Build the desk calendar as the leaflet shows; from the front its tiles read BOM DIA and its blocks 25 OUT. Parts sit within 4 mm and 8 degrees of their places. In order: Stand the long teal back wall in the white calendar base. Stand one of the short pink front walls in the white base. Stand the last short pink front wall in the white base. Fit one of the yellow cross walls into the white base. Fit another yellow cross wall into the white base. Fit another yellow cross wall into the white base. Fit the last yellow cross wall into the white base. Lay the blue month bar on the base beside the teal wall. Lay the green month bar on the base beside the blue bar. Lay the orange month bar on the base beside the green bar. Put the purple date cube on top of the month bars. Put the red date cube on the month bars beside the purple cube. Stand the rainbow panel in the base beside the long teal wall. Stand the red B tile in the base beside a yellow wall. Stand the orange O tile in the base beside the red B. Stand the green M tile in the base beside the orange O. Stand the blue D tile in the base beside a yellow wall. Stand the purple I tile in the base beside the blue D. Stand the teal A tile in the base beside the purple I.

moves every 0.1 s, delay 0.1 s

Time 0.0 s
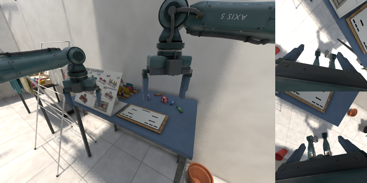C524 R517541323500600499599500513110e584500291 L438565350500600500599500511110e398520287 E493524

hold
R500498500 L500499500
R500495500e500495500 L500495500e500495500
R500489500e500489500 L500489500e500488500
R500484500e500483500 L500483500e500483500
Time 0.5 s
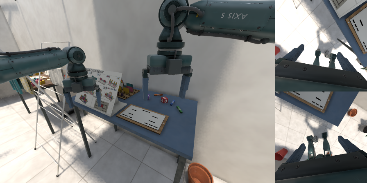C524 R517541323501600499599500513110e583500291 L438565350500600500599500511110e399520287 E493524

R500480500e500480500 L500480500e500481500
R500476500e499479500 L500476500e501479500
R500476500e499479500 L500476500e501479500
R500477500e499479500 L500477500e501479500
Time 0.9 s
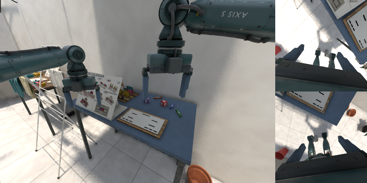C524 R517540323501600499599500513110e583500291 L438563350500600500599500511110e399521287 E493524

R500479500e500479500 L500479500e500479500
R500480500e500479500 L500480500e500479500
R500480500e500480500 L500480500e500479500
R500480500e500480500 L500481500e500480500
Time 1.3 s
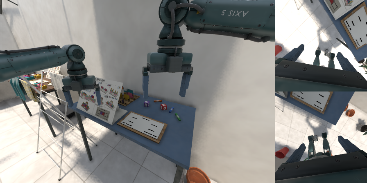C524 R517539323501600499599500513110e583499291 L438563350500600500599500511110e399520287 E493524

R500480500e500480500 L500480500e500480500
R500481500e500480500 L500481500e500481500
R500480500e500480500 L500480500e500480500
R500481500e500480500 L500481500e500480500
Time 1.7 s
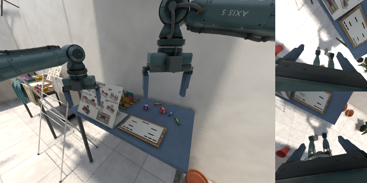C524 R517540323501600499599500513110e583500291 L438563350500600500599500511110e399521287 E493524

R500480500e500480500 L500480500e500480500
R500481500e500481500 L500480500e500481500
R500480500e500481500 L500480500e500481500
R500482500e500481500 L500482500e500481500
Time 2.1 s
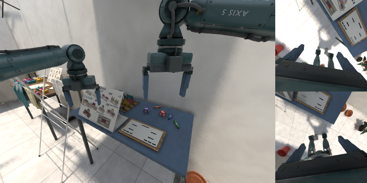C524 R517539323501600499599500513110e583499291 L438563350500600500599500511110e399520287 E493524

R499481500e500481500 L500481500e500481500
R500482500e500481501 L500482500e500481500
R500481500e500480500 L500481500e500480500
R500481500e501480500 L500482500e499481500
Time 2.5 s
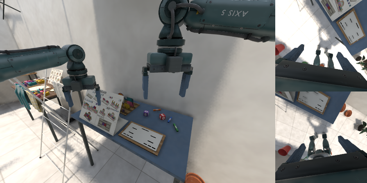C524 R517540323501600499599500513110e583500291 L438563350500600500599500511110e399521287 E493524

R500484500e501481501 L500485500e499482500
R500491500e502486501 L500490500e499487500
R500496500
hold
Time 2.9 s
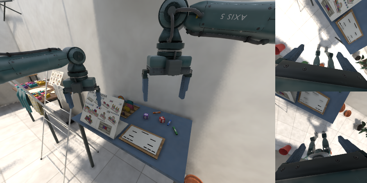C524 R517542323501600499599500513110e584500291 L438565350500600500599500511110e398521287 E493524

hold
R500499500
hold
hold
B500501499
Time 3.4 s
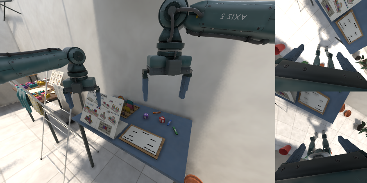C524 R517541323501600499599500513110e584500291 L438565350500600500599500511110e398520287 E493524

B500503496
B501505493
B502507491
B502508488
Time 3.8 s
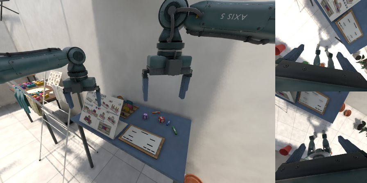C524 R517541323500600500599500513110e584500291 L438565350500600500599500511110e399520287 E493524

B502510485
B502513482
B503515479
B503516477
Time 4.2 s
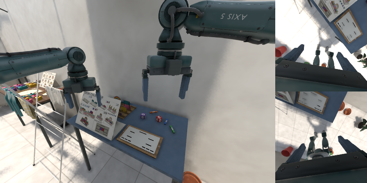C524 R517541323500600500599500513110e584500291 L438565350500600500599500511110e398520287 E493524

B503518474
B504520472
B505522469
B505524467
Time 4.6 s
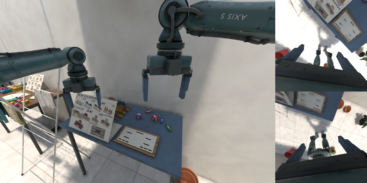C524 R517541323500600500599500513110e583500291 L438565350500600500599500511110e398520287 E493524

B505525464
B505526462
B506528460
B506530459
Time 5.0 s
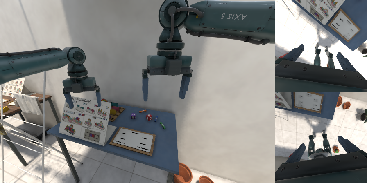C524 R517541323500600500599500513110e583500291 L438565350500600500599500511110e398520287 E493524

B507531457
B507532454
B507533453
B507534451
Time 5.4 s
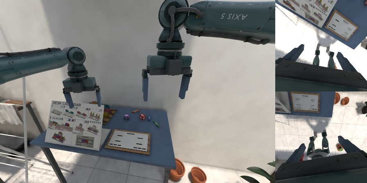C524 R517541323500600499599500513110e583500291 L438565350500600500599500511110e398520287 E493524

B508535450
B508536449
B508537448
B509538446
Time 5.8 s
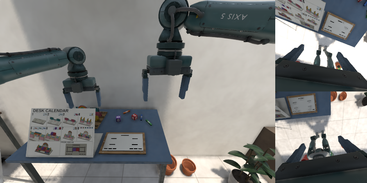C524 R517541323500600499599500513110e584500291 L438565350500600500599500511110e398520287 E493524

B509538445
B509539444
B509539445
B509540444
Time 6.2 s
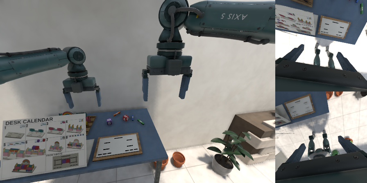C524 R517541323500600500599500513110e584500291 L438565350500600500599500511110e398520287 E493524

B509540443
B509540443
B509540443
B509539444
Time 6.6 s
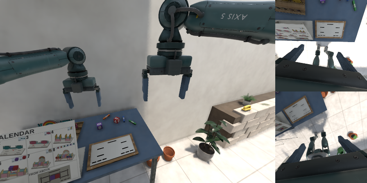C524 R517541323500600500599500513110e584500291 L438565350500600500599500511110e399520287 E493524

B509539443
B509539444
B509539445
B509539445
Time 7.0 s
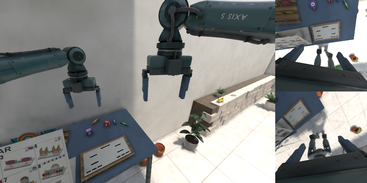C524 R517541323500600500599500513110e584500293 L438565350500600500599500511110e399520285 E493524

B508538445
B508537447
B508536449
B508536449
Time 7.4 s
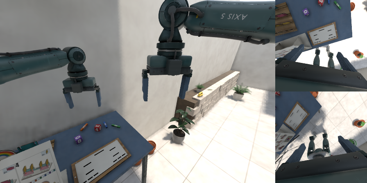C524 R517541323500600500599500513110e584500293 L438565350500600500599500511110e399520285 E493524

B508535450
B507534452
B507533454
B507531456
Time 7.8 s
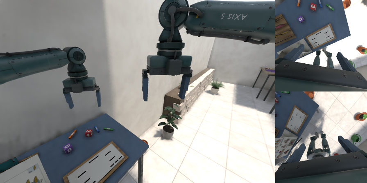C524 R517541323500600499599500513110e584500292 L438565350500600500599500511110e399520285 E493524

B506530458
B506528459
B506527461
B505526463
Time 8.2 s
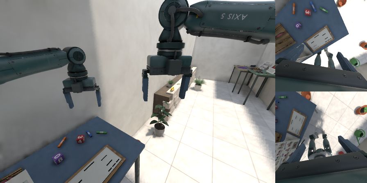C524 R517541323500600500599500513110e584500291 L438565350500600500599500511110e399520287 E493524

B505524466
B505523468
B504521471
B503519473
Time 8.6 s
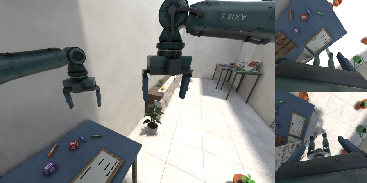C524 R517541323500600499599500513110e584500292 L438565350500600500599500511110e399520286 E493524

B503517475
B503515478
B503514481
B503512484
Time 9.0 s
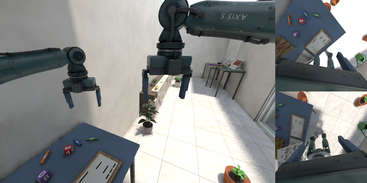C524 R517541323500600499599500513110e583500291 L438565350500600500599500511110e398520287 E493524

B502510486
B501507489
B501505492
B501504495
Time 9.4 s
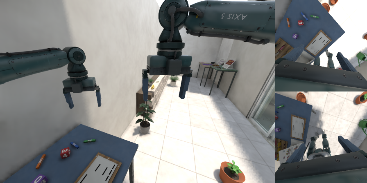C524 R517541323500600499599500513110e584500291 L438565350500600500599500511110e398520287 E493524

hold
hold
hold
hold
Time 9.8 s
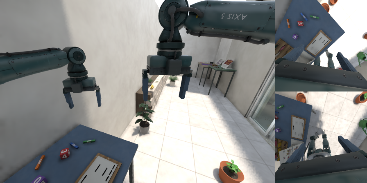C524 R517541323501600499599500513110e584500291 L438565350500600500599500511110e398520287 E493524

hold
hold
E505503
E526516
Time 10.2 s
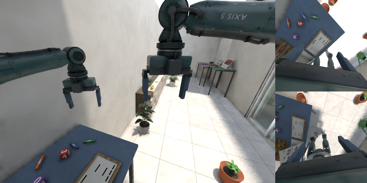C524 R517541323501600499599500512110e584500291 L438565350500600500599500511110e399520287 E493524

E558536
E591557
E613570
E620574
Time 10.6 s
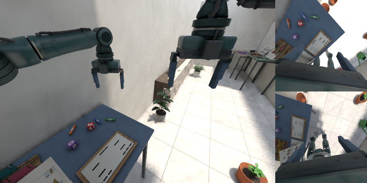C533 R541538315500600499599500487110e597496267 L471561361500600500599500485110e417517310 E508533

E608567
E579549
hold
hold
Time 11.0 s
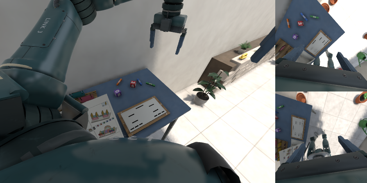C549 R574532288500600499583500445110e603491220 L532556361500600500582500443110e461511339 E534549

hold
hold
hold
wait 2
L492500500500501500460
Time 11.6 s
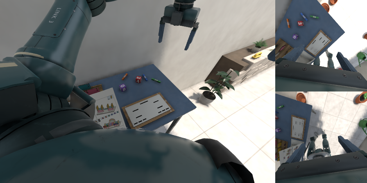C550 R575532287500600499582500443110e603490218 L534555360500600500581500442110e463511340 E535550

L481501501500502500460
L467507502500503500460
L457515502500505500460
L452521503500505500460
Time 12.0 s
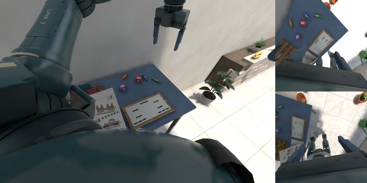C550 R575532287500600499582500443110e603490218 L524558360500600500579500439085e455512341 E535550

L451524503499505500460e452513499
L451525502499505500460
L451524502500506501460
L451525503500506501466
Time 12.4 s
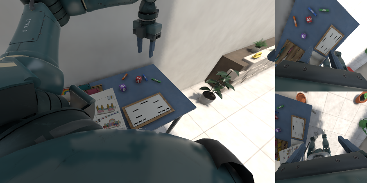C550 R575532287500600499582500443110e603490218 L503568362500600500574500432049e433519341 E535550

L450525503500505500500
L450525503500505500500
L451525502499505501500
L451525502499505501500
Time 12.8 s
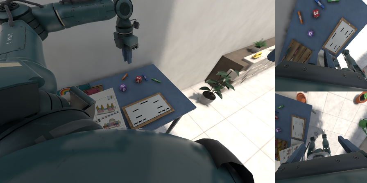C550 R575532287500600499582500443110e603490218 L481579363500600500568500426019e414528335 E535550

L451525503500505500500
L451525503500506500500
L451525503500506500500
L451525502500505501500
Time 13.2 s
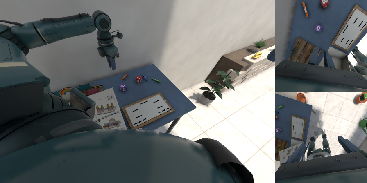C550 R575532287500600499582500443110e603490218 L459590364501600500561499421019e398536324 E535550

L451524502500505501500
L451524503500505500500
L450525503500505500500e483514472
L451525503500505500500e485514474
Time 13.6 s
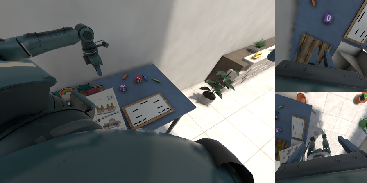C550 R575532287500600499582500443110e603490218 L435602366500600499554499416019e386543309 E535550

L451525503501505500500
L451525503501505501500
L450525502500506501500
L451525502500506500500
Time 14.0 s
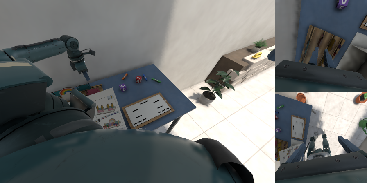C550 R575532287500600499582500443110e603490218 L416612367500600500548500412019e382546302 E535550

L452525502500505500500e496505489
L452526503500505501500e498505493
L453527503501505501500
L456529502501505500500
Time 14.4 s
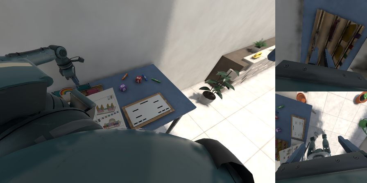C550 R575532287500600499582500443110e603490218 L392625368500600500540500408019e380548298 E535550

L462530502500504500500
L474526502500503501500
L486520502e505496512
L494514501e505494511
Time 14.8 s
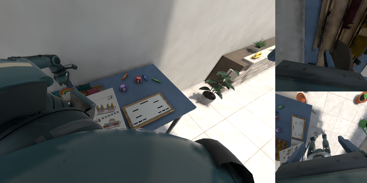C550 R575532287500600499582500443110e603490218 L380636369500600500536500407019e382547302 E535550

L498508500e503495507
hold
L500501500
hold
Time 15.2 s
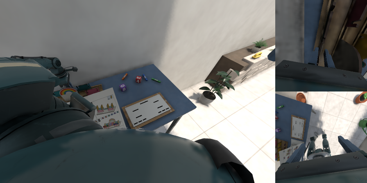C550 R575532287500600499582500443110e603490218 L379638369500600500536500407019e383546304 E535550

hold
hold
L499506501
L499512501500501500500e506495512
L499514501e508494515
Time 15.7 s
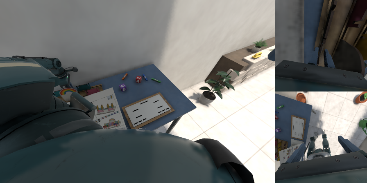C550 R575532287500600499582500443110e603490218 L379640369500600500535500406019e384546305 E535550

L499513500e507496512
L499509500501500500500e504498507
L500505500
hold
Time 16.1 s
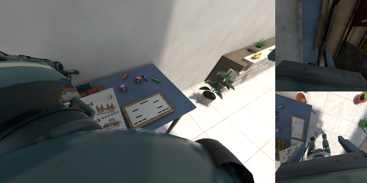C550 R575532287500600499582500443110e603490218 L379645369500600500535500406019e387544311 E535550

hold
L499500500500500500480
hold
L500500500
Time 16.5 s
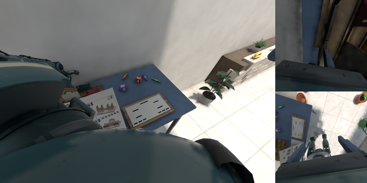C550 R575532287500600499582500443110e603490218 L379646369500600500535500406013e387544311 E535550

hold
hold
hold
L500499500
L501491500
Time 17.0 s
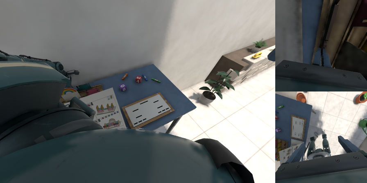C550 R575532287500600499582500443110e603490218 L379645369500600500535500406005e387544311 E535550

L501480499
L504466499e487496479
L507455498
L515451497
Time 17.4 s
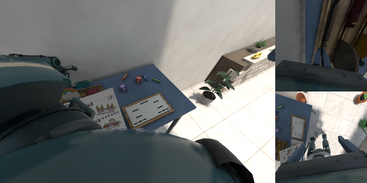C550 R575532287500600499582500443110e603490218 L380634369500600501535501406005e383544305 E535550

L524452497500499500500
L535461496
L545471495500499500500
L551483494501499500500e500501500
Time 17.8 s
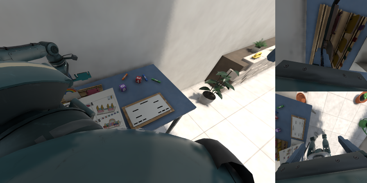C550 R575532287500600499582499443110e603490218 L395614367499600502536502407005e379541295 E535550

L554492493501499500500e502502505
L556498493e504500511
L556502493501499500500e507500517
L556503493
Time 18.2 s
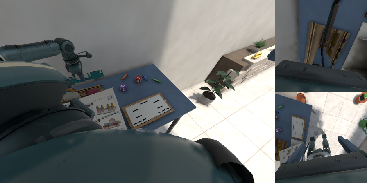C550 R575532287500600499582500443110e603490218 L419612364498600504537504407005e381541300 E535550

L555503493501499500500
L555503493501499500500
L555503493501499500500
L555503493501499500500
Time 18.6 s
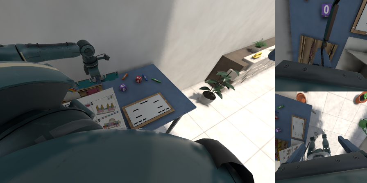C550 R575532287500600499582500443110e603490218 L443613361497600506539506408005e387541312 E535550

L555503493501499500500
L555502493502499500500
L555502493502498500500e535499535
L555503493e541498535
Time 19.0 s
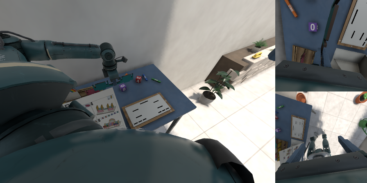C550 R575532287500600499582499443110e603490218 L467615358497600508541508409005e401542327 E535550

L555503493501499501500
L554503491501499501500
L553502488502499500500
L552503482502499500500
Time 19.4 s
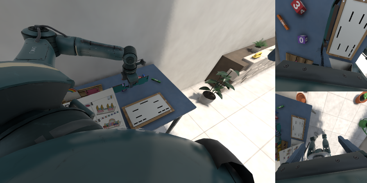C550 R575532287500600499582499443110e603490218 L491616353495599510542511410005e421543340 E535550

L547506477
L538518476501499500500e542507511
L528533477
L517543484
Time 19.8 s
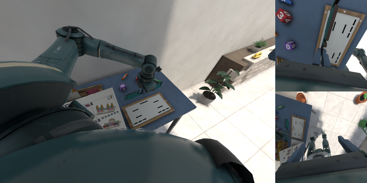C550 R575531287500600499582500443110e602490218 L508624343494599511543513411005e440546345 E535550

L508546491
L503539497
L501527499
L500516500
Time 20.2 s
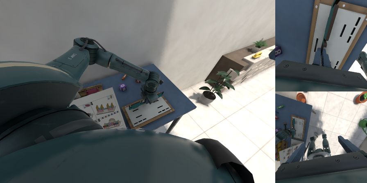C550 R575531287500600499582500443110e603490218 L511640341495599511544512411005e445555344 E535550

L499509500
hold
L500501500
hold
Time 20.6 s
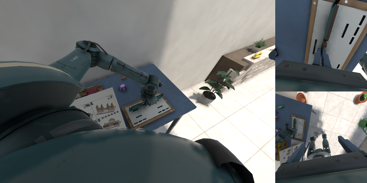C550 R575531287500600499582500443110e603490218 L510643341495599511543512411005e446556344 E535550

L500500500
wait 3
L499501498
L499503497501501500500
L500503498
L500503499
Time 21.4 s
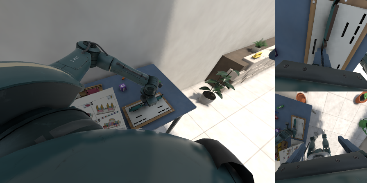C550 R575531287500600499582500443110e603490218 L510644340495599512543513410005e446557344 E535550

L501502498
L501502497
L502502496
L502502496
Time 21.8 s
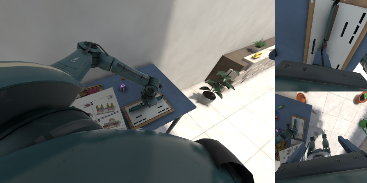C550 R575531287500600499582500443110e603490218 L511644339494599512543513411005e447557344 E535550

L502502497498500499500
L501502498496500498500
L500504499494500497500
L500505500493500497500
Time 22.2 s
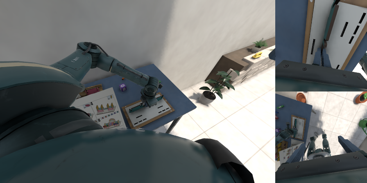C550 R575531287500600499582500443110e603490218 L511645339497600508543508410005e445558344 E535550

L500504501494500497500
L499503501495500497500
Le498497500
L499502501
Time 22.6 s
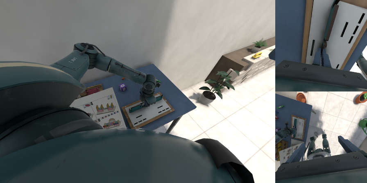C550 R575532287500600499582500443110e603490218 L510646339500600500543500410005e443558344 E535550

hold
hold
hold
L500500500500500500500
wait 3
L500500500500500500515
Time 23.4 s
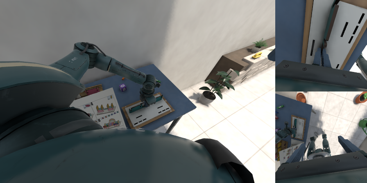C550 R575532287500600499582500443110e603490218 L510646339500600500543500410005e443558344 E535550

hold
hold
hold
L500497501
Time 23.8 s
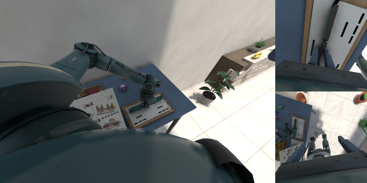C550 R575532287500600499582500443110e603490218 L511646339500600500543500410020e443558344 E535550

L499490501
L497480502
L492469504
L483465508499500501500
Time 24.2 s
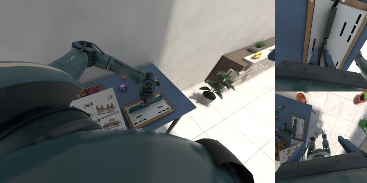C550 R575532287500600499582500443110e603490218 L509640340500600500543500410020e439554344 E535550

L469472515499501503500
L459484521499501504500
L454493523498501504500e468489491
L453497524498501504500
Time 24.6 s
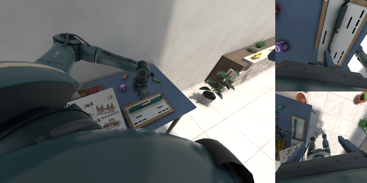C550 R575532287500600499582500443110e603490218 L497630346497600499542501409020e429549342 E535550

L452498523498502504500
L451498521498502504500
L450497519498501504500
L450498516498501504500
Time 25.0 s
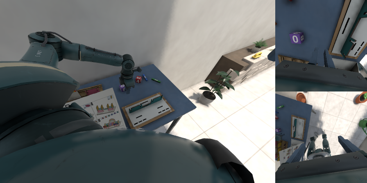C550 R575532287500600499582500443110e603490218 L474629357491599496540500408020e412546335 E535550

L449498514499501504500
L447498511499501504500
L447498508499502504500
L447498506499502504500
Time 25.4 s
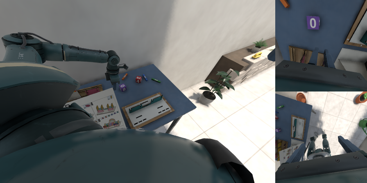C550 R575532287500600499582500443110e603490218 L454628362486599494538500408020e403544329 E535550

L447498504498501504500
L448498503498501504500
L450499503499501504500
L457502503499501504500
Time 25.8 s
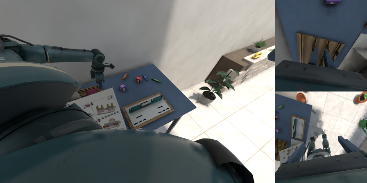C550 R575532287500600499582500443110e603490218 L431627365480598492536500407020e394543320 E535550

L470506503
L482508502500500502500
L492507500
L498505500
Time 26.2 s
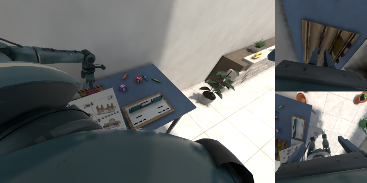C550 R575532287500600499582500443110e603490218 L416629366476597491535500406020e390542316 E535550

hold
hold
hold
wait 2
L501507500
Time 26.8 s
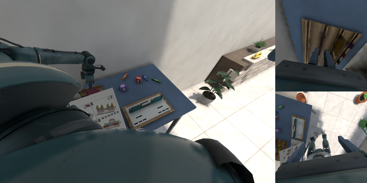C550 R575532287500600499582500443110e603490218 L416630366476597492535501406020e391542316 E535550

L501515500499501500500
L500518500
L500516501500500500500
L500512500
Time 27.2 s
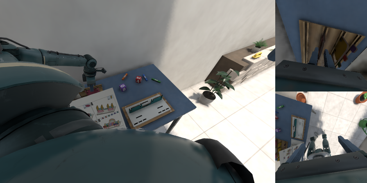C550 R575532287500600499582500443110e603490218 L416636366476597491535500406020e393543319 E535550

L500507500
L500503500
hold
L500500500500500500480
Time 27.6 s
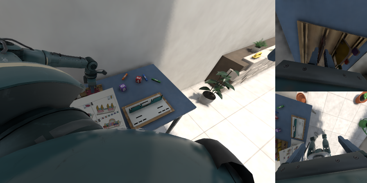C550 R575532287500600499582500443110e603490218 L416639366476597491535500406020e394544320 E535550

hold
hold
hold
hold
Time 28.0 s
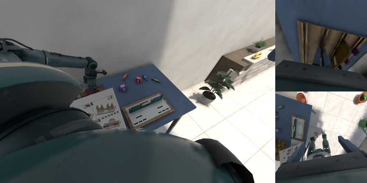C550 R575532287500600499582500443110e603490218 L416639366476597491535500406005e394544320 E535550

hold
L500498500
L500491500
L502482499
L512473497
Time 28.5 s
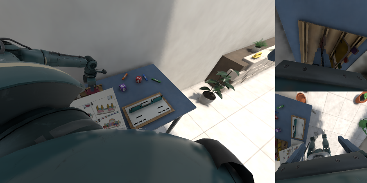C550 R575532287500600499582500443110e603490218 L417635366476597491535500406005e392543318 E535550

L524469495501499500500
L536473493
L544481490501499501500
L549487489501498501500
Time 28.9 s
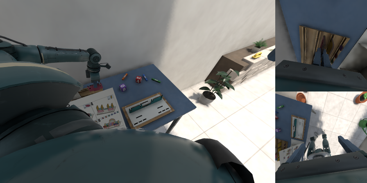C550 R575532287500600499582500443110e603490218 L431624363475597493536502407005e393543320 E535550

Re500500499 L551491489501498501500e521499522
L552494489501499500500
L552495490502499500500
L550497488502499501500
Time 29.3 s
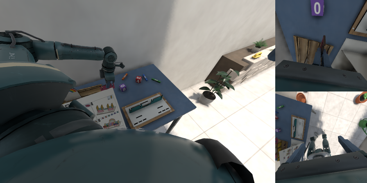C550 R575532287500600499582500443110e603490218 L454620358474597494538505408005e404543329 E535550

L551497488502498501500
L550497485
L549496481501499500500e536501519
L545496475502499500500e535500516
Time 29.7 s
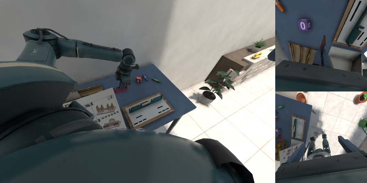C550 R575532287500600499582499443110e603490218 L473619352473596496540507408005e415544337 E535550

L541496470502499500500e534500513
L535497463501498501500e532501511
L529499458501498501500
L523507456
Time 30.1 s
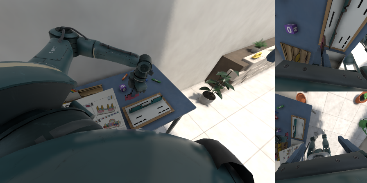C550 R575532287500600499582500443110e603490218 L491618335472596498542511410005e434545344 E535550

L520515458501499500500
L515528468
L510535478
L505532489500500500500
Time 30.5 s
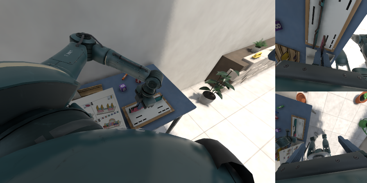C550 R575532287500600499582500443110e602490218 L498628321472596499542512410005e446552345 E535550

L502523496e508509499
L501514499
L500508500
hold
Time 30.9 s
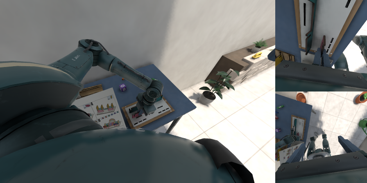C550 R575532287500600499582500443110e603490218 L498636319472596499542512410005e448556344 E535550

hold
hold
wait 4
L501503501
L501506501
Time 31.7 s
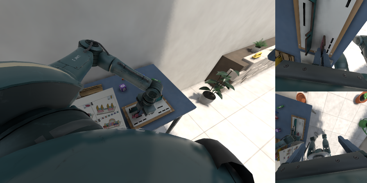C550 R575532287500600499582500443110e603490218 L498636320472596499543512410005e448556344 E535550

L501506500
L501504499
L501502498
L501501497
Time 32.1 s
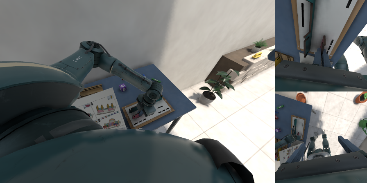C550 R575532287500600499582500443110e603490218 L499638320472596499543512410005e449557344 E535550

L501502496
L502502496
L501502497498500499500
L501503498496500498500
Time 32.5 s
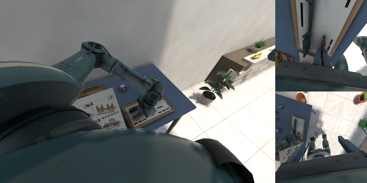C550 R575532287500600499582500443110e603490218 L499638319471596500542513410005e450557344 E535550

L500504500494499497500
L499504501492500496500
L499504502493500496500
L499504502495500497500
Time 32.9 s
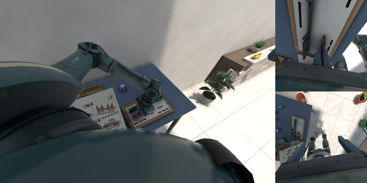C550 R575532287500600499582500443110e603490218 L499640320475596492543504410005e447557344 E535550

hold
L500502501499500499500
hold
hold
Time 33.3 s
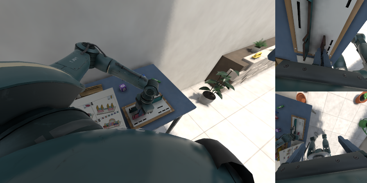C550 R575532287500600499582500443110e603490218 L499640320477597489543500410005e444558344 E535550

L500500500500500500500
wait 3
L500500500500500500515
hold
hold
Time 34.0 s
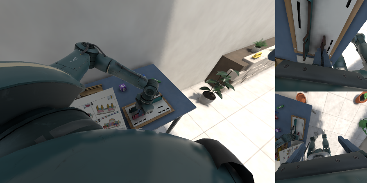C550 R575532287500600499582500443110e603490218 L498640320477597489543500410013e444558344 E535550

hold
hold
L500493500
L500484501
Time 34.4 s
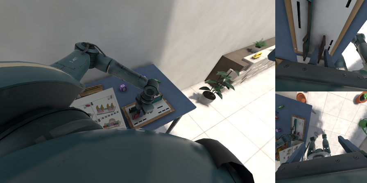C550 R575532287500600499582500443110e603490218 L498640320477597489543500410020e444557344 E535550

L499474504
L496465508
L490466521
L485473536500500499500
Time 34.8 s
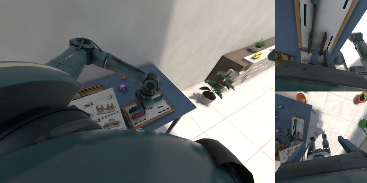C550 R575532287500600499582500443110e603490218 L498629322477597489543500410020e441553344 E535550

L480483546501500499500
L477491548501500499500e474489494
L469495542501501499500e472489492
L460497534501501498500
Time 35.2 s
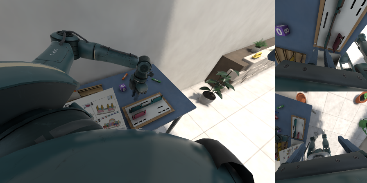C550 R575532287500600499582500443110e603490218 L488621342479597490543500410020e426546341 E535550

L452497522501501498500
L448496511502501498500
L447497503502501498500
L446497498501501498500
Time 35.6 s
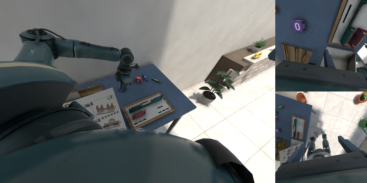C550 R575532287500600499582500443110e603490218 L470619350482598492541500409020e411544334 E535550

L446497496501501498500
L446497495501501498500
L446497495501501498500
L447496495501501497500
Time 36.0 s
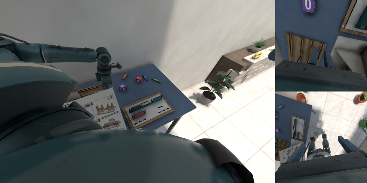C550 R575532287500600499582500443110e603490218 L443618349486599494540500408020e388541313 E535550

L446496495501501497500
L446497496501501498500e478497456
L445497496501501498500e483499457
L446497495501501498500e487499459
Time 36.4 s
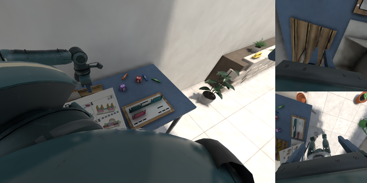C550 R575532287500600499582500443110e603490218 L419616347490599496538500408020e378539292 E535550

L447497495501500498500
L446497495501500498500
L446496496501501498500
L446496496501501498500e497501476
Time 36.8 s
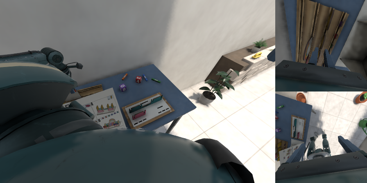C550 R575532287500600499582500443110e603490218 L396615345494600497538500407020e375538278 E535550

L446498496501501498500e498504479
L446500495501501498500
L447505495501501498500
L449511496501501498500
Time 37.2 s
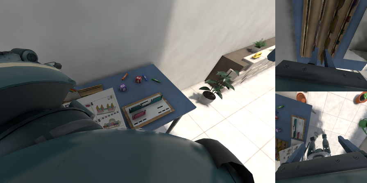C550 R575532287500600499582500443110e603490218 L372614344497600499536500407020e374540272 E535550

L456522497501501498500
L465532498501501499500
L479531499
L491525500
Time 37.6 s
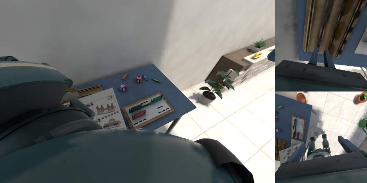C550 R575532287500600499582500443110e603490218 L355623342501600500535499406020e374543274 E535550

L497517500
L500510500
hold
L500501500
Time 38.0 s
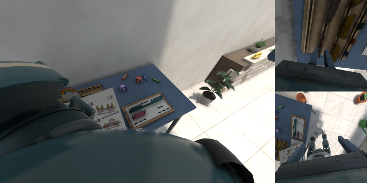C550 R575532287500600499582500443110e603490218 L353631342500600500535500406020e375546277 E535550

L500500500
hold
hold
L500507500
L500514500e501510503
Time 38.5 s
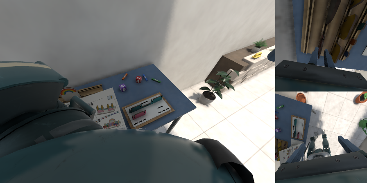C550 R575532287500600499582500443110e603490218 L353633342500600500535500406020e375546278 E535550

L500516501e502510502
L499515500e502506502
L500510500
L500506500
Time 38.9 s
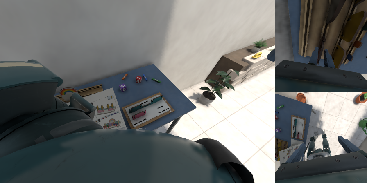C550 R575532287500600499582500443110e603490218 L353639342500600500535500406020e375550279 E535550

hold
hold
L500500500501500500480
hold
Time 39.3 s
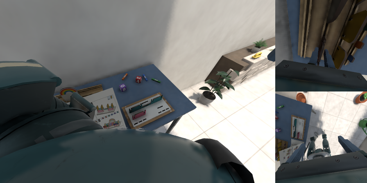C550 R575532287500600499582500443110e603490218 L353640342500600501535500406019e375550279 E535550

L500500500
hold
hold
hold
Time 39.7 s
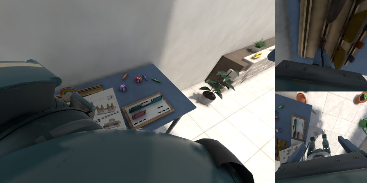C550 R575532287500600499582500443110e603490218 L353640342500600501535501406005e375550279 E535550

L500498500
L500491500
L500481500
L503468500
L506458500
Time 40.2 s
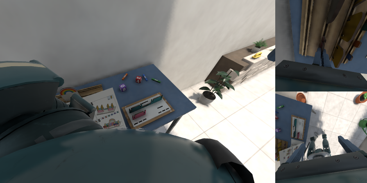C550 R575532287500600499582500443110e603490218 L353634342500600501535501406005e375546276 E535550

L513453501
L522453503
L532460505e499490490
Re499499500 L541469505500499500500e500493493
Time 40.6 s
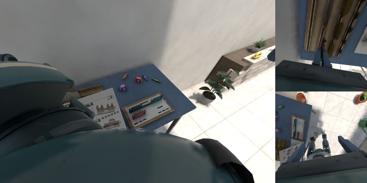C550 R575532287500600499582500443110e603490218 L360613343499600501535501406005e374540271 E535550

L548481506501499500500
L552491507
L554497508501499499500
L553502507
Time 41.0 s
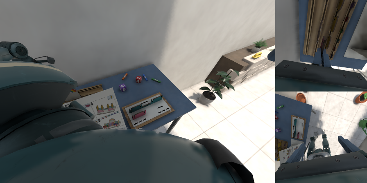C550 R575532287500600499582500443110e602490218 L382606346499600502536503407005e374537272 E535550

L552504507501499500500e501502517
L553504507e502504522
L554503508e503505527
L554503507501500500500
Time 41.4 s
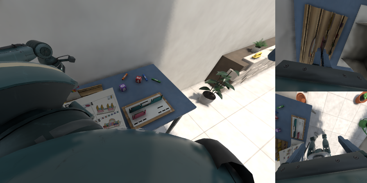C550 R575532287500600499582500443110e602490218 L402607348498600504537504407005e375538278 E535550

L553504507501499500500
L553504507501499500500
L553503507
L553503507501499500500
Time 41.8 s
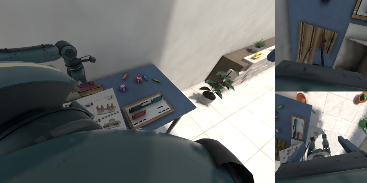C550 R575532287500600499582500443110e603490218 L425609351498600505538505408005e378539293 E535550

L552504507
L552504507501499500500
L553503507
L553503507501500500500
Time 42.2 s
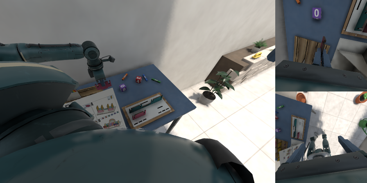C550 R575532287500600499582499443110e603490218 L451611355497600506540507408005e391541317 E535550

L553504504501499500500
L553504501501499500500
L553503498502500500500e543504533
L553503495502500500500
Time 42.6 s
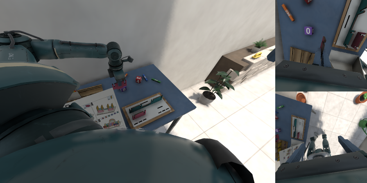C550 R575532287500600499582499443110e603490218 L472613356497600507541508409005e403543329 E535550

L552503491501499500500
L551504487
L550503484501499500500
L550503482e551502515
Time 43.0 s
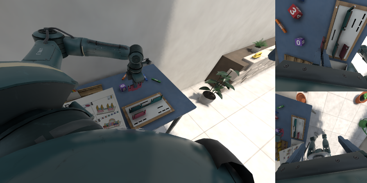C550 R575532287500600499582499443110e602490218 L498614351496600509541509410005e429546342 E535550

L550506481501500500500e551504511
L549509481501500500500e550507507
L546515481501499500500
L543521483
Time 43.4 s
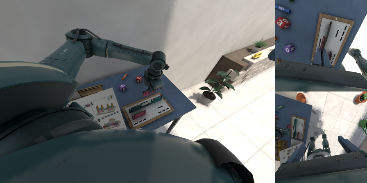C550 R575531287500600499582499443110e602490218 L519617343495599510542511410005e451548346 E535550

L535529486501500500500
L526535489
L514531495
L505524498
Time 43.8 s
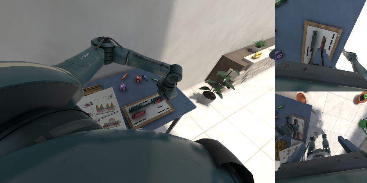C550 R575531287500600499582500443110e602490218 L533630337494599511543512410005e465556343 E535550

L501515500
L500508500
L500503500
L500501500
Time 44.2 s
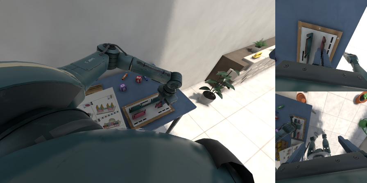C550 R575531287500600499582500443110e602490218 L534636337495599511543512410005e466559342 E535550

hold
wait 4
L499504500
L499507500
L499506500
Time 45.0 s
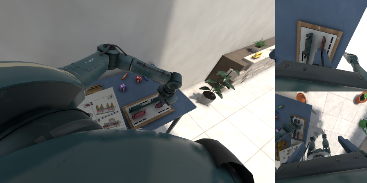C550 R575531287500600499582500443110e602490218 L534636337495599511543512410005e466559342 E535550

L500504499
L501502498
L501502497
L502502497500499500500
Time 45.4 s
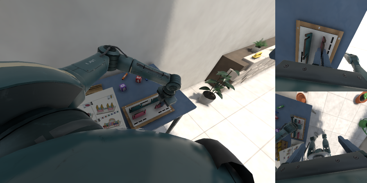C550 R575531287500600499582500443110e602490218 L534638336495599511543512410005e466560342 E535550

L502502496
L501502497498500499500
L501503498496500498500
L500505500494500497500
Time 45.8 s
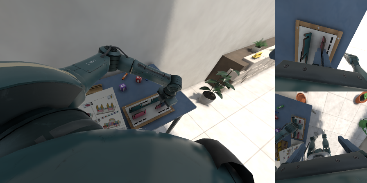C550 R575531287500600499582500443110e602490218 L534638336495599512543513411005e467560342 E535550

L499506501493500496500e491500501
L499504502493500496500e491499501
L499503502495500497500e493502500
L499502501497500499500
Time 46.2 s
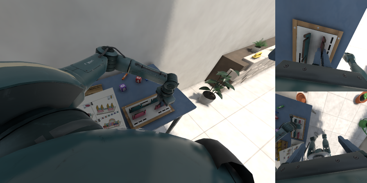C550 R575532287500600499582500443110e602490218 L534641337499600503543503410005e463561342 E535550

hold
hold
L500500500500500500500
hold
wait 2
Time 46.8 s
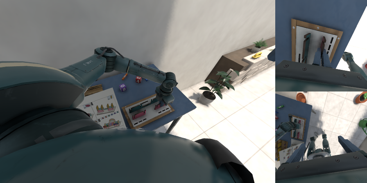C550 R575532287500600499582500443110e602490218 L533641337500600500543500410005e462562342 E535550

L500500500500500500515
hold
hold
hold
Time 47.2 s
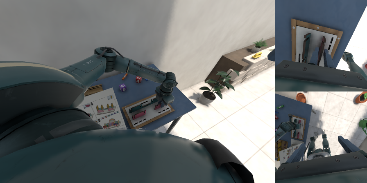C550 R575532287500600499582500443110e602490218 L533641337500600500543500410020e462562342 E535550

hold
L500494500
L499486500
L496477501500500501500
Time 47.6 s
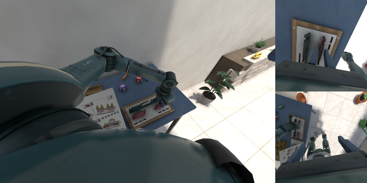C550 R575532287500600499582500443110e602490218 L533638337500600500543500410020e461560343 E535550

L491470502499500502500
L476474503498500504500
L459483505497501506500
L449491506496501507500e464489502
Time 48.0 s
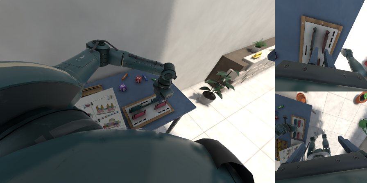C550 R575532287500600499582500443110e602490218 L523627338495600498543500410020e453555345 E535550

L447496507496501508500e464490500
L447499506496501508500e466491498
L446499506496501508500e465495495
L446499507496501509500e464496493
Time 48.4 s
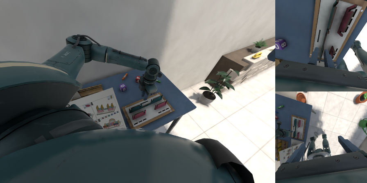C550 R575532287500600499582500443110e602490218 L502626341485599493541500409020e440551344 E535550

L447499506496501509500e467495492
L447498506497502508500e469493491
L447498507497502508500e468493489
L447498507496501509500e470494488
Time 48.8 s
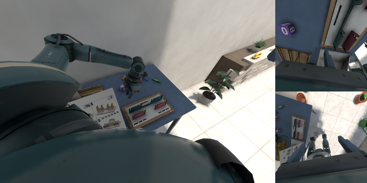C550 R575532287500600499582500443110e602490218 L479625344473596489539500408020e425549341 E535550

L447498507496501509500e472495487
L447498507497501508500e473494486
L448498507497501508500
L447498507497501508500
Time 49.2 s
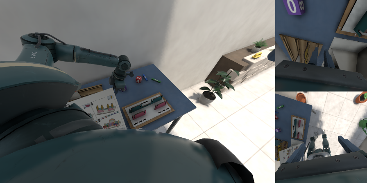C550 R575532287500600499582500443110e602490218 L456625347462591484538500407020e412546335 E535550

L447498507497501509500
L449499506497501508500
L454501506497501507500
L465504505498501506500
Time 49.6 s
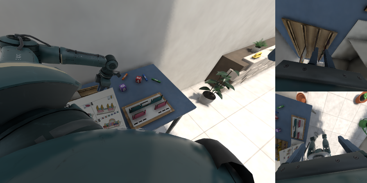C550 R575532287500600499582500443110e602490218 L431624350450584480536500407020e401545327 E535550

L477507503499501504500
L489507502500501502500
L497506501
L500504500
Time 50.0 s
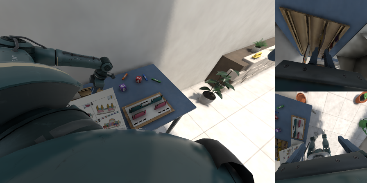C550 R575532287500600499582500443110e602490218 L425627351447582480535500406020e399545325 E535550

hold
hold
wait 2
L501507501
L501514502
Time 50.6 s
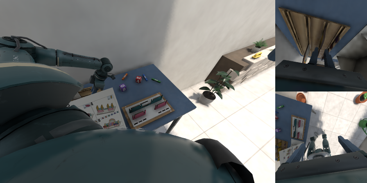C550 R575532287500600499582500443110e602490218 L425627351446582480535500406020e400545326 E535550

L500517502
L501516501
L500511500
L500506500500500500480
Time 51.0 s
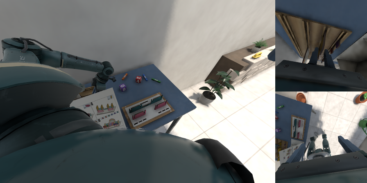C550 R575532287500600499582500443110e602490218 L425635352446582480535500406020e403548328 E535550

L500503500
hold
hold
hold
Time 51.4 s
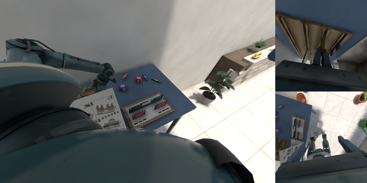C550 R575532287500600499582500443110e602490218 L425636352446582480535500406006e403548328 E535550

hold
L500498500
L501491500
L504483498500497500500
L517478493500487500500
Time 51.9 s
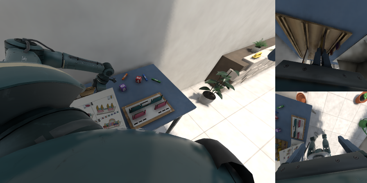C550 R575532287500600499582500443110e602490218 L425633352447582480536500407005e402547327 E535550

L532476488500476500500e509495508
L545480486500469500500
L551485484499464500500
L554489483499462500500
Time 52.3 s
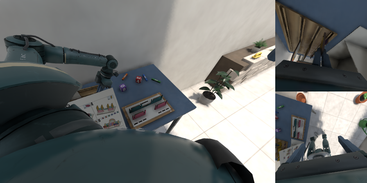C550 R575532287500600499582500443110e602490218 L441624347458582462568501426005e407546332 E535550

L555491483500461500500
L556492483500461500500
L556493484500461499500
L555494483500461499500e501498501
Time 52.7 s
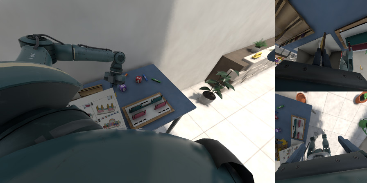C550 R575532287500600499582500443110e602490218 L461620340481582446595501469005e411548334 E535550

L552494480500461499500e498497499
L543494474500465499500
L532496469500470499500
L518502473500480499500
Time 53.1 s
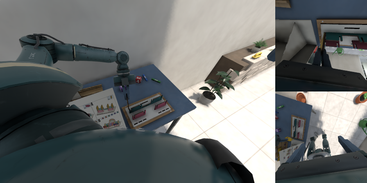C550 R575532287500600499582500443110e602490218 L485617329516582445596501529005e409547333 E535550

L508508482500489499500
L502509491
L500507497500499500500
hold
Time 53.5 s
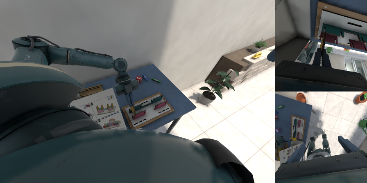C550 R575532287500600499582500443110e603490218 L488620322525582448590500543005e407548332 E535550

hold
hold
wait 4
L499505500
L499510500
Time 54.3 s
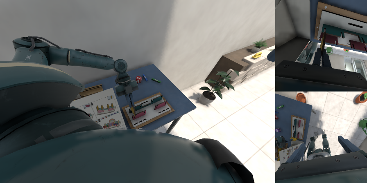C550 R575532287500600499582500443110e603490218 L488621322525582448590500543005e407548332 E535550

L499513500
L500515500
L500517500501500500500
L500519500
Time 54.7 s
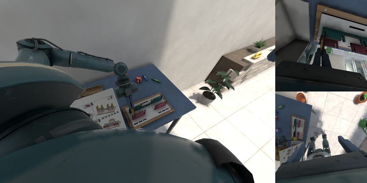C550 R575532287500600499582500443110e603490218 L488626322525582448590500543005e409550332 E535550

L500518500
L500516500
L500512500
L499508501
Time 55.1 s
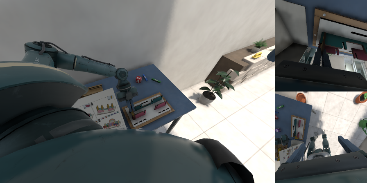C550 R575532287500600499582500443110e603490218 L488634322525582448590500543005e411553333 E535550

hold
L500502500
hold
hold
L500500500500500500500
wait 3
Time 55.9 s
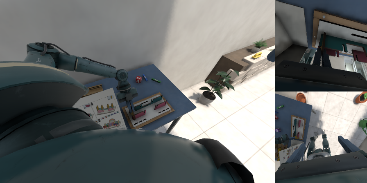C550 R575532287500600499582500443110e603490218 L488635322525582448590500543005e411553333 E535550

L500500500500500500515
hold
hold
hold
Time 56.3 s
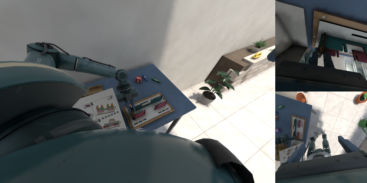C550 R575532287500600499582500443110e603490218 L488635322525582448590500543020e411553333 E535550

L500497500
L500490500
L500481500
L499471500500500501500
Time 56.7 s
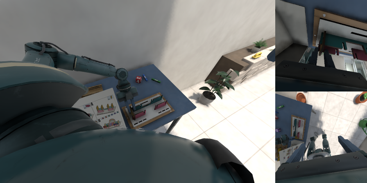C550 R575532287500600499582500443110e602490218 L488632322525582448590500543020e410552333 E535550

L495463500501503501500
L485459502503508501500
L472465505505514502500
L459481508507522503500
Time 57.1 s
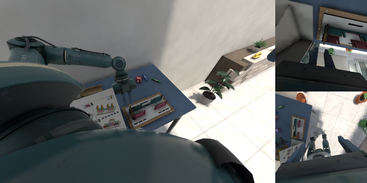C550 R575532287500600499582500443110e602490218 L483616323519584450593500536020e405547330 E535550

L450498510509527502500
L445506512510529501500
L445509512510529501500
L446510513510529500500
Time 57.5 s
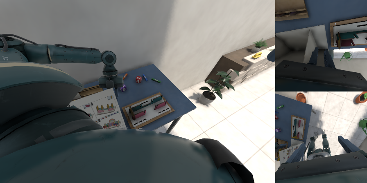C550 R575532287500600499582500443110e603490218 L462615328499591459600499497020e397544323 E535550

L446511513510529499500
L447510513510529497500
L449509513510529496500e476491464
L449509513509529495500e478492461
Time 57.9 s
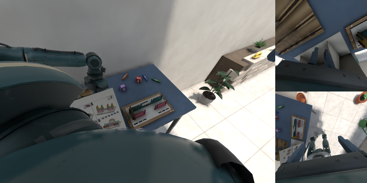C550 R575532287500600499582500443110e603490218 L438619334489596476589499455020e387540311 E535550

L450509513508528494500
L450509512508528494500
L452509511507528493500
L455509511506527492500
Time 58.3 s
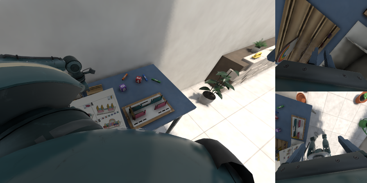C550 R575532287500600499582500443110e603490218 L417623339491599493562500422020e379535294 E535550

L462510509505523493500e495499478
L474511507503516496500
L486511504502509498500
L495508502501504499500
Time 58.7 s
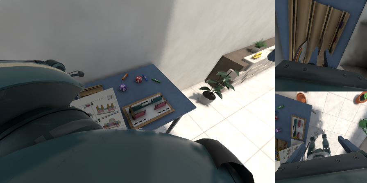C550 R575532287500600499582500443110e603490218 L402628343500600500536500407020e376534284 E535550

L499505500
hold
hold
hold
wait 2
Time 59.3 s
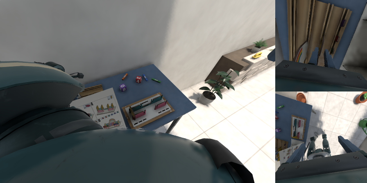C550 R575532287500600499582500443110e602490218 L402629343500600501535501406020e376534285 E535550

L500507500
L500514501499500500500
L500516501
L500514500
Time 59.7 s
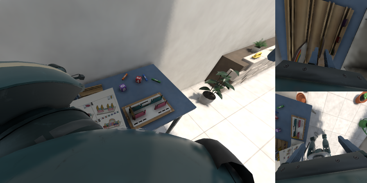C550 R575532287500600499582500443110e602490218 L402634343500600500535500406020e377535288 E535550

L499509499
L500505500500500500480
L500503500
hold
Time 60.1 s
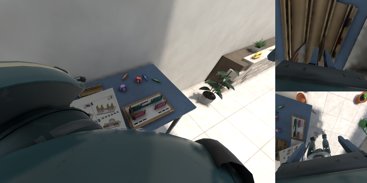C550 R575532287500600499582500443110e602490218 L402637343500600500535500406009e377535290 E535550

L500500500
hold
hold
L500498500
L501491500
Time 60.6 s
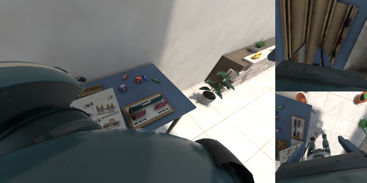C550 R575532287500600499582500443110e602490218 L402637343500600500535500406005e377535290 E535550

L505484501500502500500
L521482505500509500500
L537484509500515500500
L547489512500519500500e506508522
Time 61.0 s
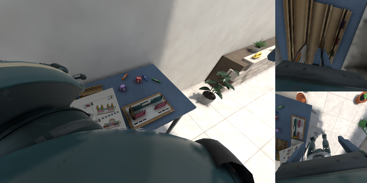C550 R575532287500600499582500443110e603490218 L406631344500600500530500405005e377534289 E535550

L551492513500520500500e510511529
L553493513500521500500
L553494512500521500500
L553494511500521500500
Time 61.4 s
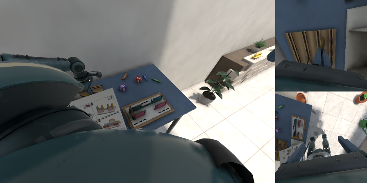C550 R575532287500600499582500443110e603490218 L430627350500600500496500400005e383539305 E535550

L553494508500521499500
L553493502500522499500
L553493496500522500500
L553493490500522500500
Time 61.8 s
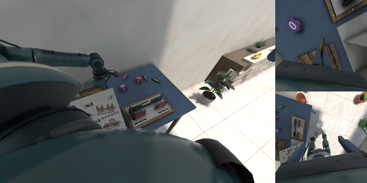C550 R575532287500600499582499443110e603490218 L453624352500600500464500407005e394543320 E535550

L551494485500522500500
L549494480500521499500e530505526
L548494477500521499500e534502526
L547493475500521500500
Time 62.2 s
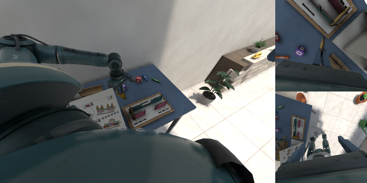C550 R575532287500600499582499443110e603490218 L476621345500600500436500423005e407545332 E535550

L546494474500520500500
L546495475500520499500
L541497477500518500500
L531502483500514500500
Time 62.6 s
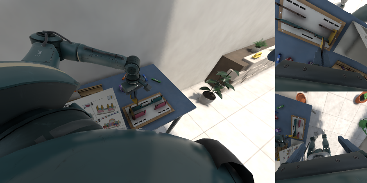C550 R575532287500600499582499443110e602490218 L495619334500600500415500447005e425547341 E535550

L520506489500509500500
L510507495
L503506499500501499500
L500503500
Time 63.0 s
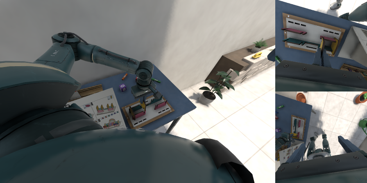C550 R575532287500600499582500443110e602490218 L503621329500600500410500457005e431549343 E535550

L499501500
hold
hold
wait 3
L500504500
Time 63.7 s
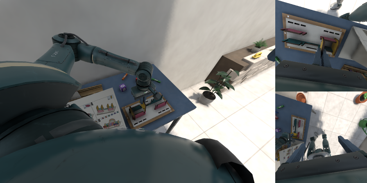C550 R575532287500600499582500443110e602490218 L503622329500600500410500457005e431549343 E535550

L500509500499500501500
L500513500
L500515500
L500516500
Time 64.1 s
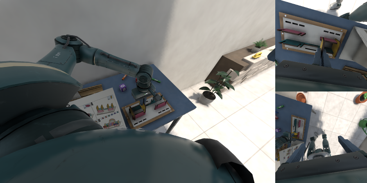C550 R575532287500600499582500443110e602490218 L503627329499600499410499457005e432552343 E535550

L499518500
L500518500
L500517500e504504500
L500512500
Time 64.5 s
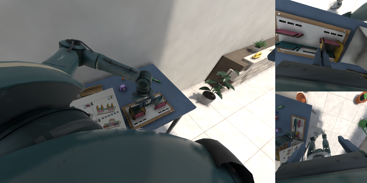C550 R575532287500600499582500443110e603490218 L503635329499600499410499457005e433555342 E535550

L500507500
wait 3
L500500500
hold
hold
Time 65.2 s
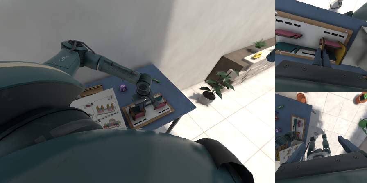C550 R575532287500600499582500443110e603490218 L503636329499600499410499457005e434555342 E535550

hold
L500500500500500500515
hold
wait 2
L500497500
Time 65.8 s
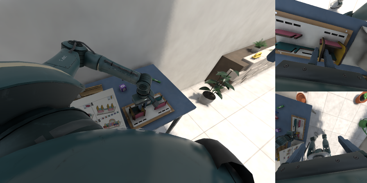C550 R575532287500600499582500443110e603490218 L503636329499600499410499457020e434555342 E535550

L500490500
L499481501
L496471503500499499500
L488467507500496500500
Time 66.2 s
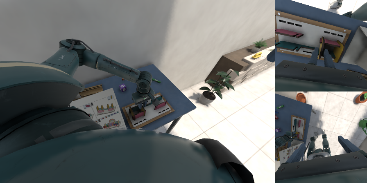C550 R575532287500600499582500443110e603490218 L503632329500600499410499457020e433554342 E535550

L474471515500491500500
L463480521500487500500
L456490525500485500500
L455497525500484500500
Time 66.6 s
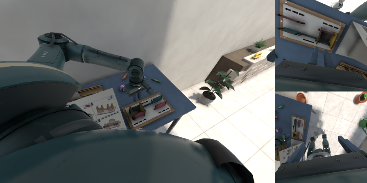C550 R575532287500600499582500443110e603490218 L490619337500600500418500443020e414547336 E535550

L454501523500484501500
L452502520500483501500
L449503514500482500500
L449503508500483500500
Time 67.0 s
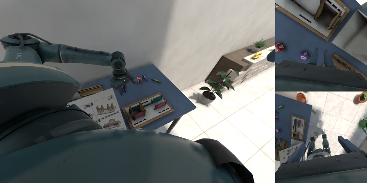C550 R575532287500600499582500443110e603490218 L472619346500600500432500427020e402545328 E535550

L448503502500483501500
L448503498500482501500
L448503493500482500500
L448503491500482500500e475492458
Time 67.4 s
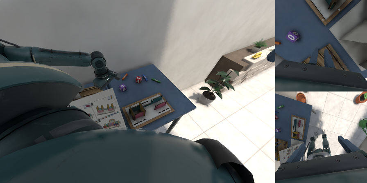C550 R575532287500600499582500443110e603490218 L447621347500600500457500410020e385539308 E535550

L449503490500482500500e479494458
L449503490500483500500e484494460
L448503490500483501500
L449503490500483501500
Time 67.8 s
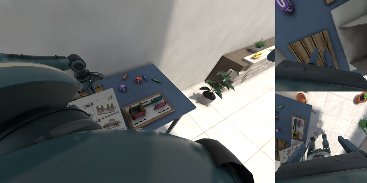C550 R575532287500600499582500443110e603490218 L424622343500600500483500402020e377536290 E535550

L449503490500482500500
L448503490500482500500e495496469
L449503491500483501500e496498472
L450504491500483501500e498497478
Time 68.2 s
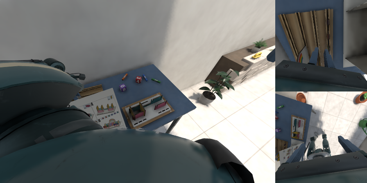C550 R575532287500600499582500443110e603490218 L401623339500600500510500400020e375533276 E535550

L452506491500484500500e499498483
L459507492500486500500e499501485
L471507494500490501500
L482507496500494501500
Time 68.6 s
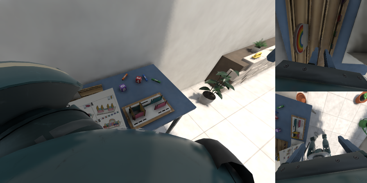C550 R575532287500600499582500443110e603490218 L384626336500600500530500405020e374533271 E535550

L492506499
L498505500
hold
hold
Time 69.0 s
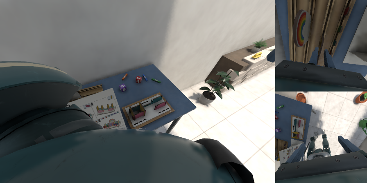C550 R575532287500600499582500443110e603490218 L379628335499600500535500406020e374534271 E535550

hold
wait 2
L501508500
L501516500500500499500
L500518501
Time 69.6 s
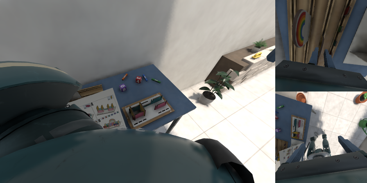C550 R575532287500600499582500443110e603490218 L379631335499600500535500406020e374535273 E535550

L500516501
L500511500
L500506500
hold
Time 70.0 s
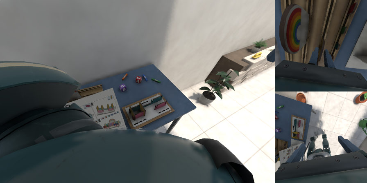C550 R575532287500600499582500443110e603490218 L379637335500600500535500406020e374537275 E535550

L500501500
L500500500500500500480
L500500500
hold
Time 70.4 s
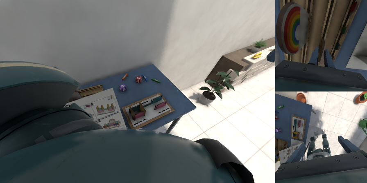C550 R575532287500600499582500443110e603490218 L379637335500600500535500406015e374537275 E535550

hold
hold
hold
L500498500
L501491500
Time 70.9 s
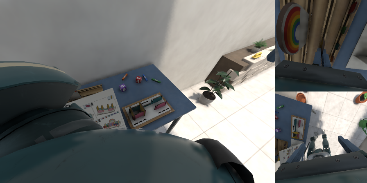C550 R575532287500600499582500443110e603490218 L379637335500600500535500406005e374537275 E535550

L505482501500501500500e500495492
L520477503500506500500e500494494
L536477506500511500500e500495499
L546482509500514500500e501497510
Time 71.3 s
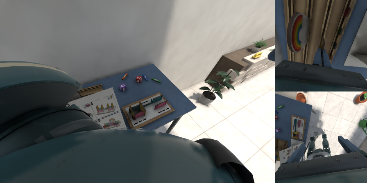C550 R575532287500600499582500443110e603490218 L385629336500600500529500404005e374534273 E535550

L552488510500515500500e502500519
L554492510500516500500e503502525
L555494510500516499500e504505528
L554495509500516499500e507507533
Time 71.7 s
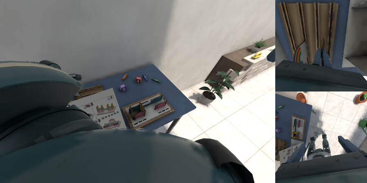C550 R575532287500600499582500443110e603490218 L405624339499600500509500400005e375534280 E535550

L555495510500516500500e509507537
L555495509500516500500e511508538
L555495509500516500500
L555494507500516499500
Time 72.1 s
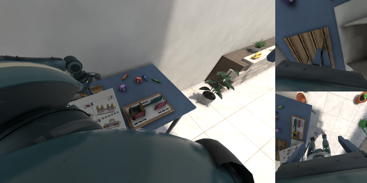C550 R575532287500600499582500443110e603490218 L432622343500600500482500402005e381538300 E535550

L555495506500516499500
L555495504500516500500
L555495501500516500500
L555495499500517499500
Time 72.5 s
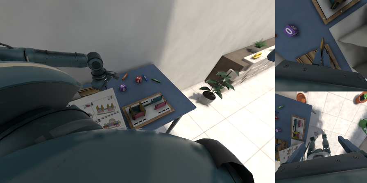C550 R575532287500600499582499443110e603490218 L456619345500600500458500409005e392542319 E535550

L555495497500517499500e538504538
L555494496500516500500
L555494495500516500500
L554496494500516499500
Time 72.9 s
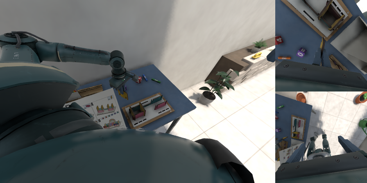C550 R575533287500600499582499443110e603490218 L480617344500600500437500422005e411545334 E535550

L554495495500516499500
L555496494500516500500
L555498494500516500500
L553502495500515499500e552503512
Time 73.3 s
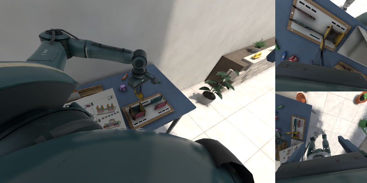C550 R575533287500600499582499443110e603490218 L504616341500600500420500440005e433547344 E535550

L548506495500514499500e548501508
L534511497501510499500e536506503
L520513498501506500500e520507501
L508511500
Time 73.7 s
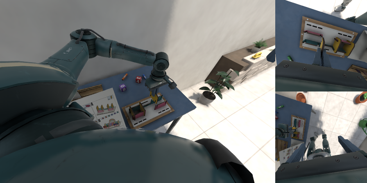C550 R575533287500600499582500443110e602491218 L522619339500600500410500456005e449549346 E535550

L502507501
L500503500500500499500
hold
hold
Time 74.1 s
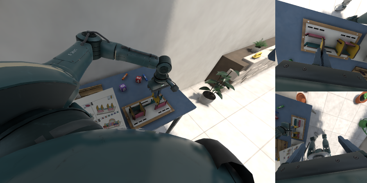C550 R575532287500600499582500443110e602490218 L523621339501600500410500457005e450549346 E535550

hold
hold
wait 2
L500505500
L500510499500500501500
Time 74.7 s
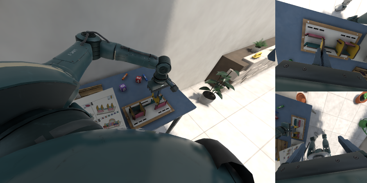C550 R575532287500600499582500443110e602490218 L523622339501600500410501457005e450549346 E535550

L500513499
L500514500
L500517500
L500518500
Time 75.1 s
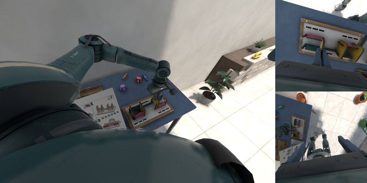C550 R575532287500600499582500443110e602490218 L523628339500600500410500457005e452553345 E535550

L500519500
L500517500
L500513500
L500508500
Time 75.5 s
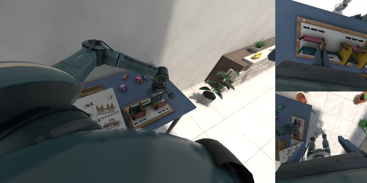C550 R575532287500600499582500443110e602490218 L523635339500600500410499457005e452556344 E535550

hold
hold
hold
L500500500
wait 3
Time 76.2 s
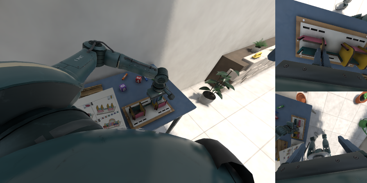C550 R575532287500600499582500443110e602490218 L523636339500600500410500457005e453556344 E535550

L500500500500500500515
hold
hold
hold
L500497500
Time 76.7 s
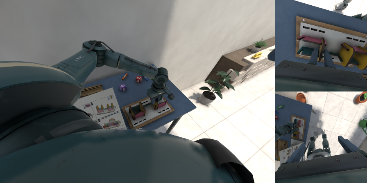C550 R575532287500600499582500443110e602490218 L523636339500600500410500457020e453556344 E535550

L500490500
L498481500500499500500
L495471500500498500500
L485469500500496500500
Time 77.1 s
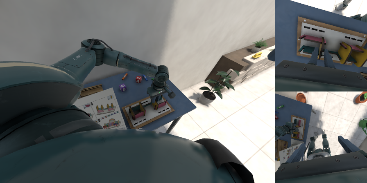C550 R575532287500600499582500443110e602490218 L523630339500600500410500456020e450553345 E535550

L466480501500492500500
L451494502499488500500
L447500502499487500500
L447501502500487500500e450492486
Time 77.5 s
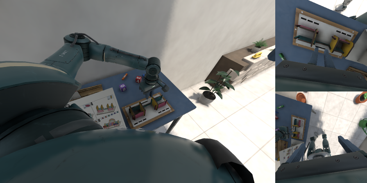C550 R575532287500600499582500443110e603490218 L507623340500600500417500444020e431550343 E535550

L447501501500486501500
L447500502500486501500
L446501502500487501500
L446501502500487500500
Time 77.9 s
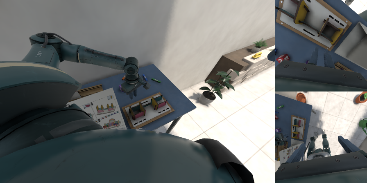C550 R575532287500600499582500443110e602490218 L483623341500600500430500428020e409546333 E535550

L447501501499487500500
L447501501499487500500
L446501501500486500500
L446501500500486501500
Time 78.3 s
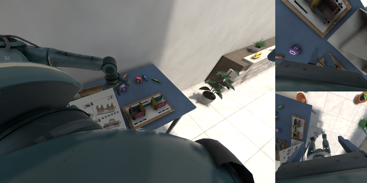C550 R575532287500600499582500443110e602490218 L463623341501600500444500417020e395543321 E535550

L447500499500487501500
L447501497500487500500e475491457
L447501496500486500500
L447500494500486500500
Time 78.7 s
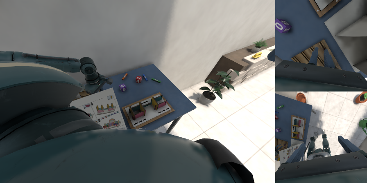C550 R575532287500600499582500443110e602490218 L436624341500600500465500406020e380537298 E535550

L447501492500487501500
L447501491500487501500e490490461
L447501489500487500500e493493462
L447500489500487500500e495493464
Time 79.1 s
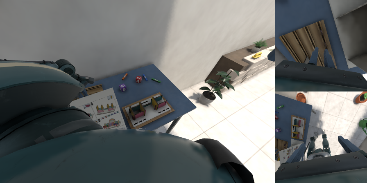C550 R575532287500600499582500443110e602490218 L413624337500600500485500401020e375533280 E535550

L448500489500486501500e498495471
L449501490500486501500e499496476
L447501489500487500500e500497478
L447501489500487500500e500499480
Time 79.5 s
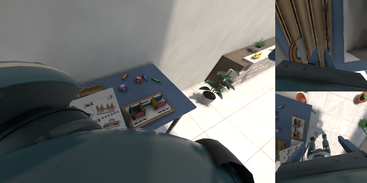C550 R575532287500600499582500443110e602490218 L390624333500600500505500400020e375531268 E535550

L447500489500486501500e500503483
L449500490500487501500
L451501490500488500500
L458503492500489500500
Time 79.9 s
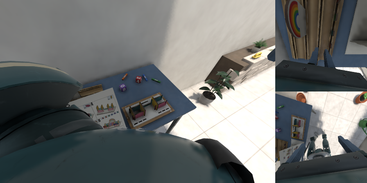C550 R575532287500600499582500443110e602490218 L367624328500600500525500403020e375533263 E535550

L471507494500492501500
L485510497500496501500
L494509499
L498505500
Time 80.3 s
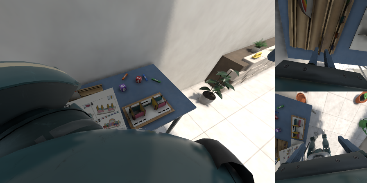C550 R575532287500600499582500443110e603490218 L357627326500600500535500406020e374535263 E535550

L500502500
hold
hold
hold
hold
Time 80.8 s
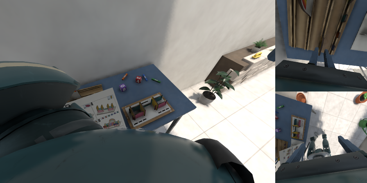C550 R575532287500600499582500443110e602490218 L356628326499600500535500406020e374535264 E535550

L500507500
L500515501
L500517501
L500516500
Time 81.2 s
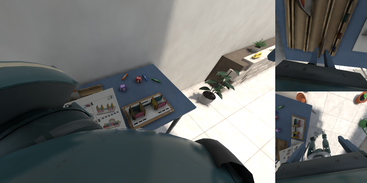C550 R575532287500600499582500443110e602490218 L356633326500600500535500406020e374537265 E535550

L499511500
L500506500
L500503500
L500501500
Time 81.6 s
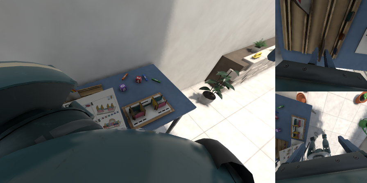C550 R575532287500600499582500443110e602490218 L356637326500600500535500406020e374539267 E535550

hold
L500500500500500500480
hold
hold
hold
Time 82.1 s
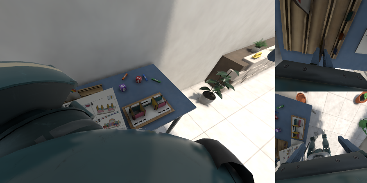C550 R575532287500600499582500443110e602490218 L356637326499600500535500406006e374539267 E535550

hold
hold
L500498500
L501491500
L505484501500501499500
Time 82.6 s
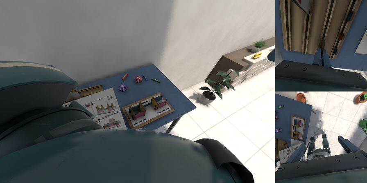C550 R575532287500600499582500443110e603490218 L356636326499600500535500406005e374538266 E535550

L520483504500505499500
L536485508500508500500
L546489511500511500500e501490503
L550493512500512500500e500497507
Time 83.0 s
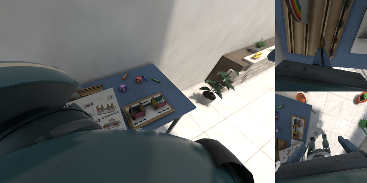C550 R575532287500600499582500443110e603490218 L365630328500600500528500404005e374534265 E535550

L552495512500512500500
L552495513500512499500
L552496513500512499500
L552495512500512500500
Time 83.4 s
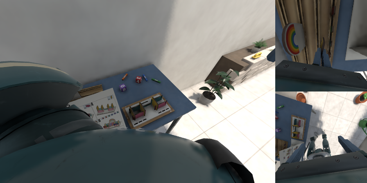C550 R575532287500600499582500443110e603490218 L387628333500600500510500401005e374533270 E535550

L551495511500512500500e502506524
L552495512500512499500
L551495513500512499500
L552495512499513500500
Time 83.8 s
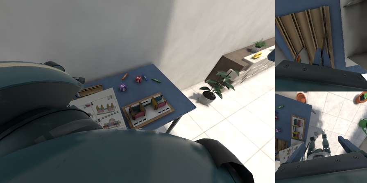C550 R575532287500600499582500443110e602490218 L409625338500600500492500400005e375534281 E535550

L552495511500513500500
L551495511500512500500
L552495509500512499500
L552495508500512499500
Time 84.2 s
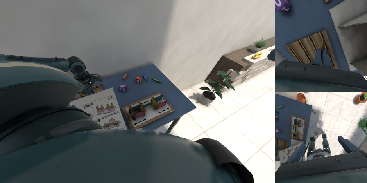C550 R575532287500600499582500443110e602490218 L435622344500600500471500404005e382538303 E535550

L553495507500512500500
L553495506500512500500
L553495504500512499500
L552495502500512499500
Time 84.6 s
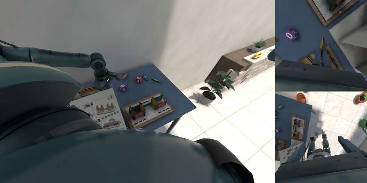C550 R575532287500600499582499443110e602490218 L458620346500600500454500411005e394543320 E535550

L552494501500512500500e538505536
L553495501500512500500e542504534
L553495501501512500500e543504530
L552495500500513499500e545503526
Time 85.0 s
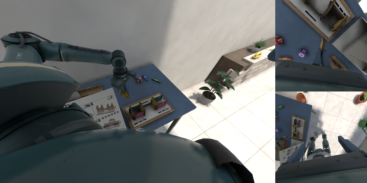C550 R575532287500600499582499443110e602490218 L481618346500600500438500421005e412545335 E535550

L553494501500513499500e547501523
L553495501500512500500
L553495500500512500500
L553495500501512499500
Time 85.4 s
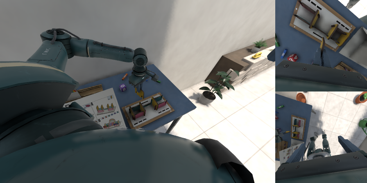C550 R575532287500600499582499443110e602490218 L502616347500600499426500433005e428546342 E535550

L553495500501512499500
L552496501500512499500
L548500501500511500500e548499501
L543507500500510500500
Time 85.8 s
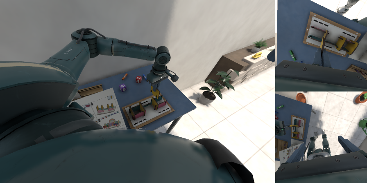C550 R575532287500600499582499443110e602490218 L527614347500600499414500449005e456547346 E535550

L529513500501507499500
L513516500
L503513501
L500508501500500500500
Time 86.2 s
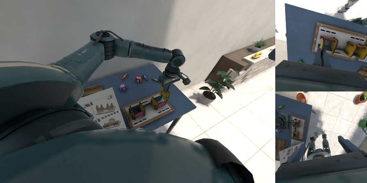C550 R575532287500600499582500443110e602490218 L538619346501600500410500456005e464549345 E535550

L500504500
hold
hold
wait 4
L500505499
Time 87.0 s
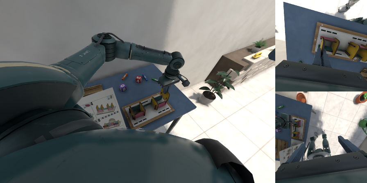C550 R575532287500600499582500443110e602490218 L538621347500600500410500457005e464550344 E535550

L500509499
L500513499
L500514500
L500517500
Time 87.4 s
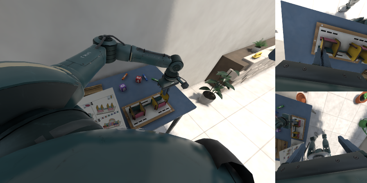C550 R575532287500600499582500443110e602490218 L538626346500600500410500456005e465553344 E535550

L500519500
L500520500
L500517500
L500513500
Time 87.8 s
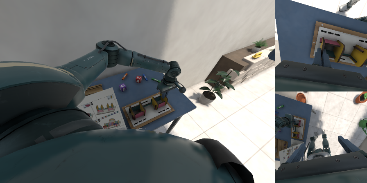C550 R575532287500600499582500443110e602490218 L538634346500600499410500457005e466557343 E535550

L500508500
hold
hold
hold
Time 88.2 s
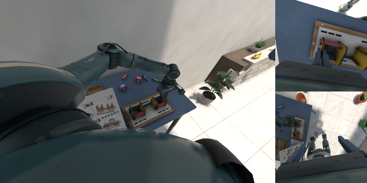C550 R575532287500600499582500443110e602490218 L538636346500600500410500456005e467558343 E535550

L500502500499500500515
hold
hold
hold
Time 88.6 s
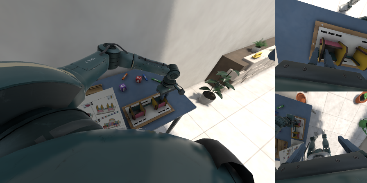C550 R575532287500600499582500443110e602490218 L538636346500600499410500456020e467558342 E535550

L499495500
L500486500
L496477503500499500500e494485504
L489473508500497500500
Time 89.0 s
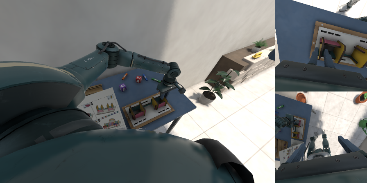C550 R575532287500600499582500443110e602490218 L537631347500600499410500456020e465555343 E535550

L477477516500493500500
L465485525500489500500
L459490531500487500500
L456491533500487500500
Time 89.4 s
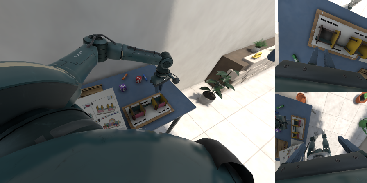C550 R575532287500600499582500443110e602490218 L526624355501600500416500445020e456551345 E535550

L457492532500487501514e466491499
L459492530500488501500e471490498
L466495525500490500500
L475500519500492500500
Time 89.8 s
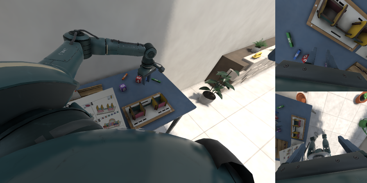C550 R575532287500600499582500443110e602490218 L507620370501600500429500430034e438548344 E535550

L485505511500495501500
L494506505
L498504501
L500502500
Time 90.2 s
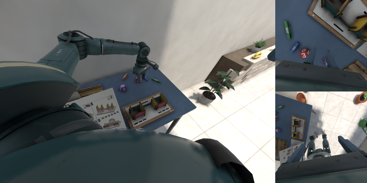C550 R575532287500600499582500443110e602490218 L502622373500600500432500426034e436548344 E535550

hold
hold
hold
L500500500 B504498496
B515492486
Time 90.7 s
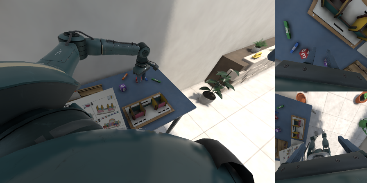C550 R575532287500600499582499443110e603490218 L503622373500600500432500426034e436549344 E535550

B528485472
B539479462
B543476458
B540478462
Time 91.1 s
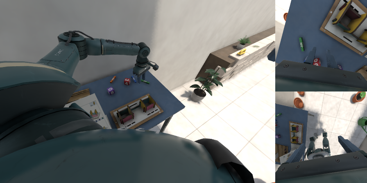C550 R575532287500600499582500443110e602490218 L503622373500600500432500427034e436548344 E535550

B530484471
B515492485
hold
hold
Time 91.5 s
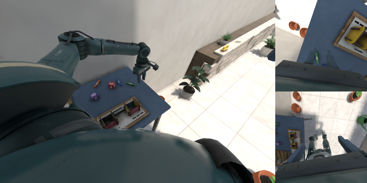C550 R575532287500600499582500443110e602490218 L502622373499600500432499426034e436548344 E535550

hold
hold
hold
hold
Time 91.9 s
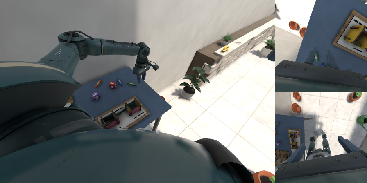C550 R575532287500600499582500443110e602490218 L502622373500600500432500426034e436548344 E535550

hold
hold
hold
L493499504500502500500
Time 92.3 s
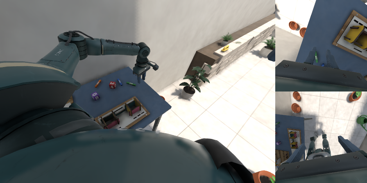C550 R575532287500600499582500443110e602490218 L503622373500600500432500426034e436548344 E535550

L484499510500503500500
L472505517500505500500
L463513522500508500500
L459518525500509500500
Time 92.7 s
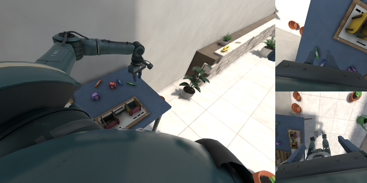C550 R575532287500600499582500443110e602490218 L491625380500600500426500432034e430549342 E535550

L458520526500509500500
L458521526500509500500
L457522526500509500500e493505497
L459523525501509500500e497506498
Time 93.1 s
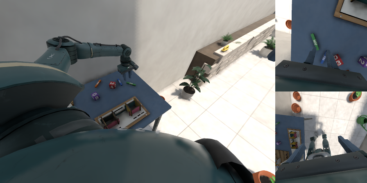C550 R575532287500600499582500443110e602490218 L475633390500600499419499442034e426552341 E535550

L463522523501508500500e500509498
L472519517500506500500
L483516511500504500500
L492511505501502500500
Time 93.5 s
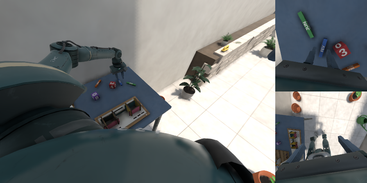C550 R575532287500600499582500443110e603490218 L461642399500600499413500451034e426555340 E535550

L498507502
L500503501
hold
hold
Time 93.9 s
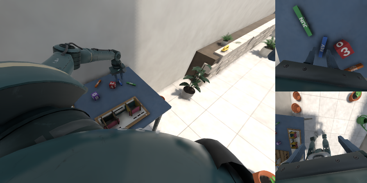C550 R575532287500600499582500443110e602490218 L460645399500600500413500451034e427557340 E535550

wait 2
L500504497
L500508494
L500509495
L500506499500500500466
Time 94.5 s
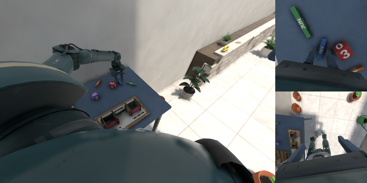C550 R575532287500600499582500443110e602490218 L460647398500600500413500451034e426558340 E535550

L500503501
hold
hold
hold
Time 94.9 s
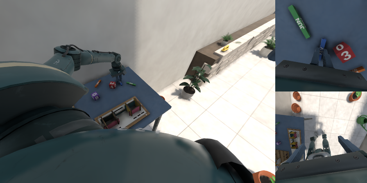C550 R575532287500600499582500443110e602490218 L460648398500600500413500451013e427559340 E535550

hold
L500498499
L500491499
L500483497500498500500
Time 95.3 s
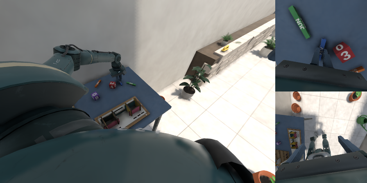C550 R575532287500600499582500443110e602490218 L460647398500600500413500451012e427558340 E535550

L502474487500491500500
L504469475499484500500
L506472463499477500500
L508479455499472500500
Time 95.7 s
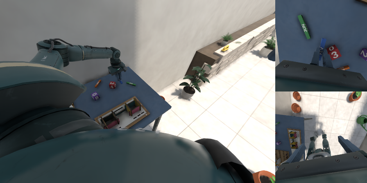C550 R575532287500600499582500443110e602490218 L462634388500600500426500433012e415551336 E535550

L509485451499469500500e476488487
L509489450499468500500e480489488
L509492448499467500500
L509493448499468500500
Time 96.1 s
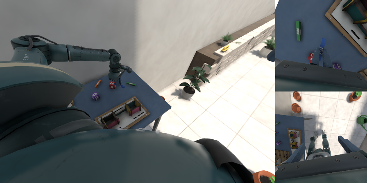C550 R575532287500600499582500443110e603490218 L465629366500600500465500406012e405547330 E535550

L509493448499467500500
L509493449499467500500
L509494449499468500500
L509495448499468500500
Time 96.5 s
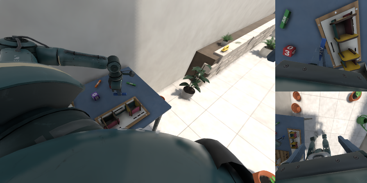C550 R575532287500600499582500443110e603490218 L469626344500600500513500401012e400546326 E535550

L508496451499469499500
L507497456500471500500
L506501467500478500500
L504504478499486500500
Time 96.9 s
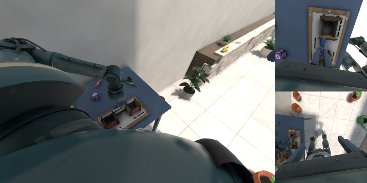C550 R575532287500600499582500443110e603490218 L472624326500600500549500413012e400547326 E535550

L502505489499493500500
L501505497
hold
L500501500
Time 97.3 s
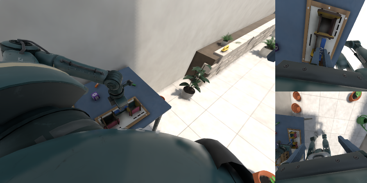C550 R575532287500600499582500443110e603490218 L473627322500600499557499418012e401548327 E535550

hold
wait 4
L500505501
L499511502
L499519501
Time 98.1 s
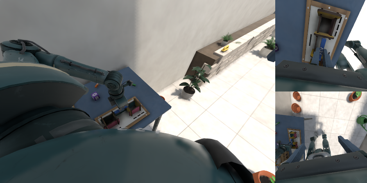C550 R575532287500600499582500443110e603490218 L473627322500600499557499418012e401548327 E535550

L500526500
L500528500e509508506
L500527500e509507506
L500521500
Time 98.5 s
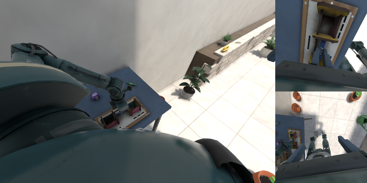C550 R575532287500600499582500443110e603490218 L472638322500600499557499418012e404552329 E535550

L500515499
L500509500
L500506500
L500503500
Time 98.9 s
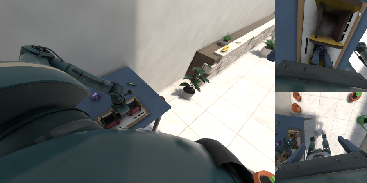C550 R575532287500600499582500443110e603490218 L472645322500600499557499418012e407554330 E535550

hold
L500503500
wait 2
L500494500
L500484500
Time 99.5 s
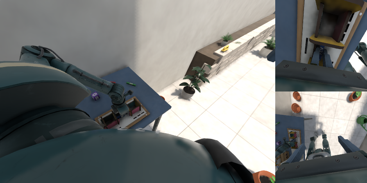C550 R575532287500600499582500443110e603490218 L472644322500600499557499418012e406554330 E535550

L501472501
L500464500
L500468500
L500476500
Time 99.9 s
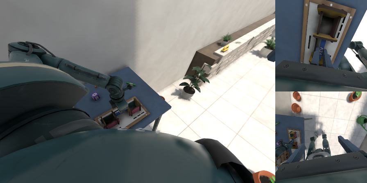C550 R575532287500600499582500443110e603490218 L472632322501600500557499418012e403550328 E535550

L500485500
L500492500500499500500
L500497500
L500499500500500500500
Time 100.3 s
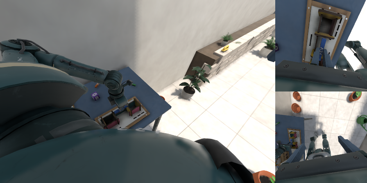C550 R575532287500600499582500443110e603490218 L472626322500600499557499418012e401548327 E535550

hold
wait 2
L500506500
L500512500
L500520500
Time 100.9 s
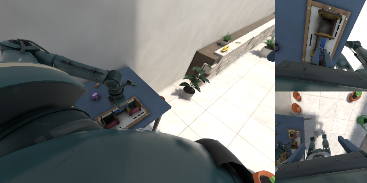C550 R575532287500600499582500443110e603490218 L472628322500600499557499418012e402549327 E535550

L501525500
L500528500
L499527500
L500521500e508506505
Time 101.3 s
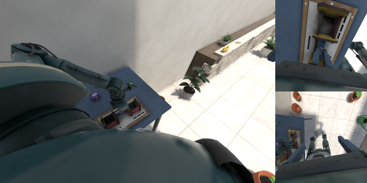C550 R575532287500600499582500443110e602490218 L472639322500600499557499418012e405553329 E535550

L500515500
L501509500
L500506499
L500503500
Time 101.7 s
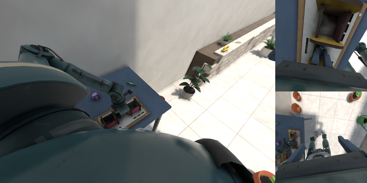C550 R575532287500600499582500443110e602490218 L473645322500600499557499418012e407554330 E535550

hold
hold
L500500500
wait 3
L500500500500500500510
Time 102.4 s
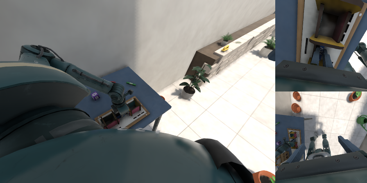C550 R575532287500600499582500443110e602490218 L473645322500600499557499418012e407554330 E535550

L500500500500500500506
hold
hold
L500498500
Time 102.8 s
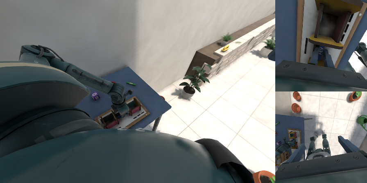C550 R575532287500600499582500443110e602490218 L473645322500600499557499418018e407554330 E535550

L500490500
L500479502500501500500
L500466506500503500500
L502460515500506500516
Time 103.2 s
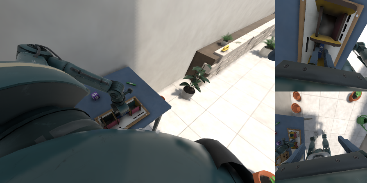C550 R575532287500600499582500443110e602490218 L473638323500600499556499417018e404550329 E535550

L505464529500512500500
L507475541500517500500
L507489549500520501500
L508502551500521501500
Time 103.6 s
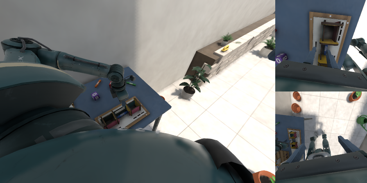C550 R575532287500600499582500443110e602490218 L474625334501600500542499409034e403547328 E535550

L508510552500521500500
L508514552501521500500e521503514
L507516551501521500500e525503515
L507516551501521500500
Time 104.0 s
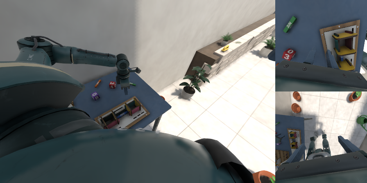C550 R575532287500600499582500443110e602490218 L478629360500600499508499400034e414549336 E535550

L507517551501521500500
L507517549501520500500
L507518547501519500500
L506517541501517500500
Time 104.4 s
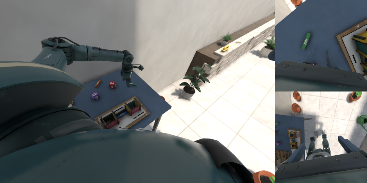C550 R575532287500600499582500443110e602490218 L482636381500600499477499403034e428554341 E535550

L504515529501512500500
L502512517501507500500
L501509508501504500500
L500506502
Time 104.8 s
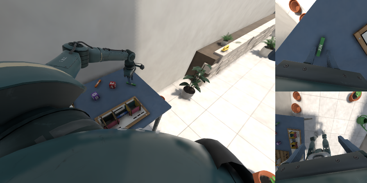C550 R575532287500600499582500443110e602490218 L483642392500600499463499407034e436557342 E535550

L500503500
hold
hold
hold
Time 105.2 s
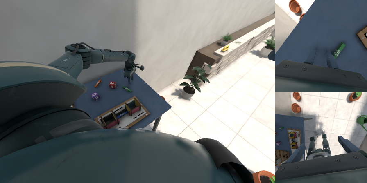C550 R575532287500600499582500443110e602490218 L484643393500600500461500408034e436558342 E535550

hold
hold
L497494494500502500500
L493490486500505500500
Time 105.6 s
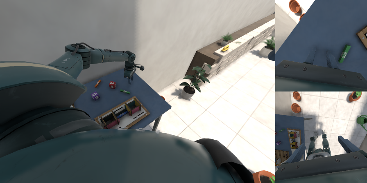C550 R575532287500600499582500443110e602490218 L483643392500600500461500408034e435558342 E535550

L487493474500509500500e471488494
L484499465500512500500e468489492
L486506469500510500500
L490510479500507500500
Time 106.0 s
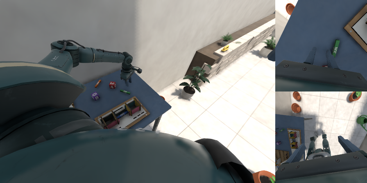C550 R575532287500600499582500443110e602490218 L479641382500600501450500413034e425554340 E535550

L495510490
L498507497499501500500
L500503500
L500501500
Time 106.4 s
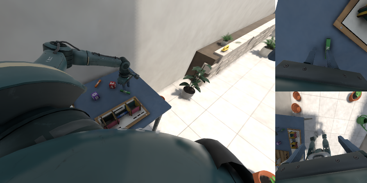C550 R575532287500600499582500443110e602490218 L476645376500600500444500417034e421555338 E535550

hold
hold
hold
L498492497500496500500
L496485493500492500500
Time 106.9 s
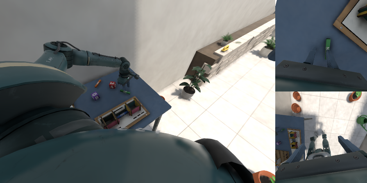C550 R575532287500600499582500443110e602490218 L475644376500600500446500416034e420554338 E535550

L494490489500488500500
L493501487500486500500
L495507491500490500500
L498506497
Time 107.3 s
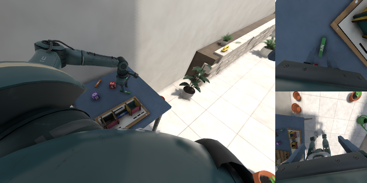C550 R575532287500600499582500443110e602490218 L473642372500600500461500408034e416553336 E535550

L500503500
hold
hold
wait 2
L500507500
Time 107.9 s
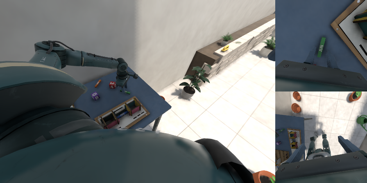C550 R575532287500600499582500443110e602490218 L473643372500600500462500408034e416553336 E535550

L500513500
L500512500
L500507501500500500466
L500504500
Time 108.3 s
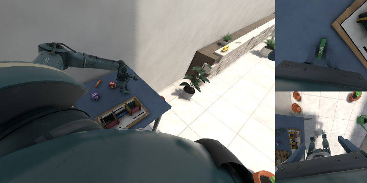C550 R575532287500600499582500443110e602490218 L473648372500600500462500408030e418555337 E535550

hold
hold
hold
hold
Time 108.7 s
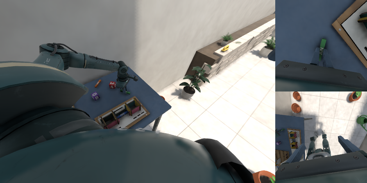C550 R575532287500600499582500443110e602490218 L473648372500600500462500408012e418555337 E535550

L500498500
L500491499500499500500
L500482497500498500500
L500473488500494500500
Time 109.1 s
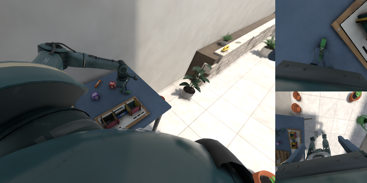C550 R575532287500600499582500443110e602490218 L473644371500600500463500407012e416554336 E535550

L501468478500488500500
L501470466500481500500
L502475457499476500500
L502482452499474500500
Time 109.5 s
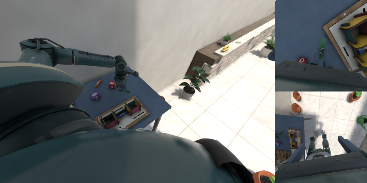C550 R575532287500600499582500443110e602490218 L473632360500600501484501401012e410550333 E535550

L502486450499473500500e488493492
L502489449499472500500
L502490450499472500500
L502492451499474500500
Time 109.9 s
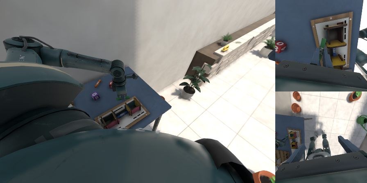C550 R575532287500600499582500443110e602490218 L474626338500600501525501403012e404547329 E535550

L501495456499476500500
L501499467499481500500
L501503478499488500500
L501505489499494500500
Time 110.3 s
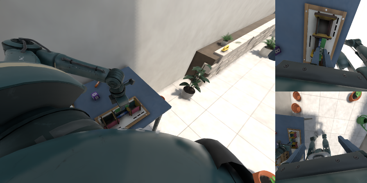C550 R575532287500600499582500443110e602490218 L474624321500600500554500416012e402548328 E535550

L500505497
L500503500
L500501500
hold
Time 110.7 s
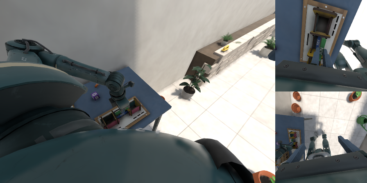C550 R575532287500600499582500443110e602490218 L474626319500600499557499417012e403549328 E535550

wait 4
L500504501
L499510501
L500518500
L500524500
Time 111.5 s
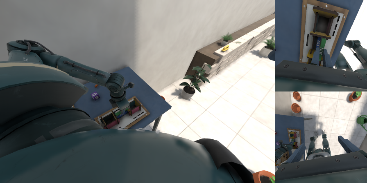C550 R575532287500600499582500443110e602490218 L474630320500600499557499418012e404550329 E535550

L501526499501500500500
L501524498
L501519498
L500513500
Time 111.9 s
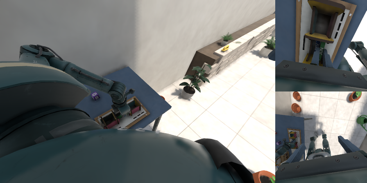C550 R575532287500600499582500443110e602490218 L475641319500600500557500418012e407554330 E535550

L499508502
L498505503e501498501
L497503504
L495501506
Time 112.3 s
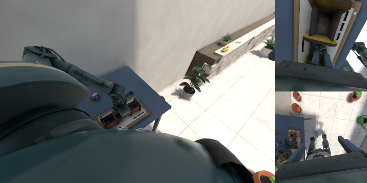C550 R575532287500600499582500443110e602490218 L474643320500600500557500418012e408555331 E535550

L495500506
L497500505
L499500503
hold
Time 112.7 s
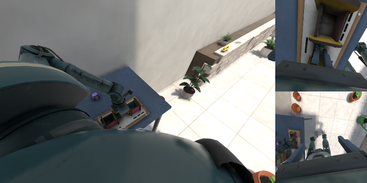C550 R575532287500600499582500443110e602490218 L473644322500600500557500418012e406554330 E535550

hold
hold
L500500500500500500510
L500500500500500500506
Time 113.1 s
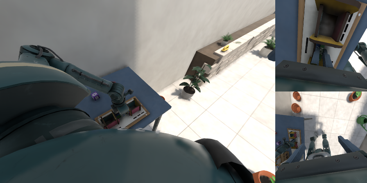C550 R575532287500600499582500443110e602490218 L473644322500600500557500418012e406554330 E535550

hold
hold
L500495500
L500487500
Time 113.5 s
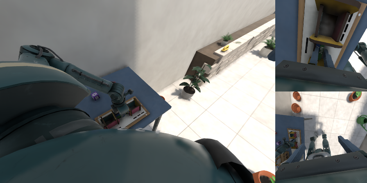C550 R575532287500600499582500443110e602490218 L473643322500600500557500418018e406553330 E535550

L496479505499502501500
L488474515497505504500
L480477525496509506540
L473486534495513508540
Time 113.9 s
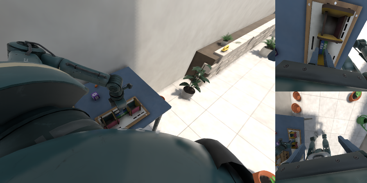C550 R575532287500600499582500443110e602490218 L468633328495600497550500414018e401548327 E535550

L469495539495514510540
L468501541496515511540
L468505542496515512540
L468506541497515512540
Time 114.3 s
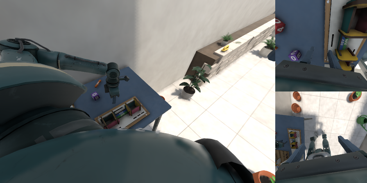C550 R575532287500600499582500443110e602490218 L454633346478597493530500405054e402548327 E535550

L467507542498515512540e510502508
L467507542498515512535e512502509
L468507543499515512500e512501509
L468507543500516512500
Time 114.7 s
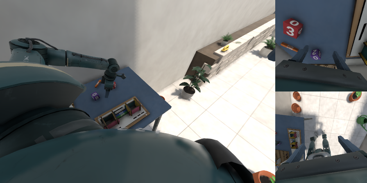C550 R575532287500600499582500443110e602490218 L440636365460592496508499400090e407548331 E535550

L469507544501516511500
L469507544502515512500
L470508542502515512500
L472509539502514510500
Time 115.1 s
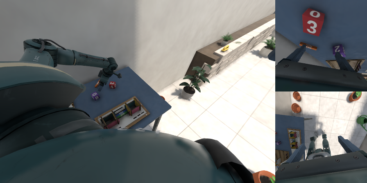C550 R575532287500600499582500443110e602490218 L426639383445583507486499401098e412551334 E535550

L478509532503511508500
L485508523503508506500
L492507514502506504500
L496507506
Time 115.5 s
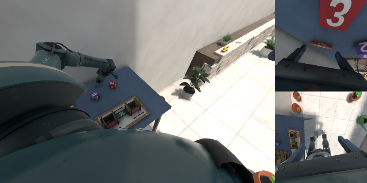C550 R575532287500600499582500443110e602490218 L419642393440578516475500403098e416554336 E535550

L499505502
hold
hold
hold
hold
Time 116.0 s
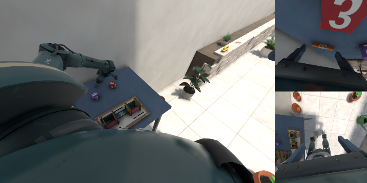C550 R575532287500600499582500443110e602490218 L419643394439578517473500404098e417555336 E535550

hold
L498505498
L496509496
L494510498
L494509501
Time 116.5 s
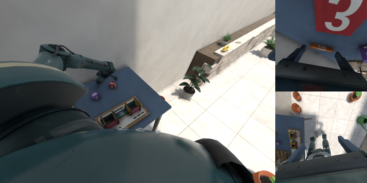C550 R575532287500600499582500443110e602490218 L418646393439578517473500404098e417556336 E535550

L495506502
L497504501500500500460
L499502500500500500460
L500501500500500500460
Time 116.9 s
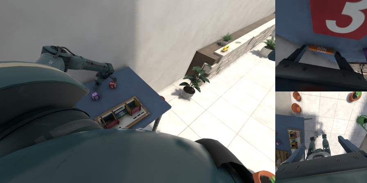C550 R575532287500600499582500443110e602490218 L416648394439578517473500404087e418557336 E535550

L500500500500500500460
L500500500500500500490
L500500500500500500490
L500499500500500500490
L501494500499499497500
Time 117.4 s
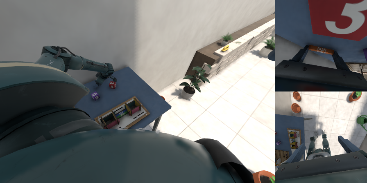C550 R575532287500600499582500443110e602490218 L416649394439578517473500404080e418557336 E535550

L503490499498496493500
L505492498497492485500
L507496497496488478500
L509499497496486474500e486491493
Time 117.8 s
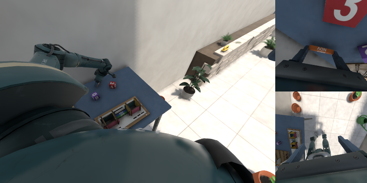C550 R575532287500600499582500443110e602490218 L418645393456589508484501401080e413554334 E535550

L510500497498486473500e486491493
L510501497499486473500e484495489
L510501496500486473500
L510501496502486472500
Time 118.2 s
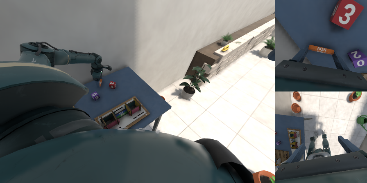C550 R575532287500600499582500443110e602490218 L422646391494600500506500400080e406552330 E535550

L510500497504486473500
L510501497505486473500
L510501497506487475500
L507504498505490481500
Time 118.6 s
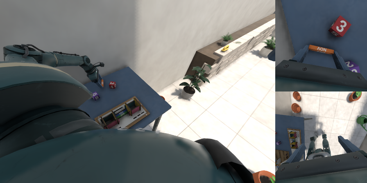C550 R575532287500600499582500443110e602490218 L426646390528596508524501403080e400551326 E535550

L505507498504493487500
L503508499502496493500
L501506499
L501503500
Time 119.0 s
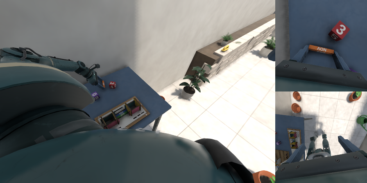C550 R575532287500600499582500443110e602490218 L428649390543589515533500406080e398553323 E535550

L500501500
hold
hold
L500501500500500500513
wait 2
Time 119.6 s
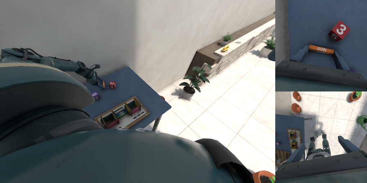C550 R575532287500600499582500443110e602490218 L428649390543589515533500406080e398553323 E535550

hold
L500495500
L500486500
L500477501500496501460
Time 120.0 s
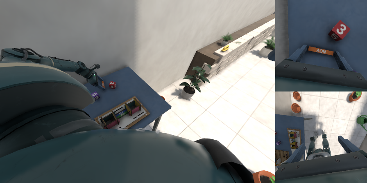C550 R575532287500600499582500443110e602490218 L428648390543589515533500406093e397551322 E535550

L500471501499488503460
L499476501497480505460
L499489502495473507460
L500500502494468507464
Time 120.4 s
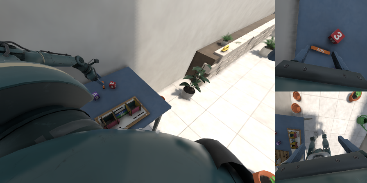C550 R575532287500600499582500443110e602490218 L428638390536591520548500412070e393545319 E535550

L500503502493465507500
L499503501491462506500
L499503500489459505500
L500503499488457504500
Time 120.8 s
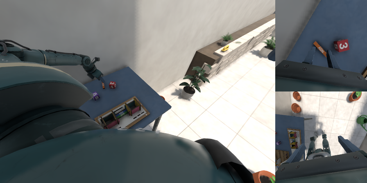C550 R575532287500600499582500443110e602490218 L427638391512597521589499455034e395547321 E535550

L501503499487457503500
L502502498487458501500e517506515
L503504498490465499500
L502509499493476499500
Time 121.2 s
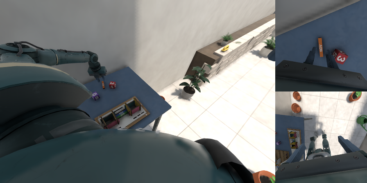C550 R575532287500600499582500443110e602490218 L428640390499600505599500516034e402550327 E535550

L501511499496487499500
L501509500
L500505500500499500500
L500502500
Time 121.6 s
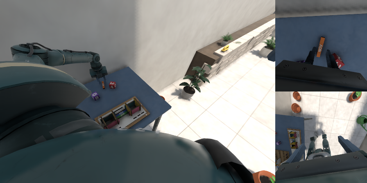C550 R575532287500600499582500443110e602490218 L429644390500600500594500533034e404552329 E535550

hold
hold
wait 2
L498506500
L496511500
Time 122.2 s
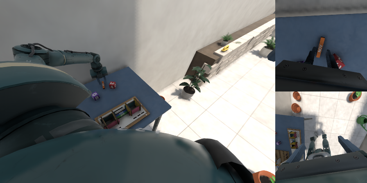C550 R575532287500600499582500443110e602490218 L429644390500600500594500533034e405553329 E535550

L497511499
L500508499500500500466
hold
hold
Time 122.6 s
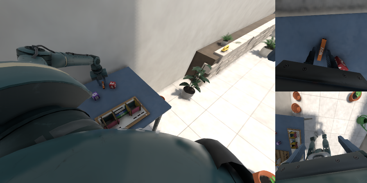C550 R575532287500600499582500443110e602490218 L428648390500600500594500533024e406554329 E535550

hold
hold
hold
L500499500
L501491499500501500500
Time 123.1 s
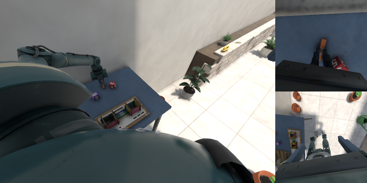C550 R575532287500600499582500443110e602490218 L428648390500600500594500533012e406554329 E535550

L503482495500503500500
L511477483500509500500
L520477471500515500500
L526480462500520500500
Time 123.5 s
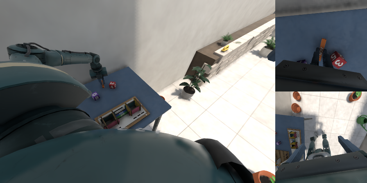C550 R575532287500600499582500443110e603490218 L431640384500600501597500523012e399549325 E535550

L529483458499522500500
L529487456499523500500
L530489456499524499500
L530490456499524499500
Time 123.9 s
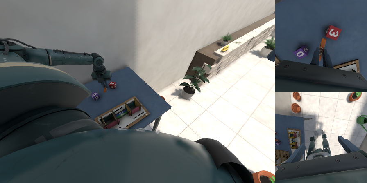C550 R575532287500600499582500443110e602490218 L443633366500600501599500490012e394544320 E535550

L530490455499524500500
L530490455499523500500
L531490455499523500500
L531490455499524500500
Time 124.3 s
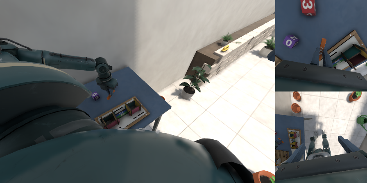C550 R575532287500600499582500443110e602490218 L455629349500600501591500459012e393544319 E535550

L530491456499524500500
L529493457499523500500
L526495460500521500500e515509515
L520498469500516500500e516508514
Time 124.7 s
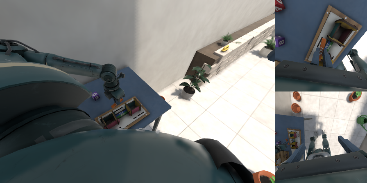C550 R575532287500600499582500443110e602490218 L468625330500600500571500430012e397547323 E535550

L514501480499511500500e513507511
L507505489499506500500
L503505496
L501503499
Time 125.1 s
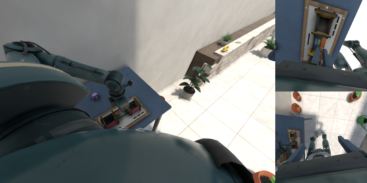C550 R575532287500600499582500443110e602490218 L474625319500600500557500418012e402550328 E535550

hold
hold
hold
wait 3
L500506501501500499500
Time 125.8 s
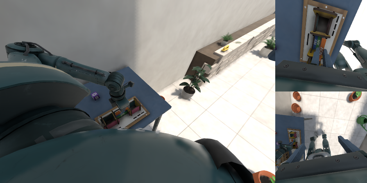C550 R575532287500600499582500443110e602490218 L474626319500600500557500418012e402550328 E535550

L499512501501500497500
L499520500503500495500
L500525499504500494500
L501526498
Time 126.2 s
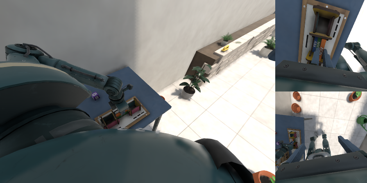C550 R575532287500600499582500443110e602490218 L474633320505600503557499418012e401551327 E535550

L501524499501500499500
L501519500
L501512500
L500506500498500503500
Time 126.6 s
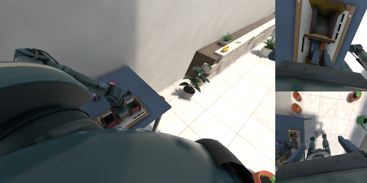C550 R575532287500600499582500443110e602490218 L475642319507600504557499418012e403555327 E535550

L500503500497500505500
L500501500497500505500
L500501500497500503500
hold
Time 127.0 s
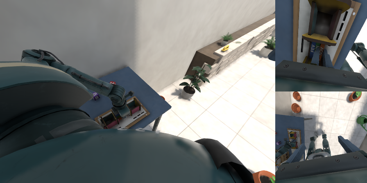C550 R575532287500600499582500443110e602490218 L475643319501600500557499418012e406557329 E535550

L500500500500500501500
hold
hold
hold
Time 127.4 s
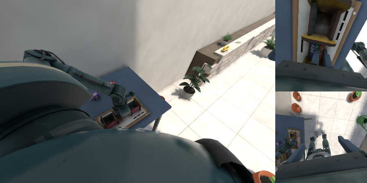C550 R575532287500600499582500443110e602490218 L475643319500600500557500418012e407557329 E535550

L500500500500500500510
L500500500500500500506
hold
hold
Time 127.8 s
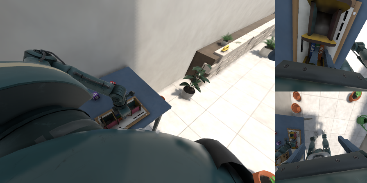C550 R575532287500600499582500443110e602490218 L475643319500600500557500418018e407557329 E535550

L500495500
L500486500
L496474503500503500500
L489464508500508500500
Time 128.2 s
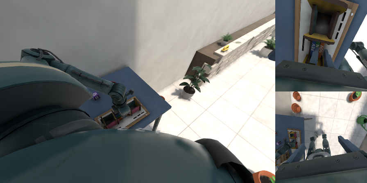C550 R575532287500600499582500443110e602490218 L474637320500600500555500417018e404554328 E535550

L478465516500516500540
L467475524500525500540
L459487530499531500540
L456497532500534500536
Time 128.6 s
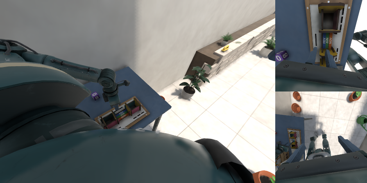C550 R575532287500600499582500443110e602490218 L461626329500600499524499403036e392543318 E535550

L456503532500534500500
L456507532500534501500
L456509533501534500500
L456509533501534500500
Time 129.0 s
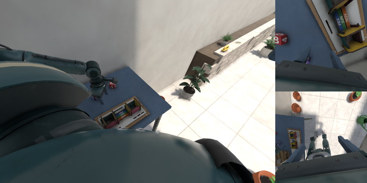C550 R575532287500600499582500443110e602490218 L442629344500600500474500403063e386537309 E535550

L457510531501533501500e496498494
L459511530501532500500e497502496
L466511525500527500500
L475511518500519501500
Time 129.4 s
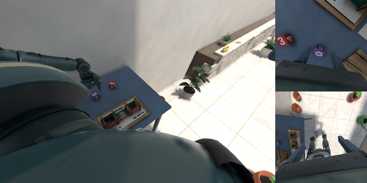C550 R575532287500600499582500443110e602490218 L424633357500600500434500425063e385537308 E535550

L486510510501511501500
L494507504501505500500
L499504501
hold
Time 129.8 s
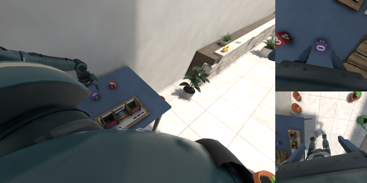C550 R575532287500600499582500443110e602490218 L421637359500600500426500432063e385538309 E535550

hold
hold
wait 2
L501509500
L502517500
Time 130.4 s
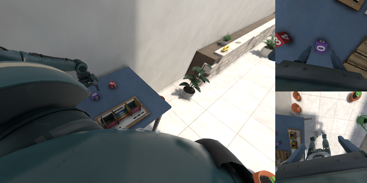C550 R575532287500600499582500443110e602490218 L421638359500600501427500432063e386539310 E535550

L501519500
L500517500
L500513500
L500508500500500500460
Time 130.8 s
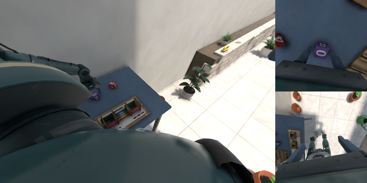C550 R575532287500600499582500443110e602490218 L421645359500600500427500432063e388541312 E535550

L500503500500500500460
L500500500500500500460
L500500500500500500460
L500500500500500500460
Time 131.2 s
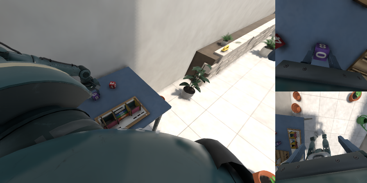C550 R575532287500600499582500443110e602490218 L421646359500600500427500432040e388541313 E535550

L500500500500500500490
L500498500500500500490
L500492499500500500490
L502484498500502500500
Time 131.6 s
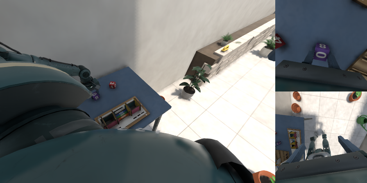C550 R575532287500600499582500443110e602490218 L421646359500600500427500432039e388541313 E535550

L511476492500511500500
L520472484500521500500
L529476476500529500500
L534483471499535500500
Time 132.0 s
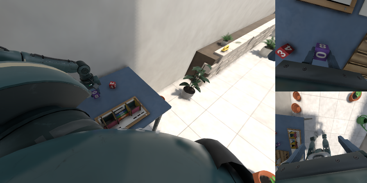C550 R575532287500600499582500443110e602490218 L429634353500600501410500456039e385537308 E535550

L537487469499538500500
L538487468499539500500
L538487468499539500500
L537487469500538499500
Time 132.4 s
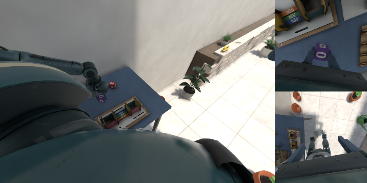C550 R575532287500600499582500443110e602490218 L445628339500600500401500513039e386538310 E535550

L537488469500538499500
L537488469499538500500
L535489471499536500500
L531492474499532500500
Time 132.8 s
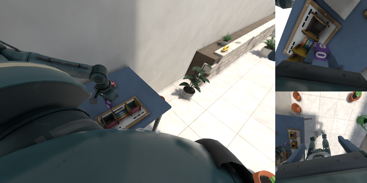C550 R575532287500600499582500443110e602490218 L459623327500600500420500560039e389541314 E535550

L523498480499524500500
L515503487500515500500
L507506494500507500500
L502506498
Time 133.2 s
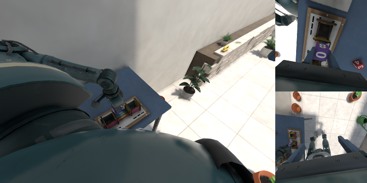C550 R575532287500600499582500443110e602490218 L468623319500600500443500582039e396547322 E535550

hold
hold
hold
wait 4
L500504500500500499500
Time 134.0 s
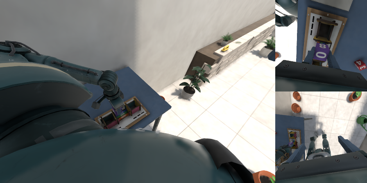C550 R575532287500600499582500443110e602490218 L468624319500600499443500582039e396548322 E535550

L500510500
L500517500e503502504
L500522499
L500523500
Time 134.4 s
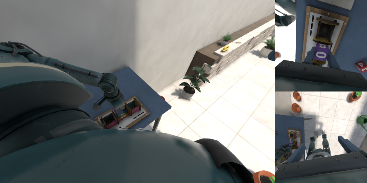C550 R575532287500600499582500443110e602490218 L468628319501600499443501582039e397548323 E535550

L500522499
L500517500
L500512500
L500507500
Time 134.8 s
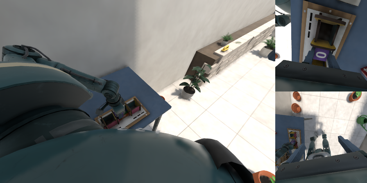C550 R575532287500600499582500443110e602490218 L468638319501600499443501582039e400552325 E535550

L500504500
L500502500
L500501500
hold
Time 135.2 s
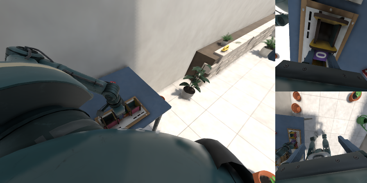C550 R575532287500600499582500443110e602490218 L468640319501600500443501582039e400553325 E535550

hold
L500501500500500500510
L500501500500500500509
hold
hold
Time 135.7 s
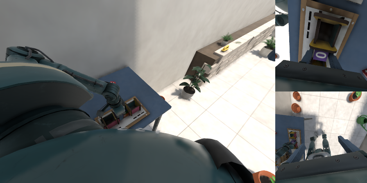C550 R575532287500600499582500443110e602490218 L468640319501600500443501582048e400553325 E535550

L500495500
L500488500
L499480503500499500516
L498474508500497500500
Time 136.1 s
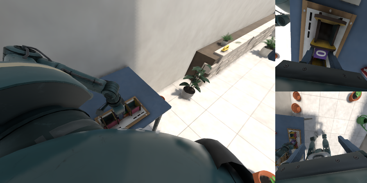C550 R575532287500600499582500443110e602490218 L468635319501600500442501582050e399551324 E535550

L494476520500493500500
L489484535500488500500
L486493545500485500500
L485499548500484500500
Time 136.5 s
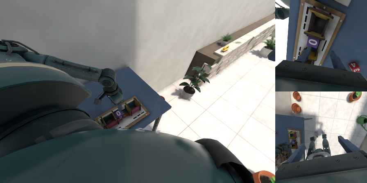C550 R575532287500600499582500443110e602490218 L464628333501600500430501571064e395546321 E535550

L485502548500483500500
L485504549500483500500
L485505548500484501500
L485505548501484501500
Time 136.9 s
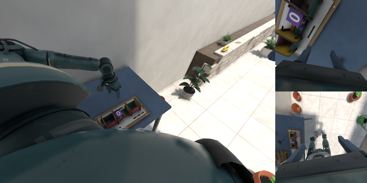C550 R575532287500600499582500443110e602490218 L458629352501600499416501554064e395545321 E535550

L485505548501484500500
L485506547501484500500
L485507546501484501500e515505513
L486508542500485501500
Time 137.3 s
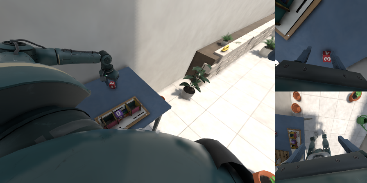C550 R575532287500600499582500443110e602490218 L451632375500600499404500529064e401549327 E535550

L489508535501488500500
L492509523501492500500
L496508512501496500500
L499506505
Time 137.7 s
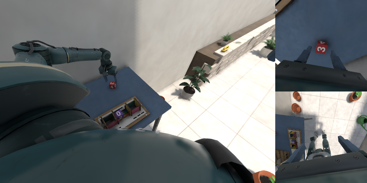C550 R575532287500600499582500443110e602490218 L448636386500600500401500516064e406551330 E535550

L500504501
hold
hold
hold
hold
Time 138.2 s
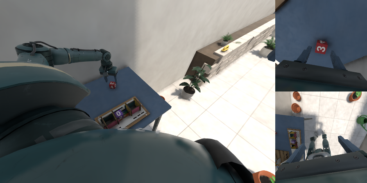C550 R575532287500600499582500443110e602490218 L448637386500600500401500516064e407552331 E535550

hold
L500508500
L500516501499499501500
L500520500
L500518500500500500500
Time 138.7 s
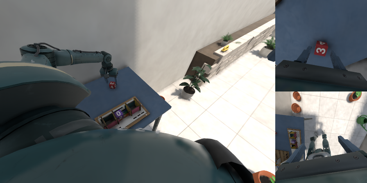C550 R575532287500600499582500443110e602490218 L448643386499600499401500515064e409554332 E535550

L500513500
L500507500501500500460
L500503500500500500460
L499501500500500500460
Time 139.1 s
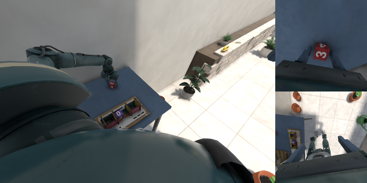C550 R575532287500600499582500443110e602490218 L448646386500600500401500515057e410556332 E535550

L500500500500500500460
L500500500500500500460
L500500500500500500490
L500499500500500500490
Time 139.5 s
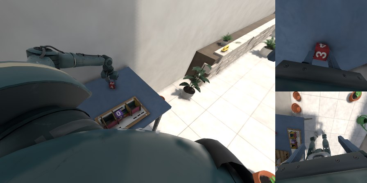C550 R575532287500600499582500443110e602490218 L448647386500600500401500515039e410556332 E535550

L500492499500499500490
L502483496500496500500
L508477486500484500500
L514475474500471500500
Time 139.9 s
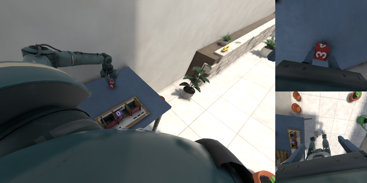C550 R575532287500600499582500443110e603490218 L449640383500600500400500504039e407553330 E535550

L517478466500463500500
L518482462499459500500
L520486460499456500500
L520488460500455500500
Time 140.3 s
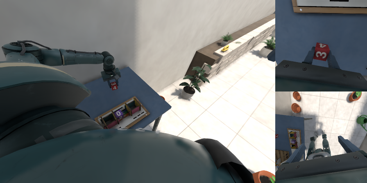C550 R575532287500600499582500443110e602490218 L456633370499600500411500454039e402550327 E535550

L519489461500456500500
L519489460499456500500
L520489460499456500500
L520490461499456500500e501498502
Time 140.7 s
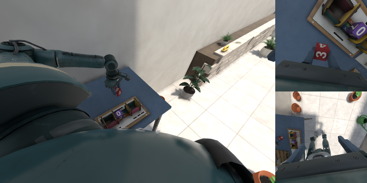C550 R575532287500600499582500443110e602490218 L465627350499600500466500406039e399548325 E535550

L520491461499455500500e503498504
L520490461500456500500
L518492463500459500500
L516495467499463500500
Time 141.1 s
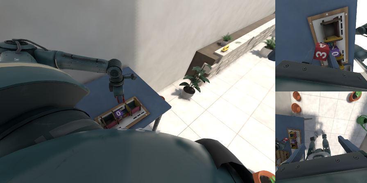C550 R575532287500600499582500443110e602490218 L473623333500600500530500404039e401549327 E535550

L512499475499472499500
L509502484500481499500
L504504492500490500500
L501505497
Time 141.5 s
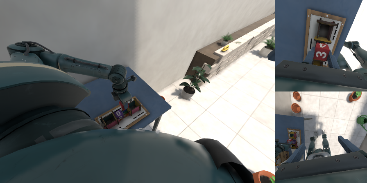C550 R575532287500600499582500443110e602490218 L477623326501600500557499418039e403551328 E535550

hold
hold
hold
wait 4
L499504500
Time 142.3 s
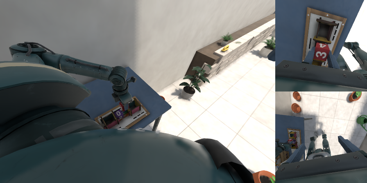C550 R575532287500600499582500443110e602490218 L477624325500600499557499418039e404551329 E535550

L499509500
L499517500
L499523500
L500525500
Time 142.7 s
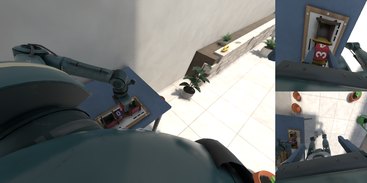C550 R575532287500600499582500443110e602490218 L477629325500600499557499418039e404553329 E535550

L500523500
L500517499
L500512499
L500508500
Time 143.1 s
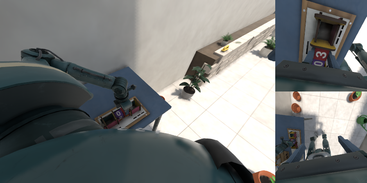C550 R575532287500600499582500443110e602490218 L477638325500600499557499418039e406556329 E535550

L500505501
L500502500
hold
hold
L500501500500500500510
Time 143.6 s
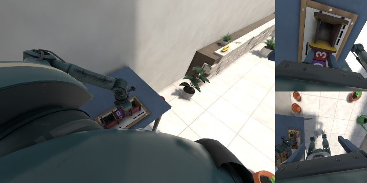C550 R575532287500600499582500443110e602490218 L477640325500600500557499418039e407557329 E535550

L500501500500500500509
hold
hold
L500495500
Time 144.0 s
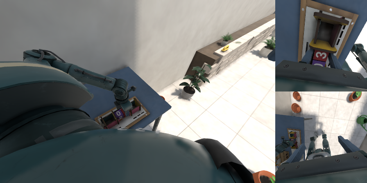C550 R575532287500600499582500443110e602490218 L477640325500600500557499418048e407557329 E535550

L500486500
L498476501
L495467503
L484469508
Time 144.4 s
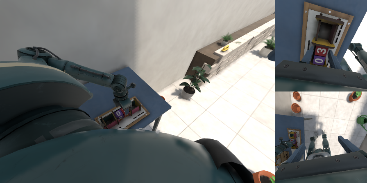C550 R575532287500600499582500443110e602490218 L476630326500600500557500418048e404553328 E535550

L467479516500501500500
L454488517500501500472
L448492513
L446494506500501500500
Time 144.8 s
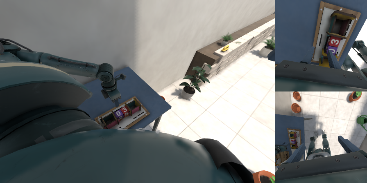C550 R575532287500600499582500443110e603490218 L458624332501600500556499417035e390541315 E535550

L446494501e474473456
L446494497500501501500
L446494495500501500500
L445494493
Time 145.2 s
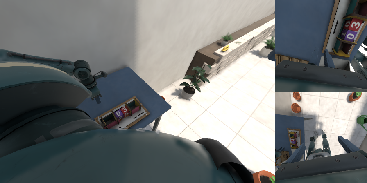C550 R575532287500600499582500443110e602490218 L434621331500600500555499416020e380529295 E535550

L446494493500501500500
L446494493500502501500e496481461
L446494494e498485464
L446494493e500488467
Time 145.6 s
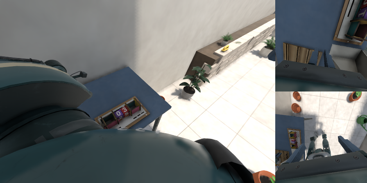C550 R575532287500600499582500443110e602490218 L413618329500600500554500416020e378521281 E535550

L446494493500501500500e501490470
L446494494e501494475
L446494493500501501500e501497479
L446495493500502501500e501499483
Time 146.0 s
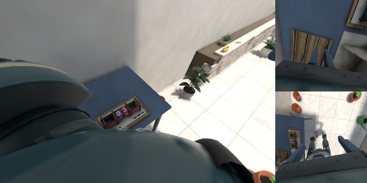C550 R575532287500600499582500443110e602490218 L387616326500600500553500415020e378516266 E535550

L447494493e500504485
L446494493
L446494493500501500500
L448495493
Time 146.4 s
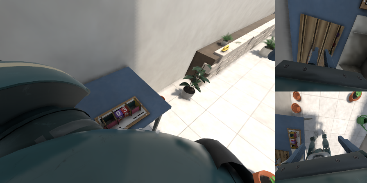C550 R575532287500600499582500443110e602490218 L363613323500600500551500414020e377519260 E535550

L450496494500501501500
L458500495500501501500
L470504497
L482506498
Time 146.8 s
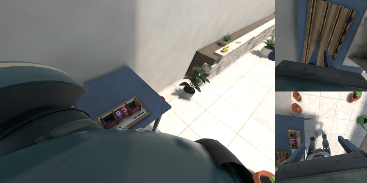C550 R575532287500600499582500443110e602490218 L346612321500600500550500414020e376523261 E535550

L493506499
L499505500
hold
hold
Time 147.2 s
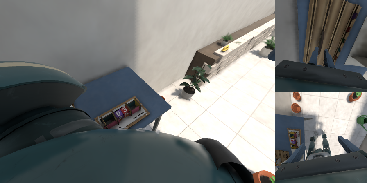C550 R575532287500600499582500443110e602490218 L343615321500600500550500414020e376526262 E535550

L500500500500501500500
hold
hold
L500508501
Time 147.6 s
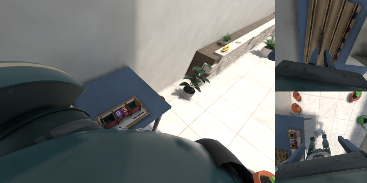C550 R575532287500600499582500443110e602490218 L343615321500600500549500413020e376526262 E535550

L499515502
L499518502500501500500
L500517501
L500513500
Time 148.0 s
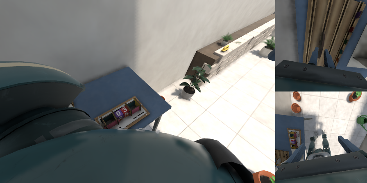C550 R575532287500600499582500443110e602490218 L343622321500600500549500413020e375530264 E535550

L500507500
L500503500
hold
hold
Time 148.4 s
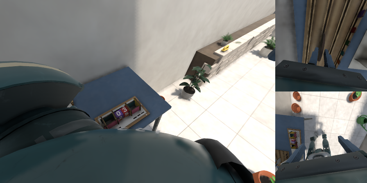C550 R575532287500600499582500443110e602490218 L343624321500600500549500413020e375531265 E535550

L500500500500500500480
hold
hold
hold
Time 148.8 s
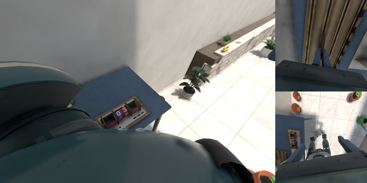C550 R575532287500600499582500443110e602490218 L343624321500600500549500413005e375531265 E535550

L500499500
L501491500
L505484501
L520484504500499500500
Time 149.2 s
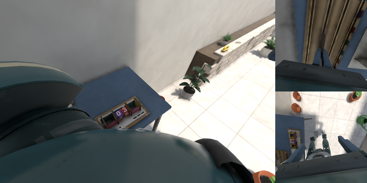C550 R575532287500600499582500443110e603490218 L343621321500600500549500413005e375530264 E535550

L536488507501499500500
L546493509501499501500
L549498509501499501500
L551500509501499500500
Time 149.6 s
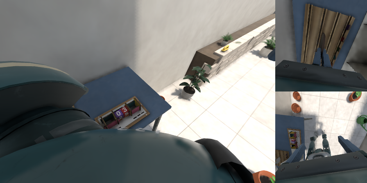C550 R575532287500600499582500443110e602490218 L359617324498600501550502413005e376523262 E535550

L551500510501499500500
L552500510501498500500
L551500510502498500500
L551500509e500500514
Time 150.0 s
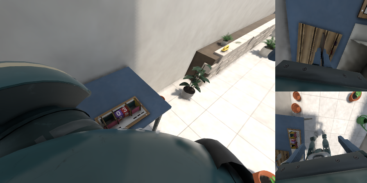C550 R575532287500600499582499443110e602490218 L384617329497600503552504415005e378517268 E535550

L552500510501499500500e499504518
L552500510501499500500e499506522
L551500509501499501500e500508526
L551500510501498501500e499512528
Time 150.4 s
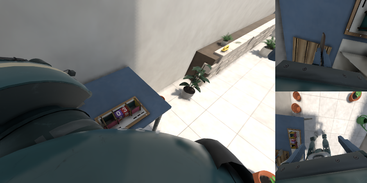C550 R575532287500600499582499443110e602490218 L404617332497600505553506415005e377518274 E535550

L551500510501498500500
L551500510502499500500
L552501509502499500500
L552500508501499500500
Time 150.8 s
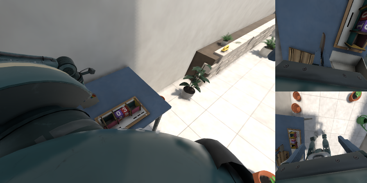C550 R575532287500600499582500443110e602490218 L430617337495600507555509417005e379527293 E535550

L552500506501499501500
L552500501501499501500
L551500496501498500500
L547500490501499500500
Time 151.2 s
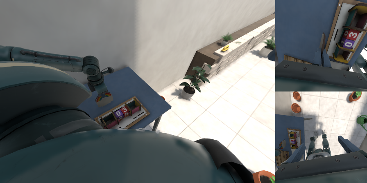C550 R575532287500600499582499443110e602490218 L450617338494599509556510418005e385536308 E535550

L541502486501499500500
L529506487
L516509491
L507509496500500500500
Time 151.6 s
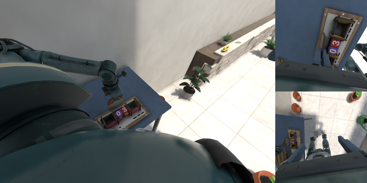C550 R575532287500600499582500443110e602490218 L465619332494599510557511419005e395545321 E535550

L502506499
L500503500
hold
hold
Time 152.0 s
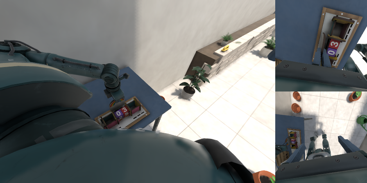C550 R575532287500600499582500443110e602490218 L466621332494599510557512419005e397547323 E535550

L500500500500500501500
hold
hold
hold
L500502499
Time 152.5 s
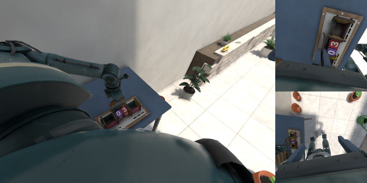C550 R575532287500600499582500443110e602490218 L466621332493599510557512419005e397548323 E535550

L500505498
L500505498
L500504499
L501502498
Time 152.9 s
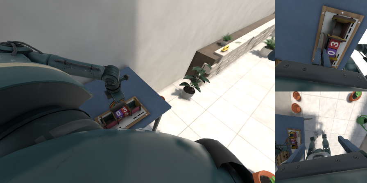C550 R575532287500600499582500443110e602490218 L466623331493599510557512419005e398548324 E535550

L502501497500501501500
L502502497
L502502497499500500500
L501502498498500499500
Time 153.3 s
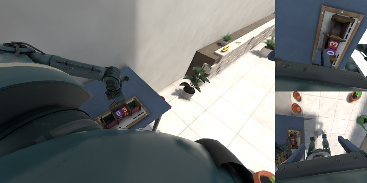C550 R575532287500600499582500443110e602490218 L467623330492599511556513419005e399549324 E535550

L499503501497500498500
L497503503495500496500
L496503505493500495500
L496503506494500496500
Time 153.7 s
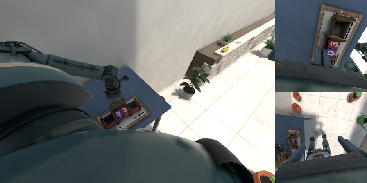C550 R575532287500600499582500443110e602490218 L466625332497600504557505418005e396547322 E535550

L496503505496500497500
hold
L499502502
hold
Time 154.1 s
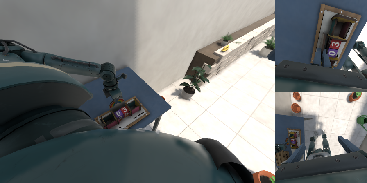C550 R575532287500600499582500443110e602490218 L465625333500600500557500418005e395546321 E535550

hold
L500500500500500500500
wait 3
L500500500500500500515
hold
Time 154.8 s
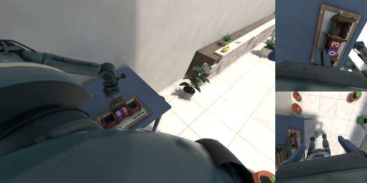C550 R575532287500600499582500443110e602490218 L465625333500600500557500418006e395546321 E535550

hold
hold
L500497501
L500489501500499501500
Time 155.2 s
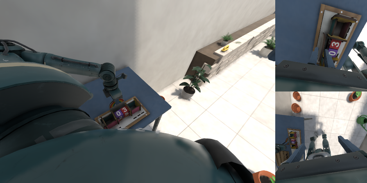C550 R575532287500600499582500443110e602490218 L465625333500600500557500418020e395546321 E535550

L501479500500501501500
L505471498500505500500
L515468493500514500500
L531474486500528500500
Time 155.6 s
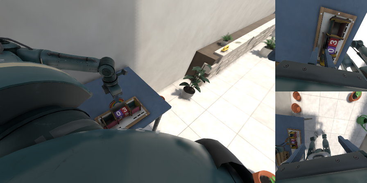C550 R575532287500600499582500443110e602490218 L467615332500600500552500415020e395545321 E535550

L544483480500539500500
L550490477500544500500
L550493477500546500500e555520533
L549494477500546500500e559514529
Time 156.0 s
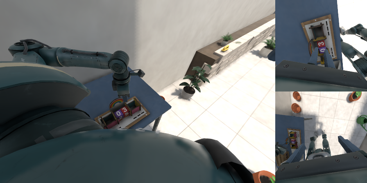C550 R575532287500600499582499443110e602490218 L485608323500600500495500400020e414553335 E535550

L549494477500545500500
L548495477500543500500
L542497480500538500500
L532500486500529500500
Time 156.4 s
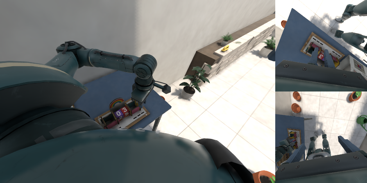C550 R575532287500600499582499443110e602490218 L506605313500600501434500425020e441558343 E535550

L520503491500519500500
L510505495499509499500
L504504498499503499500
hold
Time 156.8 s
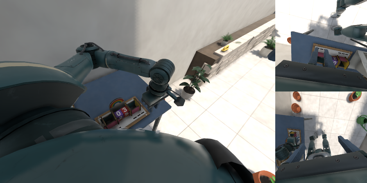C550 R575532287500600499582500443110e602490218 L514607310500600500418500443020e447559344 E535550

hold
hold
B495501508
B485502524
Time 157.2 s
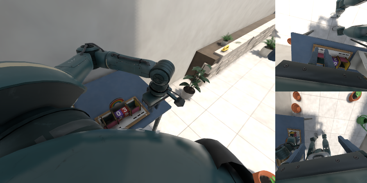C550 R575532287500600499582500443110e602490218 L514607310500600500418500443020e447559343 E535550

B473504541
B465505554
B461506560
B463505558
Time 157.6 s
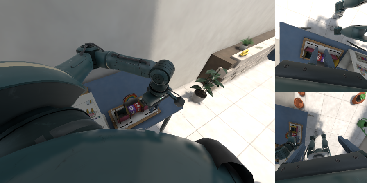C550 R575532287500600499582500443110e604490217 L514607310500600500418500443020e452559346 E535550

B470504548
B480503531
B491501514
B494503512
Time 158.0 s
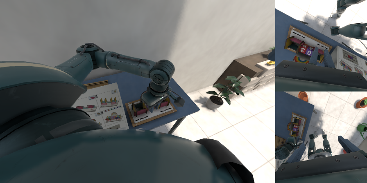C550 R575532287500600499582499443110e603490218 L514607310500600500418500443020e449559344 E535550

B486507525
B475512543
B467514556
B465515560
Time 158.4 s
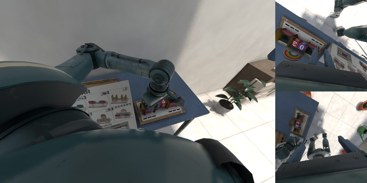C550 R575532287500600499582500443110e604490216 L514607310500600500418500443020e452559345 E535550

B466515557
B473512546
B483508530
hold
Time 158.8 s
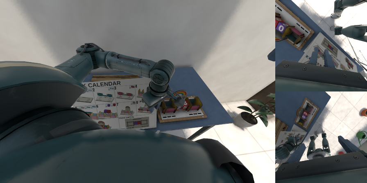C550 R575532287500600499582499443110e604490217 L515607310500600500418500443020e451559345 E535550

hold
hold
hold
hold
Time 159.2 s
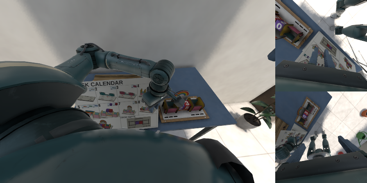C550 R575532287500600499582500443110e602490218 L514607310500600500418500443020e447559343 E535550

hold
hold
L507497497500499500500
L515494492501498500500
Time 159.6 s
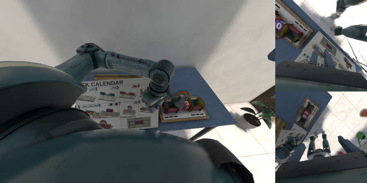C550 R575532287500600499582500443110e602490218 L515606309500600500418500443020e449559344 E535550

L528495486501496501500
L539499480502494502500
L545502477502493502500
L547504477502493501500
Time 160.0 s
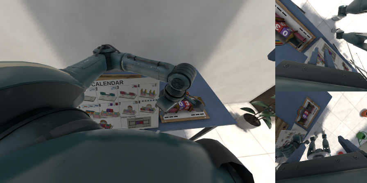C550 R575532287500600499582499443110e602490218 L528605303498600502422500437020e463560342 E535550

L548506479502493501500
L548507485502492501500
L545509503503490502500
L537510523503489503500
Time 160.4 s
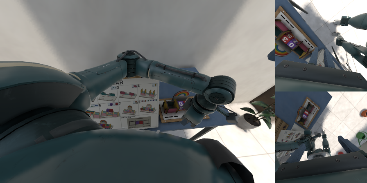C550 R575532287500600499582499443110e602490218 L549608295495600504430499429020e487562334 E535550

L521510540503490502500
L506508551502492501500
L497507556502492501500
L495506555502493501500
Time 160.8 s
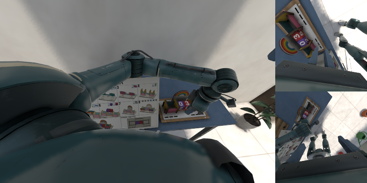C550 R575532287500600499582500443110e602490218 L557612313490599507441499419020e492560332 E535550

L494506554502493502500e490492508
L494506554502493502500
L494505554501493502500
L494506554501493502500
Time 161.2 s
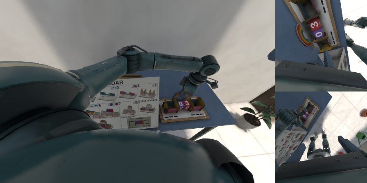C550 R575532287500600499582500443110e602490218 L554615340485599507452499413020e487557335 E535550

L495506554502493502500
L494505552502494502500
L489505551502493502500
L483507549502492502500
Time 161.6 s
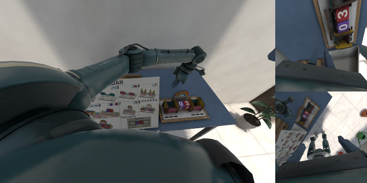C550 R575532287500600499582500443110e602490218 L550618363481598507461499408020e491556334 E535550

L470508540502491503500
L460508529502491503500
L451508515501492503500e457503520
L447508503501492503500
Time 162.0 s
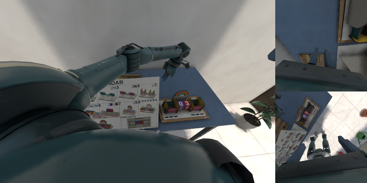C550 R575532287500600499582500443110e602490218 L534621376475597506474500404020e482557338 E535550

L446507495501492503500
L446507491500493503500
L447506490500493502500
L447507490500493502500
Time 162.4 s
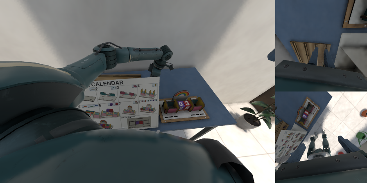C550 R575532287500600499582500443110e602490218 L511624373471596505484500401020e457559343 E535550

L446508490499493503500
L447510490499493503500
L451513491500494503500e461498495
L456517492500494503500
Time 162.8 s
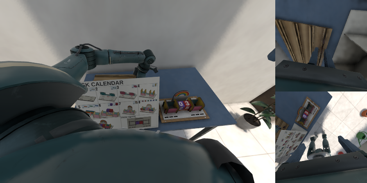C550 R575532287500600499582500443110e603490218 L490628370468595502493500400020e441560343 E535550

L469518494
L483517497499498501500
L494512499
L499507500
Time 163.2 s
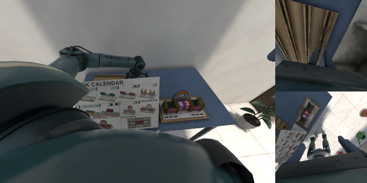C550 R575532287500600499582500443110e602490218 L478636368466594500499500400020e431561340 E535550

L500503500
L500501500
hold
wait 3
L501507501501499500500
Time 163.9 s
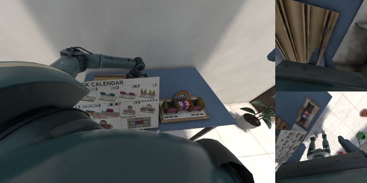C550 R575532287500600499582500443110e602490218 L478637368466594500498500400020e431561340 E535550

L502513501501498499500
L501515500
L501513501500500500500
L500510500
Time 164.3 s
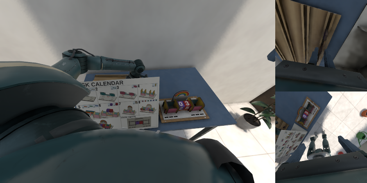C550 R575532287500600499582500443110e602490218 L479641368466594500500500400020e433563340 E535550

L500506500
hold
hold
L500500500500500500480
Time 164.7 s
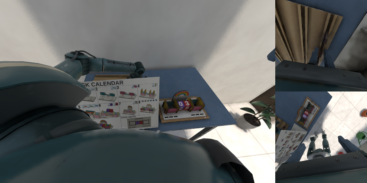C550 R575532287500600499582500443110e602490218 L479644368466594500500500400020e434565340 E535550

hold
hold
hold
hold
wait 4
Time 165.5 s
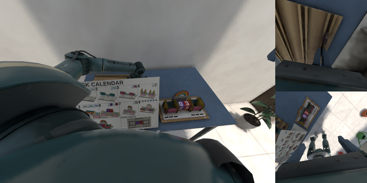C550 R575532287500600499582500443110e602490218 L479644368466594500500500400005e434565340 E535550

hold
L500498500
L500491500
L501481500
L504468500
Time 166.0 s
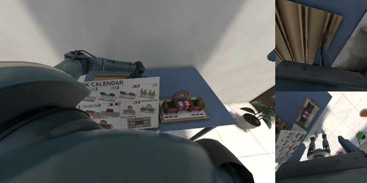C550 R575532287500600499582500443110e602490218 L479642368466594500500500400005e433564340 E535550

L510458499
L520456499500499500500e509483507
L530459500501499500500
L540467500501499501500
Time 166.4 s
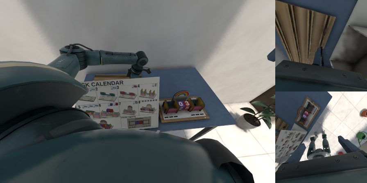C550 R575532287500600499582500443110e603490218 L484626368467594501500501400005e434558342 E535550

L547476500502499501500
L551484500502499500500
L552489501502498500500
L553493501502498500500
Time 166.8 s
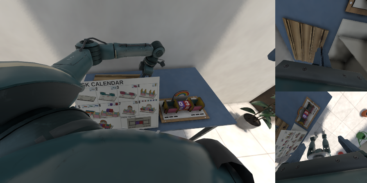C550 R575532287500600499582500443110e602490218 L506614368466594502503503400005e457555344 E535550

L553495500503499500500
L554495499
L553495496503499500500
L550495487
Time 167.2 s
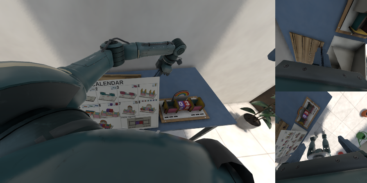C550 R575532287500600499582499443110e602490218 L530611367465594504505506400005e481554339 E535550

L544494476503499500500e541492481
L530495463503499500500
L516496454502499499500
L504499449501499499500e494501504
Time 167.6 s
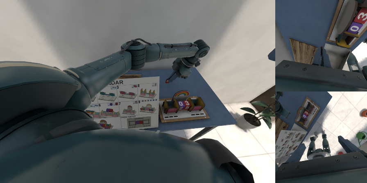C550 R575532287500600499582500443110e602490218 L545609357464593507506510401005e492552334 E535550

L495503448501499500500e491491507
L492512450e495490505
L492522453500498501500e499501500
L494533461
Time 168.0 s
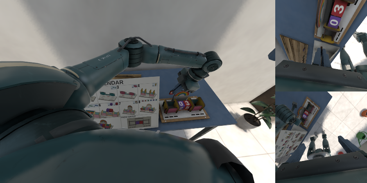C550 R575532287500600499582500443110e602490218 L544612333465593509507512401005e490551335 E535550

L495542470
L497546480
L498545489
L499537495
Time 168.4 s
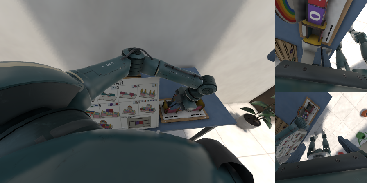C550 R575532287500600499582500443110e602490218 L543628321464593508509512401005e491559333 E535550

L500526498
L500515500
L500507500
L500503500
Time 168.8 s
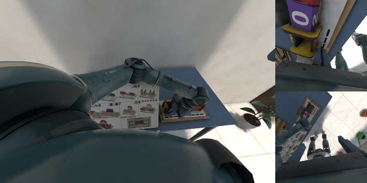C550 R575532287500600499582500443110e602490218 L542640320464593508509512401005e492566330 E535550

hold
hold
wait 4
L501503498
L501506497e503500498
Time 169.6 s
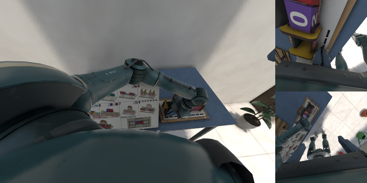C550 R575532287500600499582500443110e602490218 L542641320464593508509512401005e492566330 E535550

L501506497
L501503499
L500502498
L500501497
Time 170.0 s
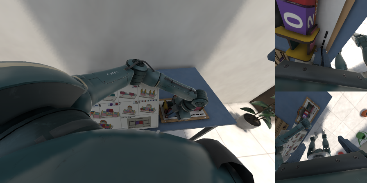C550 R575532287500600499582500443110e602490218 L543643319464593508509512401005e493567329 E535550

L500501496
L500501497
L500502497498500499500
L500503497496500499500
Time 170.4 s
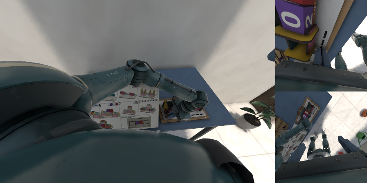C550 R575532287500600499582500443110e602490218 L543643318464593509509513401005e493567328 E535550

L500504499494499499500
L500504500492499499500
L500505501492500499500
L500504501494500499500
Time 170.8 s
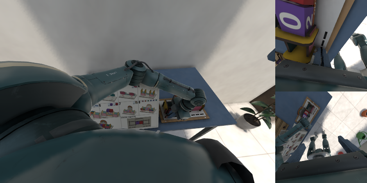C550 R575532287500600499582500443110e602490218 L543644318465594501509504401005e491568329 E535550

L500502501
L500501501499500500500
hold
L500500500
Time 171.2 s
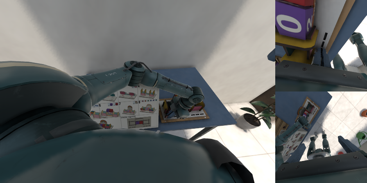C550 R575532287500600499582500443110e602490218 L543645319466594497509500400005e491569329 E535550

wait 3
L500502500
hold
L500500500
hold
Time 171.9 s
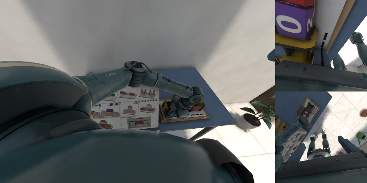C550 R575532287500600499582500443110e603490218 L543645319466594497509500400005e491569329 E535550

hold
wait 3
L500500500500500500510
L500500500500500500509
hold
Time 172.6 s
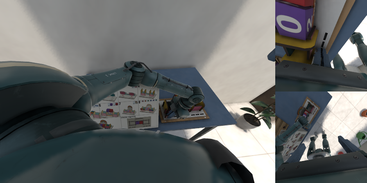C550 R575532287500600499582500443110e602490218 L543645319466594497509500400009e491569329 E535550

hold
L500499500
L500492500
L500483500
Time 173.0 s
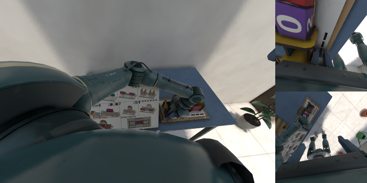C550 R575532287500600499582500443110e602490218 L543644319466594497509500400014e491568329 E535550

L500471500
L500461501500500500506
L501455503
L501451506
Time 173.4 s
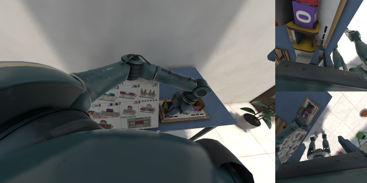C550 R575532287500600499582500443110e602490218 L543628319466594497509500400020e489561333 E535550

L502460519e500477507
L503473533e500480505
L503488544e502488502
L503498550
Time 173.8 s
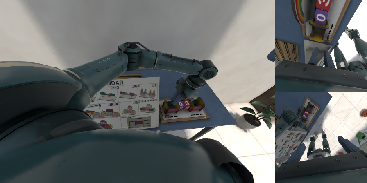C550 R575532287500600499582500443110e602490218 L544615330466594497509500400020e488554336 E535550

L501502553
L497503552501501500500
L487505548
L475507543501501500500
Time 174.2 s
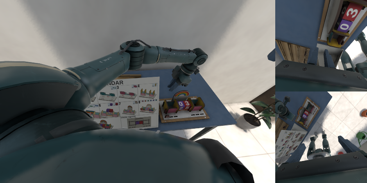C550 R575532287500600499582500443110e602490218 L543616352466594497508500400020e490552335 E535550

L462508532500502500500
L453508520e456497520
L449508510e448496519
L448507504500501500500e445500514
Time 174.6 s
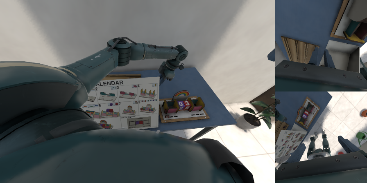C550 R575532287500600499582500443110e602490218 L523620364466594498506500400020e472552342 E535550

L448508501500501500500e445502509
L448508502500501500500e448499505
L448508502
L448507501500501501500
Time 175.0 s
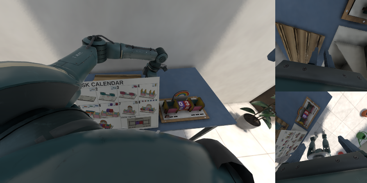C550 R575532287500600499582500443110e603490218 L503623365466594499505500400020e455552345 E535550

L448507501
L448507502499501500500
L448508502499501500500
L447508501
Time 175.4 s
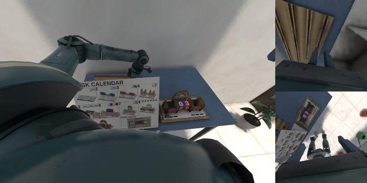C550 R575532287500600499582500443110e602490218 L477627366466594499503500400020e429552342 E535550

L448507502500501500500
L447507502
L447508502500501500500e466491483
L448507502500502500500
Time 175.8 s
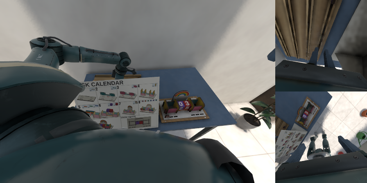C550 R575532287500600499582500443110e603490218 L457629367466594499502500400020e416550336 E535550

L451506502
L454508501
L467510501
L480512501
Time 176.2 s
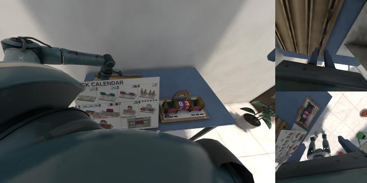C550 R575532287500600499582500443110e603490218 L436633368466594500500500400020e403547328 E535550

L491510501500501501500
L497507500
L500504499500500500500
hold
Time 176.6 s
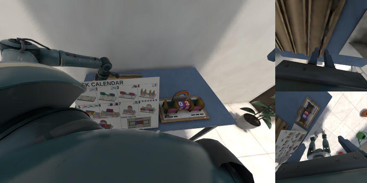C550 R575532287500600499582500443110e602490218 L433637368466594500500500400020e401547327 E535550

hold
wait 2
L501506501
L501512501
L500514500
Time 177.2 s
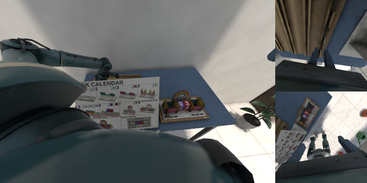C550 R575532287500600499582500443110e603490218 L433639368466594500500500400020e402548328 E535550

L500512500
L500509500
L500505500
hold
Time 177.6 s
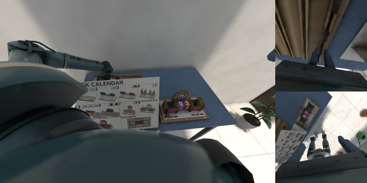C550 R575532287500600499582500443110e602490218 L433643368466594500500500400020e404550329 E535550

hold
L500500500500500500480
hold
hold
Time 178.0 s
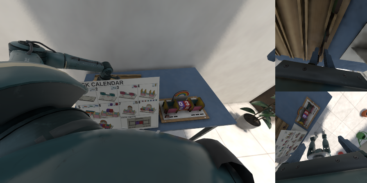C550 R575532287500600499582500443110e602490218 L433644368466594500500500400009e404550329 E535550

hold
L500499500
L500491500
L502480500
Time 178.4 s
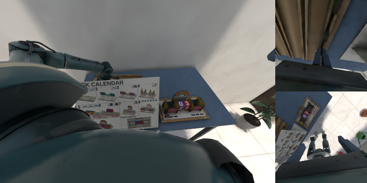C550 R575532287500600499582500443110e602490218 L433643368466594500500500400005e403549328 E535550

L511469499
L522464499501499500500
L537472499
L549484499501499500500
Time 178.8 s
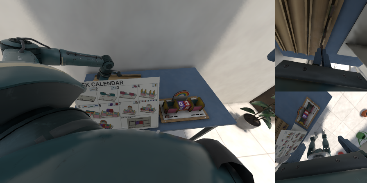C550 R575532287500600499582500443110e603490218 L438631368466594501500501400005e402547328 E535550

L554493499e535504524
L555496499501499500500
L556496499502499500500
L555497499502499500500
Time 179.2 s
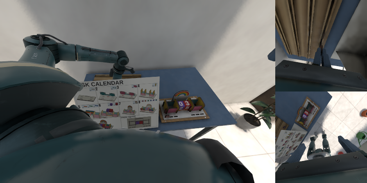C550 R575532287500600499582500443110e602490218 L463626367466594502502503400005e420549339 E535550

L555498499501499500500
L555498499501499500500
L555497498502499500500
L556497498502499500500e551501507
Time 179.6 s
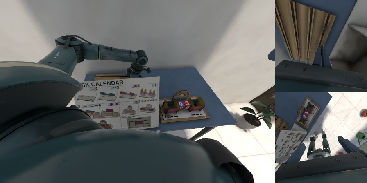C550 R575532287500600499582499443110e602490218 L484625367465594503503504400005e435552343 E535550

L556497499
L555496500502499499500
L555497498502499499500
L554497498502499500500
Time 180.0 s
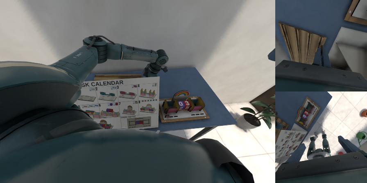C550 R575532287500600499582499443110e602490218 L509624366465594504505506400005e458553345 E535550

L555497498502499500500
L555497496
L552497487502500500500
L547497477502499500500
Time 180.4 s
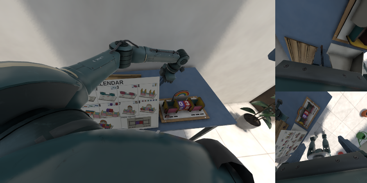C550 R575532287500600499582499443110e602490218 L533622364465593505507508401005e483555338 E535550

L537497464502499499500e530499482
L524498454e511498493
L511498448501500500500
L502500446
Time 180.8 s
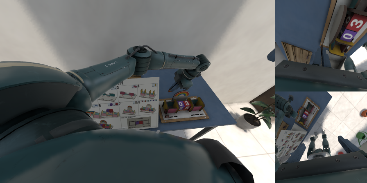C550 R575532287500600499582500443110e602490218 L550621346465593508508511401005e496555330 E535550

L498505446500499500500
L496513450
L497527463e504516493
L498539476e506518490
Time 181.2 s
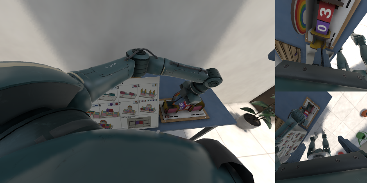C550 R575532287500600499582500443110e602490218 L549623326465593508509512401005e495558330 E535550

L499537488500500500500
L500527496
L500516499
L500509500
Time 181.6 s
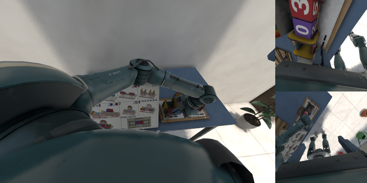C550 R575532287500600499582500443110e602490218 L549639319465593508509512401005e497566326 E535550

hold
hold
hold
hold
hold
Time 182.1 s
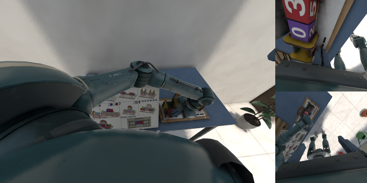C550 R575532287500600499582500443110e602490218 L549640319465593508509512401005e497567326 E535550

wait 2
L499504500
L499507500
L499507500
L500504500
L501502498500499500500
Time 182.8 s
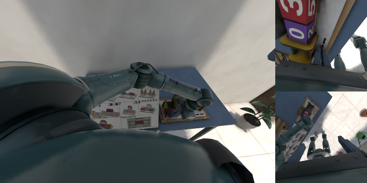C550 R575532287500600499582500443110e602490218 L548643319465593508509512401005e497568325 E535550

L501502497
L501502495499500500500
L500503495
L500503496498500500500
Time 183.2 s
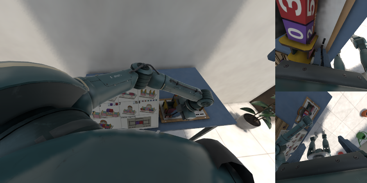C550 R575532287500600499582500443110e602490218 L549643319464593508509512401005e498568324 E535550

L500503497496500499500
L500504499493500499500
L500505500492500499500
L500505501493500499500
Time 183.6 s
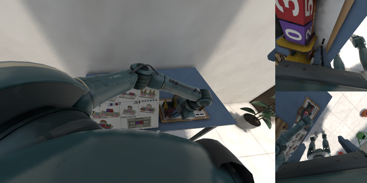C550 R575532287500600499582500443110e603490218 L549644319465594504509508401005e497569325 E535550

L500504501494500499500
L500502501
hold
hold
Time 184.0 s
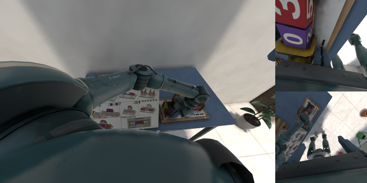C550 R575532287500600499582500443110e603490218 L549645319466594496509499400005e496570325 E535550

L500500500
hold
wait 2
L500500501500500500510
L500500501500500500509
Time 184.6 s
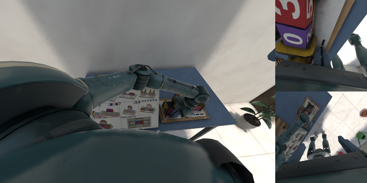C550 R575532287500600499582500443110e602490218 L549645319466594496509499400005e496570325 E535550

L500500500
hold
L500497500
L500490500
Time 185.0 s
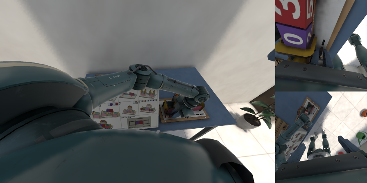C550 R575532287500600499582500443110e602490218 L548644319466594496509499400014e496570325 E535550

L500479501
L500467503
L499460509500500500506
L497459521500500499500
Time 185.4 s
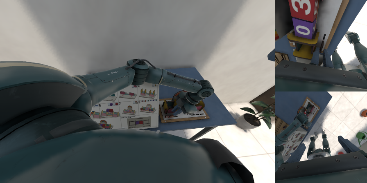C550 R575532287500600499582500443110e602490218 L548631321466594497509500400017e494564329 E535550

L495468533500500498500
L494484544500500498500
L493497551500501498500e493490507
L493503553500501497500
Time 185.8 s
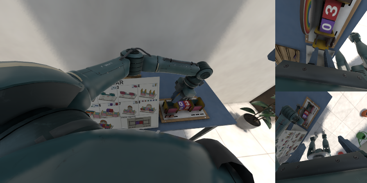C550 R575532287500600499582500443110e602490218 L546623339469595497508499400020e489558334 E535550

L492503553500501496500
L487504551501501496500
L479505547501501496500
L469506540501501496500
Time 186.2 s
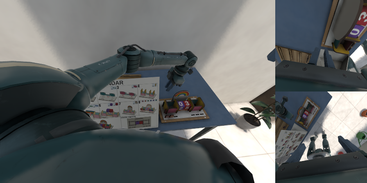C550 R575532287500600499582500443110e602490218 L540625361475597497507499400020e485557336 E535550

L459506530501501495500e455500518
L453506517501502495500e443498518
L450506507501502495500e438498514
L448506501500501495500
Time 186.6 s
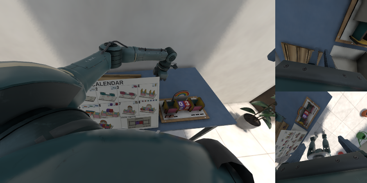C550 R575532287500600499582500443110e603490218 L520627370482598499504500400020e462557343 E535550

L448506498500501496500
L448506497500501496500
L448505497500501495500
L448505497499501495500
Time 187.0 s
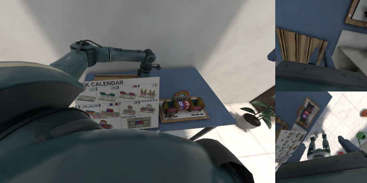C550 R575532287500600499582500443110e602490218 L497630369489599500503500400020e436556343 E535550

L448505497499501496500
L448506497500501496500
L450506497500501496500
L451506497500501496500
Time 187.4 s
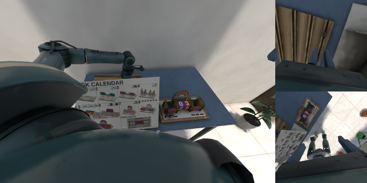C550 R575532287500600499582500443110e603490218 L475632368496600500501500400020e414553335 E535550

L458507498500501497500
L470510499500500498500
L483510499500500498500
L493508500
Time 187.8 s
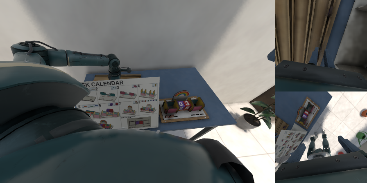C550 R575532287500600499582500443110e603490218 L461636368500600500500500400020e404551329 E535550

L498506500
hold
hold
hold
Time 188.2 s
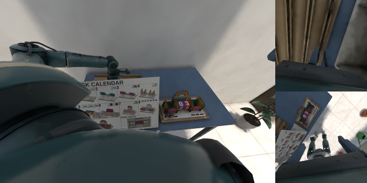C550 R575532287500600499582500443110e602490218 L461637368500600500500500400020e404551329 E535550

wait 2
L499506501
L499513501499501500500
L499515500
L500513500500500500500e504500503
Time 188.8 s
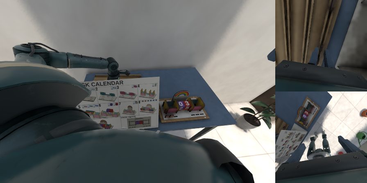C550 R575532287500600499582500443110e602490218 L461642368500600499500499400020e406553329 E535550

L500509500e504500503
L501505501
hold
hold
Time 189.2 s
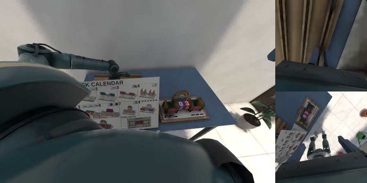C550 R575532287500600499582500443110e602490218 L461644368500600500500500400020e407553330 E535550

L499500500500500500480
hold
hold
hold
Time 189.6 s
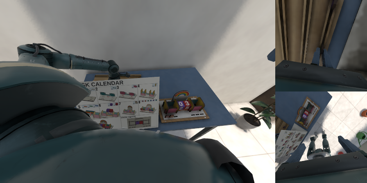C550 R575532287500600499582500443110e602490218 L460644368500600500500500400005e407553330 E535550

hold
hold
L500498500
L500490500
L501479500
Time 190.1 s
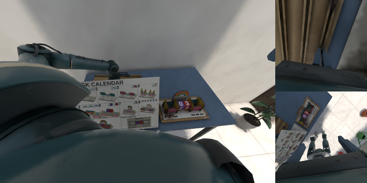C550 R575532287500600499582500443110e602490218 L460644368500600500500500400005e407553330 E535550

L501466499
L502455499
L502448499
L503446498
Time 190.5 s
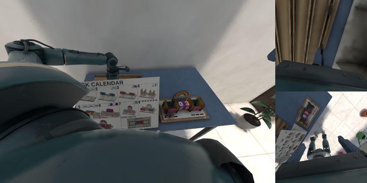C550 R575532287500600499582500443110e602490218 L461630368500600500500500400005e403548328 E535550

L504445498
L506445497
L508446496
L510446495500499500500
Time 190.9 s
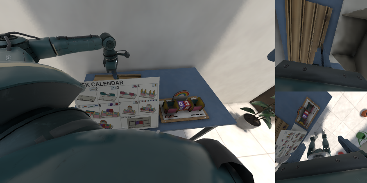C550 R575532287500600499582500443110e602490218 L463606367500600500500500400005e400544326 E535550

L513447494
Re500500499 L517448492e512490510
L522450490500500500500
L527454487501499500500
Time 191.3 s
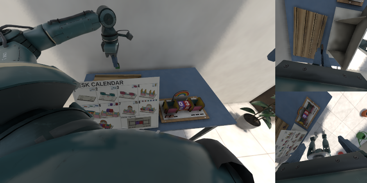C550 R575532287500600499582500443110e602490218 L469579364500600501501501400005e405539330 E535550

L534464483
L541473480501499501500
L546485477502499501500
L549494476502499500500e536487516
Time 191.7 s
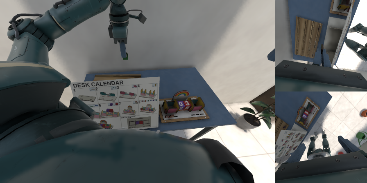C550 R575532287500600499582499443110e602490218 L485565356499600503502503400005e419536339 E535550

L549499475501499499500e537484513
L549500475501498499500e542487512
L550501475501498500500e544482509
L550501476502499500500e546482506
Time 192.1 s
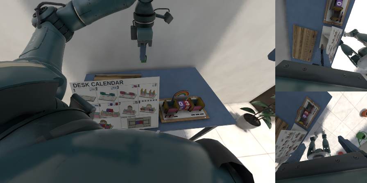C550 R575532287500600499582499443110e602490218 L507564345499600505505505400005e437528344 E535550

L549500475502499500500e549487503
L549501475502499499500
L549506476502499499500
L547514477502499500500
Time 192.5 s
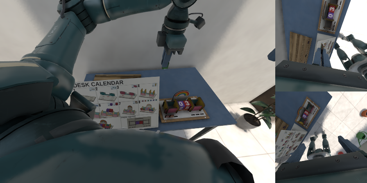C550 R575532287500600499582499443110e602490218 L528564334499600508506508401005e459524344 E535550

L541526479501499500500
L534537483501499499500
L526545487501499499500e525518496
L520549490e521520496
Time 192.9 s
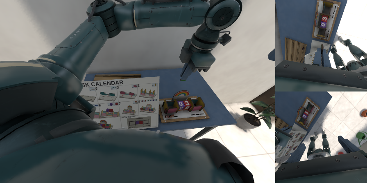C550 R575532287500600499582500443110e602490218 L545577325498599510508510401005e476530342 E535550

L516552493e515523497
L512554494501500500500e514531497
L509555496e511534496
L507555497
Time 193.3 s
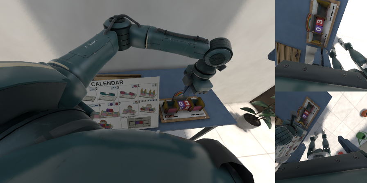C550 R575532287500600499582500443110e602490218 L552600321498599511508511401005e482542340 E535550

L505555498
L504555498
L502553499
L501549499
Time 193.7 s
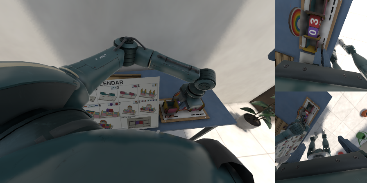C550 R575532287500600499582500443110e602490218 L554622320498599511508511401005e485552338 E535550

L501538499e504517493
L500527500
L500516500
L500509500
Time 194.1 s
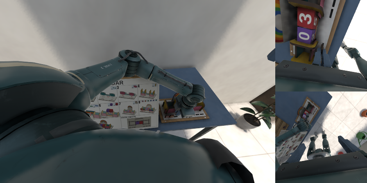C550 R575532287500600499582500443110e602490218 L554640320498599511508511401005e487562334 E535550

hold
L500501500
hold
hold
hold
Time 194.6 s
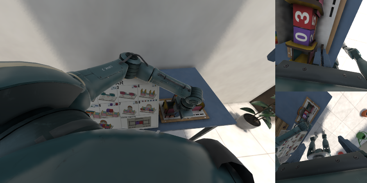C550 R575532287500600499582500443110e602490218 L554642320498599511508511401005e487563334 E535550

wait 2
L499502500501499500500
L499505500
L499505500
L500503500
L500502498
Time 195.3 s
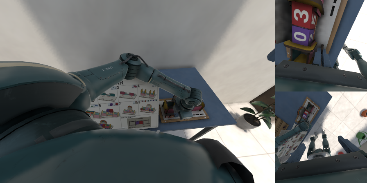C550 R575532287500600499582500443110e602490218 L554643320498599512509512401005e487564334 E535550

L501501497
L500502496
L500502495
L500503496498500500500
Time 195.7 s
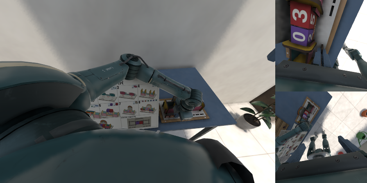C550 R575532287500600499582500443110e602490218 L554643319499599512509512401005e487564333 E535550

L500504498496500499500
L500505500494500499500
L499507502493500499500
L499508503493500499500
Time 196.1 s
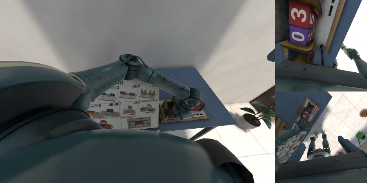C550 R575532287500600499582500443110e603490218 L554644319500600506510506401005e485565334 E535550

L499509503494500500500
hold
L499510502
hold
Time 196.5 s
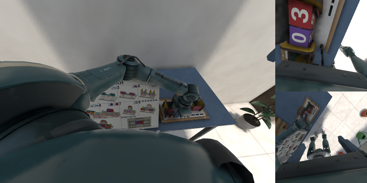C550 R575532287500600499582500443110e603490218 L555644320500600499509499400005e484566335 E535550

hold
L499505502
L499500502
L499496502504500501500
L500492502507500501500
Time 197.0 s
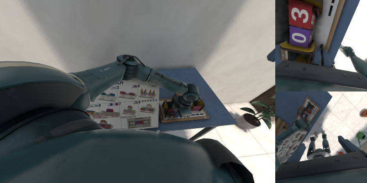C550 R575532287500600499582500443110e602490218 L554643320500600500510500400005e484565334 E535550

L500492500508500501500
L500497500507500501500
L500500501505500500500
hold
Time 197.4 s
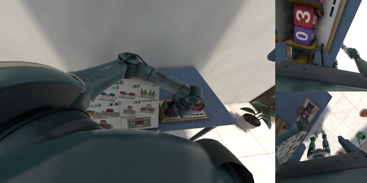C550 R575532287500600499582500443110e602490218 L554641320499599511509511401005e486563334 E535550

L500500500
hold
hold
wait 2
L500504500501500501500
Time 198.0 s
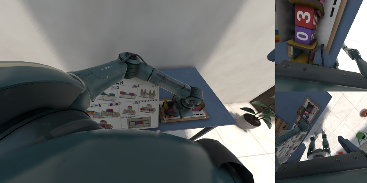C550 R575532287500600499582500443110e602490218 L554641320499599512509512401005e486563334 E535550

L500507499503500501500e507499497
L500507499
L501504499
L500502498
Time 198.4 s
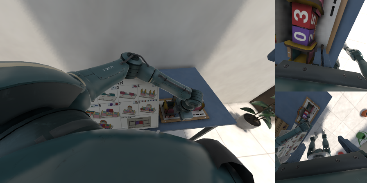C550 R575532287500600499582500443110e602490218 L554643320498599515509515402005e488563333 E535550

L500502496
L500502494
L500502493
L500502495499499500500
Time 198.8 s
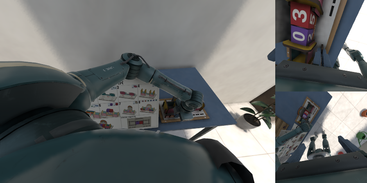C550 R575532287500600499582500443110e602490218 L554643319498599515510515402005e488563333 E535550

L500502497499498500500
L500502498499501500500
L500502499499505500500
L500503499498503500500
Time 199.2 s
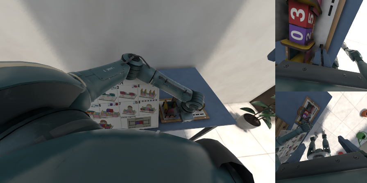C550 R575532287500600499582500443110e602490218 L554643318498599515510515402005e488563333 E535550

L500504500496499500500
L500505501493498500500
L499507503491499499500
L499508505491500499500
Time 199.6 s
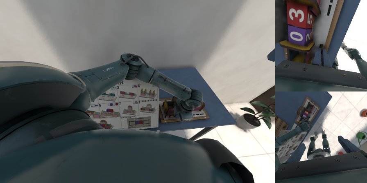C550 R575532287500600499582500443110e603490218 L554643318499600509509509401005e487564334 E535550

L499509505493500500500
L499510505497499500500
hold
hold
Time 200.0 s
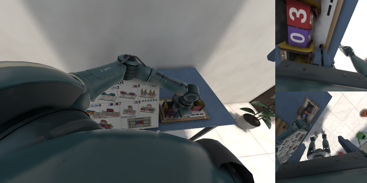C550 R575532287500600499582500443110e603490219 L555644319500600498509498400005e485565335 E535550

L499505504
L499501504
L499496504504500501500
L499492502507500501500
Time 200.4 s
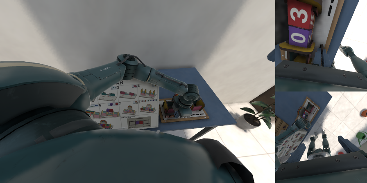C550 R575532287500600499582500443110e602490218 L554643320500600500509500400005e484564335 E535550

L500493500508500501500
L500497500508500501500
hold
hold
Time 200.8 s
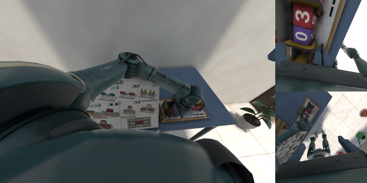C550 R575532287500600499582500443110e602490218 L554641320499599511509511401005e486562334 E535550

hold
hold
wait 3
L500505501504500500500
L500508501508500501500
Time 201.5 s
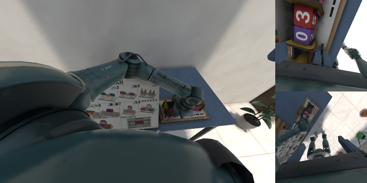C550 R575532287500600499582500443110e602490218 L554641320499599512509512401005e487563334 E535550

L501507500506500501500
L501504500
L501503499
L502503498
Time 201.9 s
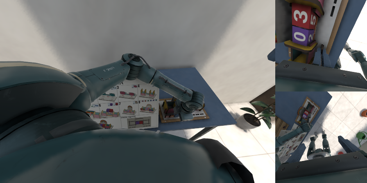C550 R575532287500600499582500443110e602490218 L554643320498598519509519402005e489563333 E535550

hold
hold
L499502499
L496502499
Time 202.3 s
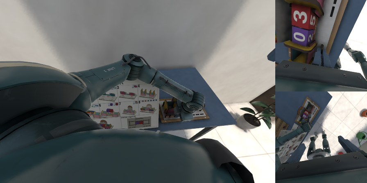C550 R575532287500600499582500443110e603490218 L555643320498598519509519402005e489563333 E535550

hold
L497502499
L499502499
L501502499
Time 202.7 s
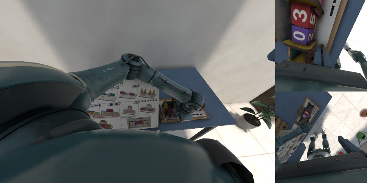C550 R575532287500600499582500443110e602490218 L554643320499598519509519402005e488563333 E535550

L501503498
L501503497
L501503494
L501503492
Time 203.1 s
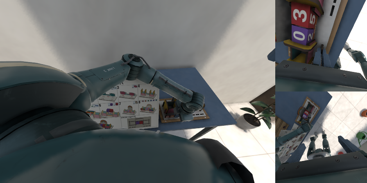C550 R575532287500600499582500443110e603490218 L554643319498598519509519402005e489564333 E535550

L501504493499499500500e504499498
L500503494498498500500
L500503494497501500500
L500504496497505500500
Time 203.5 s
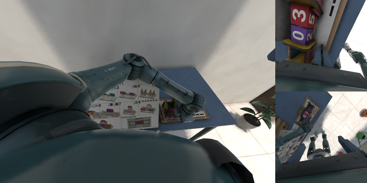C550 R575532287500600499582500443110e603490218 L555643318498598520511520403005e490563332 E535550

L500504498497503500500
L500505499494499500500
L499507501490498499500
L499508503488499499500
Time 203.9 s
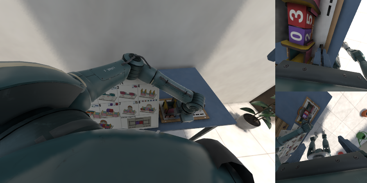C550 R575532287500600499582500443110e603490218 L555643318498599514509514401005e488563333 E535550

L499509504489500499500
L499510505492500499500
L499511505
hold
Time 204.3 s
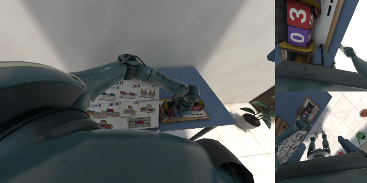C550 R575532287500600499582500443110e603490218 L555644319500600500509500400005e485565335 E535550

hold
L499506504500499501500
L499502504
L499497504504500501500
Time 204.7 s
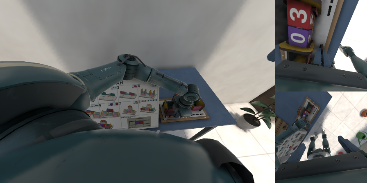C550 R575532287500600499582500443110e602490218 L554643319500600499509499400005e484565334 E535550

L499493502507500501500
L500493500508500501500
L500497501508500501500
hold
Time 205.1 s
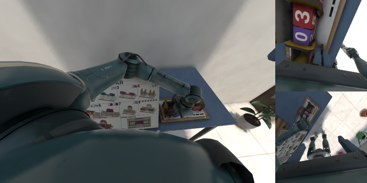C550 R575532287500600499582500443110e602490218 L554641320499599510509511401005e486562334 E535550

L500500500
hold
hold
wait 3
L499503500
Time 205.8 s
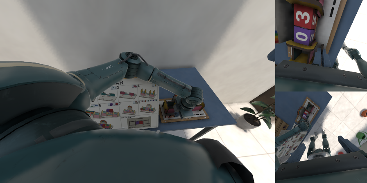C550 R575532287500600499582500443110e602490218 L554641320499599511509511401005e487562334 E535550

L497505499
L498505500
L499503500
L500503500
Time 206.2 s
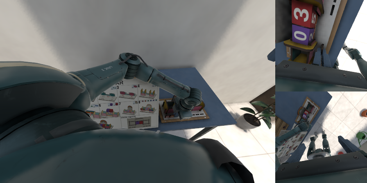C550 R575532287500600499582500443110e602490218 L553643320499599511509511401005e486563334 E535550

L500503499
L501502498
L501502497
L500502496500500500500
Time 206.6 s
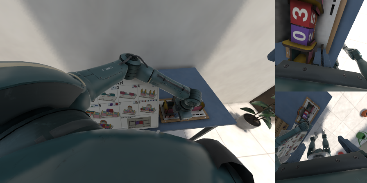C550 R575532287500600499582500443110e603490218 L554644320499599512509512401005e487564334 E535550

L500502495
L500502496498500500500
L500503496496500500500
L500504497495500499500
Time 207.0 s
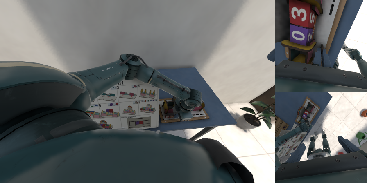C550 R575532287500600499582500443110e602490218 L554644319499599511509512401005e487564333 E535550

L500504498494500499500
L500504498
L500502498
hold
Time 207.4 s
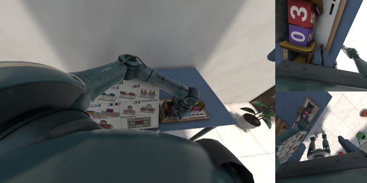C550 R575532287500600499582500443110e602490218 L554645319500600506509506401005e485565334 E535550

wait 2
L500502499497500500500
L500503499495500500500
L500504500495500500500
L500503500496500500500
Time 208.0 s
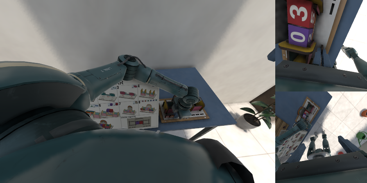C550 R575532287500600499582500443110e602490218 L554645320500600502509502400005e484566334 E535550

L500502500
hold
hold
L500501500500500500510
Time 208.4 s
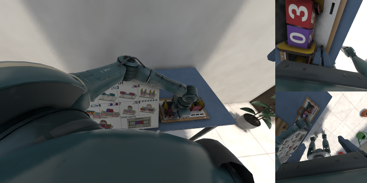C550 R575532287500600499582500443110e602490218 L554646320500600500509500400005e484566334 E535550

L500501500500500500509
hold
hold
L500496500
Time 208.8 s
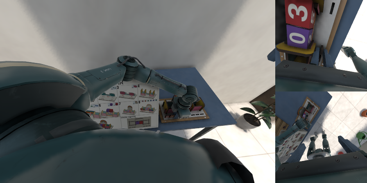C550 R575532287500600499582500443110e602490218 L554646320500600500509500400014e484566334 E535550

L500487500e499490504
L500475501e497484507
L500463501e497481508
L501455503499501500506e497478508
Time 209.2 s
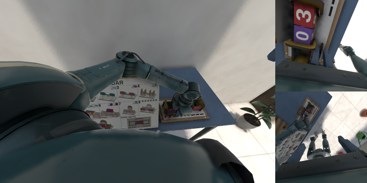C550 R575532287500600499582500443110e602490218 L553638320500600500509500400014e484562336 E535550

L503450507e496474508
L506451514500501500500e498473506
L509454522500502500500
L512465533500503501500
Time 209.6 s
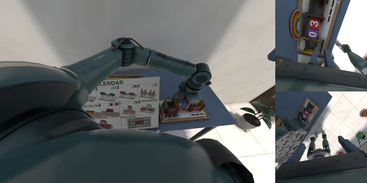C550 R575532287500600499582500443110e602490218 L556615326500600499507499400020e482549339 E535550

L515480543500505501500
L508493547500507500500
L493501548500510500500
L476506543501513500500
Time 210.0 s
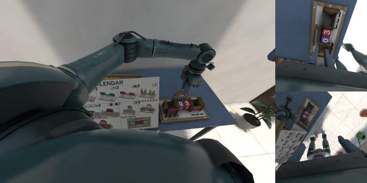C550 R575532287500600499582500443110e602490218 L559609343500600499498499400020e485547338 E535550

L462507534501514499500e466499514
L454507526501514499500
L451506521500514500500
L450508518500514501500
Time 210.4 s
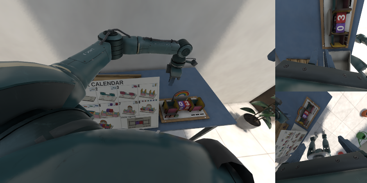C550 R575532287500600499582500443110e602490218 L540612358500600500475500403020e467548344 E535550

L449507517500514501500
L449507517500514500500e453499502
L450507517500514500500e455497499
L449507518500514500500e458498497
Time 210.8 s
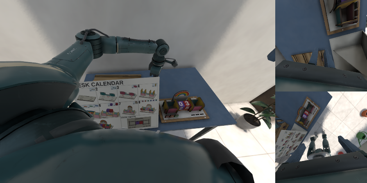C550 R575532287500600499582500443110e603490218 L518616366500600500455501411020e446548345 E535550

L449507518500514501500e461498495
L451508517500513501500
L454509516500512500500
L461509513500511500500
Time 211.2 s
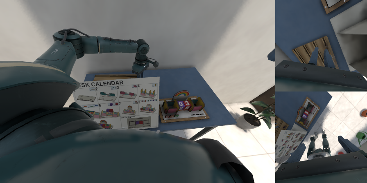C550 R575532287500600499582500443110e602490218 L496619373500600500438500422020e430547343 E535550

L472508510500508500500
L483507506500505500500
L491505503
L497503501
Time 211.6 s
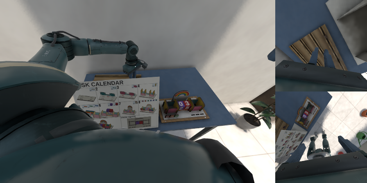C550 R575532287500600499582500443110e602490218 L487622376501600500431501427020e424548340 E535550

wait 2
L500500500
hold
B501500496
B506501484
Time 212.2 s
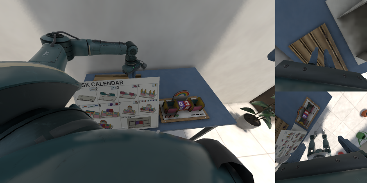C550 R575532287500600499582500443110e602490218 L487622376500600500431501427020e424548340 E535550

B512502467
B518502451
B522502440
B524502435
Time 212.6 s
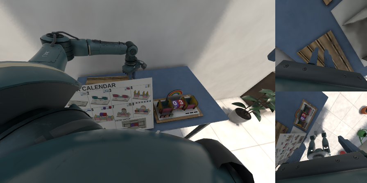C550 R575532287500600499582499443110e603490216 L487622376501600500431501427020e427548343 E535550

B523503436
B521503442
B517502453
B511501468
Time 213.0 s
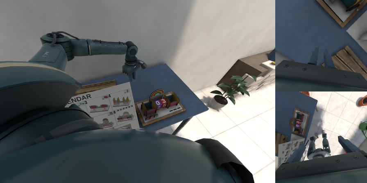C550 R575532287500600499582500443110e603490217 L487622376500600500431500427020e426548342 E535550

B505500485
hold
hold
hold
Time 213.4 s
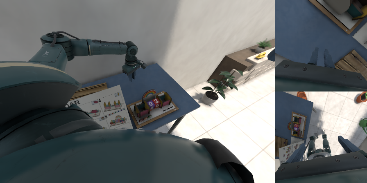C550 R575532287500600499582500443110e602490218 L487622377500600500431500427020e424548341 E535550

hold
L494497497500498500500
L485494492500496500500
L472495486500493500500
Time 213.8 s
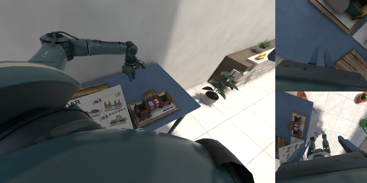C550 R575532287500600499582500443110e602490218 L485621375500600500433501426020e420547339 E535550

L462498481500490500500
L456502478500488500500
L454504477499488500500
L453506476499488500500
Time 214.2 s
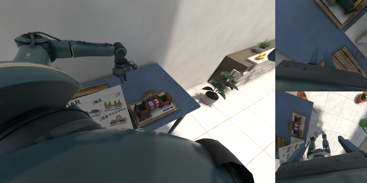C550 R575532287500600499582500443110e602490218 L469621367500600501445501416020e404545329 E535550

L453506476499487500500
L453506476500487500500
L453506477500488500500
L453506477499488500500
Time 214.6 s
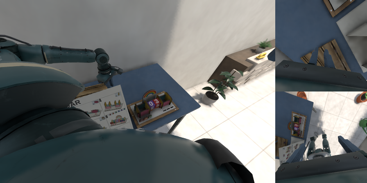C550 R575532287500600499582500443110e602490218 L448624357500600501462501407020e389541314 E535550

L454506477499488500500e476490463
L454506476500488500500
L453506476500487500500
L453506476499487501500
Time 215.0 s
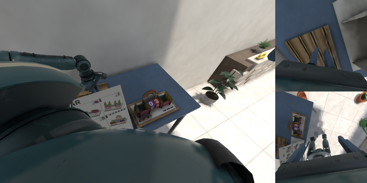C550 R575532287500600499582500443110e602490218 L430626348501600501478501403020e381537301 E535550

L453506477499488500500e489489463
L453506477500488500500e491490462
L453506476500487500500e494490465
L453506476500488500500e497490470
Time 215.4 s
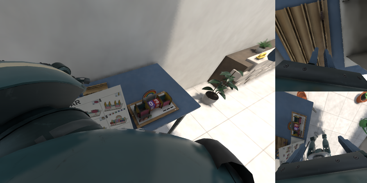C550 R575532287500600499582500443110e602490218 L407629337500600500499500400020e376531281 E535550

L453506477500488500500e498492471
L454506477500488501500e499496473
L455507477500488500500e500497477
L456508478500488500500e500500480
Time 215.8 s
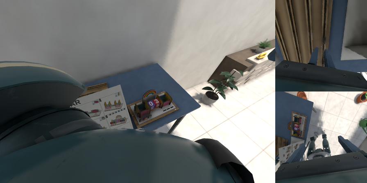C550 R575532287500600499582500443110e602490218 L389631328500600500515500401020e375528271 E535550

L459509480499489500500e500502483
L470509485499492500500e500504490
L482509490500495501500e500504495
L491507495
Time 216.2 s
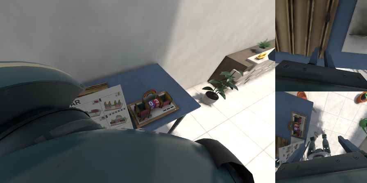C550 R575532287500600499582500443110e602490218 L372634319501600500531499405020e375529264 E535550

L497505499500499500500
L500503500
hold
hold
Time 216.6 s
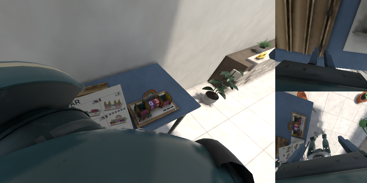C550 R575531287500600499582500443110e602490218 L369637318501600500533500406020e375530264 E535550

hold
hold
L500506501
L500512501500500501500
L500514501
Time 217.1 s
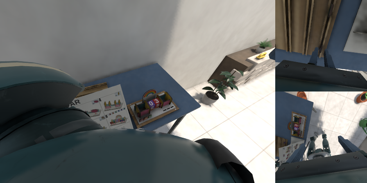C550 R575531287500600499582500443110e602490218 L369639318500600500533500406020e375531266 E535550

L500512500
L500509500
L500505500
L500502500
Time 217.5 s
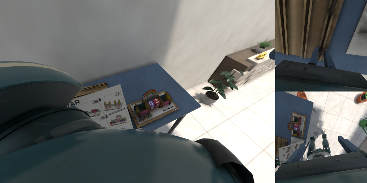C550 R575531287500600499582500443110e602490218 L369643318500600500533500406020e374533268 E535550

L500501500
hold
L500500500500500500480
hold
hold
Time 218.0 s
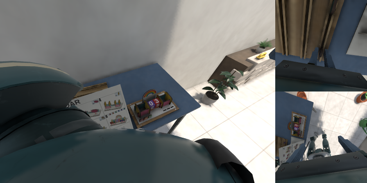C550 R575531287500600499582500443110e602490218 L369644318500600500533500406019e374533268 E535550

hold
hold
hold
L500498500
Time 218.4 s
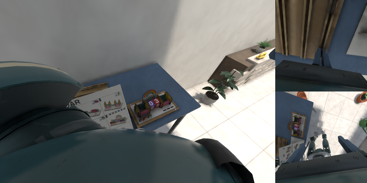C550 R575531287500600499582500443110e602490218 L369644318500600500533500406005e374533268 E535550

L501491500
L505483502
L520481509
L535483516e501492507
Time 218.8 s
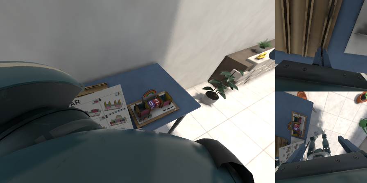C550 R575531287500600499582500443110e602490218 L373638320500600500533500406005e375529267 E535550

L544487520501499500500e500496511
L548490522e500500518
L549491522501499500500e501503524
L549492522e501505525
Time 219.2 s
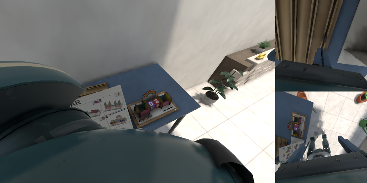C550 R575532287500600499582500443110e602490218 L391634328499600501534502406005e375529272 E535550

L549492522501499500500e502510526
L549492522
L550491522501499500500
L550491522
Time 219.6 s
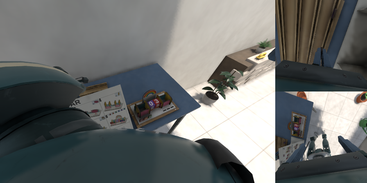C550 R575532287500600499582500443110e602490218 L415629338499600503536503407005e377533288 E535550

L549491522501499500500
L549491522
L549492522501500500500
L548492522501499500500
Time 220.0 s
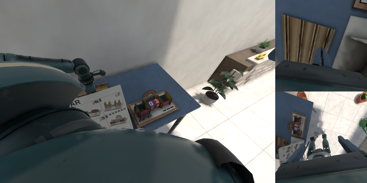C550 R575532287500600499582500443110e602490218 L437625348498600504536504407005e383538305 E535550

L549491522501499500500
L550491522
L549491522501499500500
L548492522e536505537
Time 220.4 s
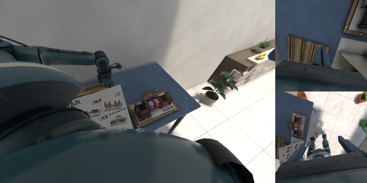C550 R575532287500600499582499443110e602490218 L456622356498600505537505407005e392542318 E535550

L549491520501499501500
L551490517502500501500
L552491509502500500500
L553491502
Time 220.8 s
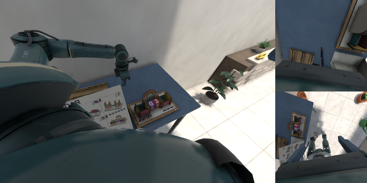C550 R575532287500600499582499443110e602490218 L481618364497600507538507408005e414545336 E535550

L552492493501499500500
L551492485
L548492478501499500500e539499513
L546492472e541496511
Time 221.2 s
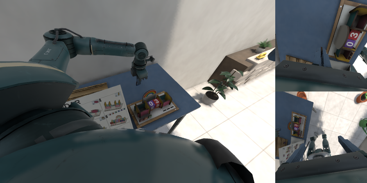C550 R575532287500600499582499443110e602490218 L500615360497600507540508409005e427546342 E535550

L545493470
L544493469500499500500
L544493470501499500500
L543495469
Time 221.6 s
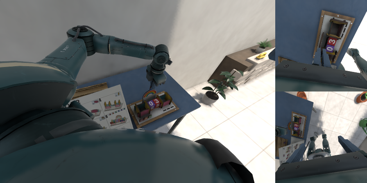C550 R575532287500600499582499443110e602490218 L520611346496600508541509409005e445545346 E535550

L542502471
L538513474500499500500e544508494
L528531480e533514493
L517545487
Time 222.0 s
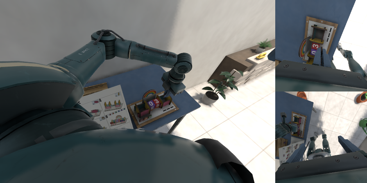C550 R575532287500600499582500443110e602490218 L537615334495600509542510410005e465548345 E535550

L509550494
L505547497
L502538499501501500500
L500526500
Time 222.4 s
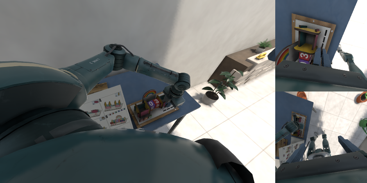C550 R575532287500600499582500443110e602490218 L541637331495599509541510410005e473560340 E535550

L500515500
L500508500
L500503500
hold
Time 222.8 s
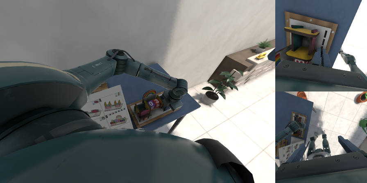C550 R575532287500600499582500443110e602490218 L541641331495599509541510409005e474562339 E535550

hold
hold
L500500501
hold
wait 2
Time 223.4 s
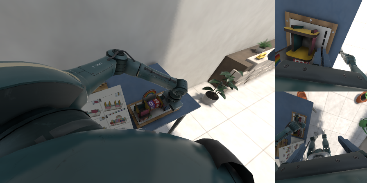C550 R575532287500600499582500443110e602490218 L541642331495599509541510409005e474563339 E535550

L499502500500499500500
L499505500501499500500
L499505500
L500504499
L501502498e502498500
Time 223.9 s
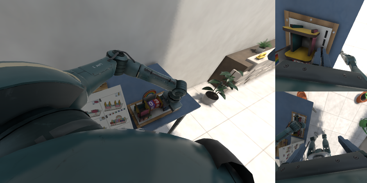C550 R575532287500600499582500443110e602490218 L541643331495599510542511410005e474563339 E535550

L501501497
L502501496
L502501496
L501502497498500499500
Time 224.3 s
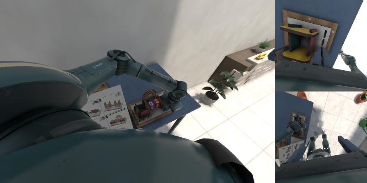C550 R575532287500600499582500443110e602490218 L541644331495599511542512410005e475563339 E535550

L501502498496500498500
L500504499494500497500
L500506500493500497500
L499507501493500497500
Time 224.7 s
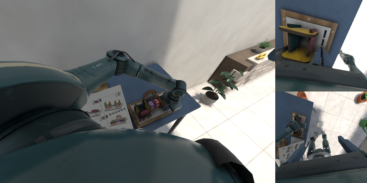C550 R575532287500600499582500443110e603490218 L541644331498600505542506409005e472564340 E535550

L500505502495500497500
L500502501
hold
L500501501500500500500
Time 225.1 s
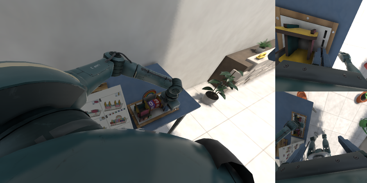C550 R575532287500600499582500443110e602490218 L541646331501600499542499409005e470565340 E535550

hold
hold
L500501501500500500510
L500501501500500500509
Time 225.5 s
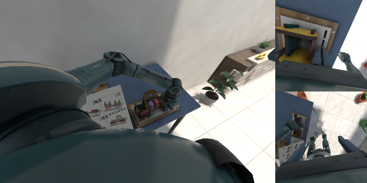C550 R575532287500600499582500443110e602490218 L541646331501600499542499409005e470565340 E535550

hold
hold
L500498500
L500490499
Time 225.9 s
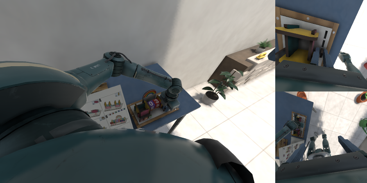C550 R575532287500600499582500443110e602490218 L541646331501600499542499409014e470565340 E535550

L500480500
L500468500
L500458500500500500506e496478507
L499451501e494472508
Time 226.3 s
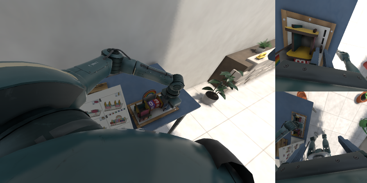C550 R575532287500600499582500443110e602490218 L541635331501600499542499409014e468559342 E535550

L497447502
L491449506
L485456511
L472479520500501501500
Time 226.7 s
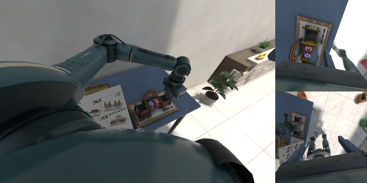C550 R575532287500600499582500443110e602490218 L538613333501600499542499409020e462548345 E535550

L461501529
L456512532500501500500
L456513533500501500500e458501498
L456512532e461498496
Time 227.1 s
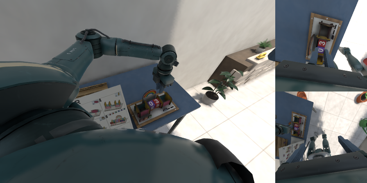C550 R575532287500600499582500443110e602490218 L524612344501600499541499409020e449548346 E535550

L456512531500501501500e463500494
L454513527500502500500e463500492
L452513522500502500500
L449513514
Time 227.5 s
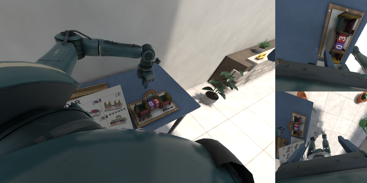C550 R575532287500600499582500443110e602490218 L504617357500600499539499408020e432548343 E535550

L447513505500501501500
L448513496
L448513488501501500500
L449512482501502500500
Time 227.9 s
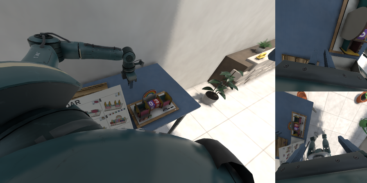C550 R575532287500600499582500443110e602490218 L482623360500600499537499407020e414547336 E535550

L451512479
L451512478
L451512478500501500500
L452512478500502500500
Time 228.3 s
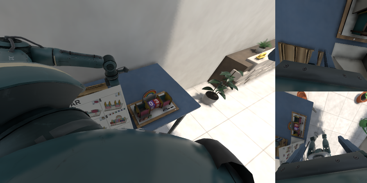C550 R575532287500600499582500443110e602490218 L457629350500600500535500406020e393543319 E535550

L457511480
L468512486
L481514491
L491512496
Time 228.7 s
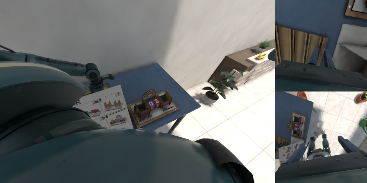C550 R575532287500600499582500443110e602490218 L441634343500600500534500406020e386539310 E535550

L497507499
L500503500
hold
hold
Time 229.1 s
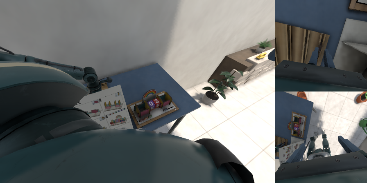C550 R575532287500600499582500443110e602490218 L439637342500600500534500406020e386540310 E535550

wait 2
L501507502
L501513503500501501500
L500515502
L500513500500500500500
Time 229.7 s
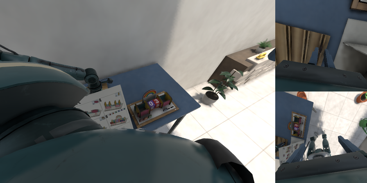C550 R575532287500600499582500443110e602490218 L440640343500600500533500406020e387541312 E535550

L500509500
L500505500
L500502500
L500501500
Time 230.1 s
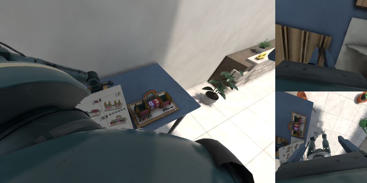C550 R575532287500600499582500443110e602490218 L439644343500600500533500406020e389542314 E535550

hold
L500500500500500500480
hold
hold
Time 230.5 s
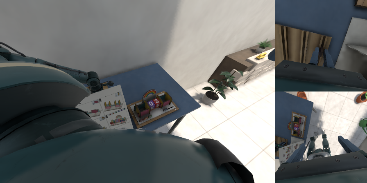C550 R575532287500600499582500443110e602490218 L439644343500600500533500406008e389542314 E535550

hold
hold
hold
L501495501
L502487501
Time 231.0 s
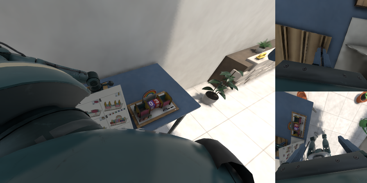C550 R575532287500600499582500443110e602490218 L439644343500600500533500406005e389542314 E535550

L509482507
L522480517
L532481525501499500500
L537483529
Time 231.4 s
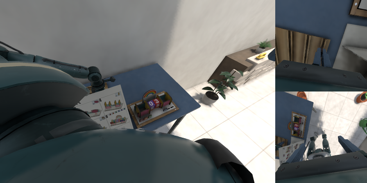C550 R575532287500600499582500443110e602490218 L446636348500600500534500406005e391543317 E535550

L540484531501499501500e526508529
L541485530501499501500e531505530
L543484526502499500500
L545484518502499500500
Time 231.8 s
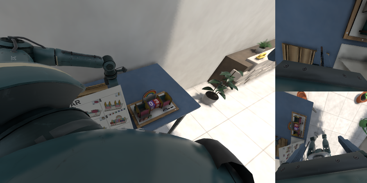C550 R575532287500600499582499443110e602490218 L461630360499600502535502406005e401546327 E535550

L548483510502499501500
L549482501
L548483492501499500500
L547483485502499500500e534496516
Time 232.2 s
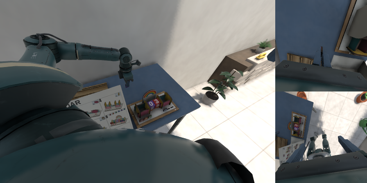C550 R575532287500600499582499443110e602490218 L485622364498600504537504407005e419548338 E535550

L545483481502499500500
L545482479501499500500
L544483478500499500500
L544484478501499501500
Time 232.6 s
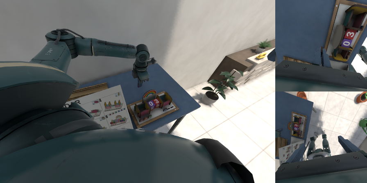C550 R575532287500600499582499443110e602490218 L502615357498600506538507408005e430546343 E535550

L545484478501499501500
L545483479501499500500e543493505
L545488478501499500500
L545496478501499500500
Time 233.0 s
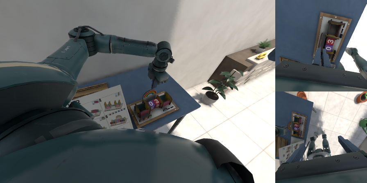C550 R575531287500600499582500443110e602490218 L524606346496600508540509409005e454543346 E535550

L543508479501499500500
L538524481502499500500
L529537486
L520545491e526521490
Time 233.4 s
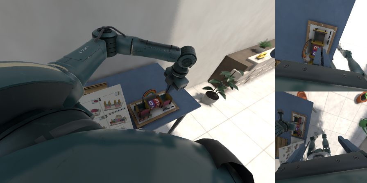C550 R575531287500600499582500443110e602489218 L542612337495599509541511409005e472549343 E535550

L512549494500500500500
L507548497
L503541499
L501529500
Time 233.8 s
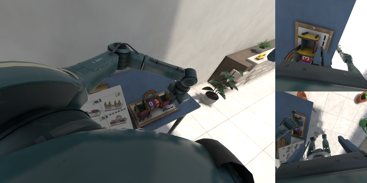C550 R575532287500600499582499443110e602490218 L547632334495599509541511410005e478558339 E535550

L499519500
L499511500
L500505500
L500502500
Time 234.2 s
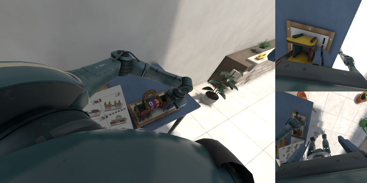C550 R575532287500600499582500443110e602490218 L547641334495599509541511410005e479563337 E535550

hold
hold
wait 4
L500502500501500500500
L500505500
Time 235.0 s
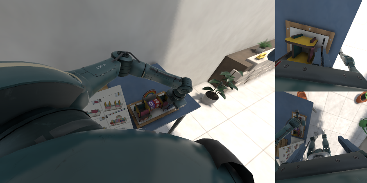C550 R575532287500600499582500443110e602490218 L547642334495599510541511410005e479563337 E535550

L500505499501499500500
L500504499
L500502498
L501501497
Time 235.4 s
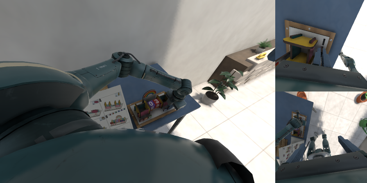C550 R575532287500600499582500443110e602490218 L547644334495599511542512410005e479564337 E535550

L502501496
L502501497
L502502497498501499500
L501502497496500498500
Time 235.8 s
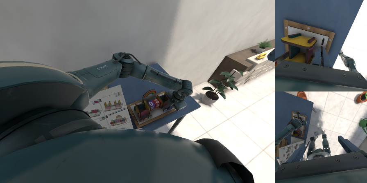C550 R575532287500600499582500443110e602490218 L547644333495599512542513410005e480564337 E535550

L500504498494500497500
L500505500493500497500
L500506501493500497500
L500505501494500497500
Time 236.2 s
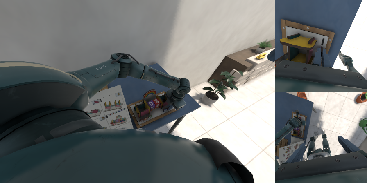C550 R575532287500600499582500443110e603490218 L547645334498600504542504409005e477566337 E535550

L500502501
hold
hold
L500501500
L500502500
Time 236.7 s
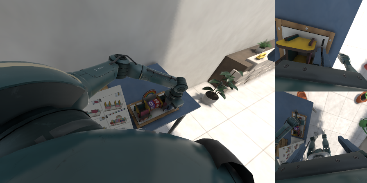C550 R575532287500600499582500443110e602490218 L547646334500600500542500409005e476567337 E535550

hold
L500500500
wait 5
L500500500500500500510
L500500500500500500509
hold
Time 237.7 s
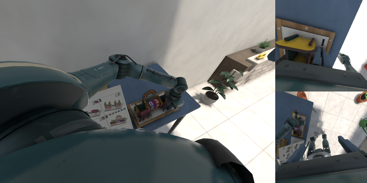C550 R575532287500600499582500443110e602490218 L547646334500600500542500409014e476567337 E535550

hold
L500496500
L500487500
L499476500
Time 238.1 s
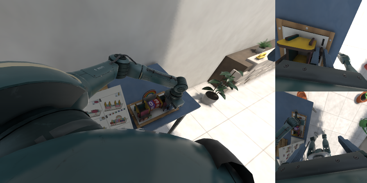C550 R575532287500600499582500443110e602490218 L547645334500600500542500409014e476566337 E535550

L498466501
L496458502500500500506
L490453504
L481454507499500501500e479474511
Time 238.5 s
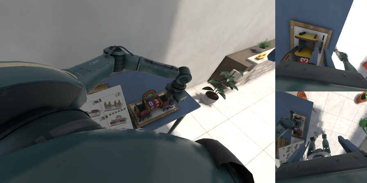C550 R575532287500600499582500443110e602490218 L545626335501600500542500409020e470558342 E535550

L470459510499500502500
L460470513499501502500
L454483516499501502500
L450495518499501502500
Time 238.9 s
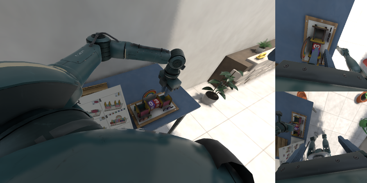C550 R575532287500600499582500443110e602490218 L528612341498600499541500409020e455550345 E535550

L449503518499501502500
L449507518498501502500
L449508518e457495493
L450509518499500502500
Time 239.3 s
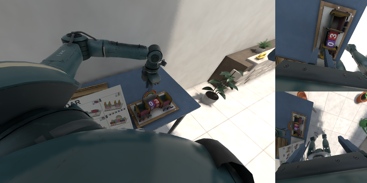C550 R575532287500600499582500443110e602490218 L506614349496600498540499408020e434548344 E535550

L449509518500501502500
L448509516499501502500
L448509513499501502500
L448509508499501502500
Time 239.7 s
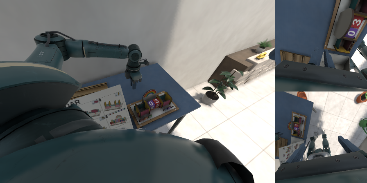C550 R575531287500600499582500443110e602490218 L486617355494600497539499408020e420547339 E535550

L447509502500501502500
L447509497500501502500
L447509491499501502500
L448509486499501502500
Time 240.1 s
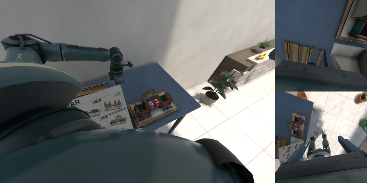C550 R575531287500600499582500443110e602490218 L463621355491600496537500407020e404546329 E535550

L450509482499501502500
L451508479499500502500
L451509477499500502500
L451509478500501502500
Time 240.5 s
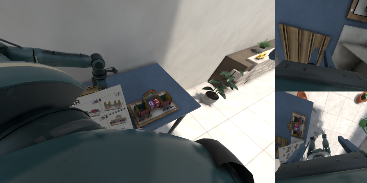C550 R575531287500600499582500443110e602490218 L438625346488599495536499407020e387540312 E535550

L451508478500501502500
L451508477499501502500e483485465
L451509478499501502500e486487466
L452510479e490488469
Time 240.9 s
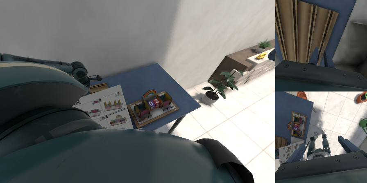C550 R575532287500600499582500443110e602490218 L417630337486599495535500406020e379534296 E535550

L455511479499501502500e491488471
L461511482
L472510488
L483509493500500501500
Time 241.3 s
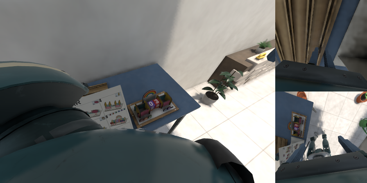C550 R575532287500600499582500443110e603490218 L401634329484599494534500406020e377531288 E535550

L493507497
L499505499
hold
hold
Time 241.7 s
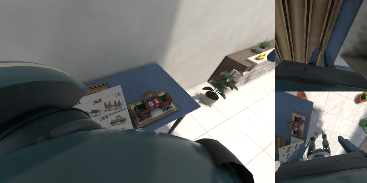C550 R575532287500600499582500443110e602490218 L398637328483598494534500406020e377530287 E535550

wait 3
L501507501
L501513502
L501514501
L500512500
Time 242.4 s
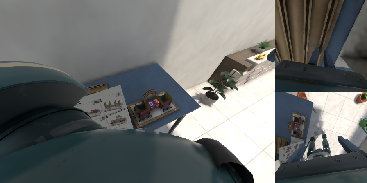C550 R575532287500600499582500443110e602490218 L399641329483598494534500406020e378532291 E535550

L500509500
L500506500
hold
hold
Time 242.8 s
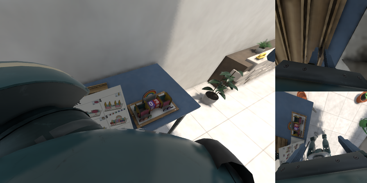C550 R575532287500600499582500443110e602490218 L399644329483598494534500406020e378533293 E535550

L500500500500500500480
hold
hold
hold
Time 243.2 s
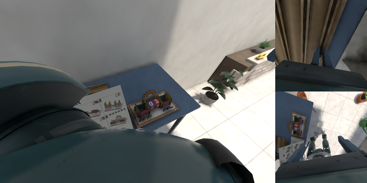C550 R575532287500600499582500443110e602490218 L399644329483598494534500406006e378533293 E535550

hold
hold
L500498500
L500490500
L502481501
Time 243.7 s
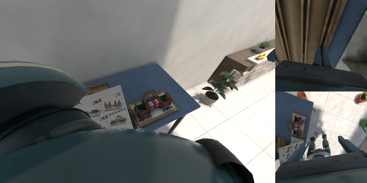C550 R575532287500600499582500443110e602490218 L399643329483598494534500406005e378532292 E535550

L508469503e496494482
L515461507e496495482
L527462513
L538468517501499500500
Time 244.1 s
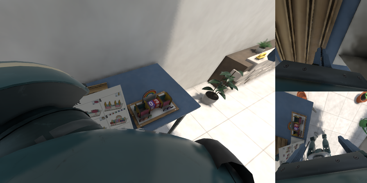C550 R575532287500600499582500443110e602490218 L403629331483598494534500406005e377529286 E535550

L545478521
L548486523
L550491523501499500500
L550494523
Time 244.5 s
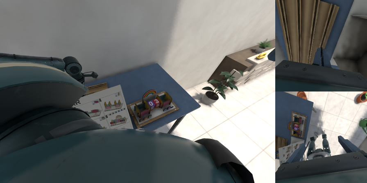C550 R575532287500600499582500443110e602490218 L423620340483598495535501406005e381535301 E535550

L550495523501499501500
L550495523
L550495523501499500500
L550495522502499500500
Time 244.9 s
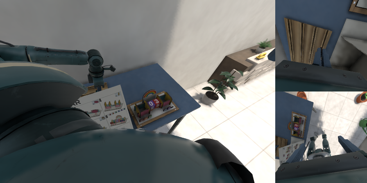C550 R575532287500600499582499443110e602490218 L445618350482598496536503407005e393543319 E535550

L551495520e537510536
L551495518501499500500
L552495514502499500500
L553496508
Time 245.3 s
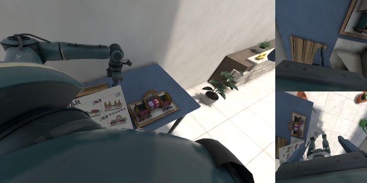C550 R575532287500600499582499443110e602490218 L464616357482598498537505407005e406546331 E535550

L554495502501500500500
L554495496501499500500
L553495491502499500500e546502516
L552495487
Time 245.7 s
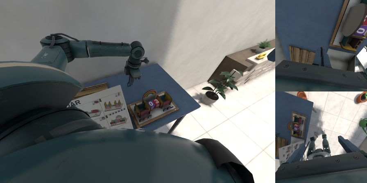C550 R575532287500600499582499443110e602490218 L491614358481598499539506408005e431550343 E535550

L552495485501499501500
L552495484
L551495484501499500500
L551496484
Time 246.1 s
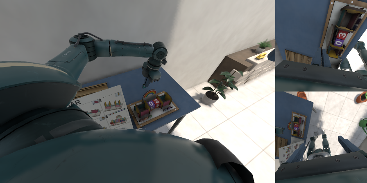C550 R575532287500600499582499443110e602490218 L513611351480598500540508409005e452551345 E535550

L552497484501500500500e551500495
L552500484502499500500e551497492
L551508484
L547518485
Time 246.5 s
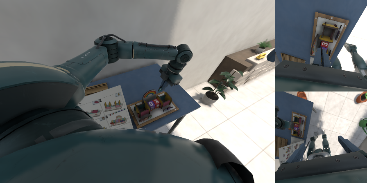C550 R575532287500600499582499443110e602490218 L536611344480598502541510409005e475552342 E535550

L540530488501500500500
L531540491
L520546494
L512546497501500499500
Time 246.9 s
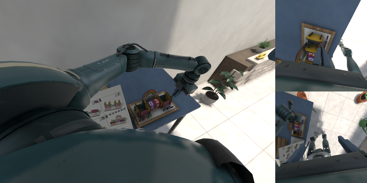C550 R575532287500600499582500443110e602490218 L552625339479598502541511410005e491560332 E535550

L506538499
L501527500
L499516501
L500509500
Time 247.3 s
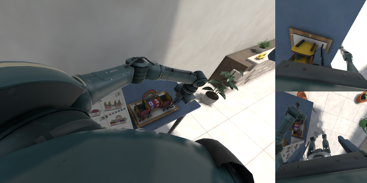C550 R575532287500600499582500443110e602490218 L555638338479598503541511410005e494565329 E535550

L500504500
hold
hold
hold
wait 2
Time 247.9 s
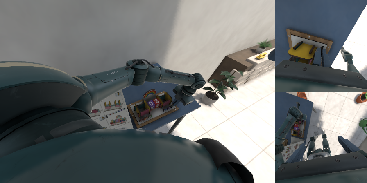C550 R575532287500600499582500443110e602490218 L555641338480598503541511410005e494566328 E535550

hold
L500503499
L500506499500499501500
L500507499
L501504500
L501502499
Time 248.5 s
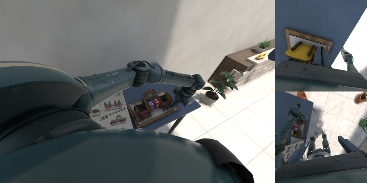C550 R575532287500600499582500443110e602490218 L555643338479598503542512410005e495567327 E535550

L501501497
L502501496
L502501496e502497499
L502502497498500499500
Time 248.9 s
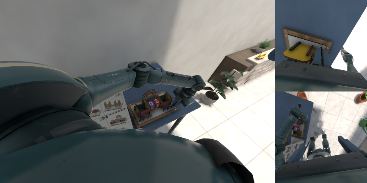C550 R575532287500600499582500443110e602490218 L555643337478598503542512410005e496567326 E535550

L501502497496500498500
L501504499494500497500
L500505500493500496500
L500505500493500496500
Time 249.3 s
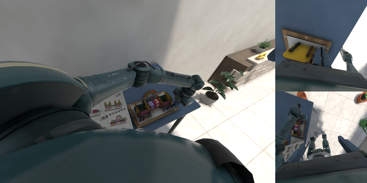C550 R575532287500600499582500443110e602490218 L555644337480598499542508410005e495568326 E535550

L499504501495500497500
L499503501497500499500
hold
L500501500
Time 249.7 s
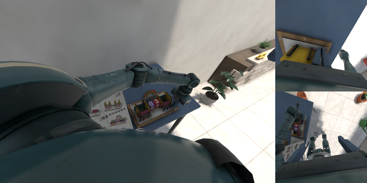C550 R575532287500600499582500443110e602490218 L555646338484598492542499409005e493569327 E535550

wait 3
L500501500500500500510
L500501500500500500509
hold
hold
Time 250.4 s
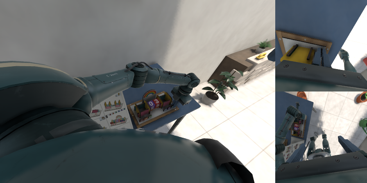C550 R575532287500600499582500443110e602490218 L555646337484598492542499409009e494569327 E535550

hold
hold
L500495501
L500487501
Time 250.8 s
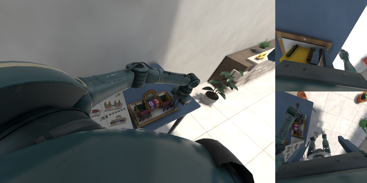C550 R575532287500600499582500443110e602490218 L555645337484598492542499409014e494569327 E535550

L500476500
L500466499500499500500
L499458499500498500536
L499452498500497499500e491476514
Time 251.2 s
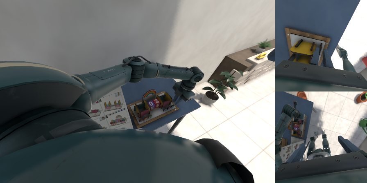C550 R575532287500600499582500443110e602490218 L555631337484598492543499410014e490563332 E535550

L498454494501490497500
L496464489504479495500
L494478484506470493500
L493489482509463492500
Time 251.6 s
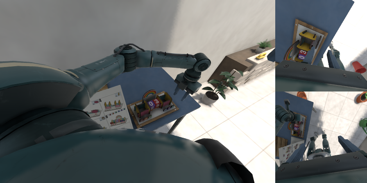C550 R575532287500600499582500443110e602490218 L553615333494600495567500426050e481557338 E535550

L492496480511459492500
L490498480512458493500
L489498481512458495500e497501501
L488497481513458498500
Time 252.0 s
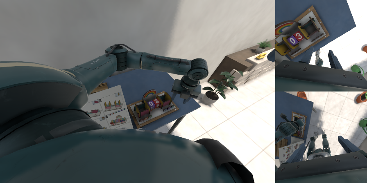C550 R575532287500600499582500443110e603490218 L549613325502599513598500479050e476558340 E535550

L488499481514459500500
L486504480513460502500e521502491
L488516484510467503500e521500491
L493532492506481502500e513510491
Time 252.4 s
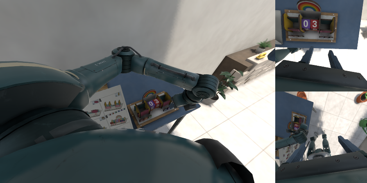C550 R575532287500600499582500443110e602490218 L543616317488595529594501535050e484559337 E535550

L497537497502492501500e505517492
L499530499501497500500e502514494
L500519500
L500512499
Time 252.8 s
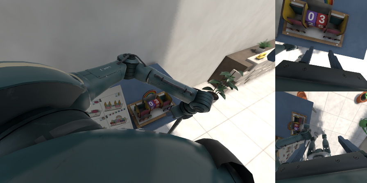C550 R575532287500600499582500443110e602490218 L542629316485594530591501542050e485565334 E535550

L500506500
hold
hold
hold
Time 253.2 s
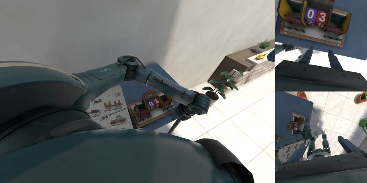C550 R575532287500600499582500443110e602490218 L542631316485594530591500542050e485566334 E535550

hold
hold
hold
hold
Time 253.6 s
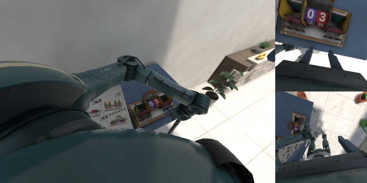C550 R575532287500600499582500443110e602490218 L542631316485594530591500542050e485566334 E535550

hold
hold
hold
hold
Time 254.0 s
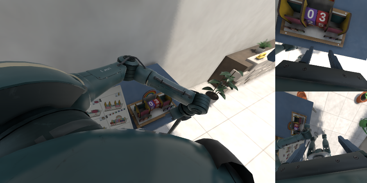C550 R575532287500600499582500443110e602490218 L542630316485594530591500542050e485566334 E535550

done
